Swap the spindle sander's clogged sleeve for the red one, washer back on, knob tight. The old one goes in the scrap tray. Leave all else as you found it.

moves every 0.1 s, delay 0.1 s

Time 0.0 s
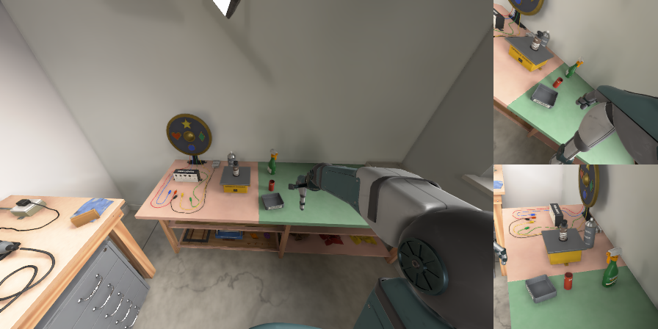C536 R557631370500600500511500599096t515488623i521606624m504606625e549540261

hold
B505500505
B517500518
B532501535
B545502549
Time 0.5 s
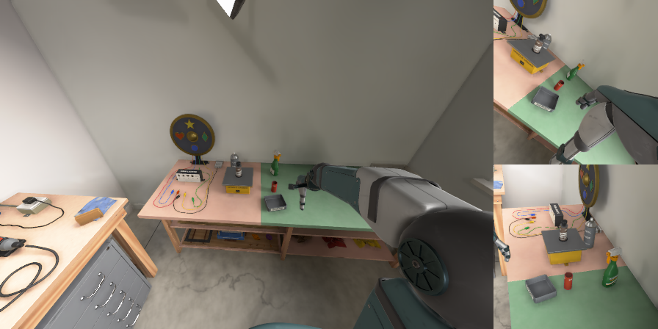C536 R557631370500600500511500599096t515488623i521606624m504606625e549540260

R499501501 B553503556
R499500501 B554503557
B550502553
B540502543
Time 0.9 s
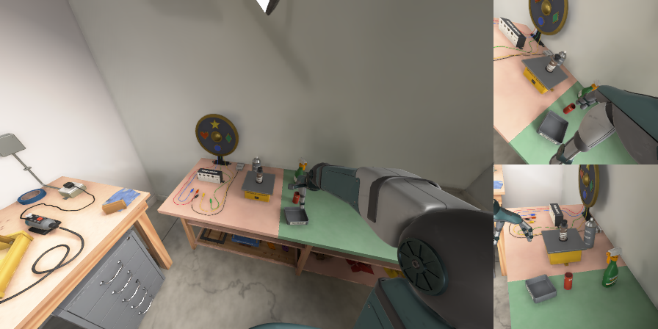C536 R557631370500600500511500599096t515488623i521606624m504606625e549540258

B527501529
R500499498 B511501512
R501499498
hold
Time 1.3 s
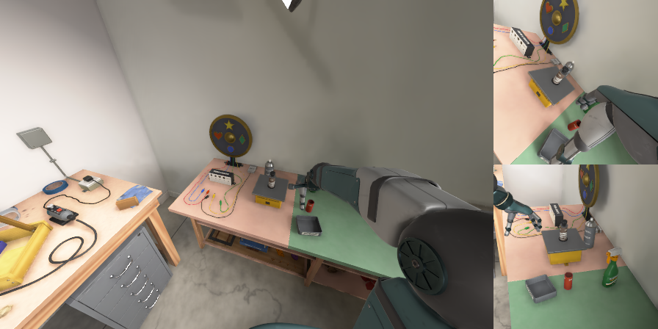C536 R557631369500600500511500599096t515488623i521606624m504606625e549540261

hold
hold
hold
hold
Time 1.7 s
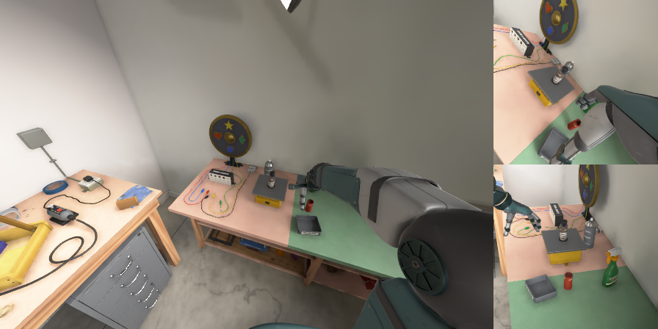C536 R557631370500600500511500599096t515488623i521606624m504606625e549540261

hold
R499501506502500500500t500511501i500489501m500488500 B500500500
R497502512505500501500
R495503521509501501500t500513501i500487500m500488500
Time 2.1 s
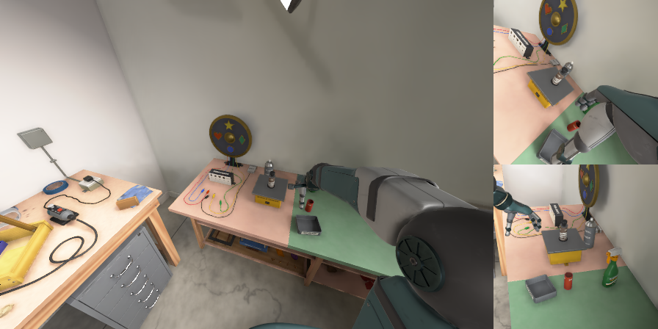C536 R557631372500600502511498599089t515494624i521598626m504599625e549540262

R493504529513501502500t500512500i500489500m500488500
R490505537514501502500t500512500i500488500m500488500
R488506543514501503500t500511500i500488500m500488500
R486507546511501504500t500504500i500498500m500499500
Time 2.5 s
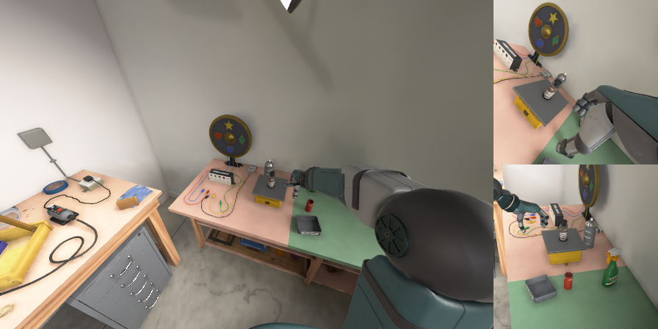C536 R553633386497598520513480597059t515509625i521583625m504584625e549542270

R485507547507501505500t501517498i500490499m500495499
R484507549502502506500t500503500i500497500m500496500
R483507549497503507500t500501500m500498500
R483506547493504508500m500498500
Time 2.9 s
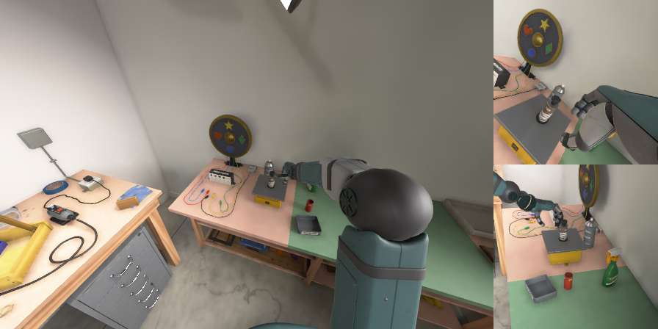C536 R546636407490596526517476595043t515519624i521576625m504578625e549548287

R483505545490505509500
R485504539490506508500
R487504532490505507500
R490502523493504505500
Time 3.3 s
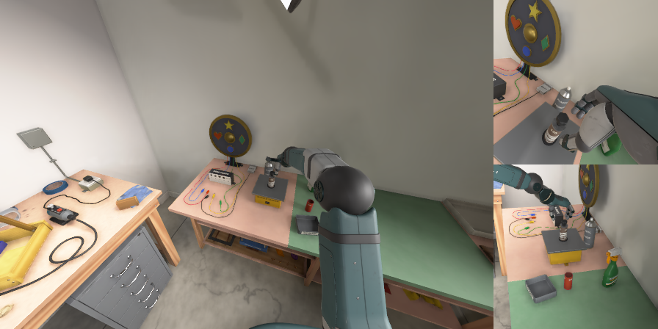C536 R539638425479597513526493596045t515517624i521577625m504577625e547559304

R494502516495503503500
R497501507498502502500
R499500502
hold
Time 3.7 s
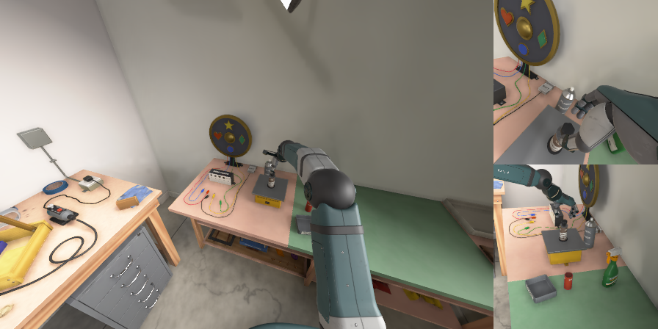C536 R536639430475597507530500595045t515517624i521577625m504577625e546567312

hold
hold
R501504500
R501508500
R500512500
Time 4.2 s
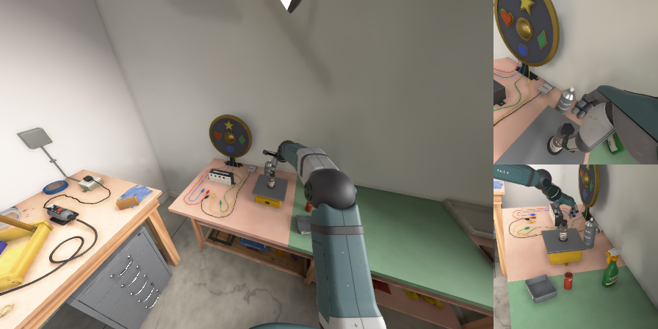C536 R537640431475597508530500595045t515517624i521577625m504577625e546567313

R500513500t500505500i500495500m500495500
R500513501
R501511501t500505500i500495500m500495500
Rt500504500i500495500m500495500
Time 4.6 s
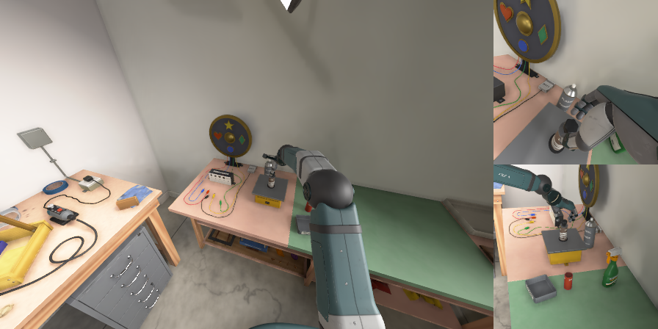C536 R537645431475597508530500595038t515520624i521573625m504573625e546569314

Rt500504500i500495500m500496500
R500499500499497498500t500504500i500495500m500495500
R499500500498494495500t500504500i500494500m500496500
R498500500498491493500t500504500i500495500m500495500
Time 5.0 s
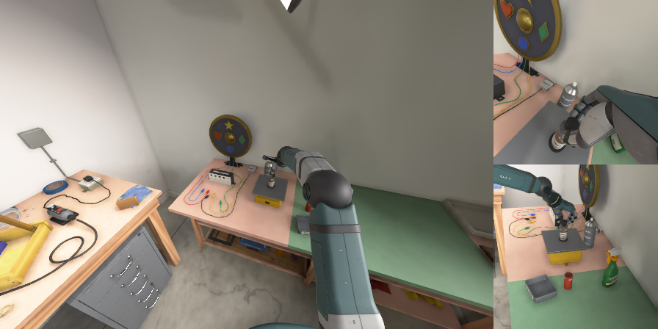C536 R537646431477597507529500596028t516525624i521567626m504568625e546569314

R498500500498488491500t499505500i500499500m500501500
R498500500499487490500t500507498i500494498m500498499
R498500500499487491500t502522492i499483494m500492497
R498500500499487491500t504535485i499475490m500487495
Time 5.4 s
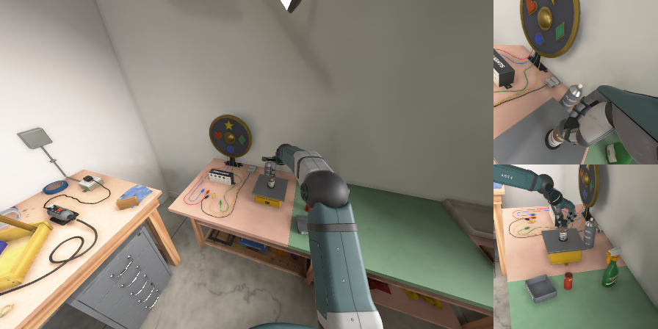C536 R537646431488599502512500599023t516528625i521565626m504567625e546571316

R498500500500487491500t502528489i499479492m500490496
R498500500500487491500t502528489i498479492m501490496
R498500500500486490500
R498501500501486490500
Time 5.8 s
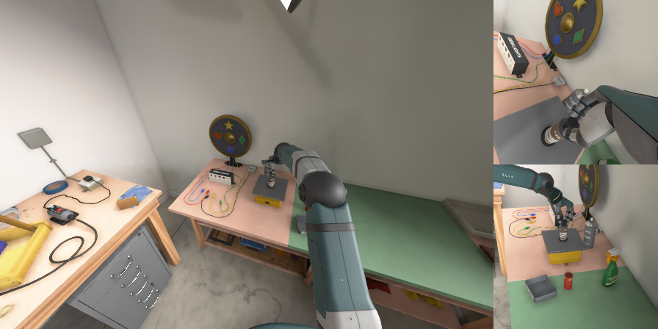C536 R536646431502600500493500600019t516529624i522563625m504564625e545572316

R499501499502487491500
R499501499502488491500t504531487i499479492m500490496
R499501499503488491500t504530488i499480492
R500501499503490492500t505533486i498478491m501488495
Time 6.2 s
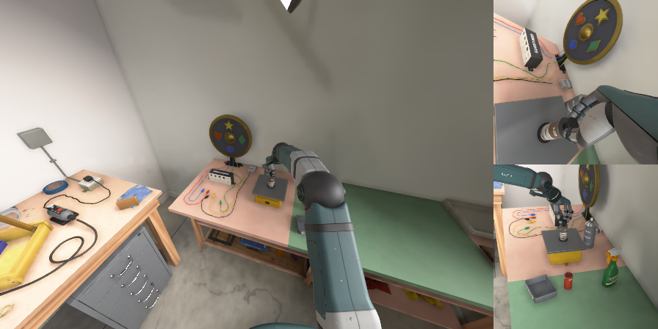C536 R536646430516599504473500596019t515529624i522562625m504565625e544572316

R500501500502492494500t505536483i497476490m501487494
Rt506540480i497474488m501486493
R501501500
hold
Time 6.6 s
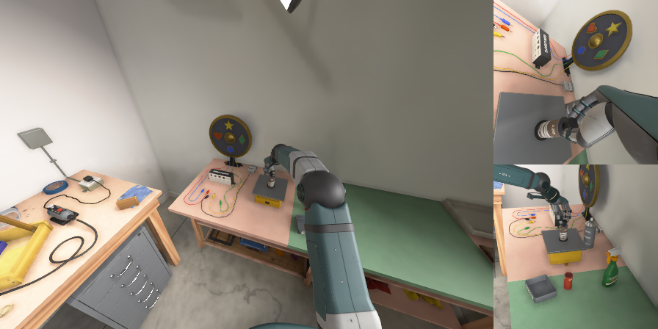C536 R536646430524597510462500592019t515529624i521562625m504564625e543570315

hold
R502501501500499499500t503522493i499486495m500493497
R502500501t501500500i500499500m500499500
R502500501500500500500t500498500i500502500m500502500
Rt500497500i500504500m500504500
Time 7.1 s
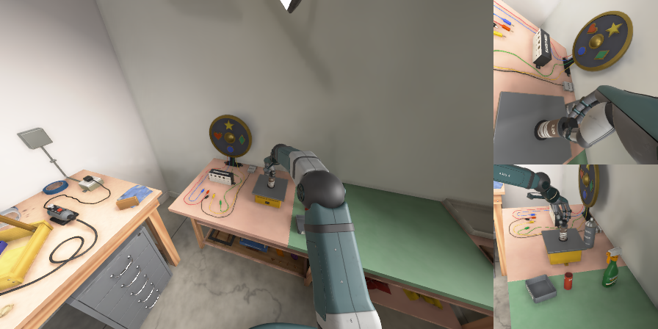C536 R536646430524597510461500592022t515527625i522563625m504565626e543571315

Rt500492499i500511500m500511499
R501500500t500491500i499513500m500509500
Rt500494500i499508500m500505500
Rt500498500i500502500
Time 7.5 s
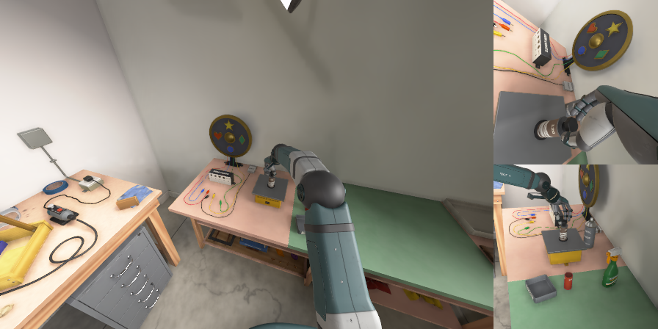C536 R536646430524597510461500592038t515520624i521573625m504574625e544571315

Rt500501500
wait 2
R501500500499504503500t500504500i500498500m500498500
R502500501499509506500t501516497i499491498m500494498
R502500501498511508500t500505499i500497499m500498499
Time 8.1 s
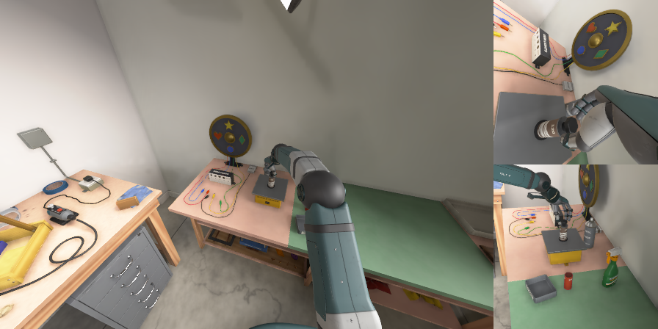C536 R536646430522597509464500593039t515520624i521574625m504574626e544571315

R502499501498513509500t501515496i500490498m500494498
R502499502498513510500t500494501i500503501m500501501
R502499502498513509500t500493502
R502499502499512508500t500492502i500505502
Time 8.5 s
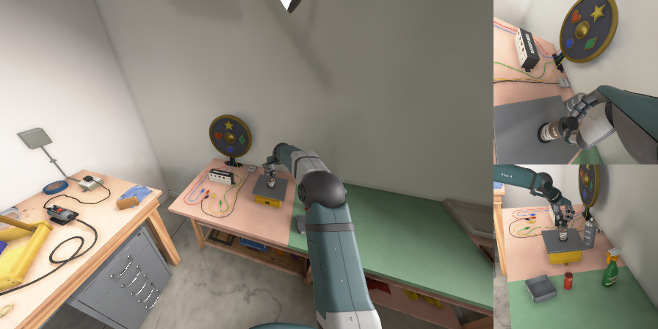C536 R536646431508600502484499599028t515526623i521569624m504570625e545572316

R502501500499510507500t500497501
R502500494499506504500t501500500
R499500490t500501500
R487499489500498500500
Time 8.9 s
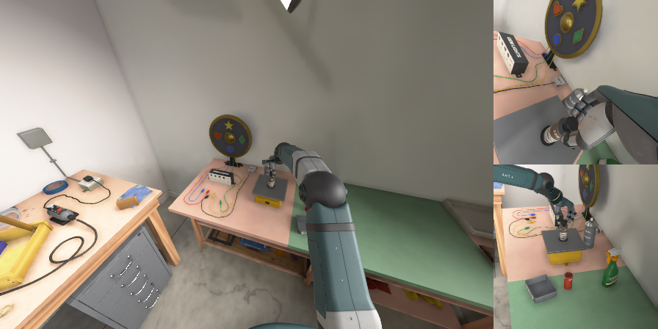C536 R537646430500600500496500600036t515521625i521572626m504571625e545571316

R478500493500496500500i500498499
R483500511m501495499
R496500527m501493499
R511502520500502500500m500498499
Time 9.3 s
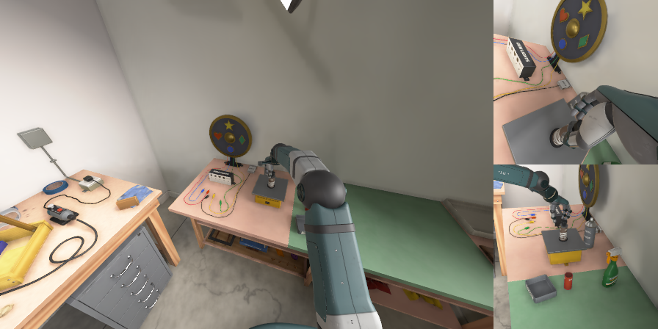C536 R531646430500600500493500600036t515521625i521571625m504573625e543571316

R522500503500504500500
R528497500500504500500t499501499m500501500
R529499503500504500500t495504499
R519500490
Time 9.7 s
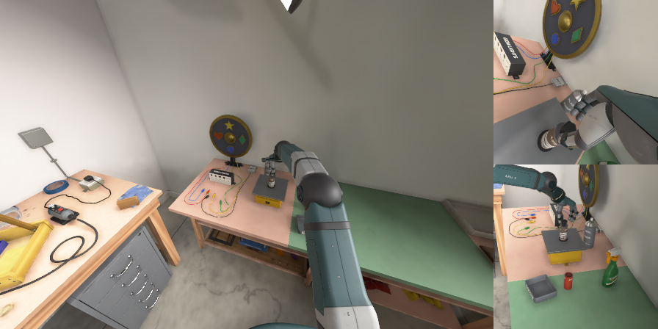C536 R540646435500600499498501600040t517516625i521571625m504571625e547576320

R507499473t498506499
R490498479501498500500t500501499
R477499495500496500500t501500500
R469501499499495500500
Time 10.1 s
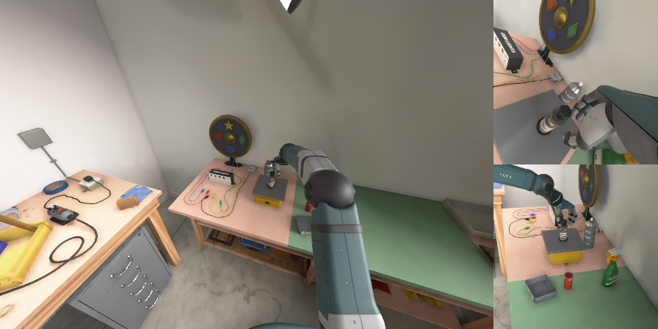C536 R540646428500600501498499600035t514523624i520576626m504571625e546569314

R469501496499495500500
R480501511i500496500
R495501527i500499500m500493499
R510502520500502500500m500498500
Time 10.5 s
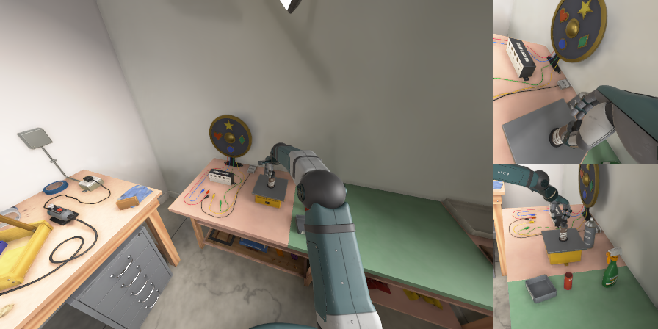C536 R531645430500600500493500600035t515522624i521571625m504573625e543571316

R522500503501504500500i500501500
R528497500501504500500
R529499503500504500500t495502500
R520500490500503500500t495507499
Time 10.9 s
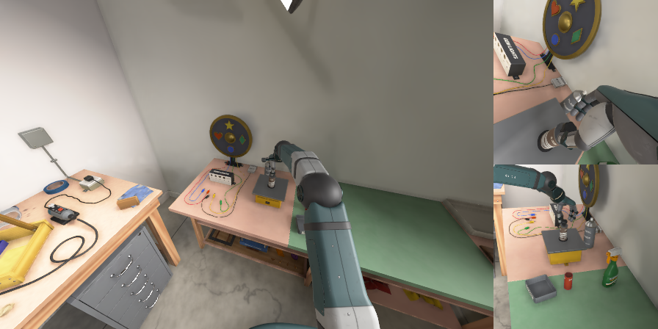C536 R538646434500600500497500600040t519516625i521571625m504571625e546575319

R507500473t497506499
R490498479500498500500t500502500
R476499496500496500500t501500500
R469501500499495500500
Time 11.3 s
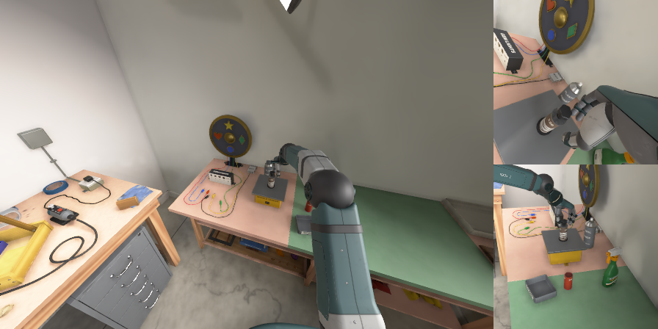C536 R541645428500600500499500600034t514523624i520574626m504571625e547569314

R469501496499495500500i501494500
R481501510
R495501527i500499500m500494499
R510501520500502500500
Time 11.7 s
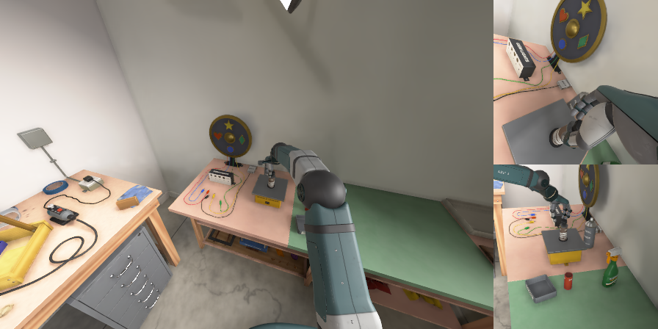C536 R531645430500600500493500600034t515522624i521571626m504573626e543571316

R522500503501503500500m500500499
R528498500501504500500m500501500
R529499503500504500500t495502500m500501500
R520500490500503500500t495507499
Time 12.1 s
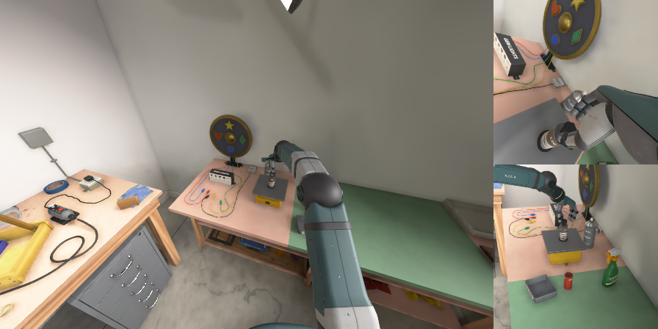C536 R538645434500600500497500600040t519516625i521571625m504571625e546575319

R507499473t498506499
R490498479500498500500t500502500
R477500496500496500500t501500500
R469502500499495500500
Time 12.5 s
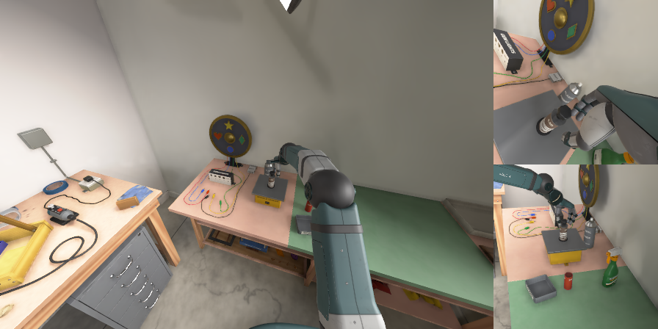C536 R540645428500600500498500600036t514523624i520575626m504572625e546569314

R469501496499495500500i501495499
R481501510i500496499
R495501527i500499500m501494499
R510502520500502500500
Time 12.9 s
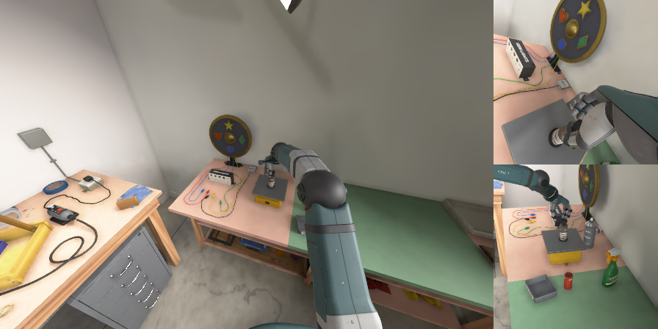C536 R531645430500600500493500600035t515522624i521571625m504573625e543571316

R520500502500503500500i500501500m500499500
R516497491501502500500
R508499490t495502500
R502500493500500500500
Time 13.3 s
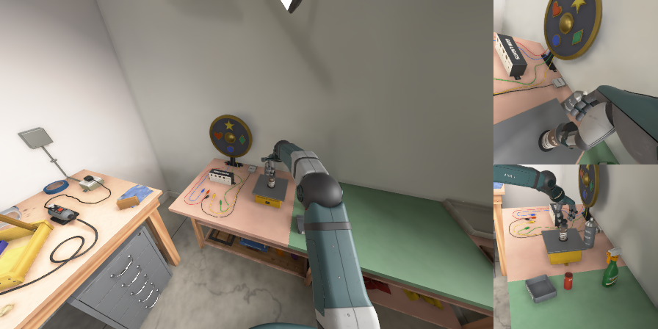C536 R537645432500600500496500600036t517520625i521571625m504571625e545572317

hold
hold
Rt501500500
hold
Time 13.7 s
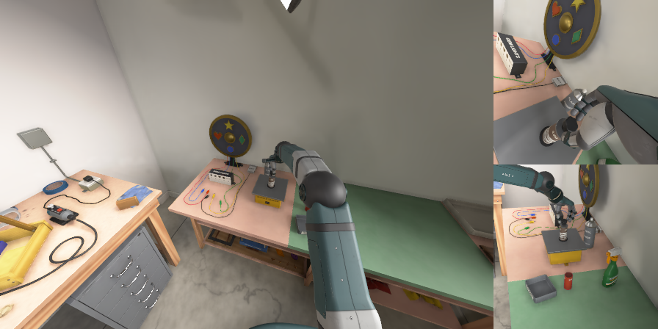C536 R537645431500600500496500600034t515522625i521572625m504571625e545572316

hold
R500500495
R498499489
R488499488500498500500
R478500493500496500500i500499500
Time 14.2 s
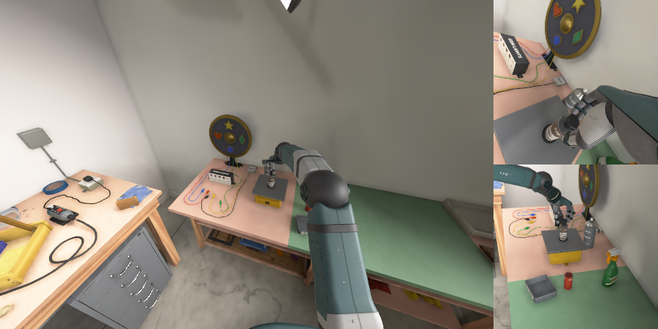C536 R536645428500600500495500600036t515522625i521574625m504574626e545570315

R482500511i500498500
R496500527m501494499
R512502520499502500500m500498500
R522500503500504500500m500500499
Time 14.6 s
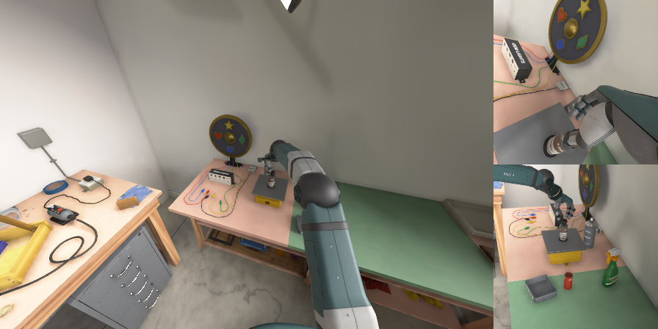C536 R532645434501600500493500600034t515523625i521571625m504571625e543575318

R527498500501505500500t498500500m500501500
R529499503501504500500t494502499
R520502489500503500500t494505499
R507500472t498504499
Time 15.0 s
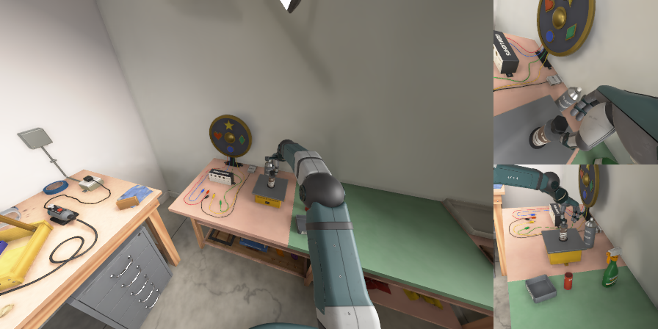C536 R542645434500600500499500600036t515521624i521571625m504572625e547576319

R490497478500498500500t500501500
R477500496500496500500t501500500
R470503500499495500500
R468503497499495500500
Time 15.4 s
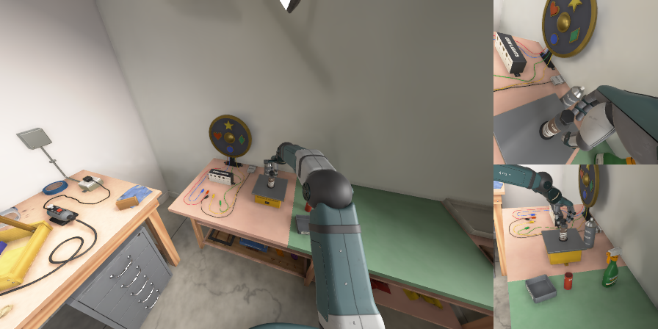C536 R537645428500600500496499600035t514522624i520574625m504572625e546569313

R481501511
R496501528m500496499
R511501520500502500500m500499500
R522500503500503500500
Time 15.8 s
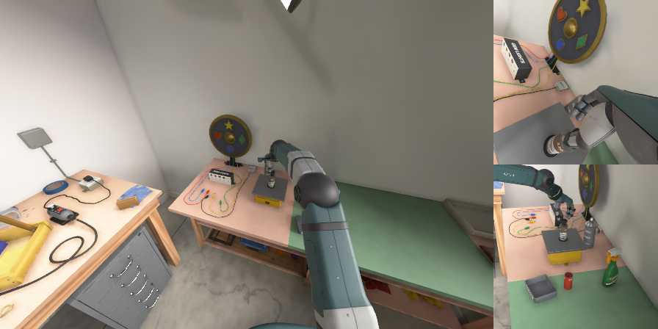C536 R532645434500600499493501600034t515522624i521571625m504571625e543575318

R528497500501504500500t499500500
R528501503500504500500
R519502489500503500500t496504500
R507500473
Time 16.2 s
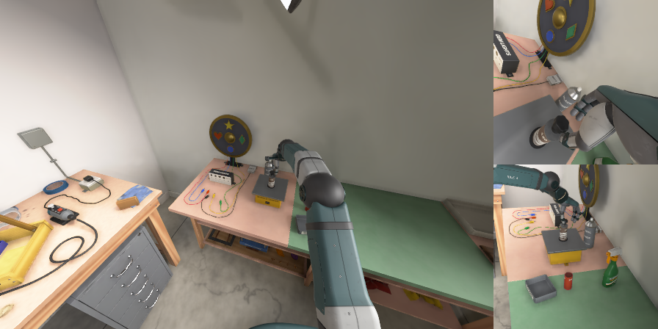C536 R542645434500600499499501600036t516521624i521571625m504572625e547575319

R490497479501498500500t500501500
R479500497500496500500
R483503509
R492502510
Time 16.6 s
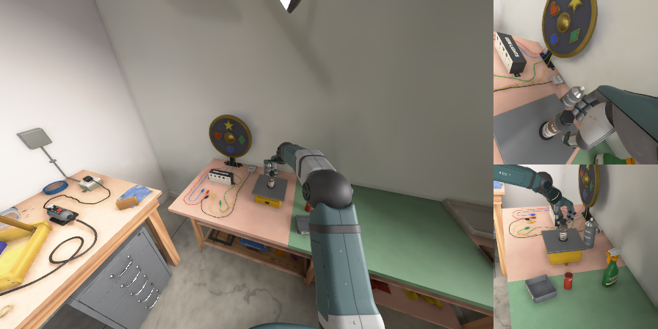C536 R538644428500600501496499600035t515523624i521573625m504572625e546569313

R498500507
hold
hold
hold
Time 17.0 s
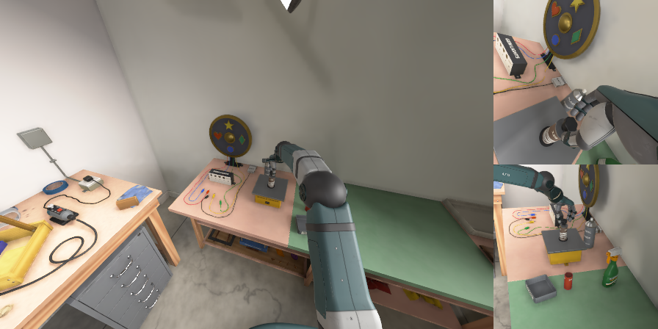C536 R537645431500600500496500600034t515522624i521571625m504572625e545572316

R500501500
Rt500505500i500495500m500495500
R500501499
Rt500505500i500495500m500495500
Rt500504500i500495500m500495500
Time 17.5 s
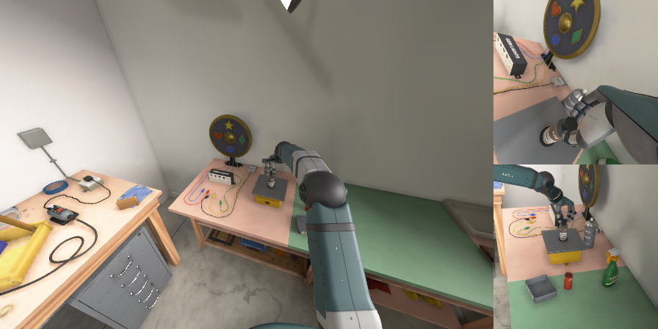C536 R537645431500600500496500600027t515526624i521568625m504568625e545572316

Rt500499500i500499500m500495500
Rt500499500m500494500
Rt501505499i500497499m500499499
Rt501511498i500494499m500499499
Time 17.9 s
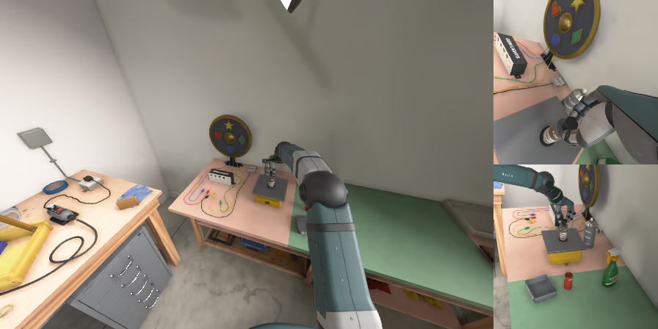C536 R537645431500600500496500600024t515526625i521566625m504563626e545572316

Rt501512497i500493498
R500498500m500497499
R500497500i499493498
R500495500
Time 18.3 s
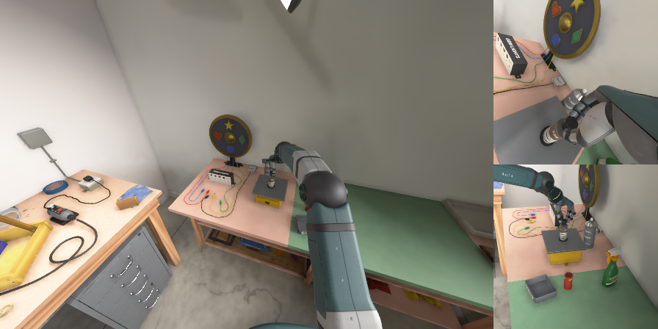C536 R537645431500600500496500600021t515528624i522565625m504564626e545571316

R500493500i499492498m500496498
R500492500
R500491500t500511497
R500494500
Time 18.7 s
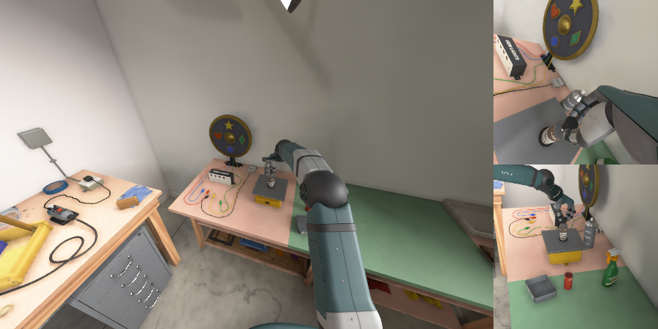C536 R537642431500600500496500600021t515528624i521565625m504564625e545571315

hold
Rt501512497i500492498
hold
R499500500
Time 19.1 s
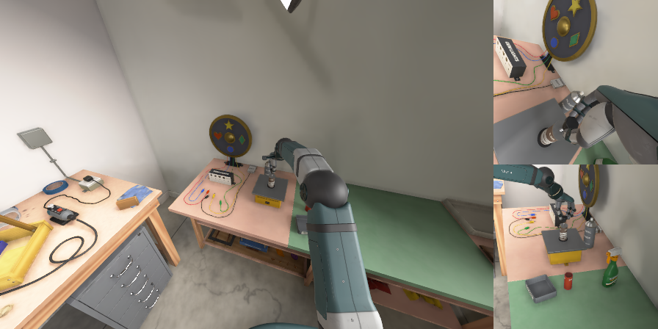C536 R537641431500600500496500600021t515528624i521565625m504564625e545571315

R493497500500499500500i499491498
R485496500500497500500t501513497
R473498499500495500500
R464505498500494500500
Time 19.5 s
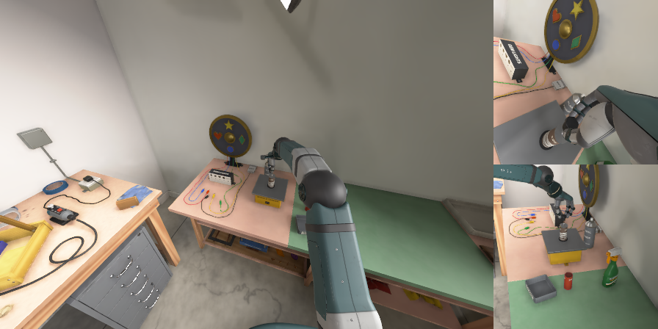C536 R533640431500600500494500600021t515528624i521565626m504564625e544571315

R467522498500495500500m501496499
R478539499500497500500
R489546500
R496544500
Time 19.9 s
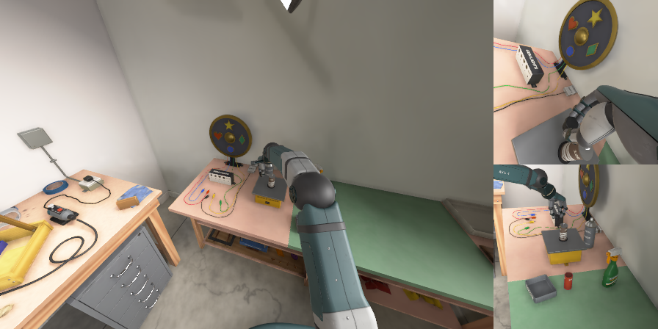C536 R521649430500600500487500599021t515528624i521565626m504564625e539574317

R499534499500500500500
R500522500
R500513500
R500509499
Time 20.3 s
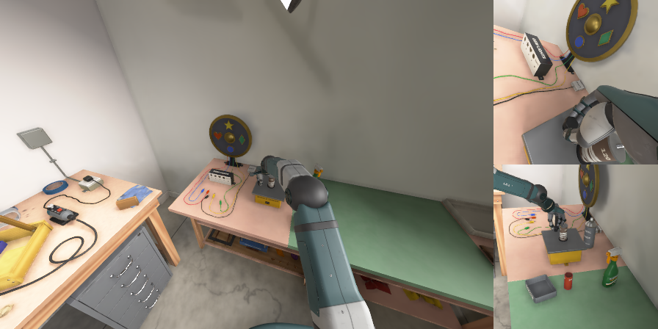C536 R520664430500600500487500599021t515528624i521565626m504564625e538579321

hold
hold
hold
Rt501507498i500495498m500498499
R500501500t500501500i500500501m500499500
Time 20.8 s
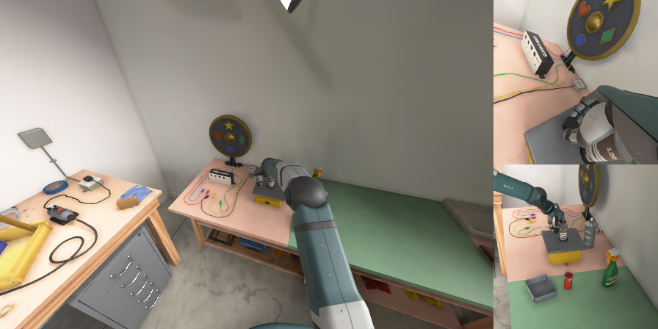C536 R520666430500600500487500599021t514528624i521565626m504564625e538579321

Rt500498500i500502500m500502500
Rt500496500i500504500m500505500
Rt500490500i500511499m500511500
R500499500t501490500i500511500m500512500
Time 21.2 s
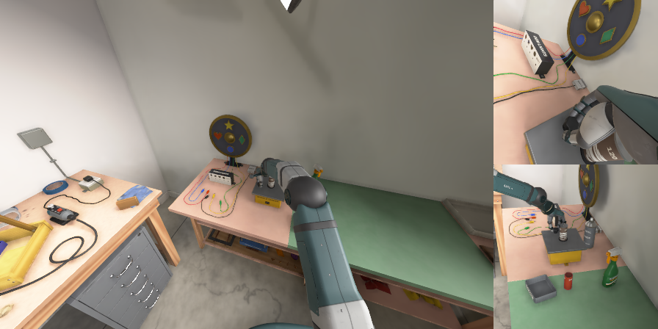C536 R520666430500600500487500599028t514525624i521568626m504568625e538579321

R500494500t501494500i500506500m500507500
R500489500m500502500
R500483500
R500480500
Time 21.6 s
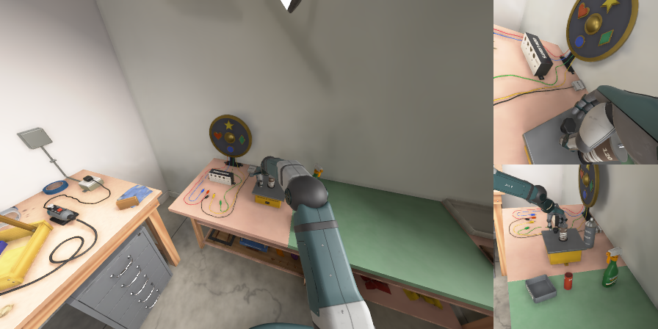C536 R520663430500600500487500599045t515517624i521577626m504577626e538579320

R500482500t500501500
R500487500
R500493500
hold
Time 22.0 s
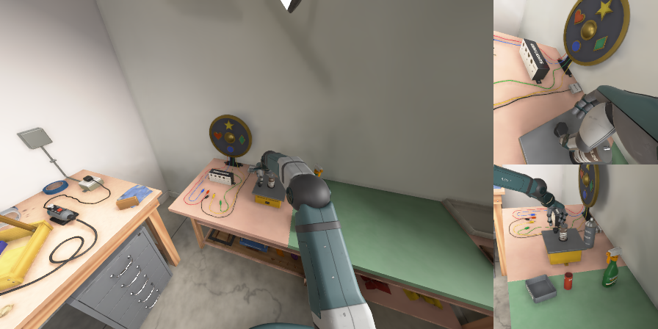C536 R520656430500600500487500599044t515518624i521577626m504577626e539576319

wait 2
Rt500499500i500501500m500499499
Rt500493501i499508501m500489495
Rt500482501i497519501m501475479
Rt500475499i495524498m502470460
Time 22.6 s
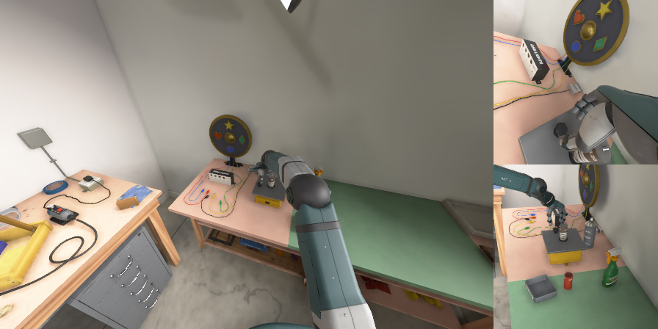C536 R520656430500600500487500599047t515514625i520582627m504569622e539576319

Rt500478498i495519497m501482462
Rm501494474
Ri499504499
Rm500499494
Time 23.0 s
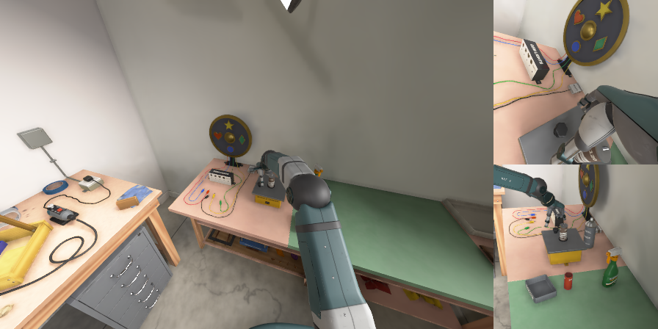C536 R520656430500600500487500599071t515489623i515605624m506544578e539576319

hold
R500498500t500514501i500489502m500500499
R501496500t500516499
R501495500t500514497i500487500
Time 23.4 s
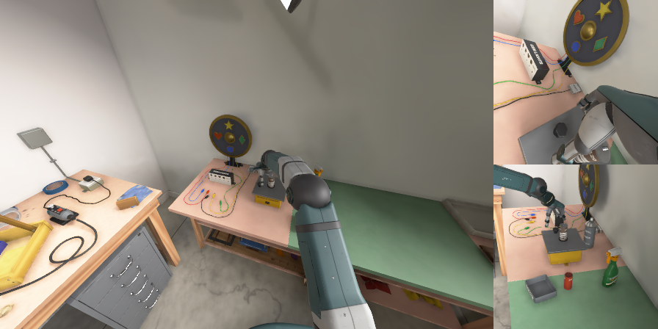C536 R520656430500600500487500599060t515496624i515599625m506544574e539576319

R501495500t500511490i500489492
R500495500t501511484i500489487
R501495500t501510491i500490490
R503494500t500511499i501486495m500500498
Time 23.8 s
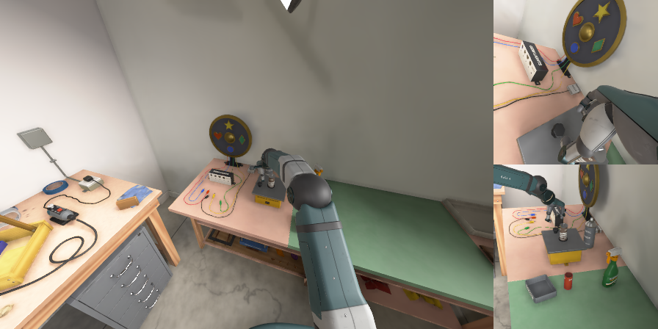C536 R520653430500600500487500599034t516513612i515582616m506544575e539575318

R507494500500501500500t500501497i501497493m501500500
R509494500500502500500t500506497i501495499m500500499
R510495501t500496496i500505496m500500501
R510494501500502500500t499502499i500497497m500500499
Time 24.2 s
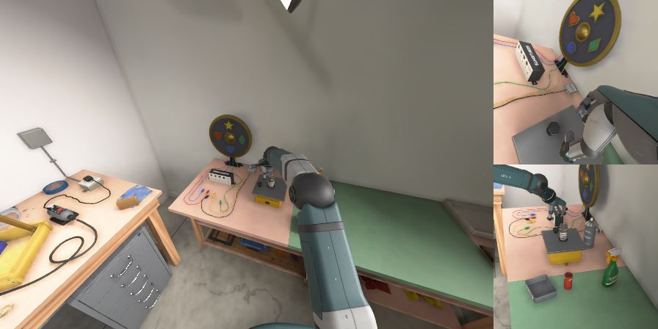C536 R524651430500600500488500599024t516520608i516575610m506544574e540574317

R510494500t501510498i502489494m500500497
R511495500500502500500t500497499i499503499m500500501
R513498501500502500500m500500502
R515500501500502500500i499509501
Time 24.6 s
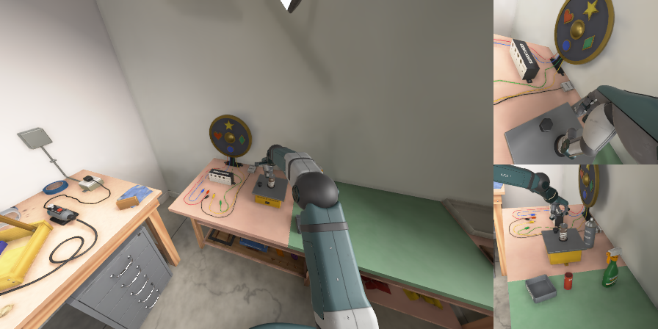C536 R527649430500600500491500600022t516521607i517573607m506544573e541573317

R516501501500502500500
R515500501500502500500
R514500501500502500500
R512502500500502500500
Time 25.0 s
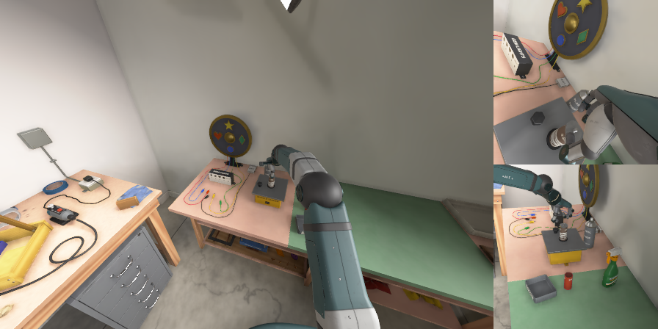C536 R534649431500600500494500600030t516516607i516578607m506544574e544573317

R508505500
R504507500
R502507500
R502507500
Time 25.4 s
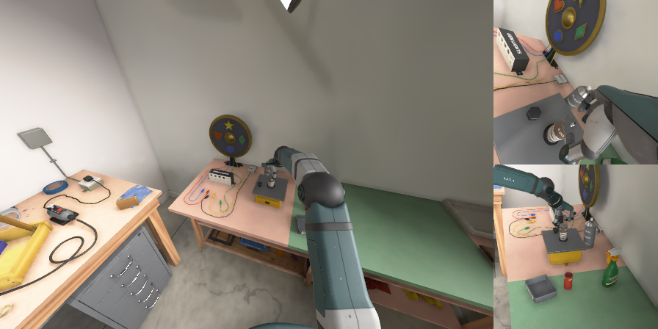C536 R537651431500600500496500600030t516516607i516578607m506544574e545573317

R502507500
R501506500
R501504500
R500503500
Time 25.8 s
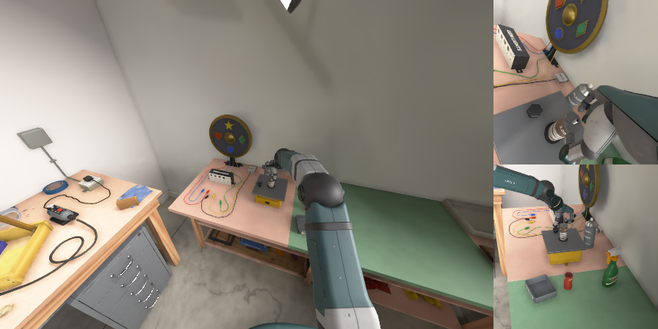C536 R537654431500600500496500600030t516516607i516578607m506544574e545574318

R500503500
R500503500
R500503500
R500502500
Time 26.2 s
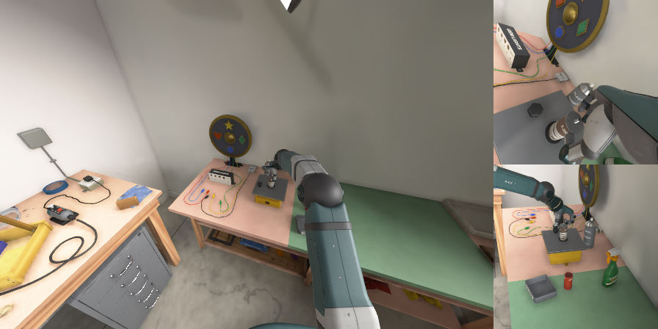C536 R537655431500600500496500600030t516516607i516578607m506544574e545575318

R500501500
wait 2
Rt500505499i500495500
hold
Rt501505500i501495501
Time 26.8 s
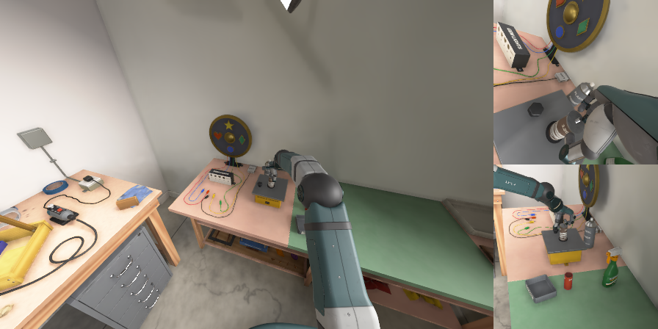C536 R537656431500600500496500600029t516517607i516577607m506544574e545575319

Rt501503500i501495500
Rt500498500i500495500
Rt500498500i500499500
Rt500502499i500497499m500500499
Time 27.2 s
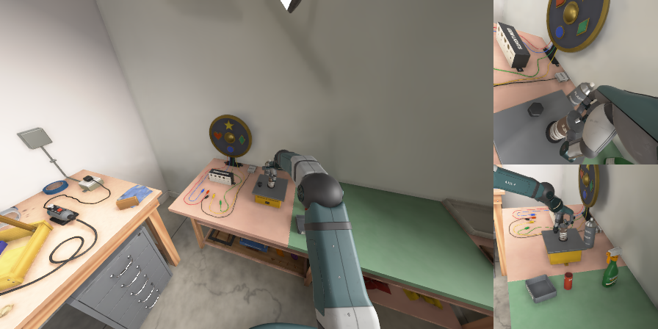C536 R537656431500600500496500600023t516519607i517571608m506544574e545575319

Rt501507499i501495498m500500497
Rt500509498i501493497
Rm500500497
Rt501509498i502491497m500500497
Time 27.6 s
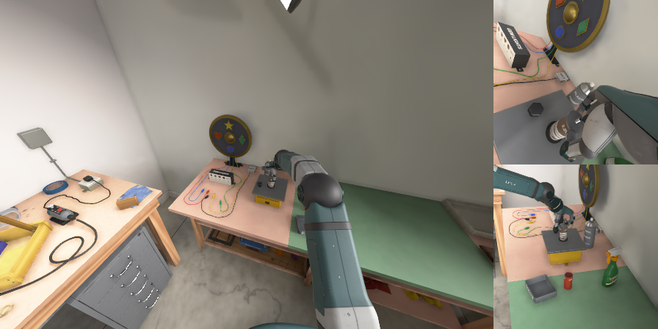C536 R537656431500600500496500600021t516521606i517570607m506544572e545575319

Rm500500497
Rm500500497
Rm500500497
hold
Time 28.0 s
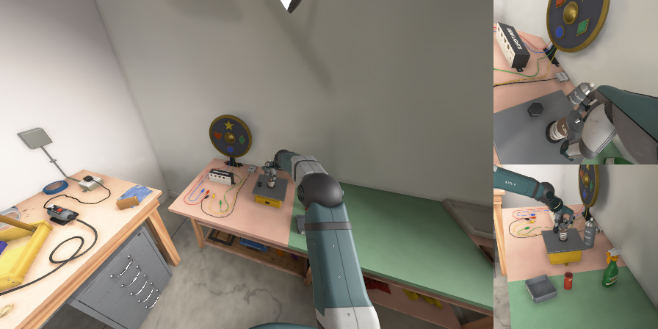C536 R537656431500600500496500600020t517522606i518570607m506544568e545575319

Rm500500497
R500500500
R500499500m500500497
hold
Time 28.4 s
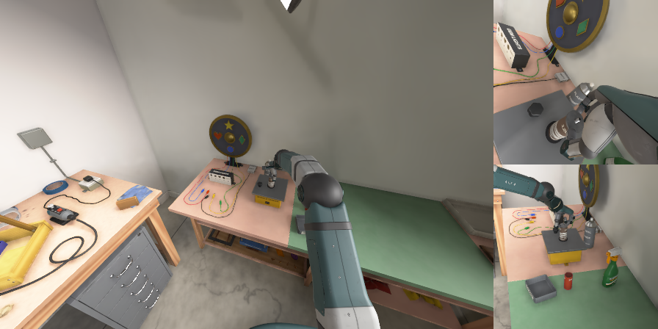C536 R537655431500600500496500600019t517522606i518570607m506544565e545575319

R500500500
R500499500
R500498500
R500497500
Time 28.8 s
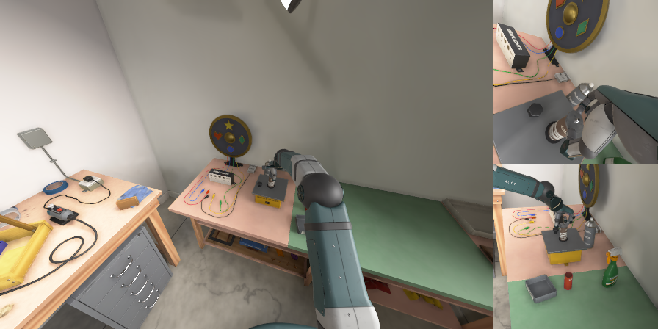C536 R537655431500600500496500600019t517523607i518569607m506544563e545575318

R500495500
R500495500
R500494500
R500493500
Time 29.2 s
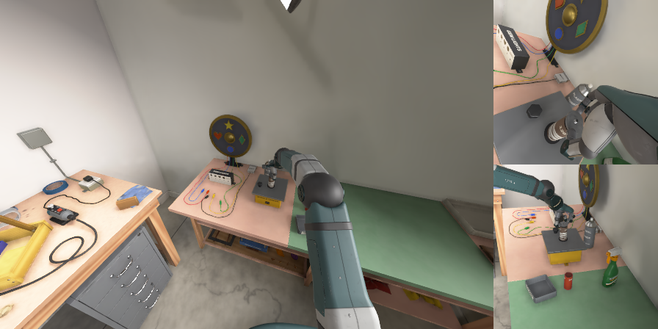C536 R537653431500600500496500600019t517523607i518569607m506544563e545574318

R500491500
R500489500
R496487500
R488487499500498500500
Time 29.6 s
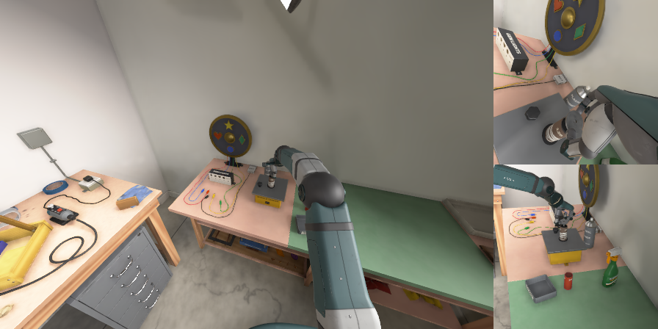C536 R537650431500600500496500600019t517523607i518569607m506544563e545573317

R478491499500497500500i500492498m500501500
R472497499500496500500
R471505499500496500500
R474514499500496500500
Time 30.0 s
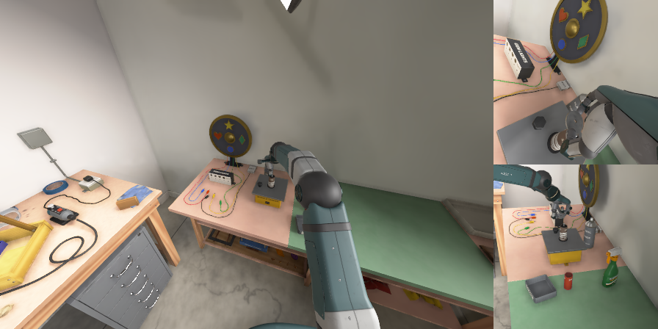C536 R529646431500600500492500600019t517523607i517569607m506545563e542572316

R481522499500497500500
R490528499
R496530500
R499530500
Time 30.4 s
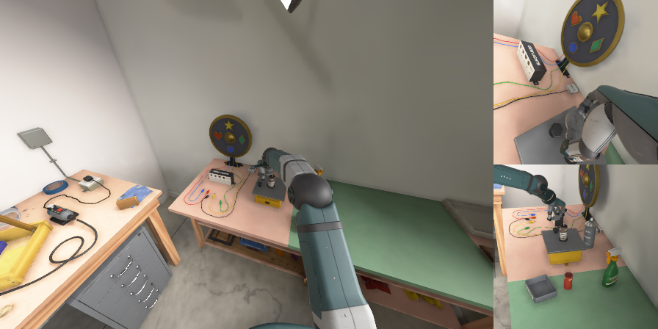C536 R521655430500600500487500599020t517523607i517569608m506545563e539575318

R500526500
R500519500
R500513499
R500508499
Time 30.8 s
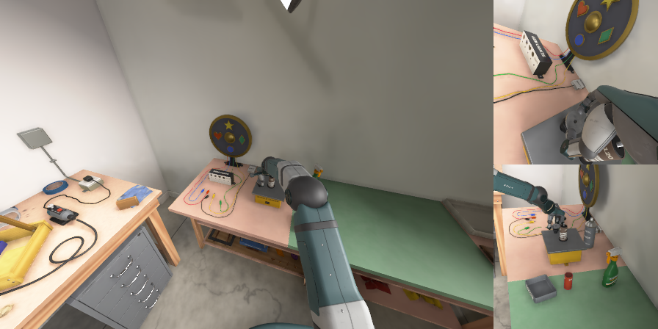C536 R521666430500600500487500599020t517523607i517569608m506545563e539580321

R500504500
R500502500
hold
R500502500
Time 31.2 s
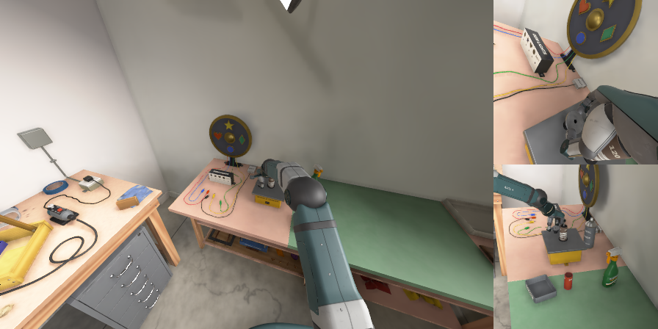C536 R521668430500600500487500599020t517523607i517569607m506545563e538580322

hold
Rt500504499i500496499
R500503500t500500501i500499500
Rt500498500i500502500
Rt499495500i499504500
Rt498492501i499508499m500499503
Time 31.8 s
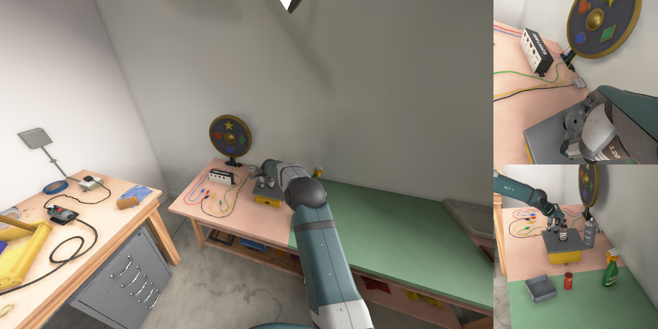C536 R521668430500600500487500599021t517522607i517571608m506545563e538580322

Rt498492501i499508499m500499507
Rt500497500i500504500m500498507
Rt501501499m500500506
Rm500500504
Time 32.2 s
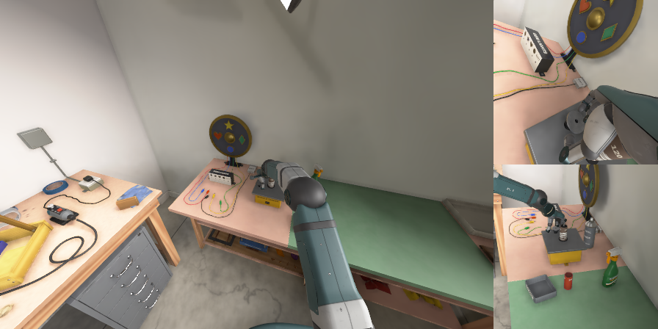C536 R521669430500600500487500599032t515514608i516579607m506543569e538581322

Rt500501500m500501503
R500497500m500500502
R500491500
R500483500
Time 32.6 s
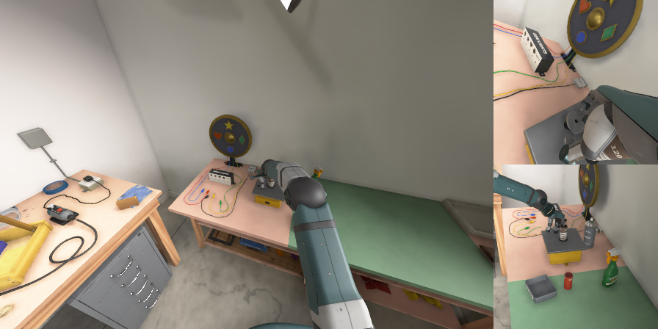C536 R521668430500600500487500599030t516516607i516579607m506544574e539580321

R500476500
R500476500
R500481500
R500488500
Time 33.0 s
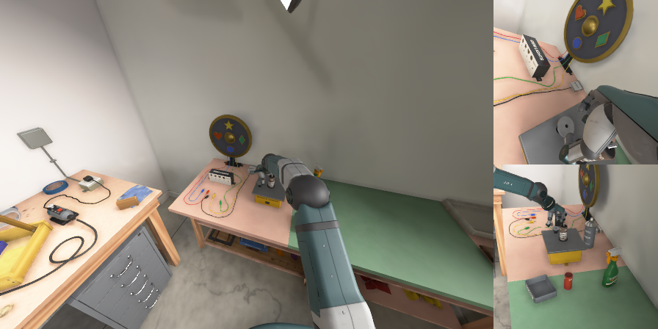C536 R521659430500600500487500599030t516516607i516579607m506543574e539577320

hold
hold
hold
Rt500499501i500501502m500500501
Rt502496508i500506510m499501512
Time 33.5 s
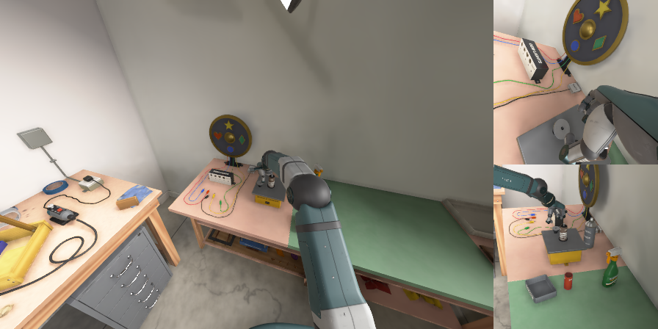C536 R521656430500600500487500599030t516516607i516579607m506543574e539576319

Rt502487515i501516516m498510532
Rt498478514i503521513m498538546
Rt498479507i505515506m499559536
Rt499487501m500543517
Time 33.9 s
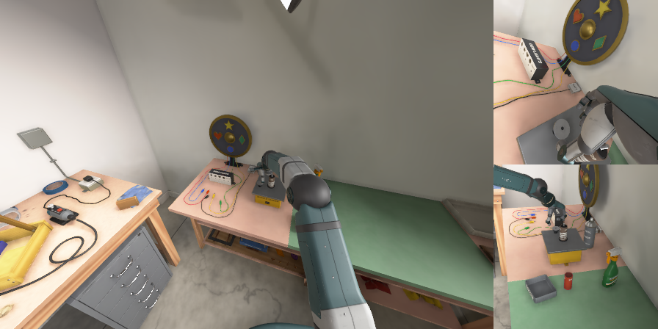C536 R521657430500600500487500599059t517502622i517597624m504555609e539576319

Rt500494499i502504499m500525501
Ri501503499m500511499
hold
Rt500499500
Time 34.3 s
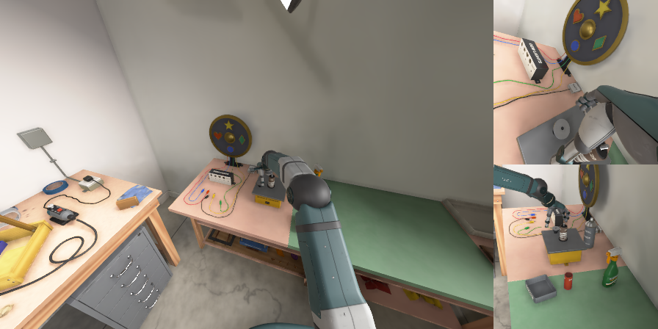C536 R521657430500600500487500599096t515489623i521605624m504603625e539576319

hold
hold
hold
R500496500t500508501i500487501m500491500
R500492500t500512501i500483501m500488500
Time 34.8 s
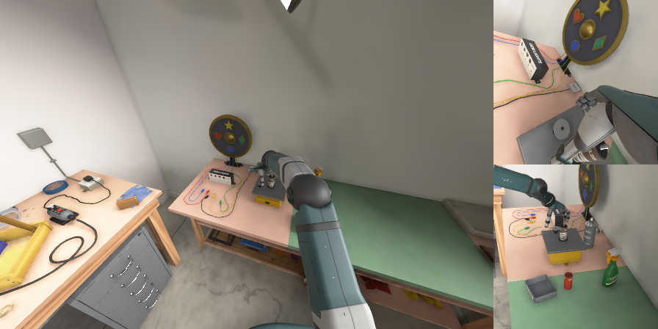C536 R521656430500600500487500599096t515488623i521605624m504605625e539576319

R500490500t500514501i500486501m500488500
R501489500t500512500i500487500m500488500
R504486500t500512500i500494500m500488500
R508484500500501500500t500511500i500495500m500489500
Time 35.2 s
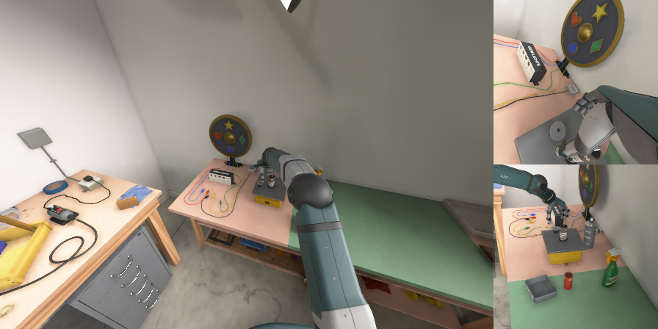C536 R521652430500600500487500599067t515505624i521584625m504589625e539575318

R510482500t500505500i500496500m500495500
R511483500500502500500t500504500m500497500
R517490500500503500500t500505500i500496500m500498500
R522499501500503500500t500501500i500499500
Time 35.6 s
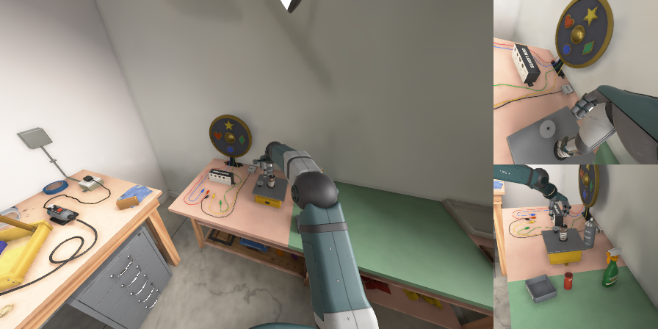C536 R525645430500600500490500599052t515513624i521580625m504581625e541572316

R525503501500504500500t500508499i500495499m500496499
R524504501500504500500t500499500i500501500m500499500
R516509500m500501500
R508516500
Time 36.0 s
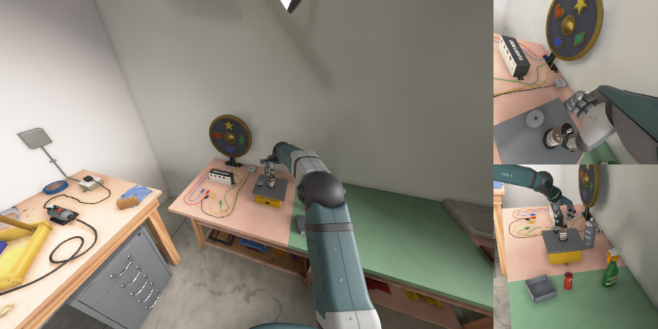C536 R535646431500600500495500600046t515517624i521578625m504578625e544572316

R504520500500501500500
R503518500
R502513500
R500509500
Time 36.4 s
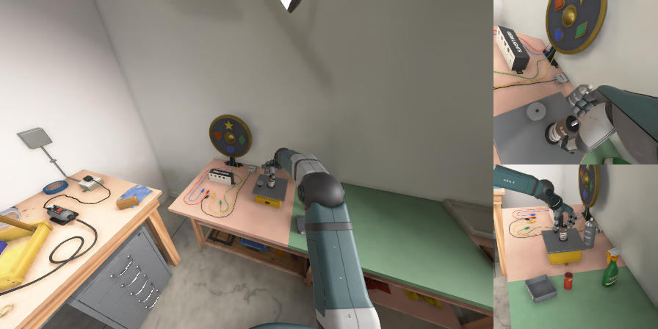C536 R537654431500600500496500600050t515514624i521579625m504580625e545574318

R500508500
R500507500
R500504500
hold
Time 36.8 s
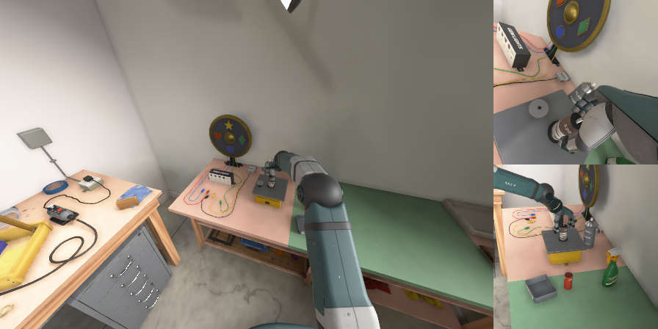C536 R537657431500600500496500600050t515514624i521579625m504580625e545575319

hold
Rt500505500i500495500m500495500
hold
Rt500505500i500495500m500495500
Rt500504500i500495500m500495500
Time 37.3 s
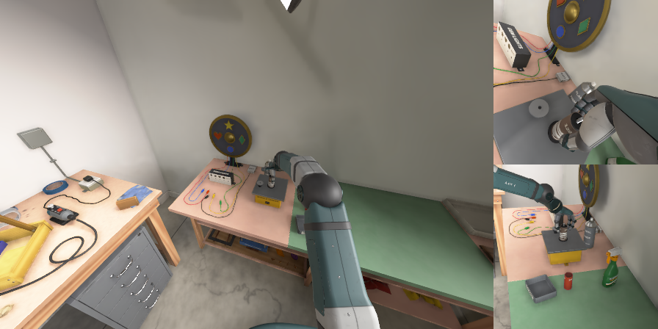C536 R537657431500600500496500600042t515518624i521575625m504575625e545575319

Rt500504500i500495500m500496500
Rt500504500i500495500m500496500
Rt500504500i500495500m500496500
Rt500505500i500495500m500496500
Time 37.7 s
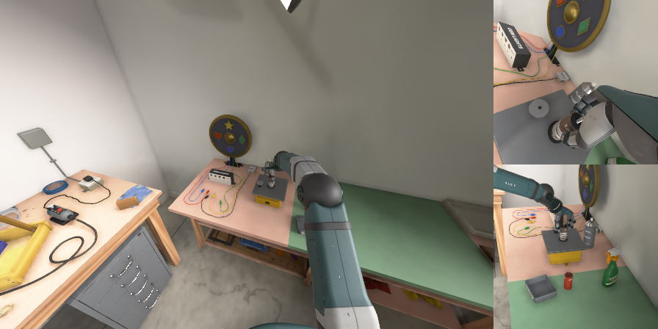C536 R537657431500600500496500600032t515522625i521569625m504570625e545575319

Rt499500500i500500499m500496500
Ri500501499m500495500
Rt500508499i500494499m500499500
Rt502518496i499488498m500497499
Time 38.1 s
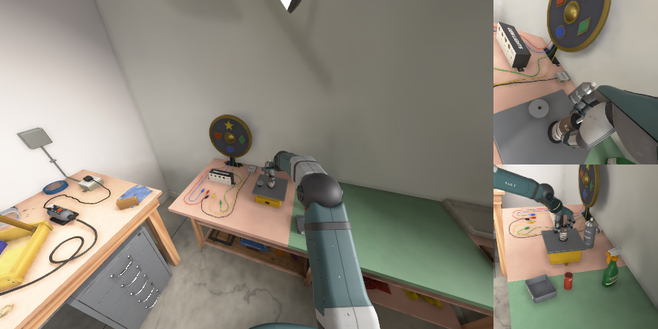C536 R537657431500600500496500600031t515522625i521569625m504567626e545575319

Rt502518495m500497498
Rt502519495i499488497m500495498
Rt501519495i499487497
Rt501519495i499486496m500494498
Rt501520494
R501500500
R502498500
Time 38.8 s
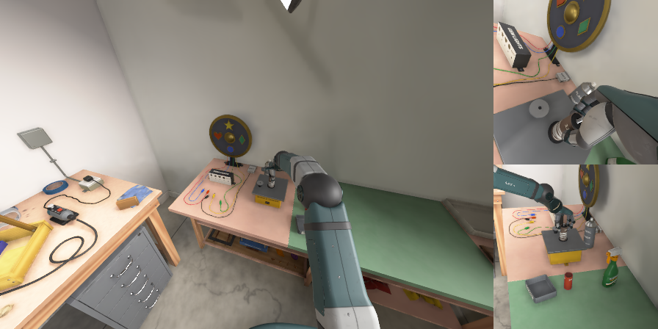C536 R537657431500600500496500600027t515525624i521567625m504567625e545575319

R504494500
R504489500t501522493i500485495
R504484500t501525492i500483494m501493497
R503481500t501526492i499481494
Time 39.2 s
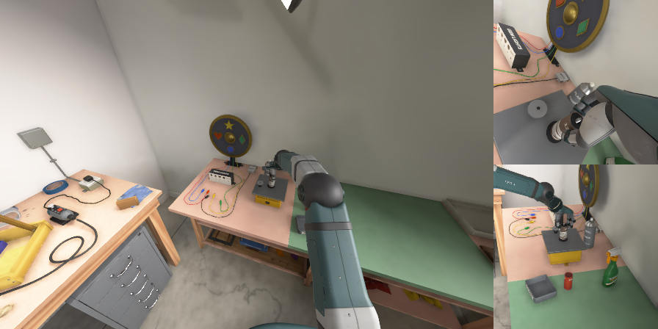C536 R538655431500600500496500600027t516525624i521568626m504567625e546574318

R503479500
R503478500
R503479500
R502481500
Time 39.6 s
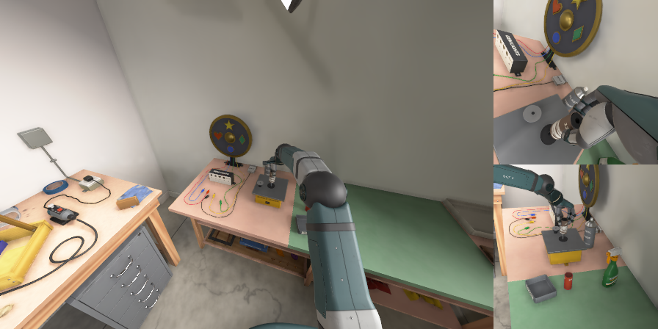C536 R538647431500600500496500600026t516525624i522568625m504566625e546572316

R502483500
R502489500
R502495500
hold
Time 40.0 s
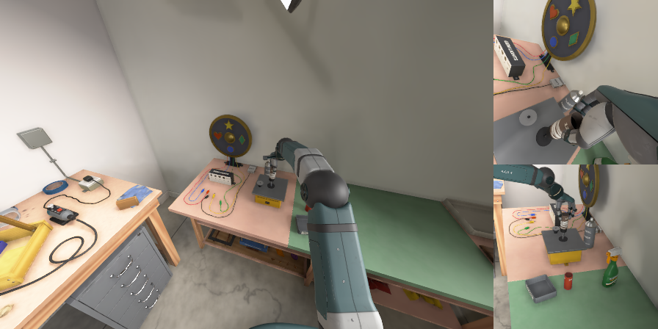C536 R538641431500600500496500600027t516526624i522568625m504567625e546570315

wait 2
R502498500
R502496500500501500500
R502494500
R502493500
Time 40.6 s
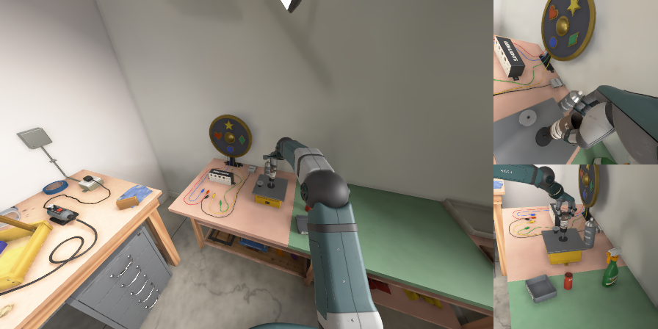C536 R538640431500600500497500600027t516525624i522568625m504567625e546570315

R502494500
R502494500t500525492
R502493500500500500500
R502493500
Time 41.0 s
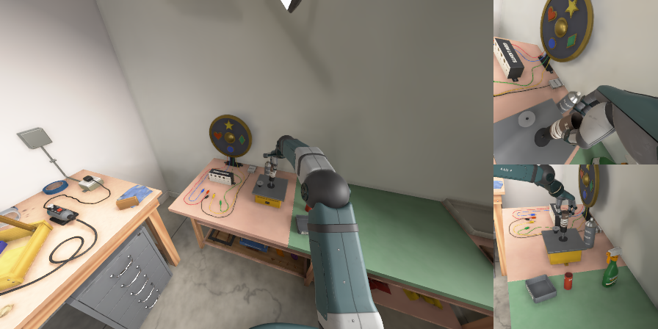C536 R538638431500600500497500600027t516525624i522568625m504567625e546570315

R502493500
R502493500
R502494499
R502494499
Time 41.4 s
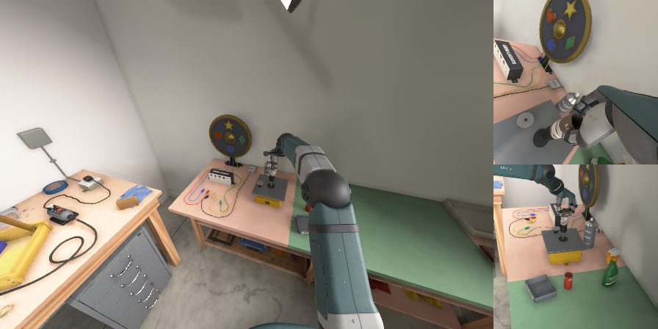C536 R538635431500600500497500600027t515526624i522567625m504567625e546570314

R502493500
R503493500
R503493500
R503493500
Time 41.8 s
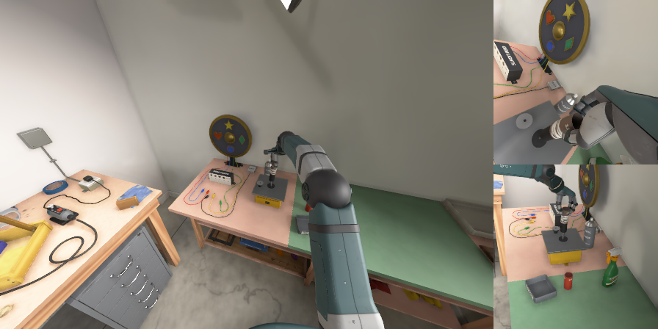C536 R538633431500600500497500600027t515526624i522567625m504567625e546569314

R503492499
R503492499
R503493500
R503494500
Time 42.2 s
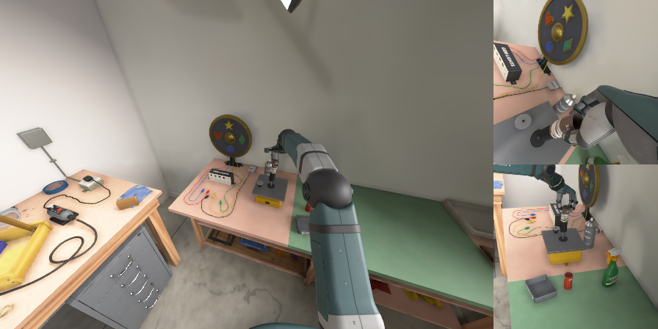C536 R539631431500600500497500600027t515526624i522567625m504567625e546569314

R503494500
R503494500500501500500
R503495500
R503495500
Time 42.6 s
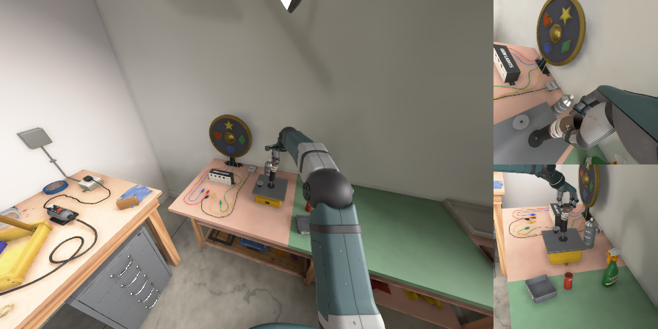C536 R540628431500600500498500600027t514526624i522567625m504568625e546569314

R503496500
hold
Rt504525492
hold
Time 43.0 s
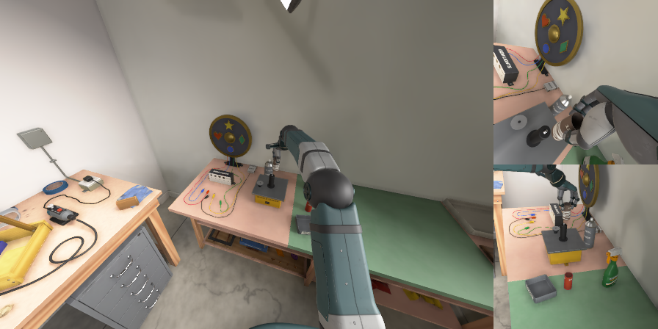C536 R540627431500600500498500600027t513526624i522567625m504568625e547568314

hold
hold
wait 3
Rt505525492
hold
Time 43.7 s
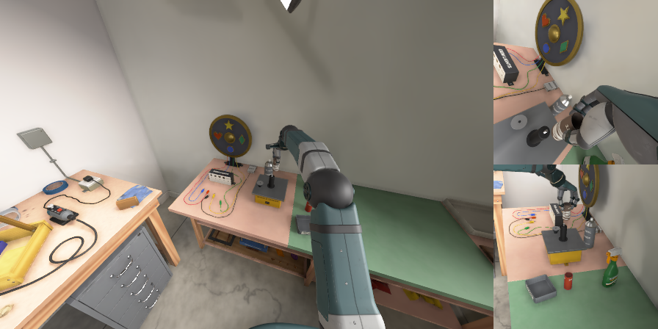C536 R540627431500600500498500600027t514526624i522567625m504568625e547569314

hold
R504503494500499499500
R508507488501497497500
R514512480503494494500
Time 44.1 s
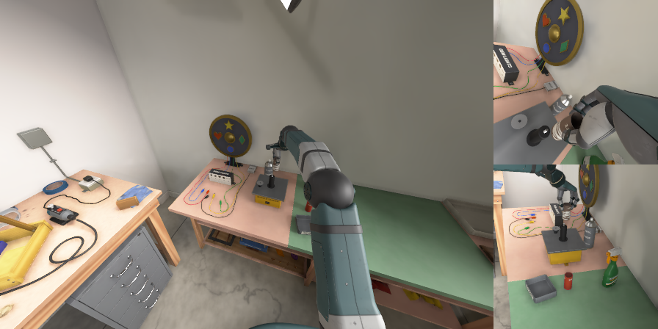C536 R541627430501600500497500600027t516526624i522567625m504567625e547568313

R520517473503493492500
R524521467503492491500
R526524464503491489500
R526526463503490488500
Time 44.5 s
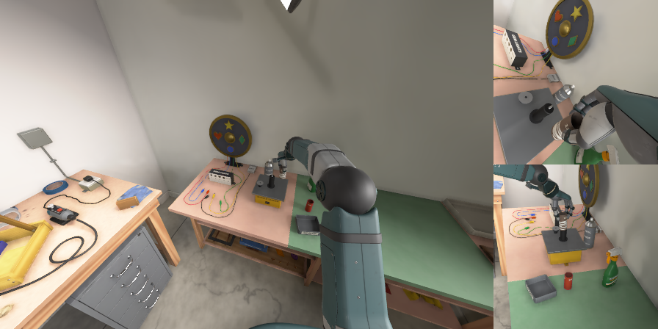C536 R550635419512599505487496599027t516525624i522567625m504567625e549558303

R526527463503491488500
R526527463503491487500
R526528463503490486500
R525529465502490486500i498481493
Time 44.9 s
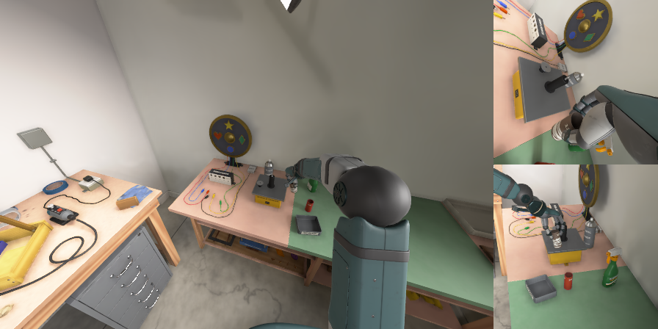C536 R561646403528595514472494596027t516525624i522567625m504567625e552552293

R524529467502491486500
R522528468502491486500
R521528469502492486500
R520527472501492486500
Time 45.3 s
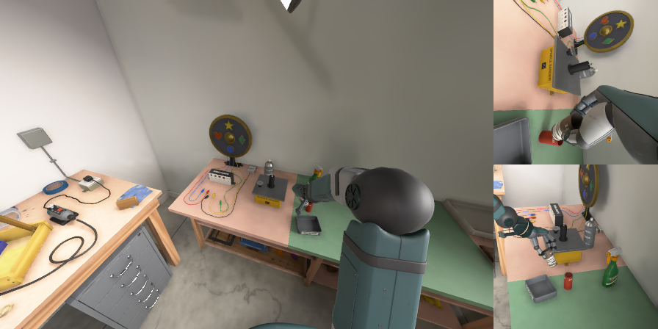C536 R572658389546586523458498591027t516525624i520567625m504567625e554550290

R518523476501493488500
R513517483501496491500
R509511488500497494500
R505506494
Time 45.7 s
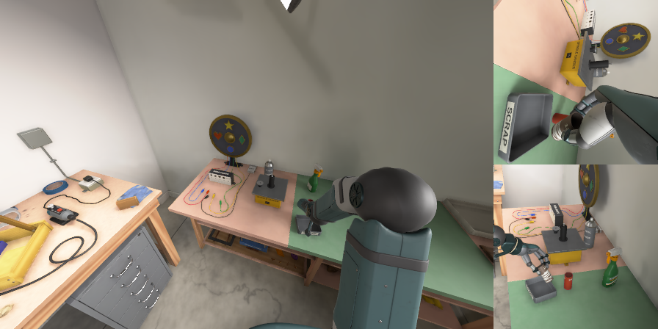C536 R580668378558575531449505586027t516525624i520567625m504567625e557551292

Rt501525492m501493498
R501500500500500500500
hold
hold
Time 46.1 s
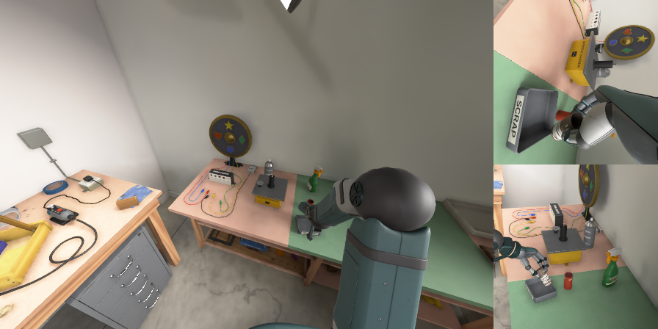C536 R581669377559574531448506585027t515525624i520567625m504567625e557551292

hold
R500506501
R501513501
R501519501
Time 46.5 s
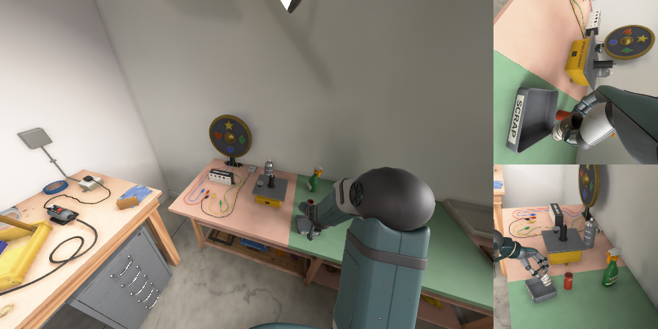C536 R581670378559574531448506585027t515525624i520567625m504567625e557552293

R501522500
R501519500500500500500
R501514500
R500509500
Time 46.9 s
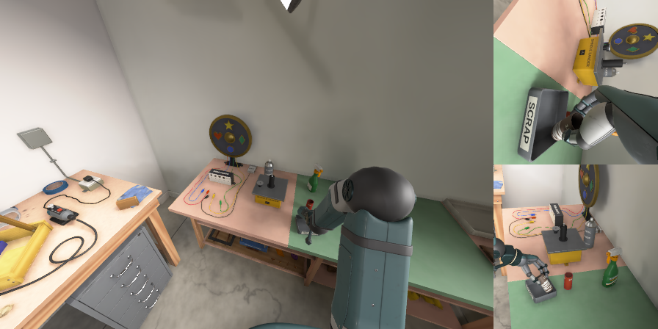C536 R581679378559574530448506585027t515525624i520567625m504567625e559557300

R500507500
R500504500
hold
hold
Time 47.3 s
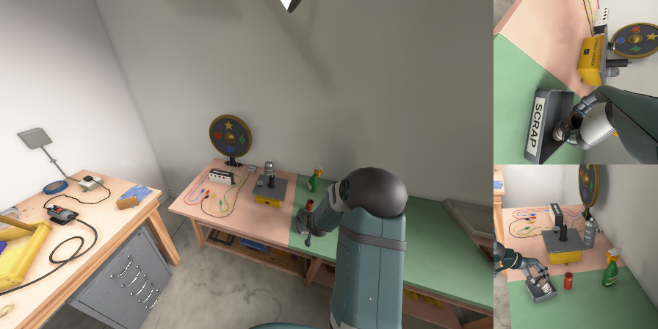C536 R581682378560574531449506586027t515525624i520567625m504567625e559559302

Rt501513497i500490497m500496499
R500499500t501500500i500499500m500499500
Rt500498500i500502500m500502500
Rt500497500i499504500m500505500
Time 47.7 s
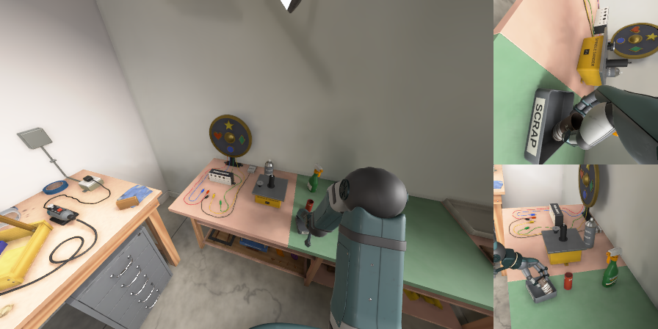C536 R581682378560574531449506586029t515524625i520567625m504567625e559558302

Rt500491500i500510500m500511500
Rt500488500i500513500m500513500
Rt500492500i501509500m500508500
Rt500497500i501503500
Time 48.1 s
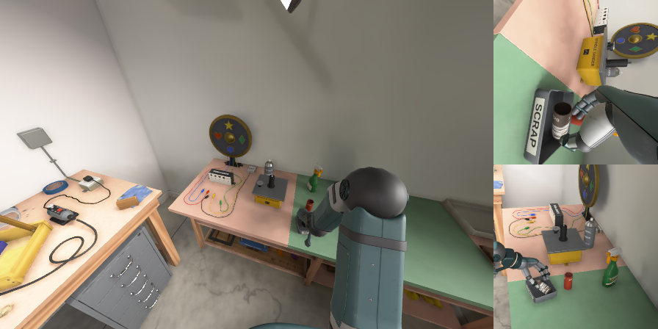C536 R581682378560574531449506586047t515515625i520577625m504578625e559558302

hold
Rt500501500
R500499500
R498493499
R497487499
R497480502500501502500
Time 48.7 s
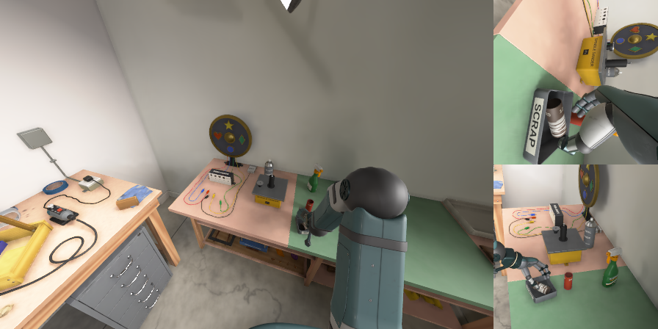C536 R581680378559574531448506585053t515513625i521581625m504581625e559558301

R498476509499502504500
R503480520498505507500
R509488530498509509500
R512493536498510511500
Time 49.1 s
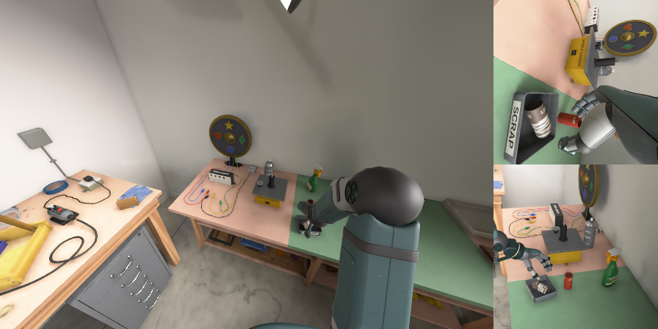C536 R581672382556578527452504587053t515513625i521581625m504581625e558554296

R512494537498511511500
R511495534498510510500
R510495530498509509500
R508496522499507507500
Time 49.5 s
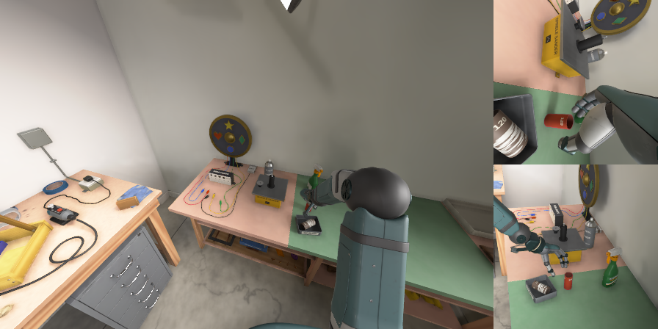C536 R585669397546587516466501594053t515513625i521581625m504581625e560559302

R505497514500505504500
R502499507500502502500
hold
hold
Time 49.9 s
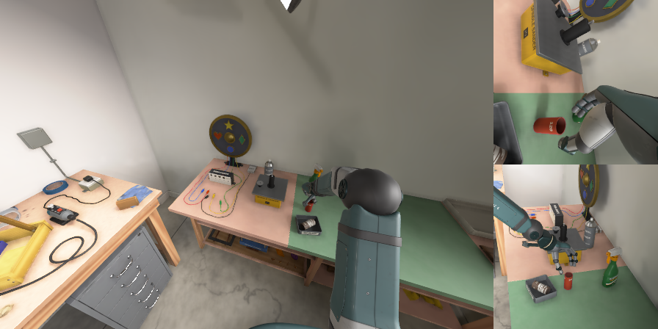C536 R587668404541591511473500596053t515513625i521581625m504581625e561562305

hold
hold
R501507501
R503515503
R505523504500501500500
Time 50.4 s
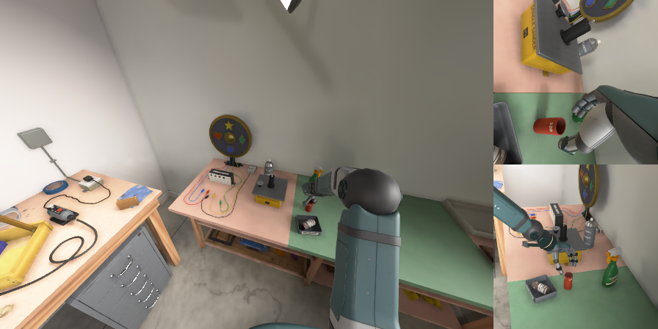C536 R588669404541591511473500596053t515513625i521581625m504581625e562563306

R505525503t500505500i500495500m500495500
R503521501
R502514501i500496500m500496500
R502507500t501507499i500496500m500498500
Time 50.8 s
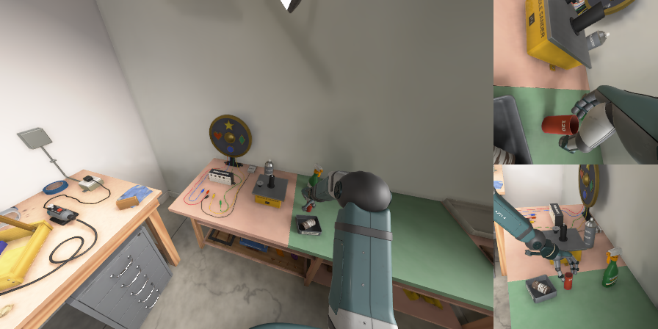C536 R589679405541591511474500597046t515516625i521577625m504577625e563568311

R501502500t500500499i500499500m500500501
Rt500499500m500499500
Rt500503500i500495500m500495500
Rm500494500
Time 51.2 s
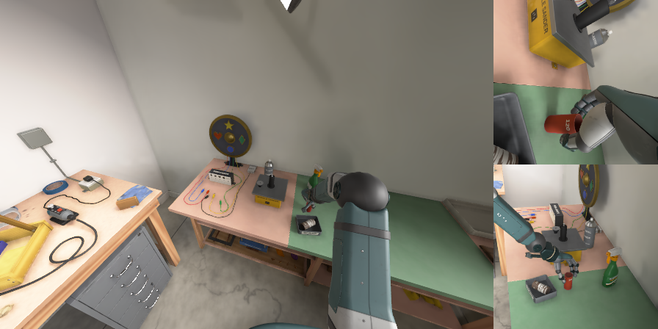C536 R590681405541591511474500597041t515518624i521574625m504575626e564569312

Ri500495500m500495500
Rt500504500i500495500m500494500
Rt500499500i500499500m500494500
Rm500494500
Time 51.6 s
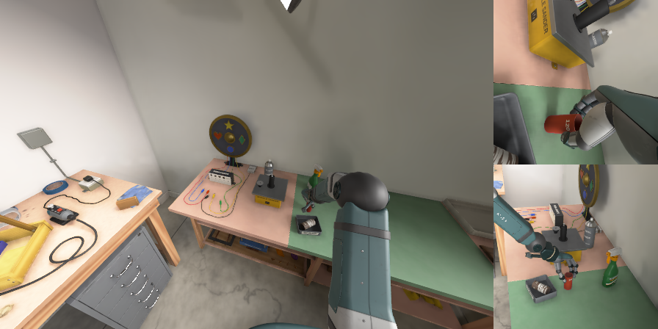C536 R590681405541591511474500597031t515522624i521569626m504567626e564569312

Rm500497500
Rt501512498i500492498m500498498
Rt501522495i499487496m500496497
Rt501519496i499488497
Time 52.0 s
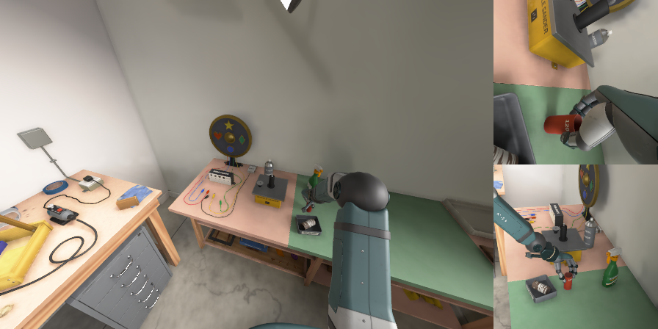C536 R590681405541591511474500597028t516523624i521567625m504565625e564569312

Rt501520495i499487496m500494498
Rt502519495
hold
hold
R500494500
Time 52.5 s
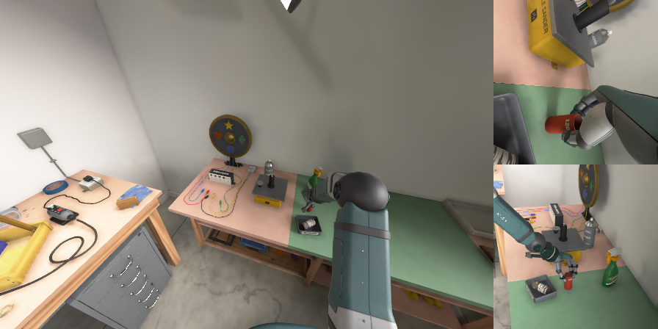C536 R590681405541591511474500597026t515525624i520567625m504564625e564569312

R500486500
R499477499
R497470499
R493463500500499500500
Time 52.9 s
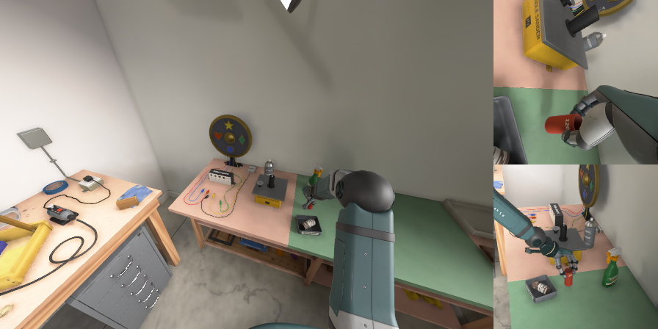C536 R589673405541591511474500597026t515525624i520567625m504564625e563566309

R487460500500498500500
R478460501500496500500
R471462502500495500500
R465463505500494500500
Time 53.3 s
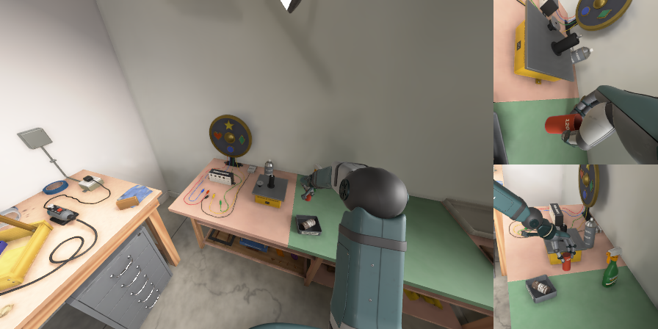C536 R582656405540591513469500595026t515525624i520567625m504564625e559558302

R463465507500493500500
R461468512499493500500
R460470516499493500500
R460475521500493500500
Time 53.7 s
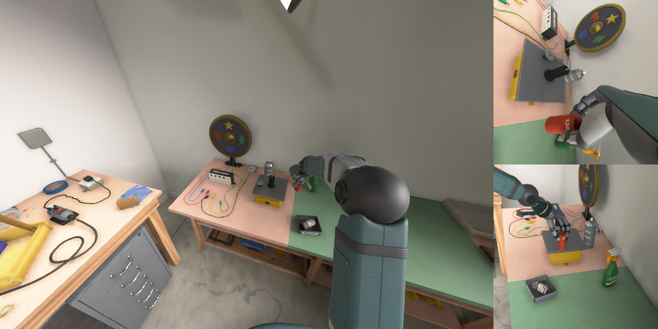C536 R566641409539591517460500592026t515525624i520567625m504564625e553554297

R459479524500493500500
R459483528500493500500t500518495m501495499
R461486530501494500500
R464490528501495500500
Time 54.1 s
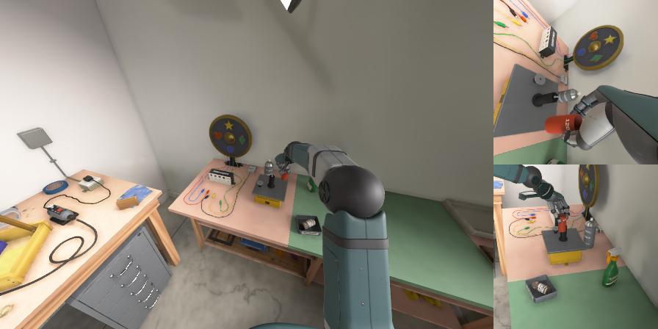C536 R549632421537591521450501587026t515525624i520567625m504565625e548557301

R469494525500495500500t502520494i500486496m500494497
R478502517t502522493i500484495m500493497
R488511509501499500500
R495514504501499500500t503523493i499483495m500493497
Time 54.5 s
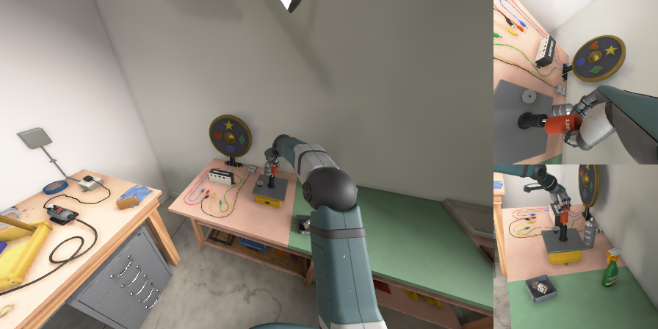C536 R538632430535591522445501584025t514525624i521567625m504565625e544564309

R498514501
R499509500t502518495i499487496m501495498
hold
hold
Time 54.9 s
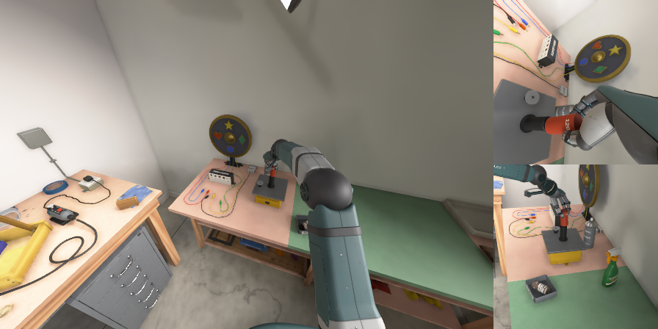C536 R537637430535591523445500583026t514525624i521567625m504565625e543565311

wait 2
R499500500
R497502499
R497503499
R499503499
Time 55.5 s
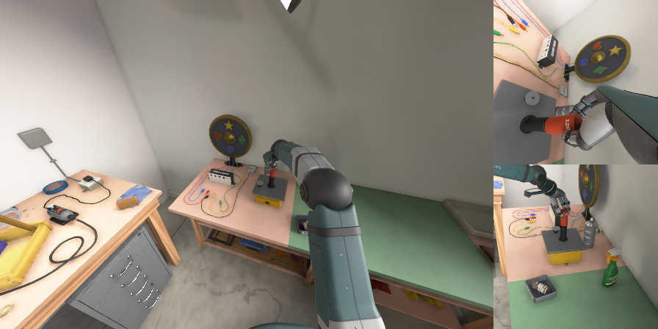C536 R536637430535591523444500583026t514525624i521567625m505565625e543565311

R500504499500500500500
R500505500
R500505500
R500505500
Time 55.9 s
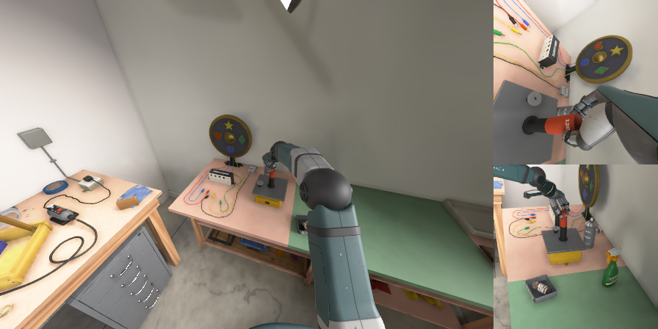C536 R536639430535591523444500583026t514525624i521567625m505565625e543566311

R500505500t503520495i499486496
R500507500t504522493i499484495m500493498
Rt504525492i500482494
R501507500t504527491m500492498
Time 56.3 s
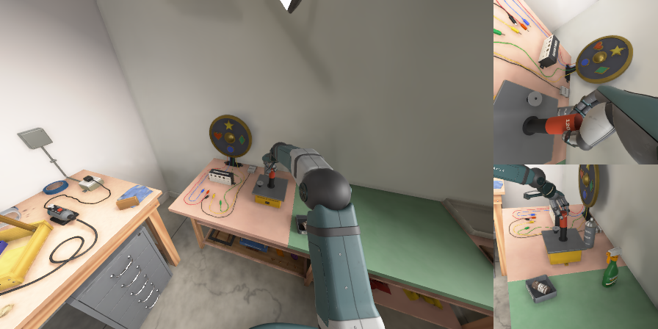C536 R536639430535591524444499583026t514525624i521567625m504565625e543566311

hold
Ri498482494
hold
R501508500t506536485i498474490m500489495
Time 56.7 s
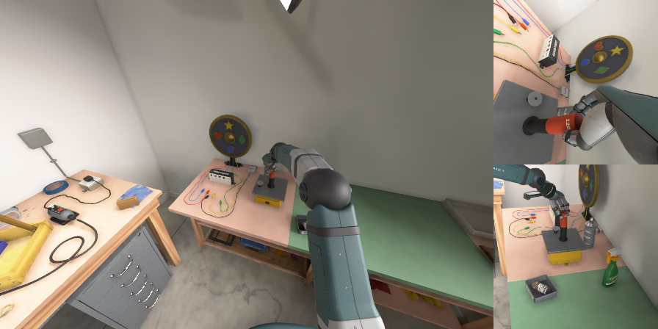C536 R536639430535590524444499583025t514526624i521567625m504564625e543566311

R501510500t507538483i499473489m501488495
R502511500t507539483i500472489m501488495
R503512501
R503514501
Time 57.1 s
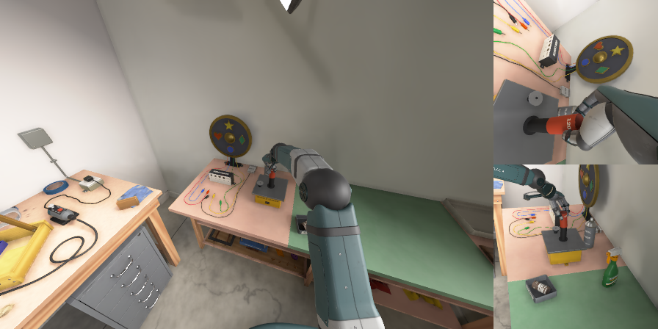C536 R536641430535590524444500583025t516525624i516567625m503564625e543566312

R501510501
R501507500
Rt503540482i504471488
R500504500
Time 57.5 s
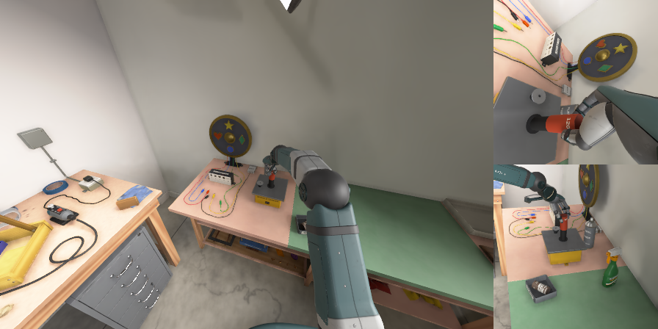C536 R537643430535591524445500583025t517525624i516567625m503564625e543567312

hold
hold
Ri495473488
hold
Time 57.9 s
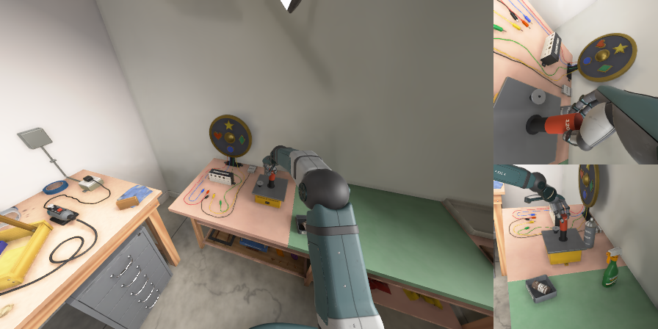C536 R536643430535591524445500583025t513526624i524567625m504564625e543567312

hold
Ri505471488
R501503500
R501507500
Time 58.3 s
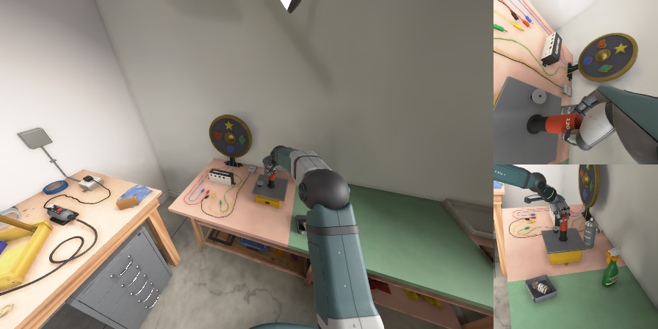C536 R536644430535591524445500583025t515525624i524567625m504564625e543567312

R500511499i493474489
R500514498
R501516499t512539482
R502515500i500472489
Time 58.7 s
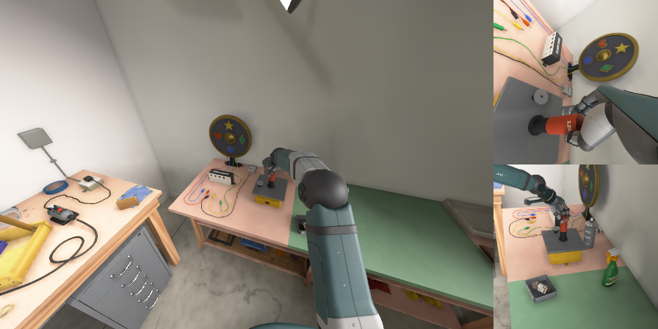C536 R536646431535590524445499583025t510526623i518567624m503564625e543568313

R501515499
R500514499
R500514499t508539482i505470488
R499514499
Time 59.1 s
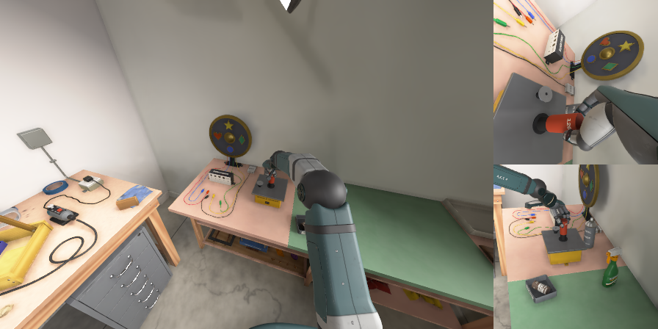C536 R537650431535590524445500583024t514526623i516568625m503563625e543569314

R499514499
R498515498
R498515498499500500500t509538483i496471488
R498515498
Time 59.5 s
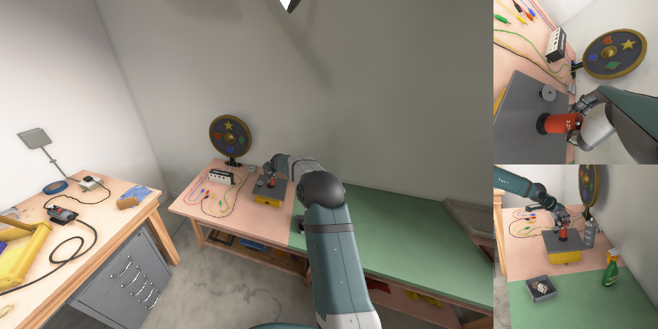C536 R537654431535590524445499583024t511526623i524567625m504563625e543570315

R499515497t511539483
R499515497
R499513497t514539482
hold
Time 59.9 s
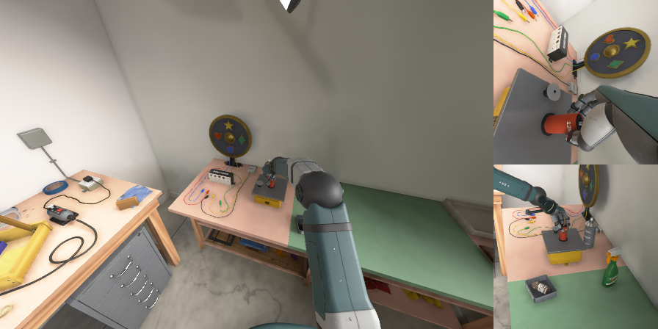C536 R536658431535590525445498584023t510526623i527565625m504563625e543572316

hold
Rt515540481
hold
Rt509539483i493475490m501488494
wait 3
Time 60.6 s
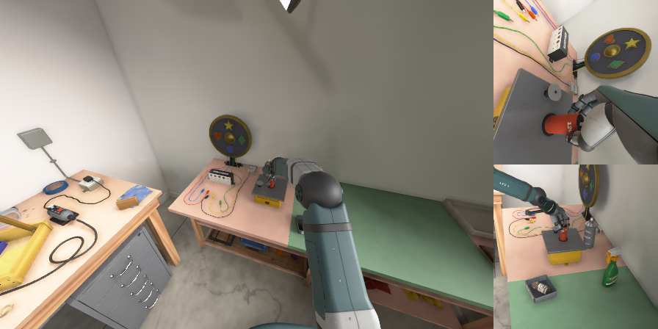C536 R536658431535590525445498584024t508526623i525566625m504564625e543572316

R500503498t506521494i497487496m500493497
R500500498t501500500i501500500m500499500
R500500498t500498500i501502500m500502500
Rt500497500i501504500m500504500
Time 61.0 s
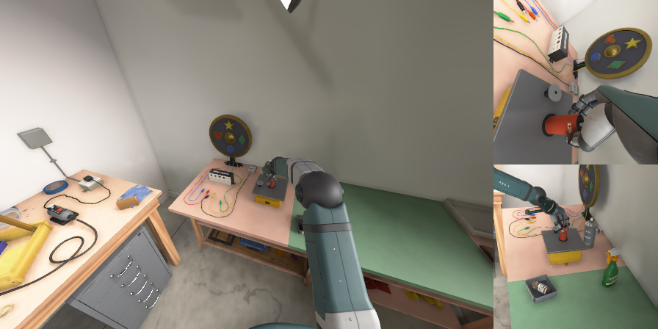C536 R536658430535591524445499583027t507524623i525567625m504565625e543571316

Rt503491500i500510500m501510500
R500499500t506488501i497513501m501514500
R501493500t506493501i496507500m500510500
R501485500m500504500
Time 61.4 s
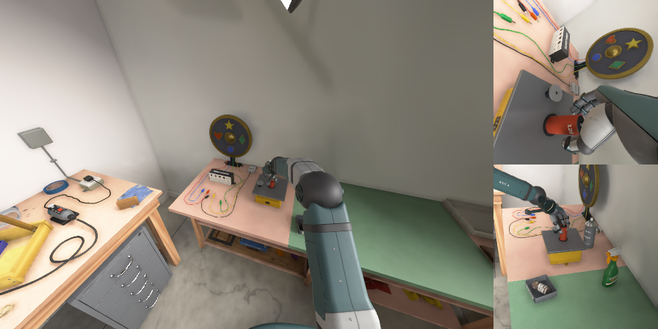C536 R536657430535591523445500583049t511514624i524579626m504578625e543571316

R501477500499502502500t502501500
R501473500499504504500i499500500m500499500
R500480501498507506500t501501500
R500489501497511509500
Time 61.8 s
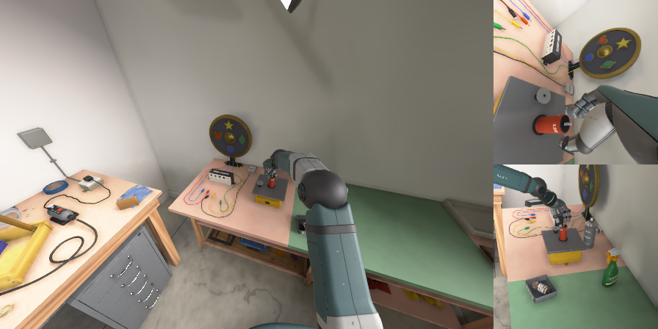C536 R537647430533592521449499586050t514514624i522579625m504579625e543569313

R501495502496513510500
R502496502496513510500
R502496501497513510500
R502495501497513510500
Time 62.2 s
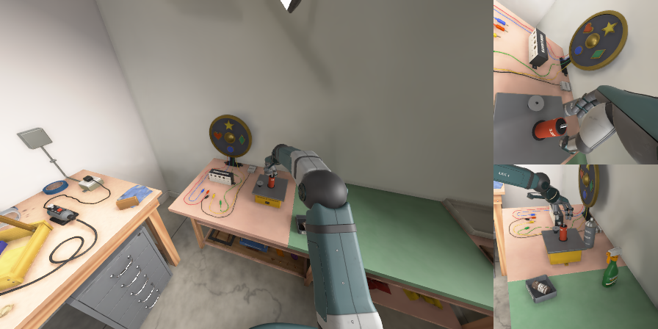C536 R537645431521597510466497594049t515515624i521579625m504579625e544569314

R502495501497513510500
R501496501497513509500
R501497501497512509500
R501497501498510507500
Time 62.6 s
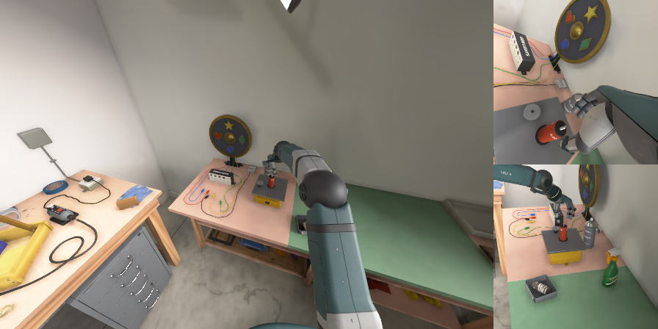C536 R536643431508600503485498599049t515515624i521579625m504579625e545570315

R501498501498507505500
R501498500499505504500
hold
R500499500500501501500
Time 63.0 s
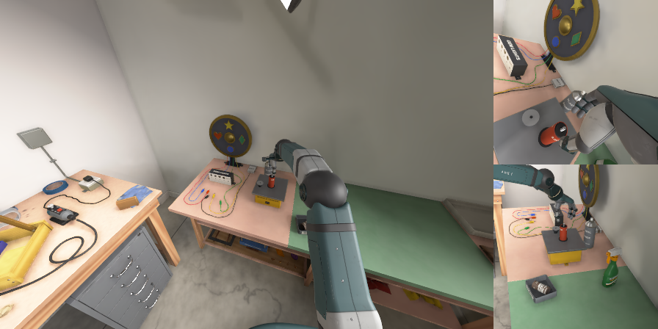C536 R537642431500600500496500600049t515515624i521579625m504579625e545571316

hold
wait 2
Rt500497501i499504501m500495498
Rt500489502i497513502m500483489
Rt501480500i496519500m501470471
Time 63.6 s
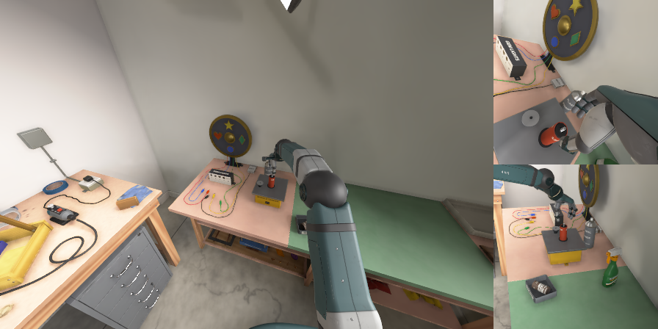C536 R537642431500600500496500600050t515514624i521580625m504578625e545571316

Rt501478498i495520497m502472458
Ri497514497
Rt500492498i498507498m501495484
Rm500498493
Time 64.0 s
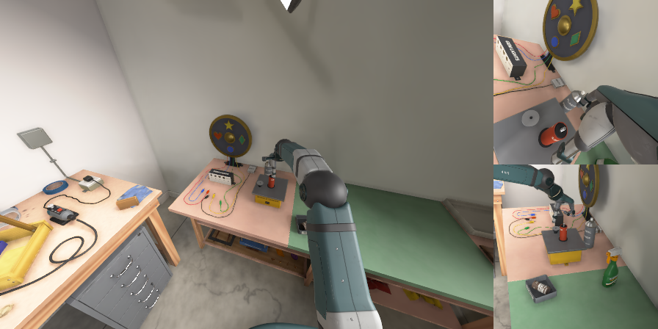C536 R537642431500600500496500600068t515490624i516604624m506544583e545571316

Rm500500495
Rm500501496
hold
hold
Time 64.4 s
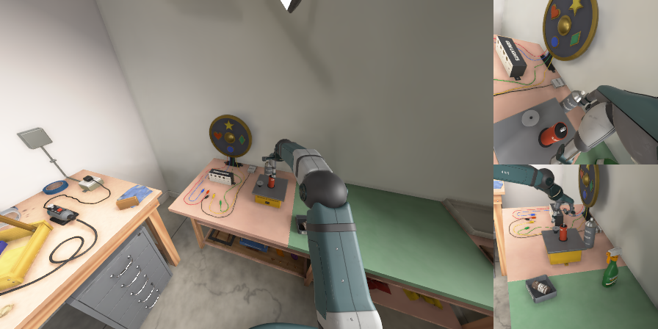C536 R537642431500600500496500600072t515488623i515605624m506544575e545571316

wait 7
R497500500500499500500t500505501i500490502
R494500500t500511502i500482498
R493500500500499500500t500514501i500484496
R493500499500499500500t500512498i500487486
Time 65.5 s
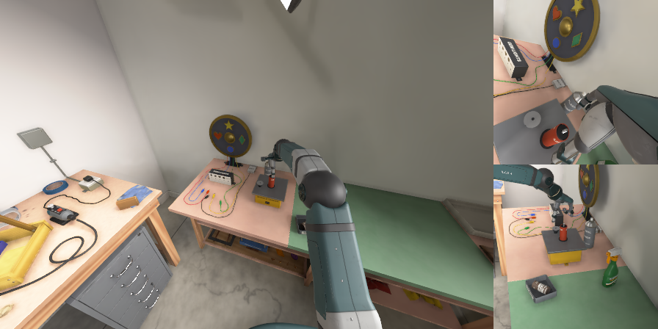C536 R534642431500600500495500600053t515498625i515588622m506544574e544571316

R491500499500498500500t500510493i501490485
R488501500500498500500t500511486i500496493
R485502500500498500500t501512488i500499500
R484502499500498500500t500513499i501490496m500500498
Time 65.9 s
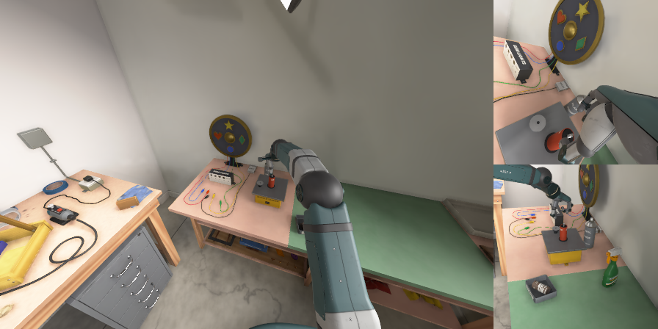C536 R530643431500600500492500600035t516512615i516579610m506544574e543571316

R483502499500497500500t500500498i501499496m500499500
R484504500500497500500t499500498i500499500
R488509500t500496494i499505500m500500501
R493514499t500499495
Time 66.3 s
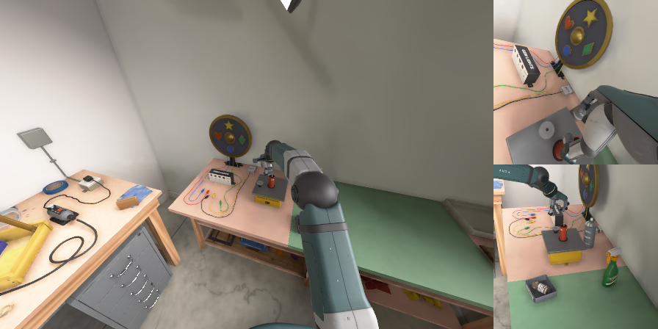C536 R523645430500600500488500599028t516517610i516576609m506543574e540573316

R495516499500499500500
R495516500
R496514500
R498512500
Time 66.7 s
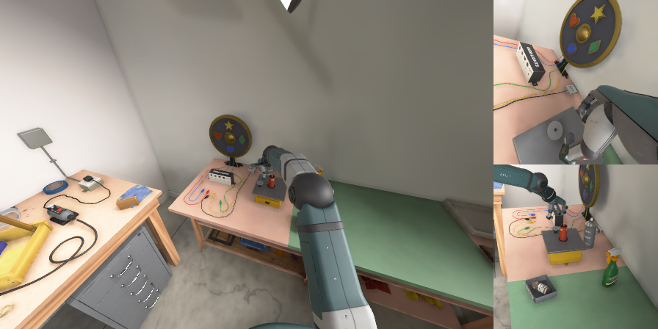C536 R521652430500600500487500599030t516516607i516578607m506544574e539574318

R499510500
R500508500
R500507500
R500507500
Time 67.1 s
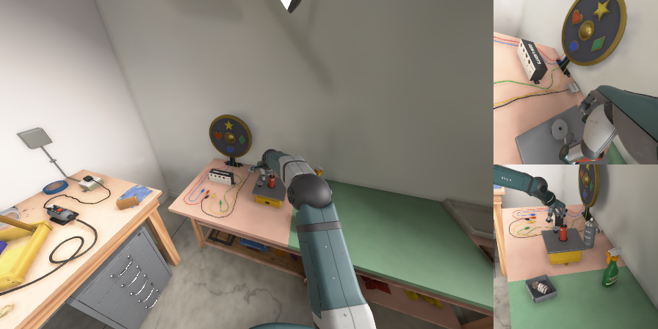C536 R521655430500600500487500599030t516516607i516578607m506544574e539576318

hold
hold
hold
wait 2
R500506500
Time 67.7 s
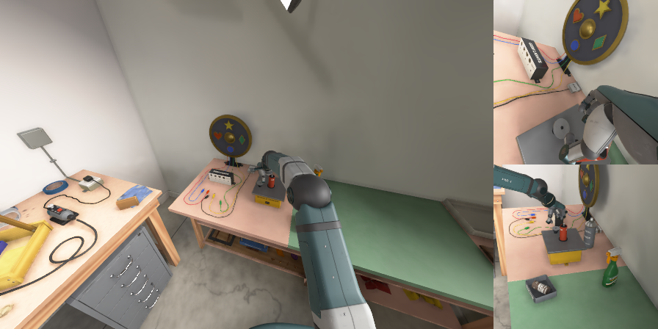C536 R521657430500600500487500599030t516516607i516578607m506544574e539576319

R500512500
R500519500
R500521500
R500518500
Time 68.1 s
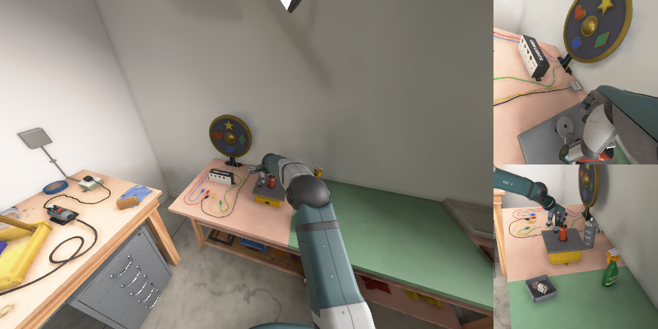C536 R521662430500600500487500599030t516516607i516578607m506544574e539578320

R500513499
R500509499
R500507500
hold
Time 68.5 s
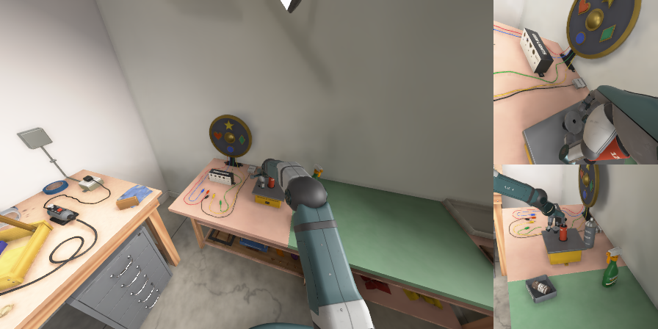C536 R521668430500600500487500599030t516516607i516578607m506544574e539580322

hold
hold
hold
Rt501504499i501495500
Rt501505499
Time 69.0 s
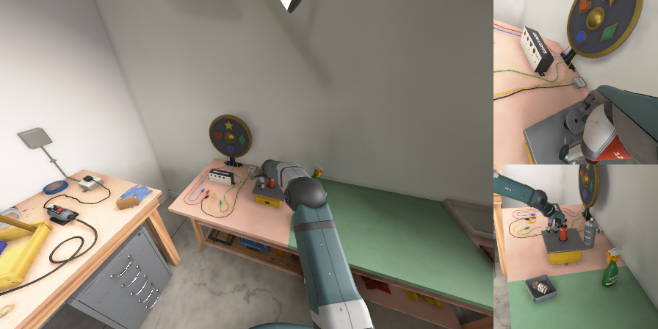C536 R521669430500600500487500599030t516516607i516578607m506544574e539581322

Ri501495500
Rt500504500i500495500
Ri500495500
Rt500498500i500499500
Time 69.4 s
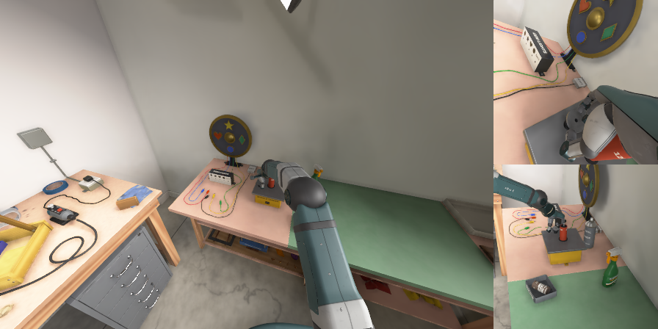C536 R521669430500600500487500599022t517521606i517572608m506544574e539581322

Rt500501500i501497499m500500499
Rt500505499i501495498m500500497
Rt500508498i501493497
Rm500500497
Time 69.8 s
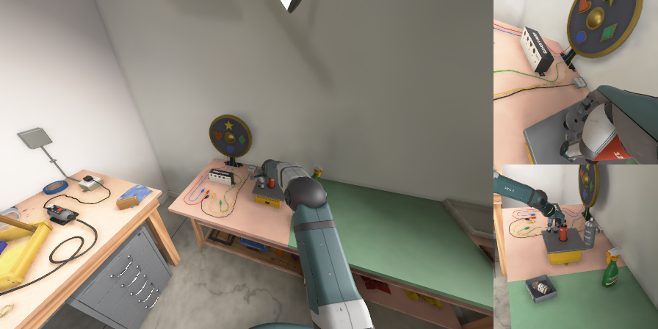C536 R521669430500600500487500599021t516521606i517570607m506544572e539581322

Rt501509498i501491498m500500497
Rm500500497
Rm500500497
Rm500500497
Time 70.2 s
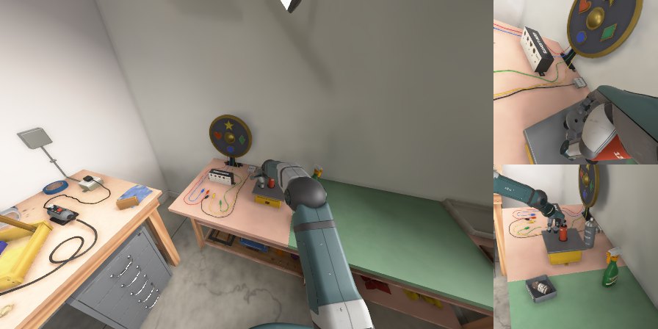C536 R521669430500600500487500599020t516522606i517570608m506544569e539581322

hold
Rm500500497
R500499500
R500498500
R500498500m500501498
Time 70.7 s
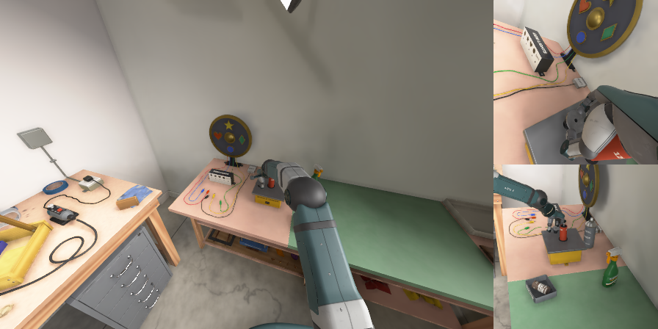C536 R521669430500600500487500599020t517522607i517570608m506544565e539581322

R500498500
R500498500
R500497500
R500496500
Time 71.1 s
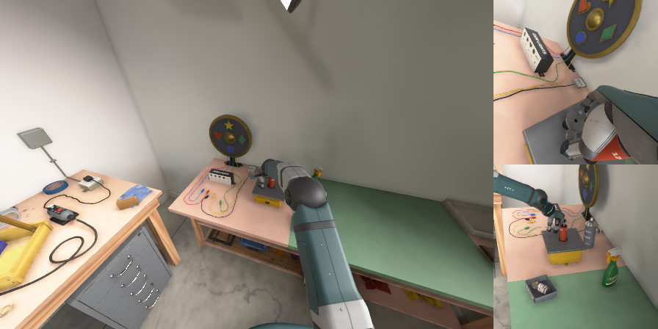C536 R521668430500600500487500599020t517522607i517570608m506545563e539580322

R500495500
R500493500
R500490500
R500486500
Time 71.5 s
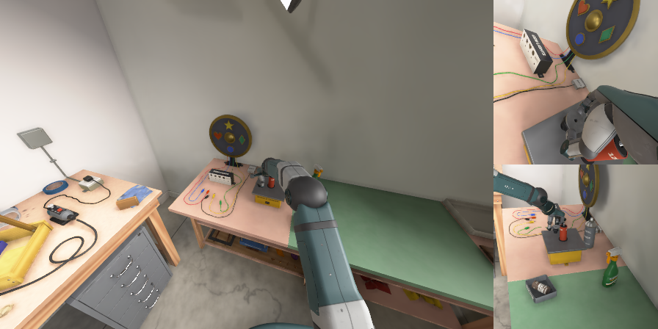C536 R521666430500600500487500599020t517522607i517570608m506545563e539579321

R500478500
R501471499
R504468500
R509470500500501500500
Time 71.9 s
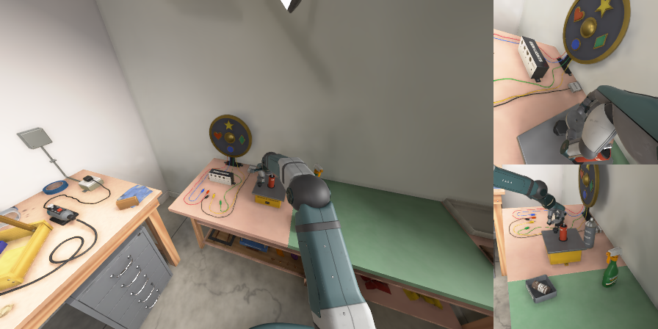C536 R521655430500600500487500599020t517522607i517570608m506545563e539575318

R518480501500503500500
R527490501499504500500
R531497502500505500500
R529501501500505500500
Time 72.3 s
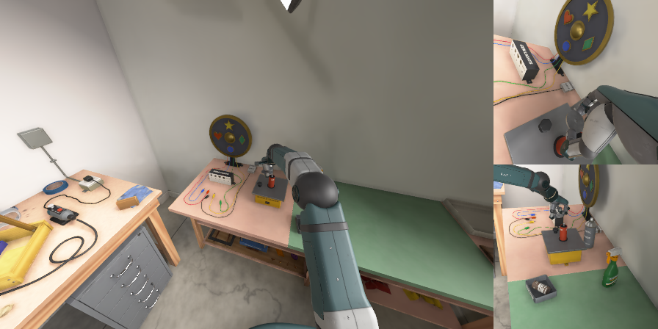C536 R528648431500600500491500600020t517522607i517570608m506545563e542573317

R520505500
R511509500500502500500
R505507500
hold
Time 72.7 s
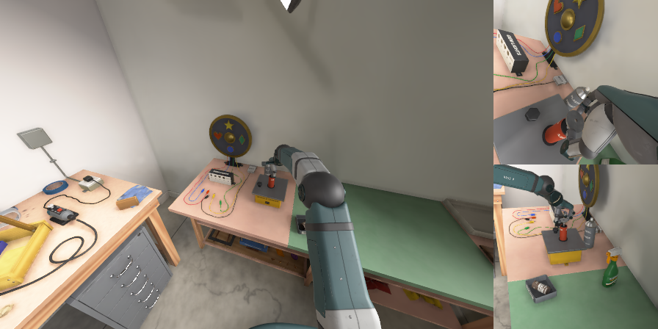C536 R537650431500600500496500600020t517522607i517570608m506545563e545573317

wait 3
R500500500
hold
R500502500
R500503500
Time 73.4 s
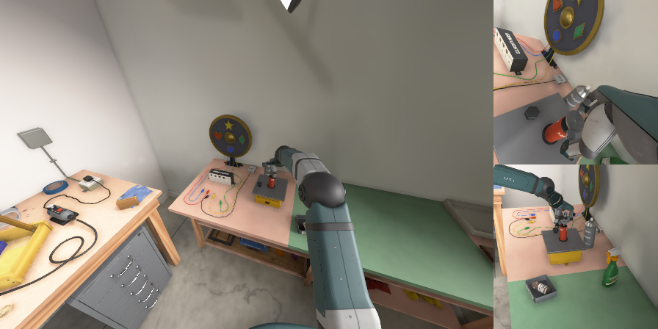C536 R537651431500600500497500600020t517522607i517570608m506545563e545573317

R500504500
R500505500
R500505500
R500505500
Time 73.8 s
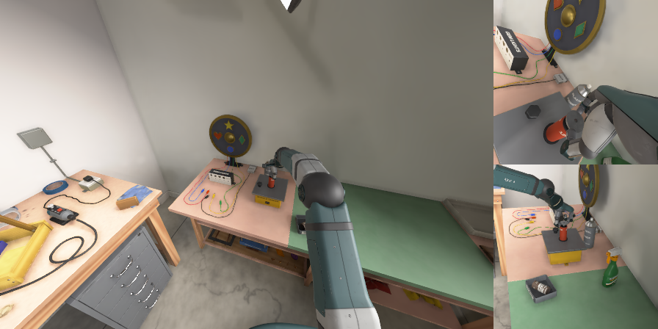C536 R537653431500600500497500600020t517522607i517570608m506545563e545574318

R500504500
R500505500
R500505500
R500505500
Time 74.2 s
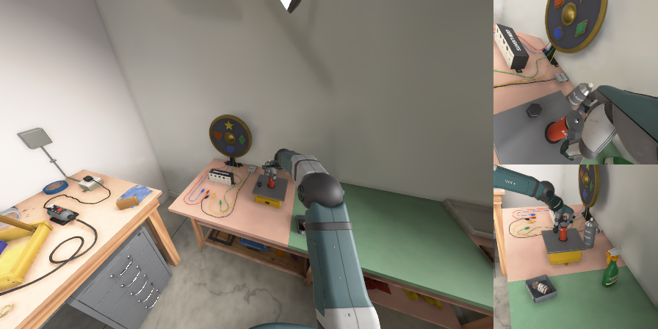C536 R537655431500600500497500600020t517522607i517570608m506545563e545574318

R500503500
hold
R500500500
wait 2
Rt501504499i501495499
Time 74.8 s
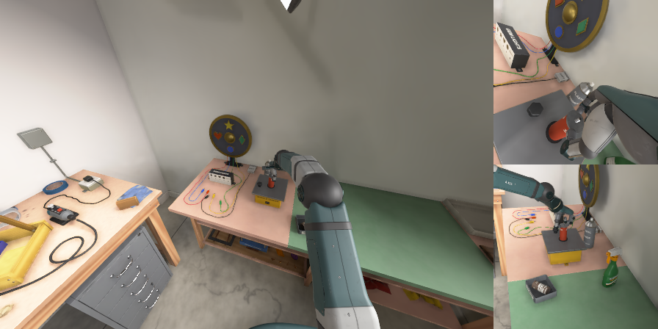C536 R537656431500600500497500600020t517522607i517570608m506545563e545575319

Rt501500500i500499500
R500499500t500498500i500502500
Rt499496500i500504500
R500500500t498493501i499508499m500499503
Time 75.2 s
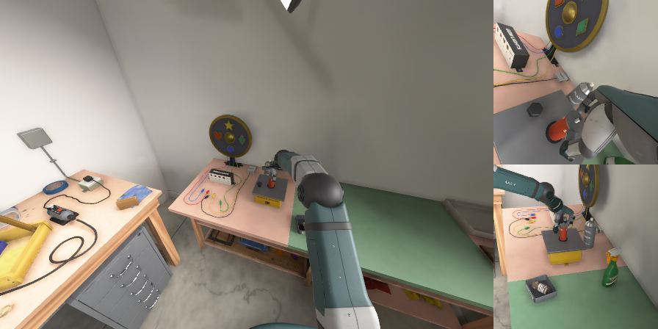C536 R537655431500600500497500600023t517521607i517572608m506545563e545575318

Rt498493501m500500506
Rt499498500i499504499m500500506
Rt501501499m500500506
Ri500499500m500499505
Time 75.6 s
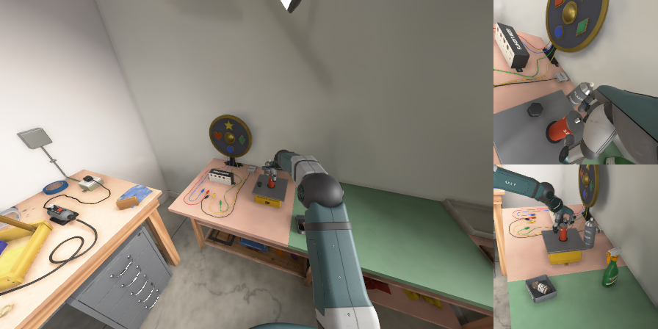C536 R537656431500600500497500600032t515515608i516579607m506544569e545575318

R500499500m500499504
R500495500
R500490500
R500485500
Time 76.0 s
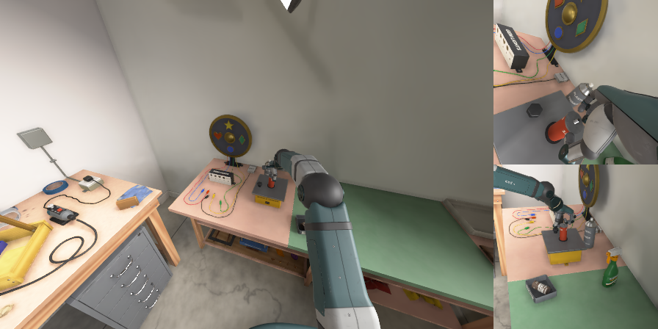C536 R537653431500600500497500600030t516516607i516578608m506543574e545574318

R500482500
R500483500
R500487500
R500494500
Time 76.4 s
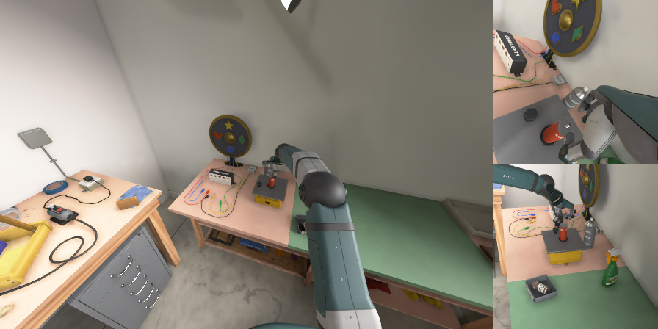C536 R537647431500600500497500600030t516516607i516578608m506543574e545573317

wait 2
Rt500499501i500501502m500500501
Rt501495508i500507510m500501512
Rt502487515i502517516m498515535
Rt498478514i504521513m498537546
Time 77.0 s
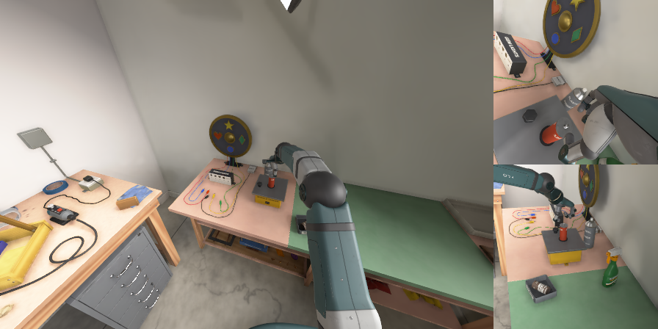C536 R537646431500600500497500600033t517514610i516581612m506543577e545572317

Rt499479507i505515506m498557535
Rm500542515
Rt499495500i502504499m500524501
Rt499497500m500512500
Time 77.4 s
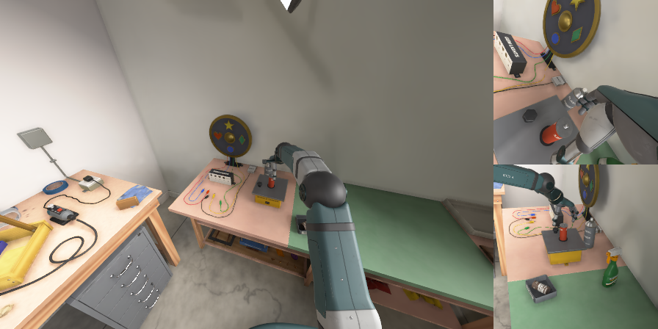C536 R537646431500600500497500600093t516491623i520603625m504595626e545572317

hold
Ri500501500m500504500
hold
R498499500500499500500t500511502i500483502m500488500
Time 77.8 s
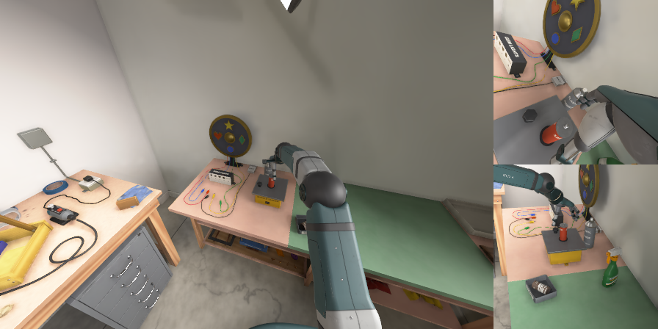C536 R537646431500600500497500600096t515488623i521606624m504606626e545572317

R495499499t500516501i500488501
R493500499500499500500t500514501i500488500m500488500
R492500499500499500500t500510500i500490500m500489500
R489500500500498500500t500511500i500488500m500488500
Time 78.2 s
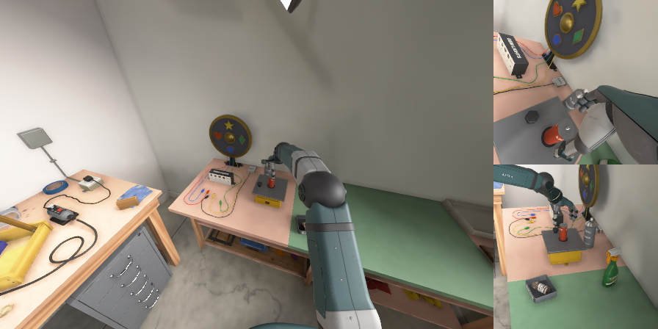C536 R536646431500600500495500600076t516502625i521592625m504594626e545572316

R485500499500497500500t500511500i500489500m500488500
R482501499500497500500t500502500i500499500m500499500
R480500499500497500500t501516498i500490499m500494499
R481503499500497500500t500502500i500497500m500495500
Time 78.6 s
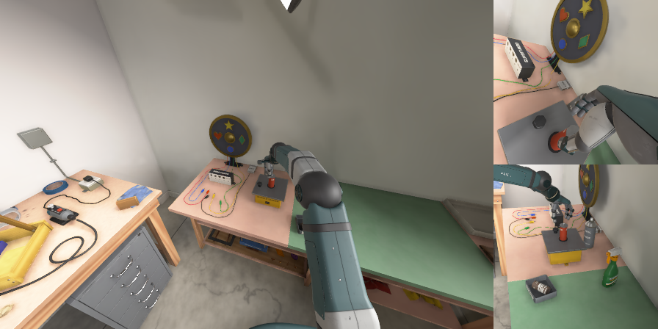C536 R529646430500600500492500600053t516513625i521580626m504582626e542572316

R485508499500498500500i500499500m500498500
R487512499500498500500t499497500i500502500m500498500
R487513499500498500500m500499500
R490512499
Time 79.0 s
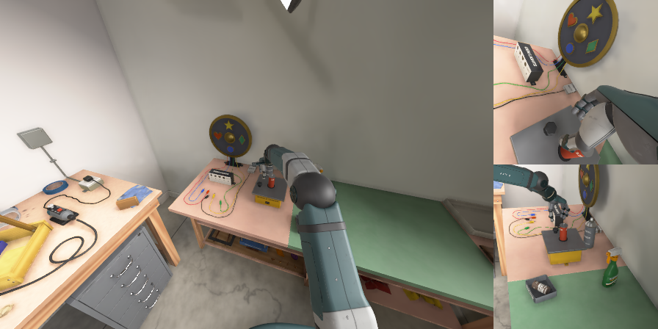C536 R522650430500600500488500599046t515516625i521577625m504578625e540573317

R495510500
R498509500
R499508500
R500506500
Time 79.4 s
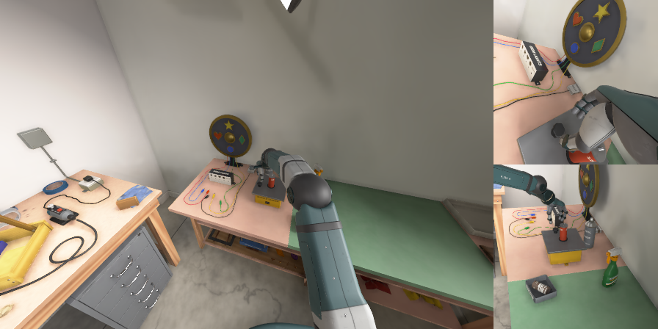C536 R520654430500600500487500599045t515517624i521577625m504577625e539575318

hold
hold
hold
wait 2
R500507500
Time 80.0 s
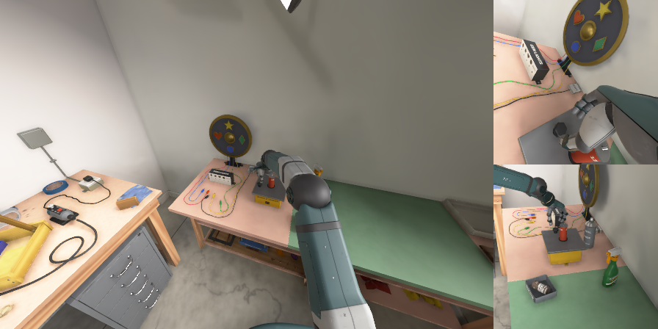C536 R520656430500600500487500599045t515517624i521577625m504577625e539576319

R499514500
R499519500
R499520500t500505500i500495500m500495500
R500517500
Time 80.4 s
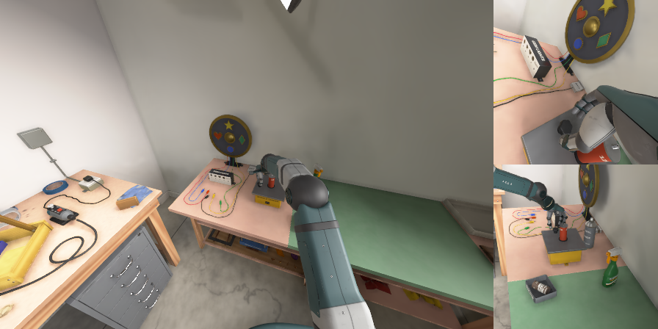C536 R519663430500600500487500599043t515518624i521576625m504576625e538578320

R500512500i500495500m500495500
R500506499t500504500i500495500m500495500
Ri500495500m500495500
Rt500504500i500495500m500495500
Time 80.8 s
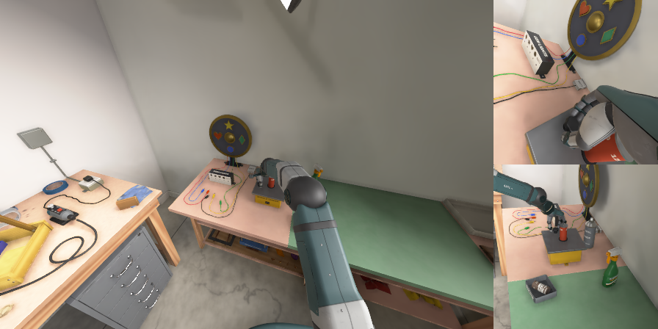C536 R519666430500600500487500599032t515523624i521570625m504570625e538580321

Rt500504500i500495500m500495500
Rt500504500i500495500m500495500
Rt500504500i500495500m500495500
R500499500t500502500i500499500m500499500
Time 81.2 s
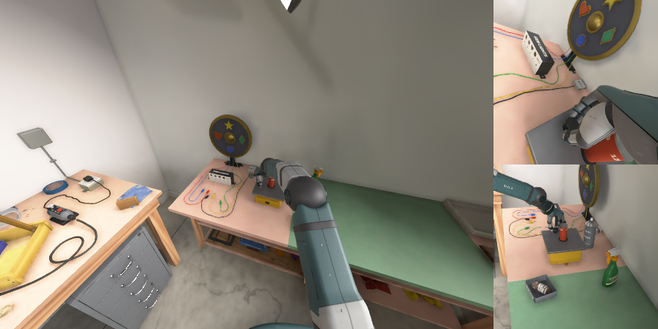C536 R519666430500600500487500599024t515526625i521564626m504564626e538579321

R500493500t500508498i500497499m500499499
R500484500t501513497i500494498m500497498
R500472500t501514496i500492497
R500463500t501514496i499490497m500494498
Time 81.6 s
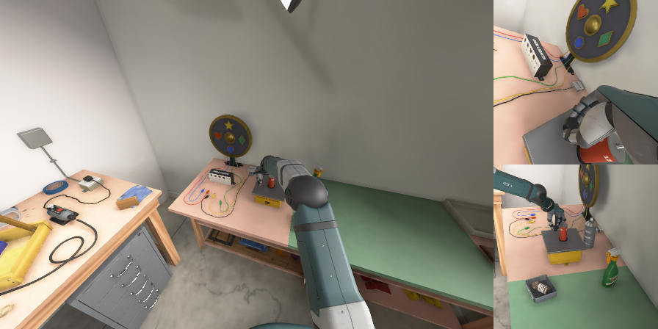C536 R519660430500600500487500599021t515527624i521564625m504564625e538577319

R501455500
R505454500t501513497
R516467500500502500500
R526481501500504500500
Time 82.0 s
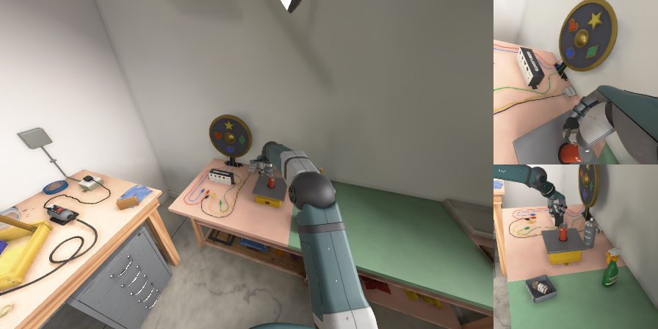C536 R521643430500600500487500599021t515527624i521563625m503564625e539572316

R532492502500505500500
R532498502500505500500
R525505501500504500500
R515508500
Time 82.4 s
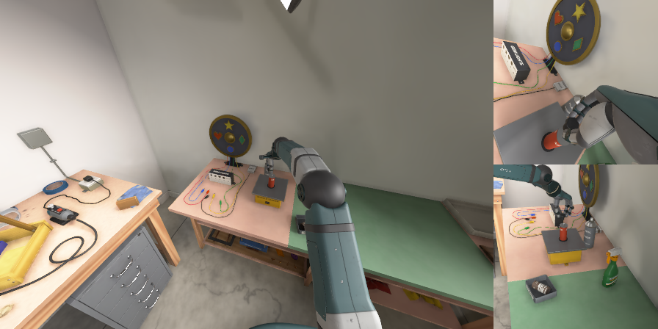C536 R534640431500600500494500600021t515527624i521563625m503563625e544571315

R507506500500501500500
hold
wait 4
R499500500
R499502501
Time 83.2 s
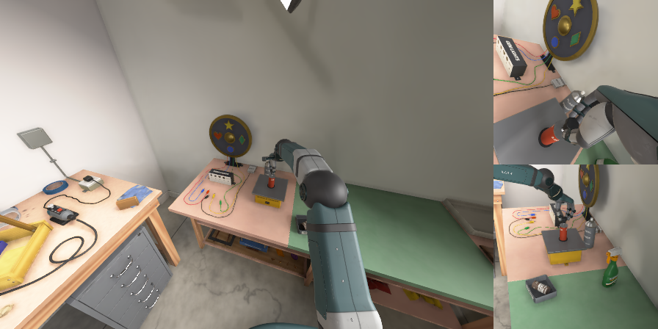C536 R537642431500600500496500600021t515527624i521563625m503563625e545571315

R500504501
R500504500
R500504499
R500505500
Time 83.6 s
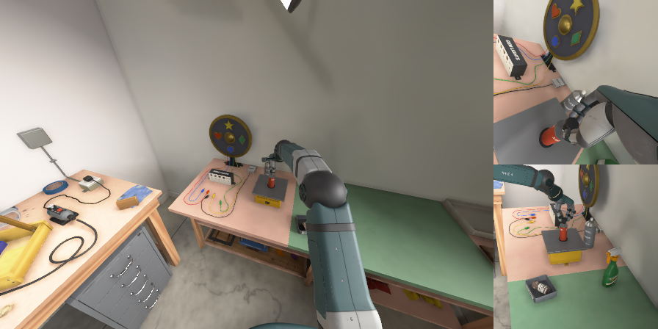C536 R536644431500600500496500600021t515527624i521563625m503563625e545571316

R500505500
R500504500
hold
hold
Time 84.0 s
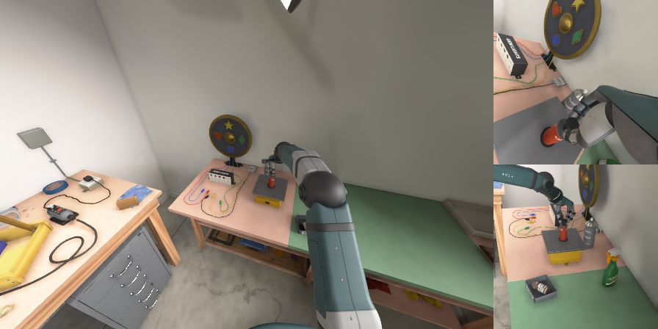C536 R536646431500600500496500600021t515527624i521563625m503563625e545572316

R500500500t501507498i500496499m501497499
Rt500499500i500499500m500499500
Rt500498500i500502500m500502500
Rt500496500i500504500m500504500
Rt500495500i500507500m500508500
R500499499t500496500i500506500m500507500
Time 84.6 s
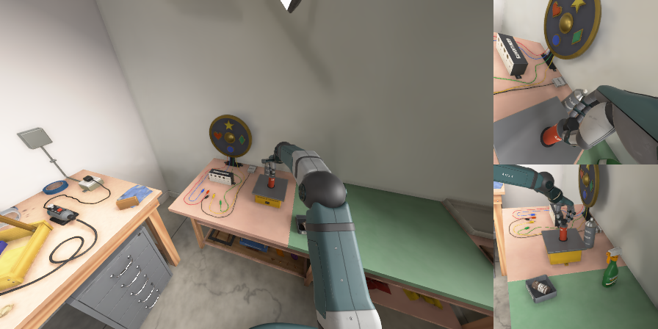C536 R536646431500600500496500600028t515524624i521567625m504567625e545572316

R501498494t500499500m500504500
R504498490
R515498490500502500500
R524500495499504500500m501499500
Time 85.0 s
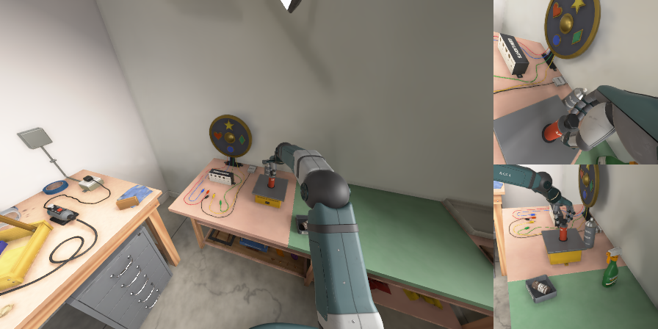C536 R538645428500600501496500600038t515521624i521575626m503573626e545569314

R518500512i500493499
R503500528500500500500i500493499
R487502519500498500500i500499500
R477501502500496500500
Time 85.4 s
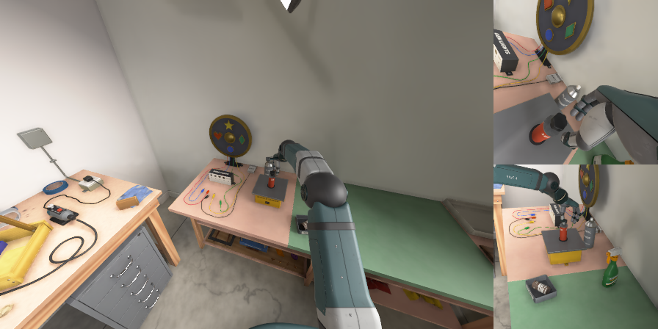C536 R542645434500600499499501600034t515522624i521570625m504572626e547574318

R472498498501496500500t502501500
R472499501501496500500t505505500
R482500488t505508500
R496500472
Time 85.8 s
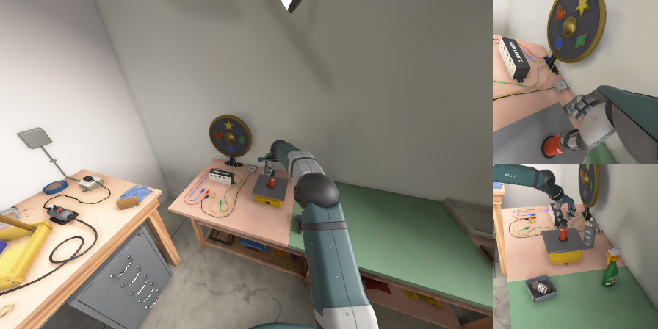C536 R531645433500600500493500600036t515521625i521571625m504572626e544576319

R511498480500502500500t500501500
R523500497500504500500t499499500
R532502501499505500500
R532501498499505500500m499493498
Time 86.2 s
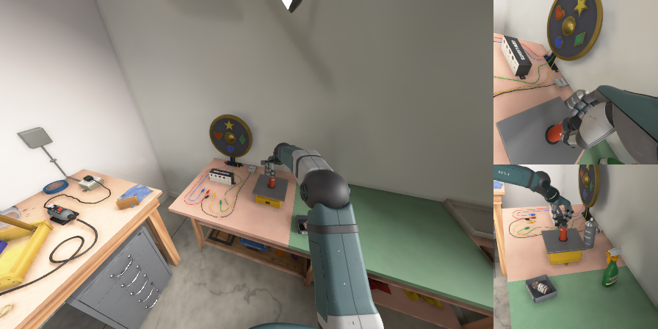C536 R537645428500600501496499600037t516523625i521573626m505576626e545569313

R519501512
R504501528i499493499m500499500
R488502520500498500500i500498500
R478501502500496500500m500501500
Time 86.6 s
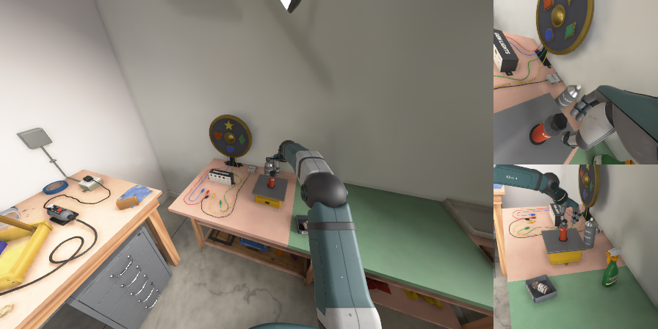C536 R542646434500600499499501600033t515522625i521571625m504571625e547574318

R473498498501496500500i500501500
R472500501501496500500t506504500
R481500488t505508499
R495500472
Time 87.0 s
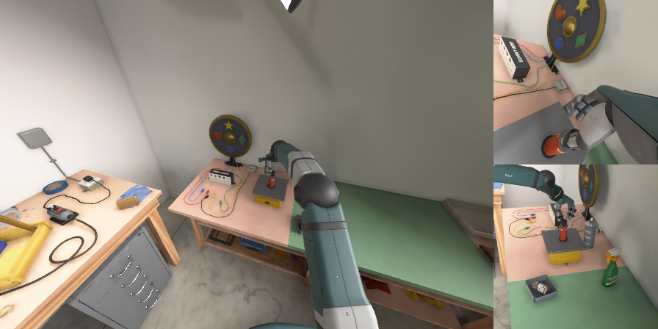C536 R531646432500600500493500600035t516521625i521571625m504571625e543573317

R511498479500502500500t500501500
R524500497499504500500
R532502502499505500500t499499500
R532501498500505500500m499493499
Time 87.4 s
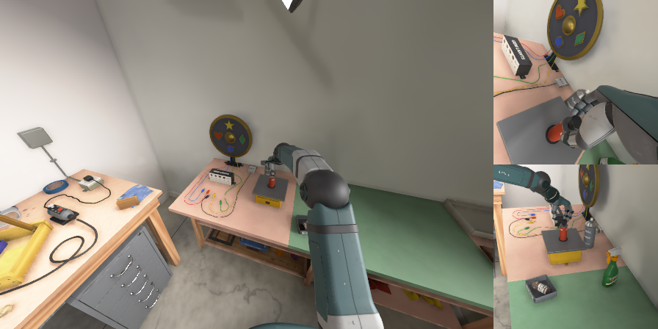C536 R537645428500600500496500600037t516522625i521574626m505576626e545569313

R519501512
R504501528i500494499m500499500
R489502520499498500500i500498500m500501500
R478500501500496500500
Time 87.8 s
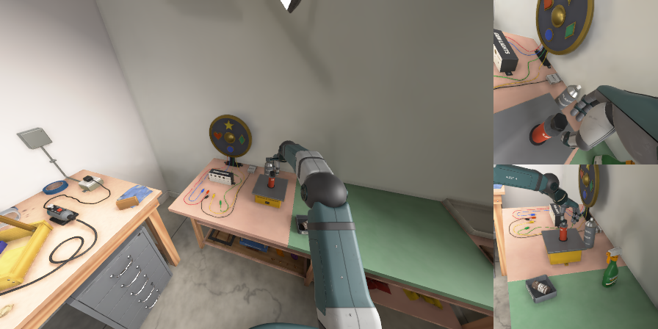C536 R542646434500600500499500600034t515522624i521571625m504571625e547574318

R472498498501496500500
R472500501501496500500t505504500i500501500
R482500488500497500500t505508500
R496500472t502505500
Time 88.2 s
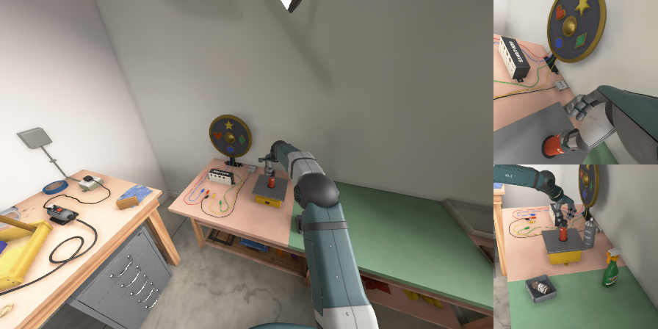C536 R531646433500600500493500600036t515520624i521571625m504572625e544576319

R511498480500502500500t500501500
R523500498500504500500
R532502501499505500500t499499500m500495499
R532501498499505500500m500493499
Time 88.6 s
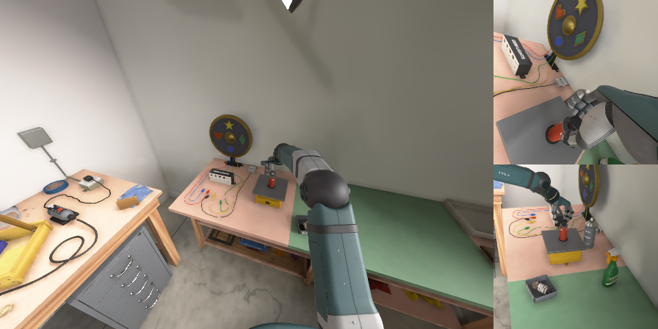C536 R537646428500600500496500600037t516523625i521574626m504576626e545569313

R519501512i499494500
R504501528i500493499m500499500
R488502520500498500500i500498500m500501500
R479500500501497500500
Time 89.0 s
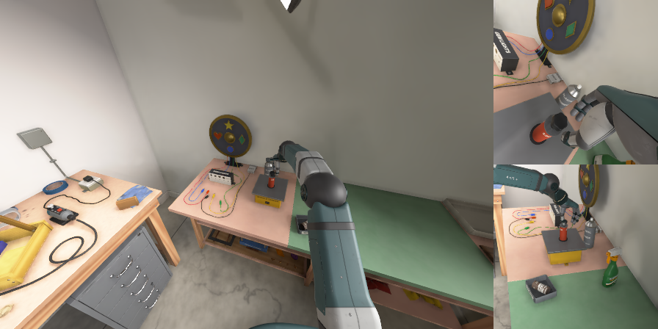C536 R542646434500600499499501600033t515522625i521571625m504570625e547574318

R485498489501498500500i500501500
R494499489t506503500
R499500493t504503500
Rt501501500
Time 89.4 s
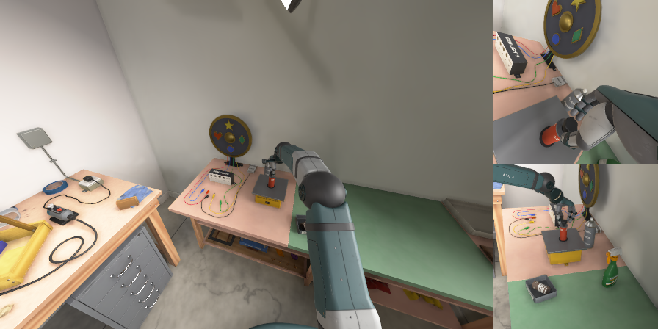C536 R537646431500600500496500600035t515522625i521571625m504571625e545572317

hold
Rt499500500
hold
hold
R500500495
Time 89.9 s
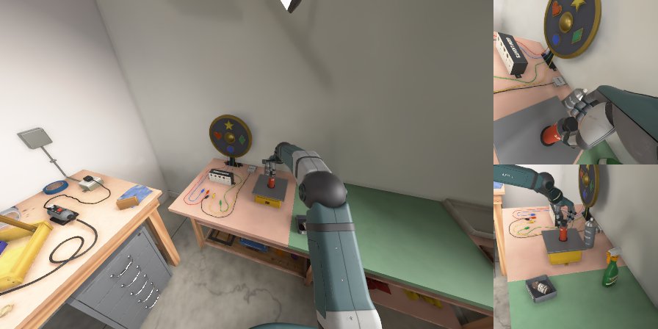C536 R537646431500600500496500600034t515522625i521571625m504571625e545572316

R503500490
R513499490500502500500
R523500495500504500500
R517500512i499494499
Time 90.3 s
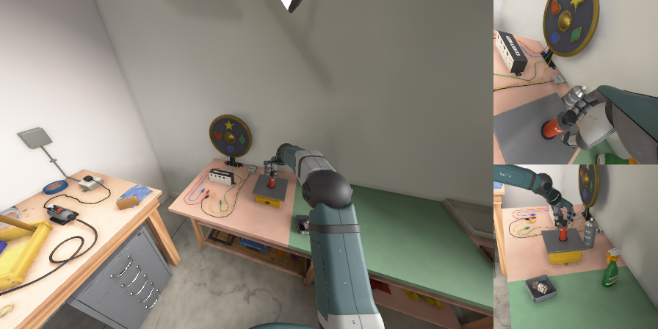C536 R540646428500600500498500600037t515522625i522577626m504572625e546569314

R503500527i499494499
R487502519500498500500i500498500
R478500502500496500500i501500500
R473498498500495500500i500501500
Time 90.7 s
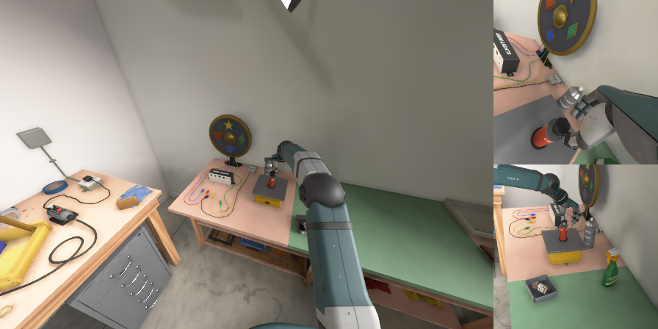C536 R539646434500600500497500600036t511520625i521571625m504572625e546576319

R472499501500496500500t506504499i500501500
R482500488t505508499
R495500472
R511498480501501500500t500501500
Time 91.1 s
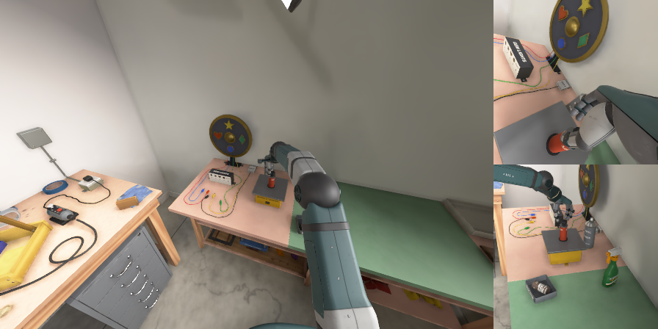C536 R531646430500600499493501600034t516522624i521571625m504572625e543574317

R523500497500503500500
R532502501499505500500
R537501499499506500500t499499500m498495499
R524501512i499496500m499494499
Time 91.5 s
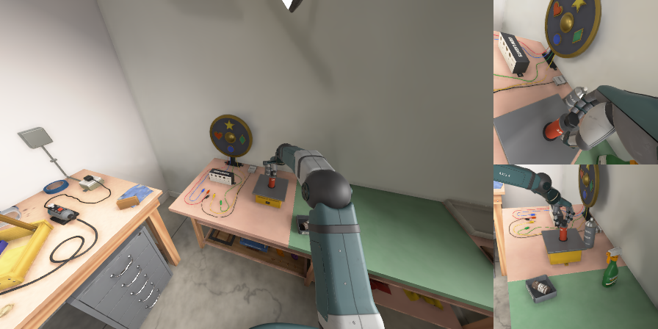C536 R539646427500600500497500600038t516523624i523578626m505574626e546569314

R508501527i498492499m499498500
R489501520500498500500i499497500m500501500
R477500502501496500500i500499500m500501500
R472498498501496500500i500501500
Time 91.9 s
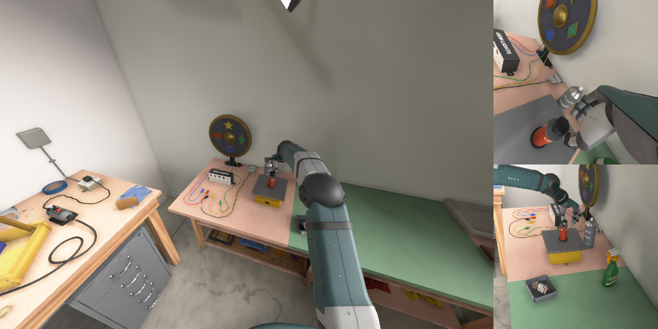C536 R538646434500600500496500600034t508522624i521571625m504571625e545575319

R471500500500496500500t508501501
R476500486500497500500t516502502
R487499471t522508502
R509499480500502501500t513506500
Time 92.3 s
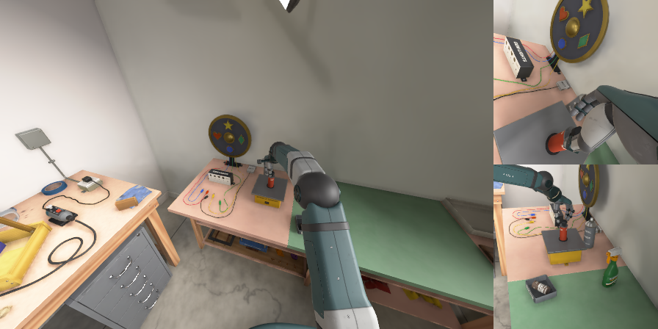C536 R530646430501600500491500600037t512520625i521572625m504571625e543574317

R526500500500505501500t502501500
R521501511t498499500
R518501511m498500501
R515501507m498500501
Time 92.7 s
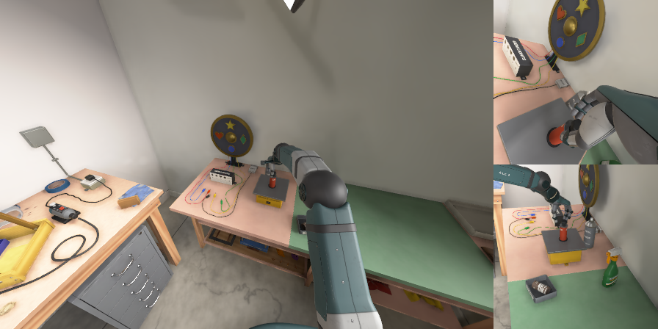C536 R536646430500600500495500600034t516522624i521572625m505572625e545570315

R504500503500501500500m499500500
R498499500
R498500500
R499500500500499499500t500497500i500503500m500503500
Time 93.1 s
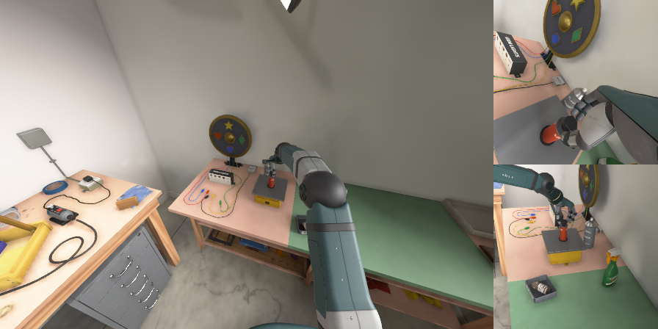C536 R537646431500600500496500600034t515522624i521572625m504572625e545572316

R499500500500495496500
R499500499501491494500
R498501499502488492500
R498500499503487491500
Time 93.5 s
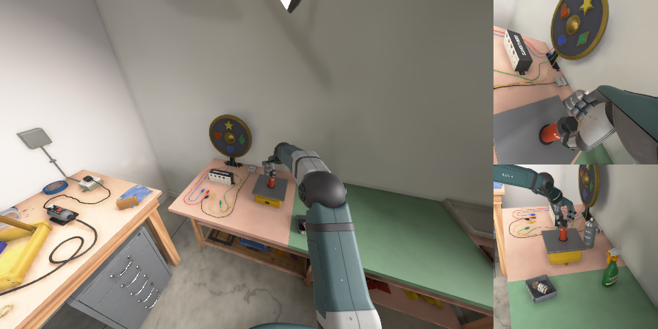C536 R537646430508600502484499599040t515519624i521575625m504574625e545572316

R498500499503487490500
R499500499502486490500t500505500i500495500m500495500
R499500499502488491500
R499500499502490492500t500505500i500495500m500495500
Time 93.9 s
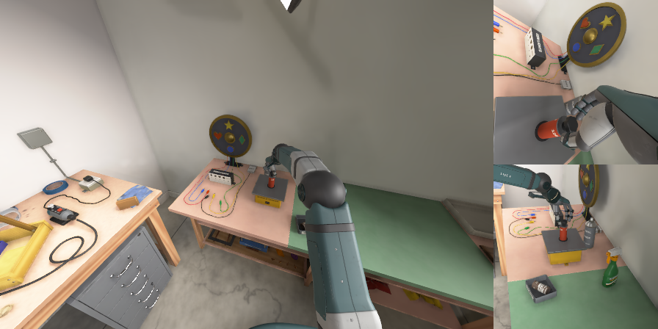C536 R537646430521598508467499594035t515522624i521572625m504572625e544571315

R499500499501494495500t500504500i500495500m500495500
Rt500504500i500495500m500495500
R500501500499503502500t500504500i500495500m500495500
R501500500498506505500t500504500i501500500m500495500
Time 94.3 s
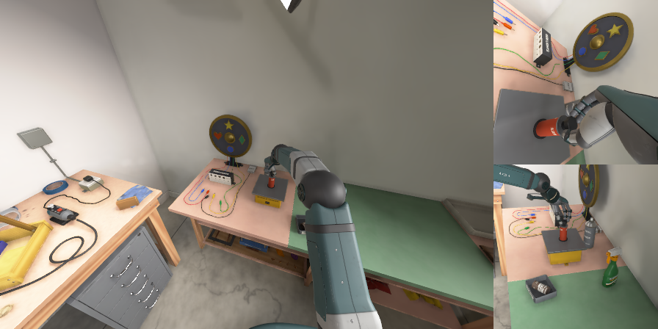C536 R536646430525596511460500592025t515526624i521567625m504566625e544570315

R501500501497509506500t500501500i500499500m500499500
R501500501497511508500t501515496i499489497m501495498
R502500501498512509500t503528489i499480493m501490495
R502500501498512508500t505530488i499481493m501489495
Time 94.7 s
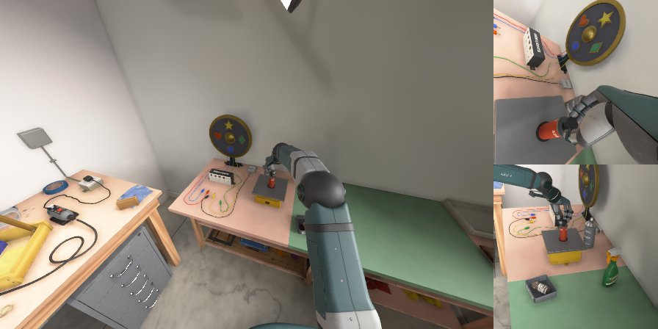C536 R536646430516599504474500596021t514528624i521564625m504564625e544571316

R502499501498512508500t506531487i499480492
R502499500499513509500t507534485i499478491m500488495
R503499500500513509500t509538482i499476490m500486494
R503499500500513509500t510539481i498476489m500485494
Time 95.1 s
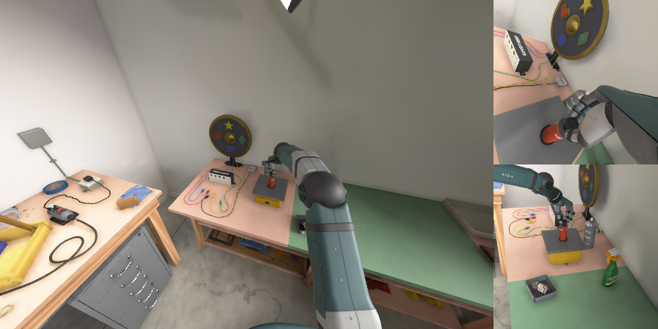C536 R536646430503600500492500600019t511529624i524562625m504564625e545572316

R503499501500513509500
R503500501500512509500t512539480i491483492m500484493
R503500500501512509500t513539480i491487494m500483493
R504500500501513509500
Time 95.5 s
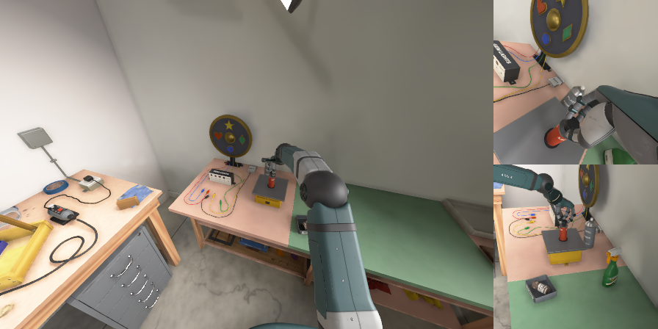C536 R536646431490599501510500600015t509531623i526556623m504566625e546571316

R505500500501513509500t517539480i495482491
R506501500501512509500
R506501500501510508500
R506501500501508506500t519539480
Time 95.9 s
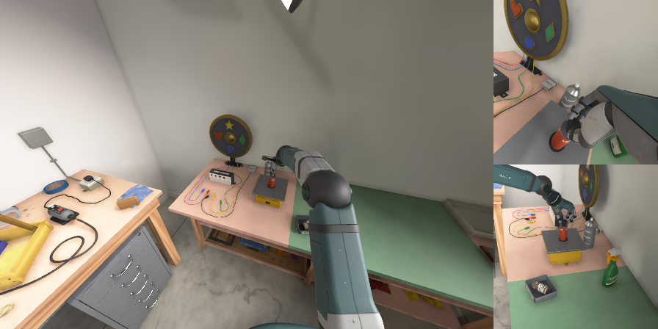C536 R536646431478597506527500596016t508531623i523558624m503566625e546569314

R506501500501505504500
Rt520539479
hold
R505501500
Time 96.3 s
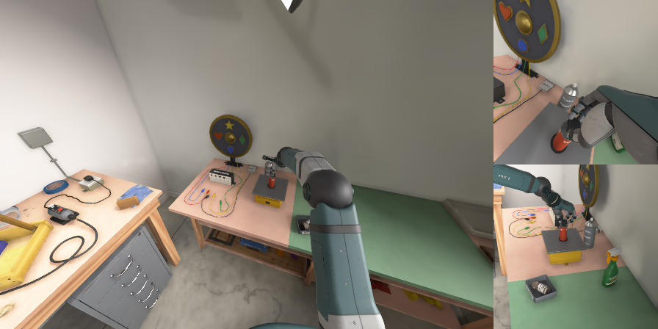C536 R537646431475596509531499595016t509531623i523558624m503566625e547569314

hold
R504501500t521540478i496480489
Rt516532487i497483492m502487495
R504500500t505511497i496495498m500495499
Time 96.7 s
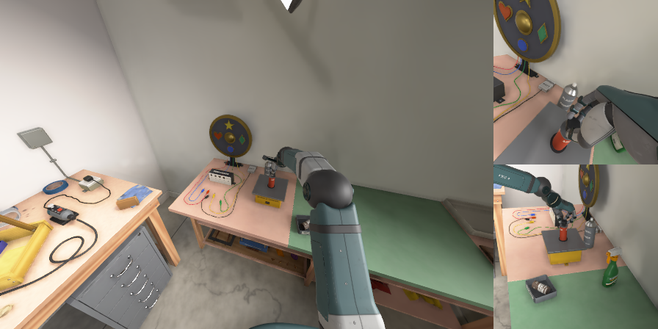C536 R537646431475596509531499595015t511531623i528556624m503565625e546569314

Rt498499500i496503501m499501500
R504500500t499497499i499504500m499503500
Rt500496500i500505500m500505500
Rt504488500i498514500m500512500
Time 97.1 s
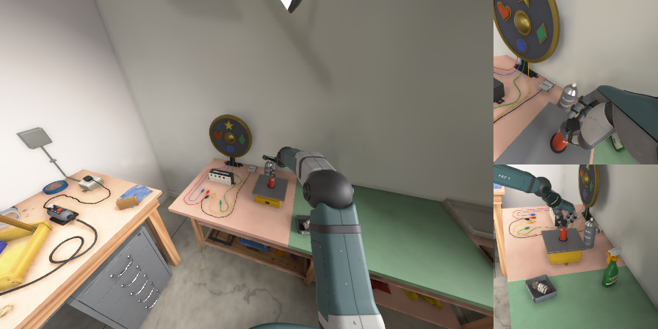C536 R536646431474596509532500595022t509527623i525561625m503568625e546568314

Rt505489501i498515501m501508501
Rt505494501i496511501m501502501
R499500500t503500500i498503500
Rt502502500i499499500
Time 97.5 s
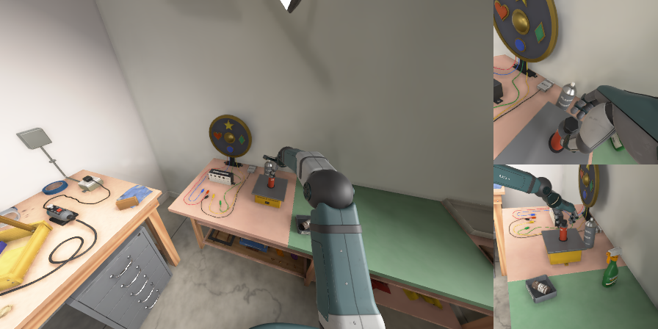C536 R537646431474596509532500595043t514517624i521576625m504575626e546569314

Ri500498500
R501500500
hold
hold
R500500500500495496500
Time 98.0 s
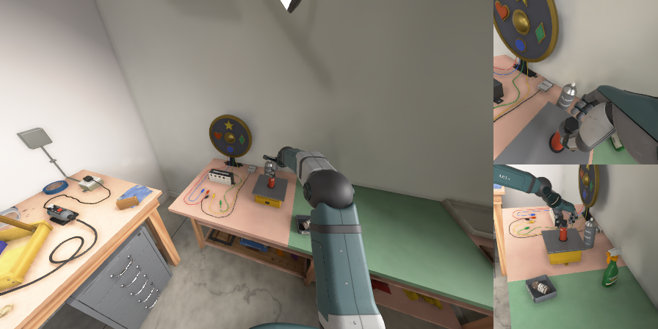C536 R537646431474596509532500595041t515519624i521574625m504575626e546569314

R499500500500490492500
R498500500500487490500
R498499500500486489500
R498499500500486489500
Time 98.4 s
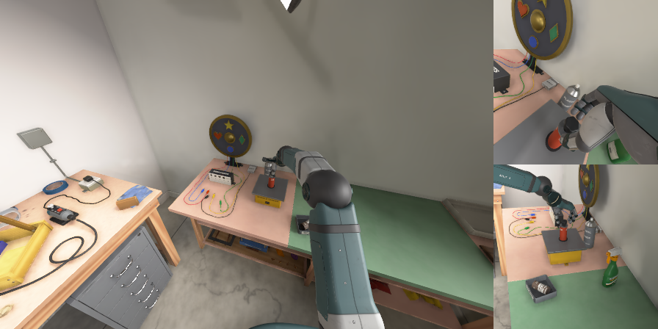C536 R537646431485599506517497598041t515519624i521574625m504575626e546569314

R498500500500486489500
R498500500501486489500
R498500500501486489500
R497500499500485489500
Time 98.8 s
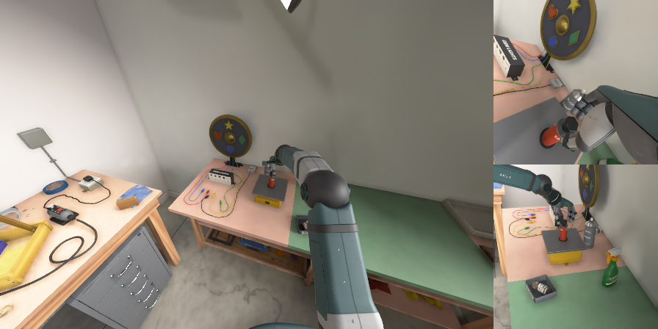C536 R537646430501600505495495600041t515519624i521574625m504575626e545570315

R497501499500485489500
R498501499501486489500
R499501499501486489500t500504501i500495500m500494500
R499501500500487490500
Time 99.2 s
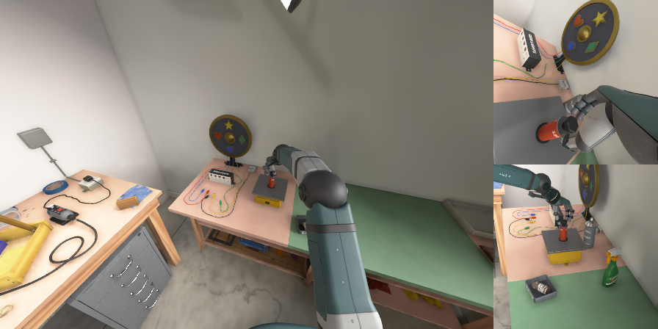C536 R537646430516598508472497596040t515519624i521574625m504574626e544570315

R498501500500489491500t500504500i500495500m500494500
R499500500500493495500t500506500i500495500m500494500
Ri500495500m500494500
R500500500499503502500t500505500i500495500m500494500
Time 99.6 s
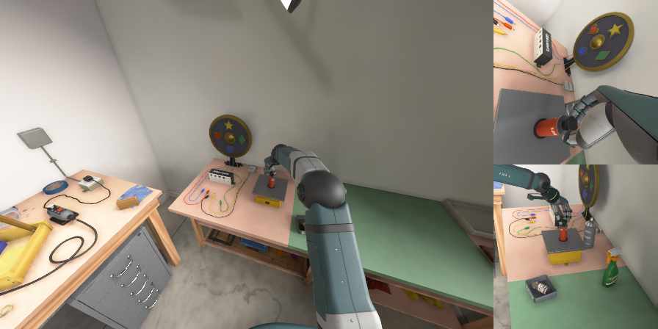C536 R536646430526596511459500591026t515525625i521567626m504566626e544570315

R501500500498507505500t500506500i500499500
R501500500498510507500t501509497i499494498m501496498
R502500501498511508500t503524491i499484494m501491495
R502500501497513509500t505538483i499474490m501486493
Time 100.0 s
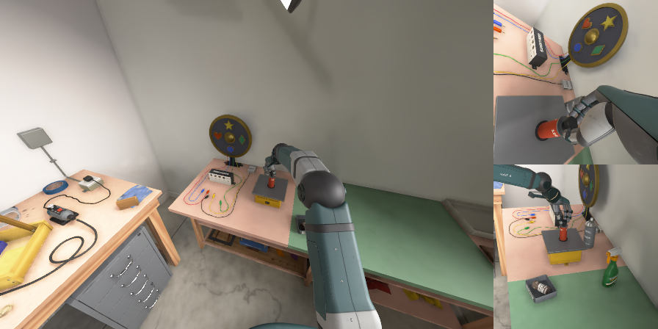C536 R536646430518598506470500595021t514528624i521565625m504564626e544571315

R502499501498513510500t507541480i499473488m501485493
R502499500499513509500t508541480m501484493
R503499500499513509500i497475489
R504499500499514510500t512542479
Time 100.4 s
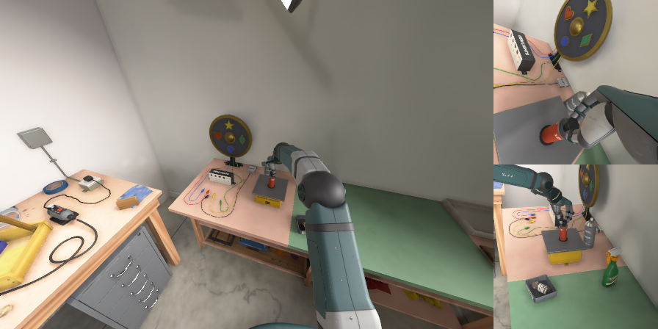C536 R536646430505600501488500599019t509529624i518563625m504564625e545572316

R504499500499514510500t513542479
R502499500500514510500t513541479i493479490m499482493
R502500500501514510500
R502500500501513510500t515541479
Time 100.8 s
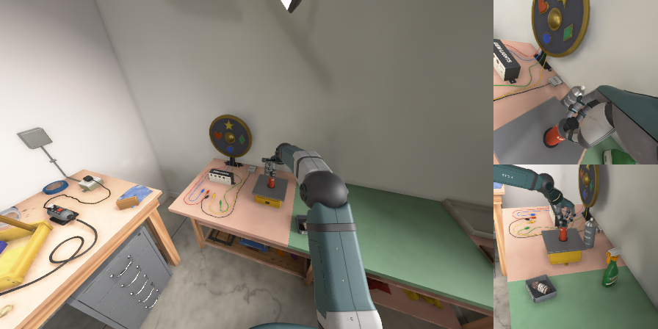C536 R537646431490600501509500600015t509530623i529557624m504564625e546571316

R502499500502512509500
R502499500502511508500t517540479i491481490m501482492
R502500500501509507500
Rt520540479i493478489m502481492
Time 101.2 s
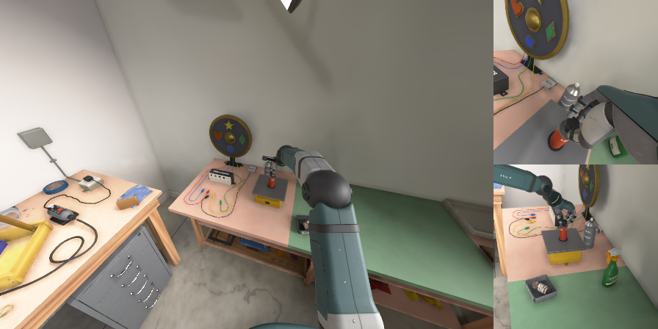C536 R536646431478597506527500596017t506530623i521561625m502565625e546569314

hold
R503500499500501501500t523541478
R501500500
Rt520541478i493476487
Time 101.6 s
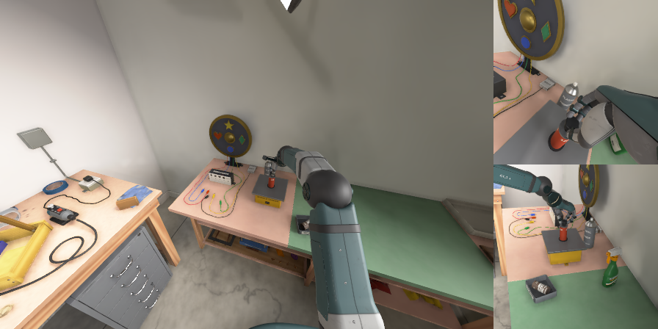C536 R537646430477597507528500596016t509531623i527559625m505565625e546569314

hold
Rt516532487i494479490m499485495
Rt507512497i499493497m500495498
R502499500t501499500i502501500m501501500
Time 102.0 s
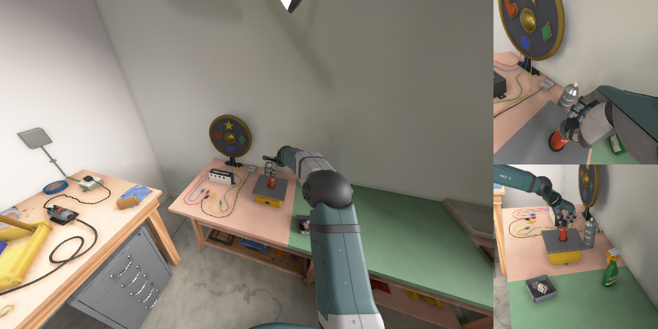C536 R537646431477597507527500596017t509530623i527559625m504565625e546569314

Rt501497500i501503500m501503500
Rt501496500i501505500m501505500
Rt504488500i499514500m500513500
Rt505490500i496513500m499508500
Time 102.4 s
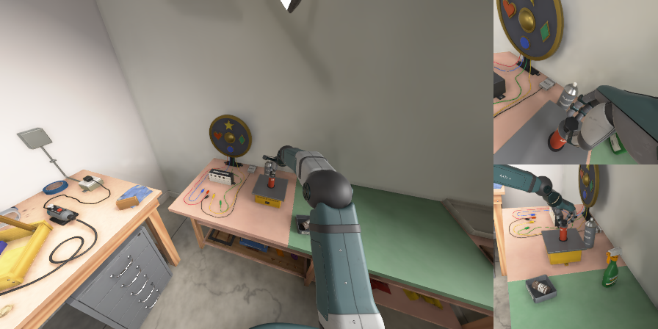C536 R537646431477597507528500596026t509526623i528564625m506570625e546569314

Rt505494501i497508501m499503500
Rt503500501i496502500m499498500
Ri497499500
hold
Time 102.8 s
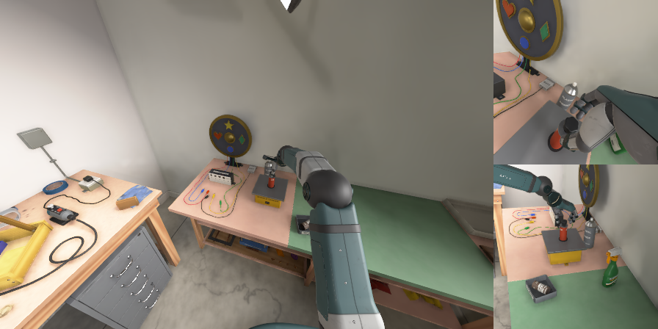C536 R537646431477597507528500596041t515518624i523575625m504575625e546569314

hold
R500492500t500488500i499512500m500512500
R500484498501499499500t500494500i499506500m500506500
R500477491504496497500t500485500i500515500m500515500
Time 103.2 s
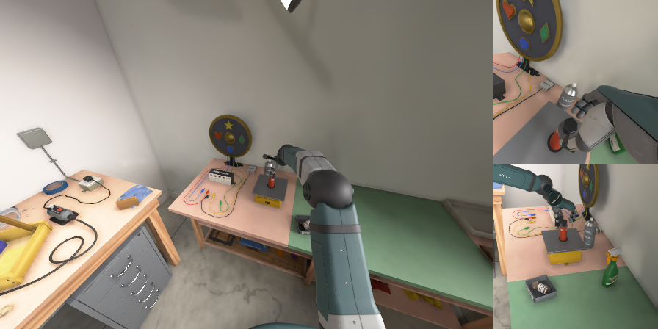C536 R537643430477597507528500596052t515513625i521581626m504581626e546569314

R500475483507494495500t501478499i500522500m500522500
R500476476510492493500t501478498i500521499m500522500
R499481473511491492500i500512498
R499484473511491491500
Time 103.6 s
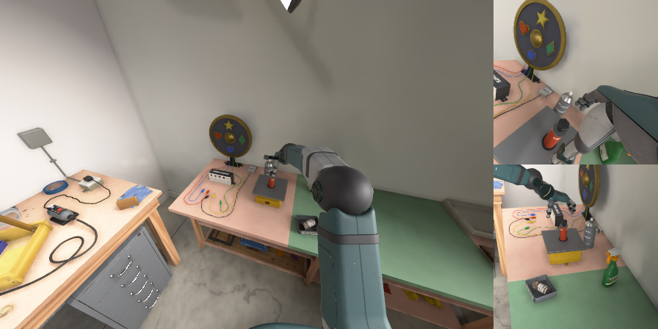C536 R537633423484597517518486597096t515491624i521604625m504604626e546559304

R500485473511491490500
R500486474510492490500
R499488477509493492500
R499491483507495494500
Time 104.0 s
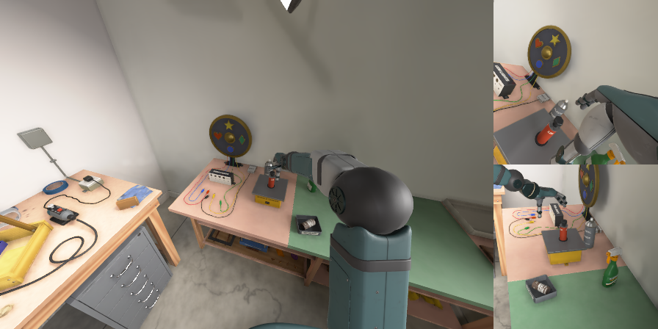C536 R538627412495595532502468595096t515488623i521605625m504606626e546549290

R499494489504497496500
R499497495502498498500
hold
hold
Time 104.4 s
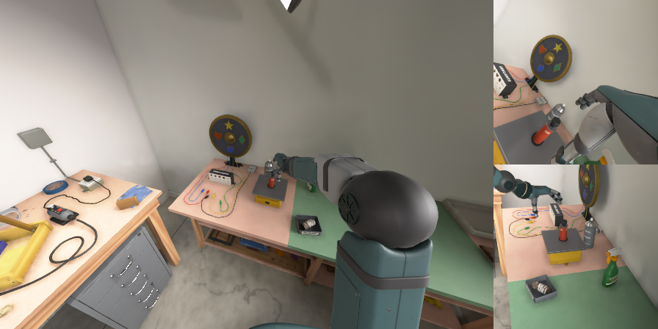C536 R538624408499593538496462593096t515488623i521605625m504606626e546546283

hold
hold
hold
hold
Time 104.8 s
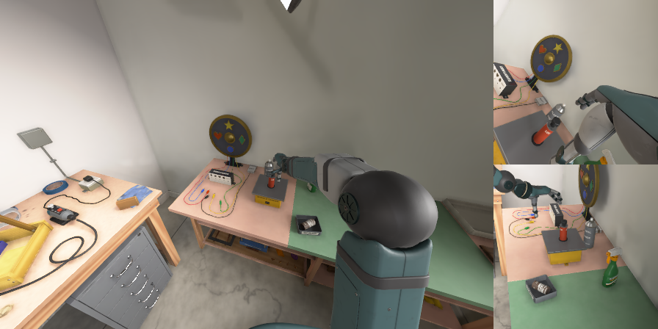C536 R538625408498593538496462593096t515488623i521605625m504606626e546546283

hold
hold
hold
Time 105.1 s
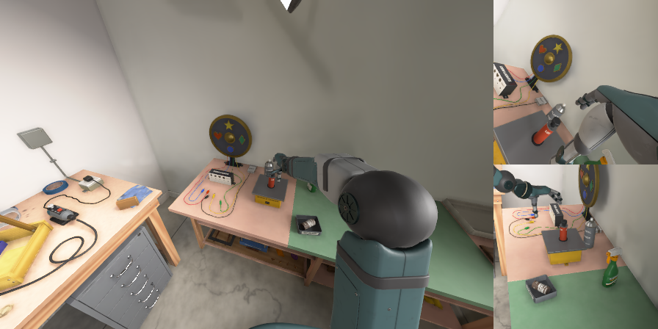C536 R538625408498593537496462593096t515488623i521605625m504606626e546546283

hold
hold
hold
hold
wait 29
done
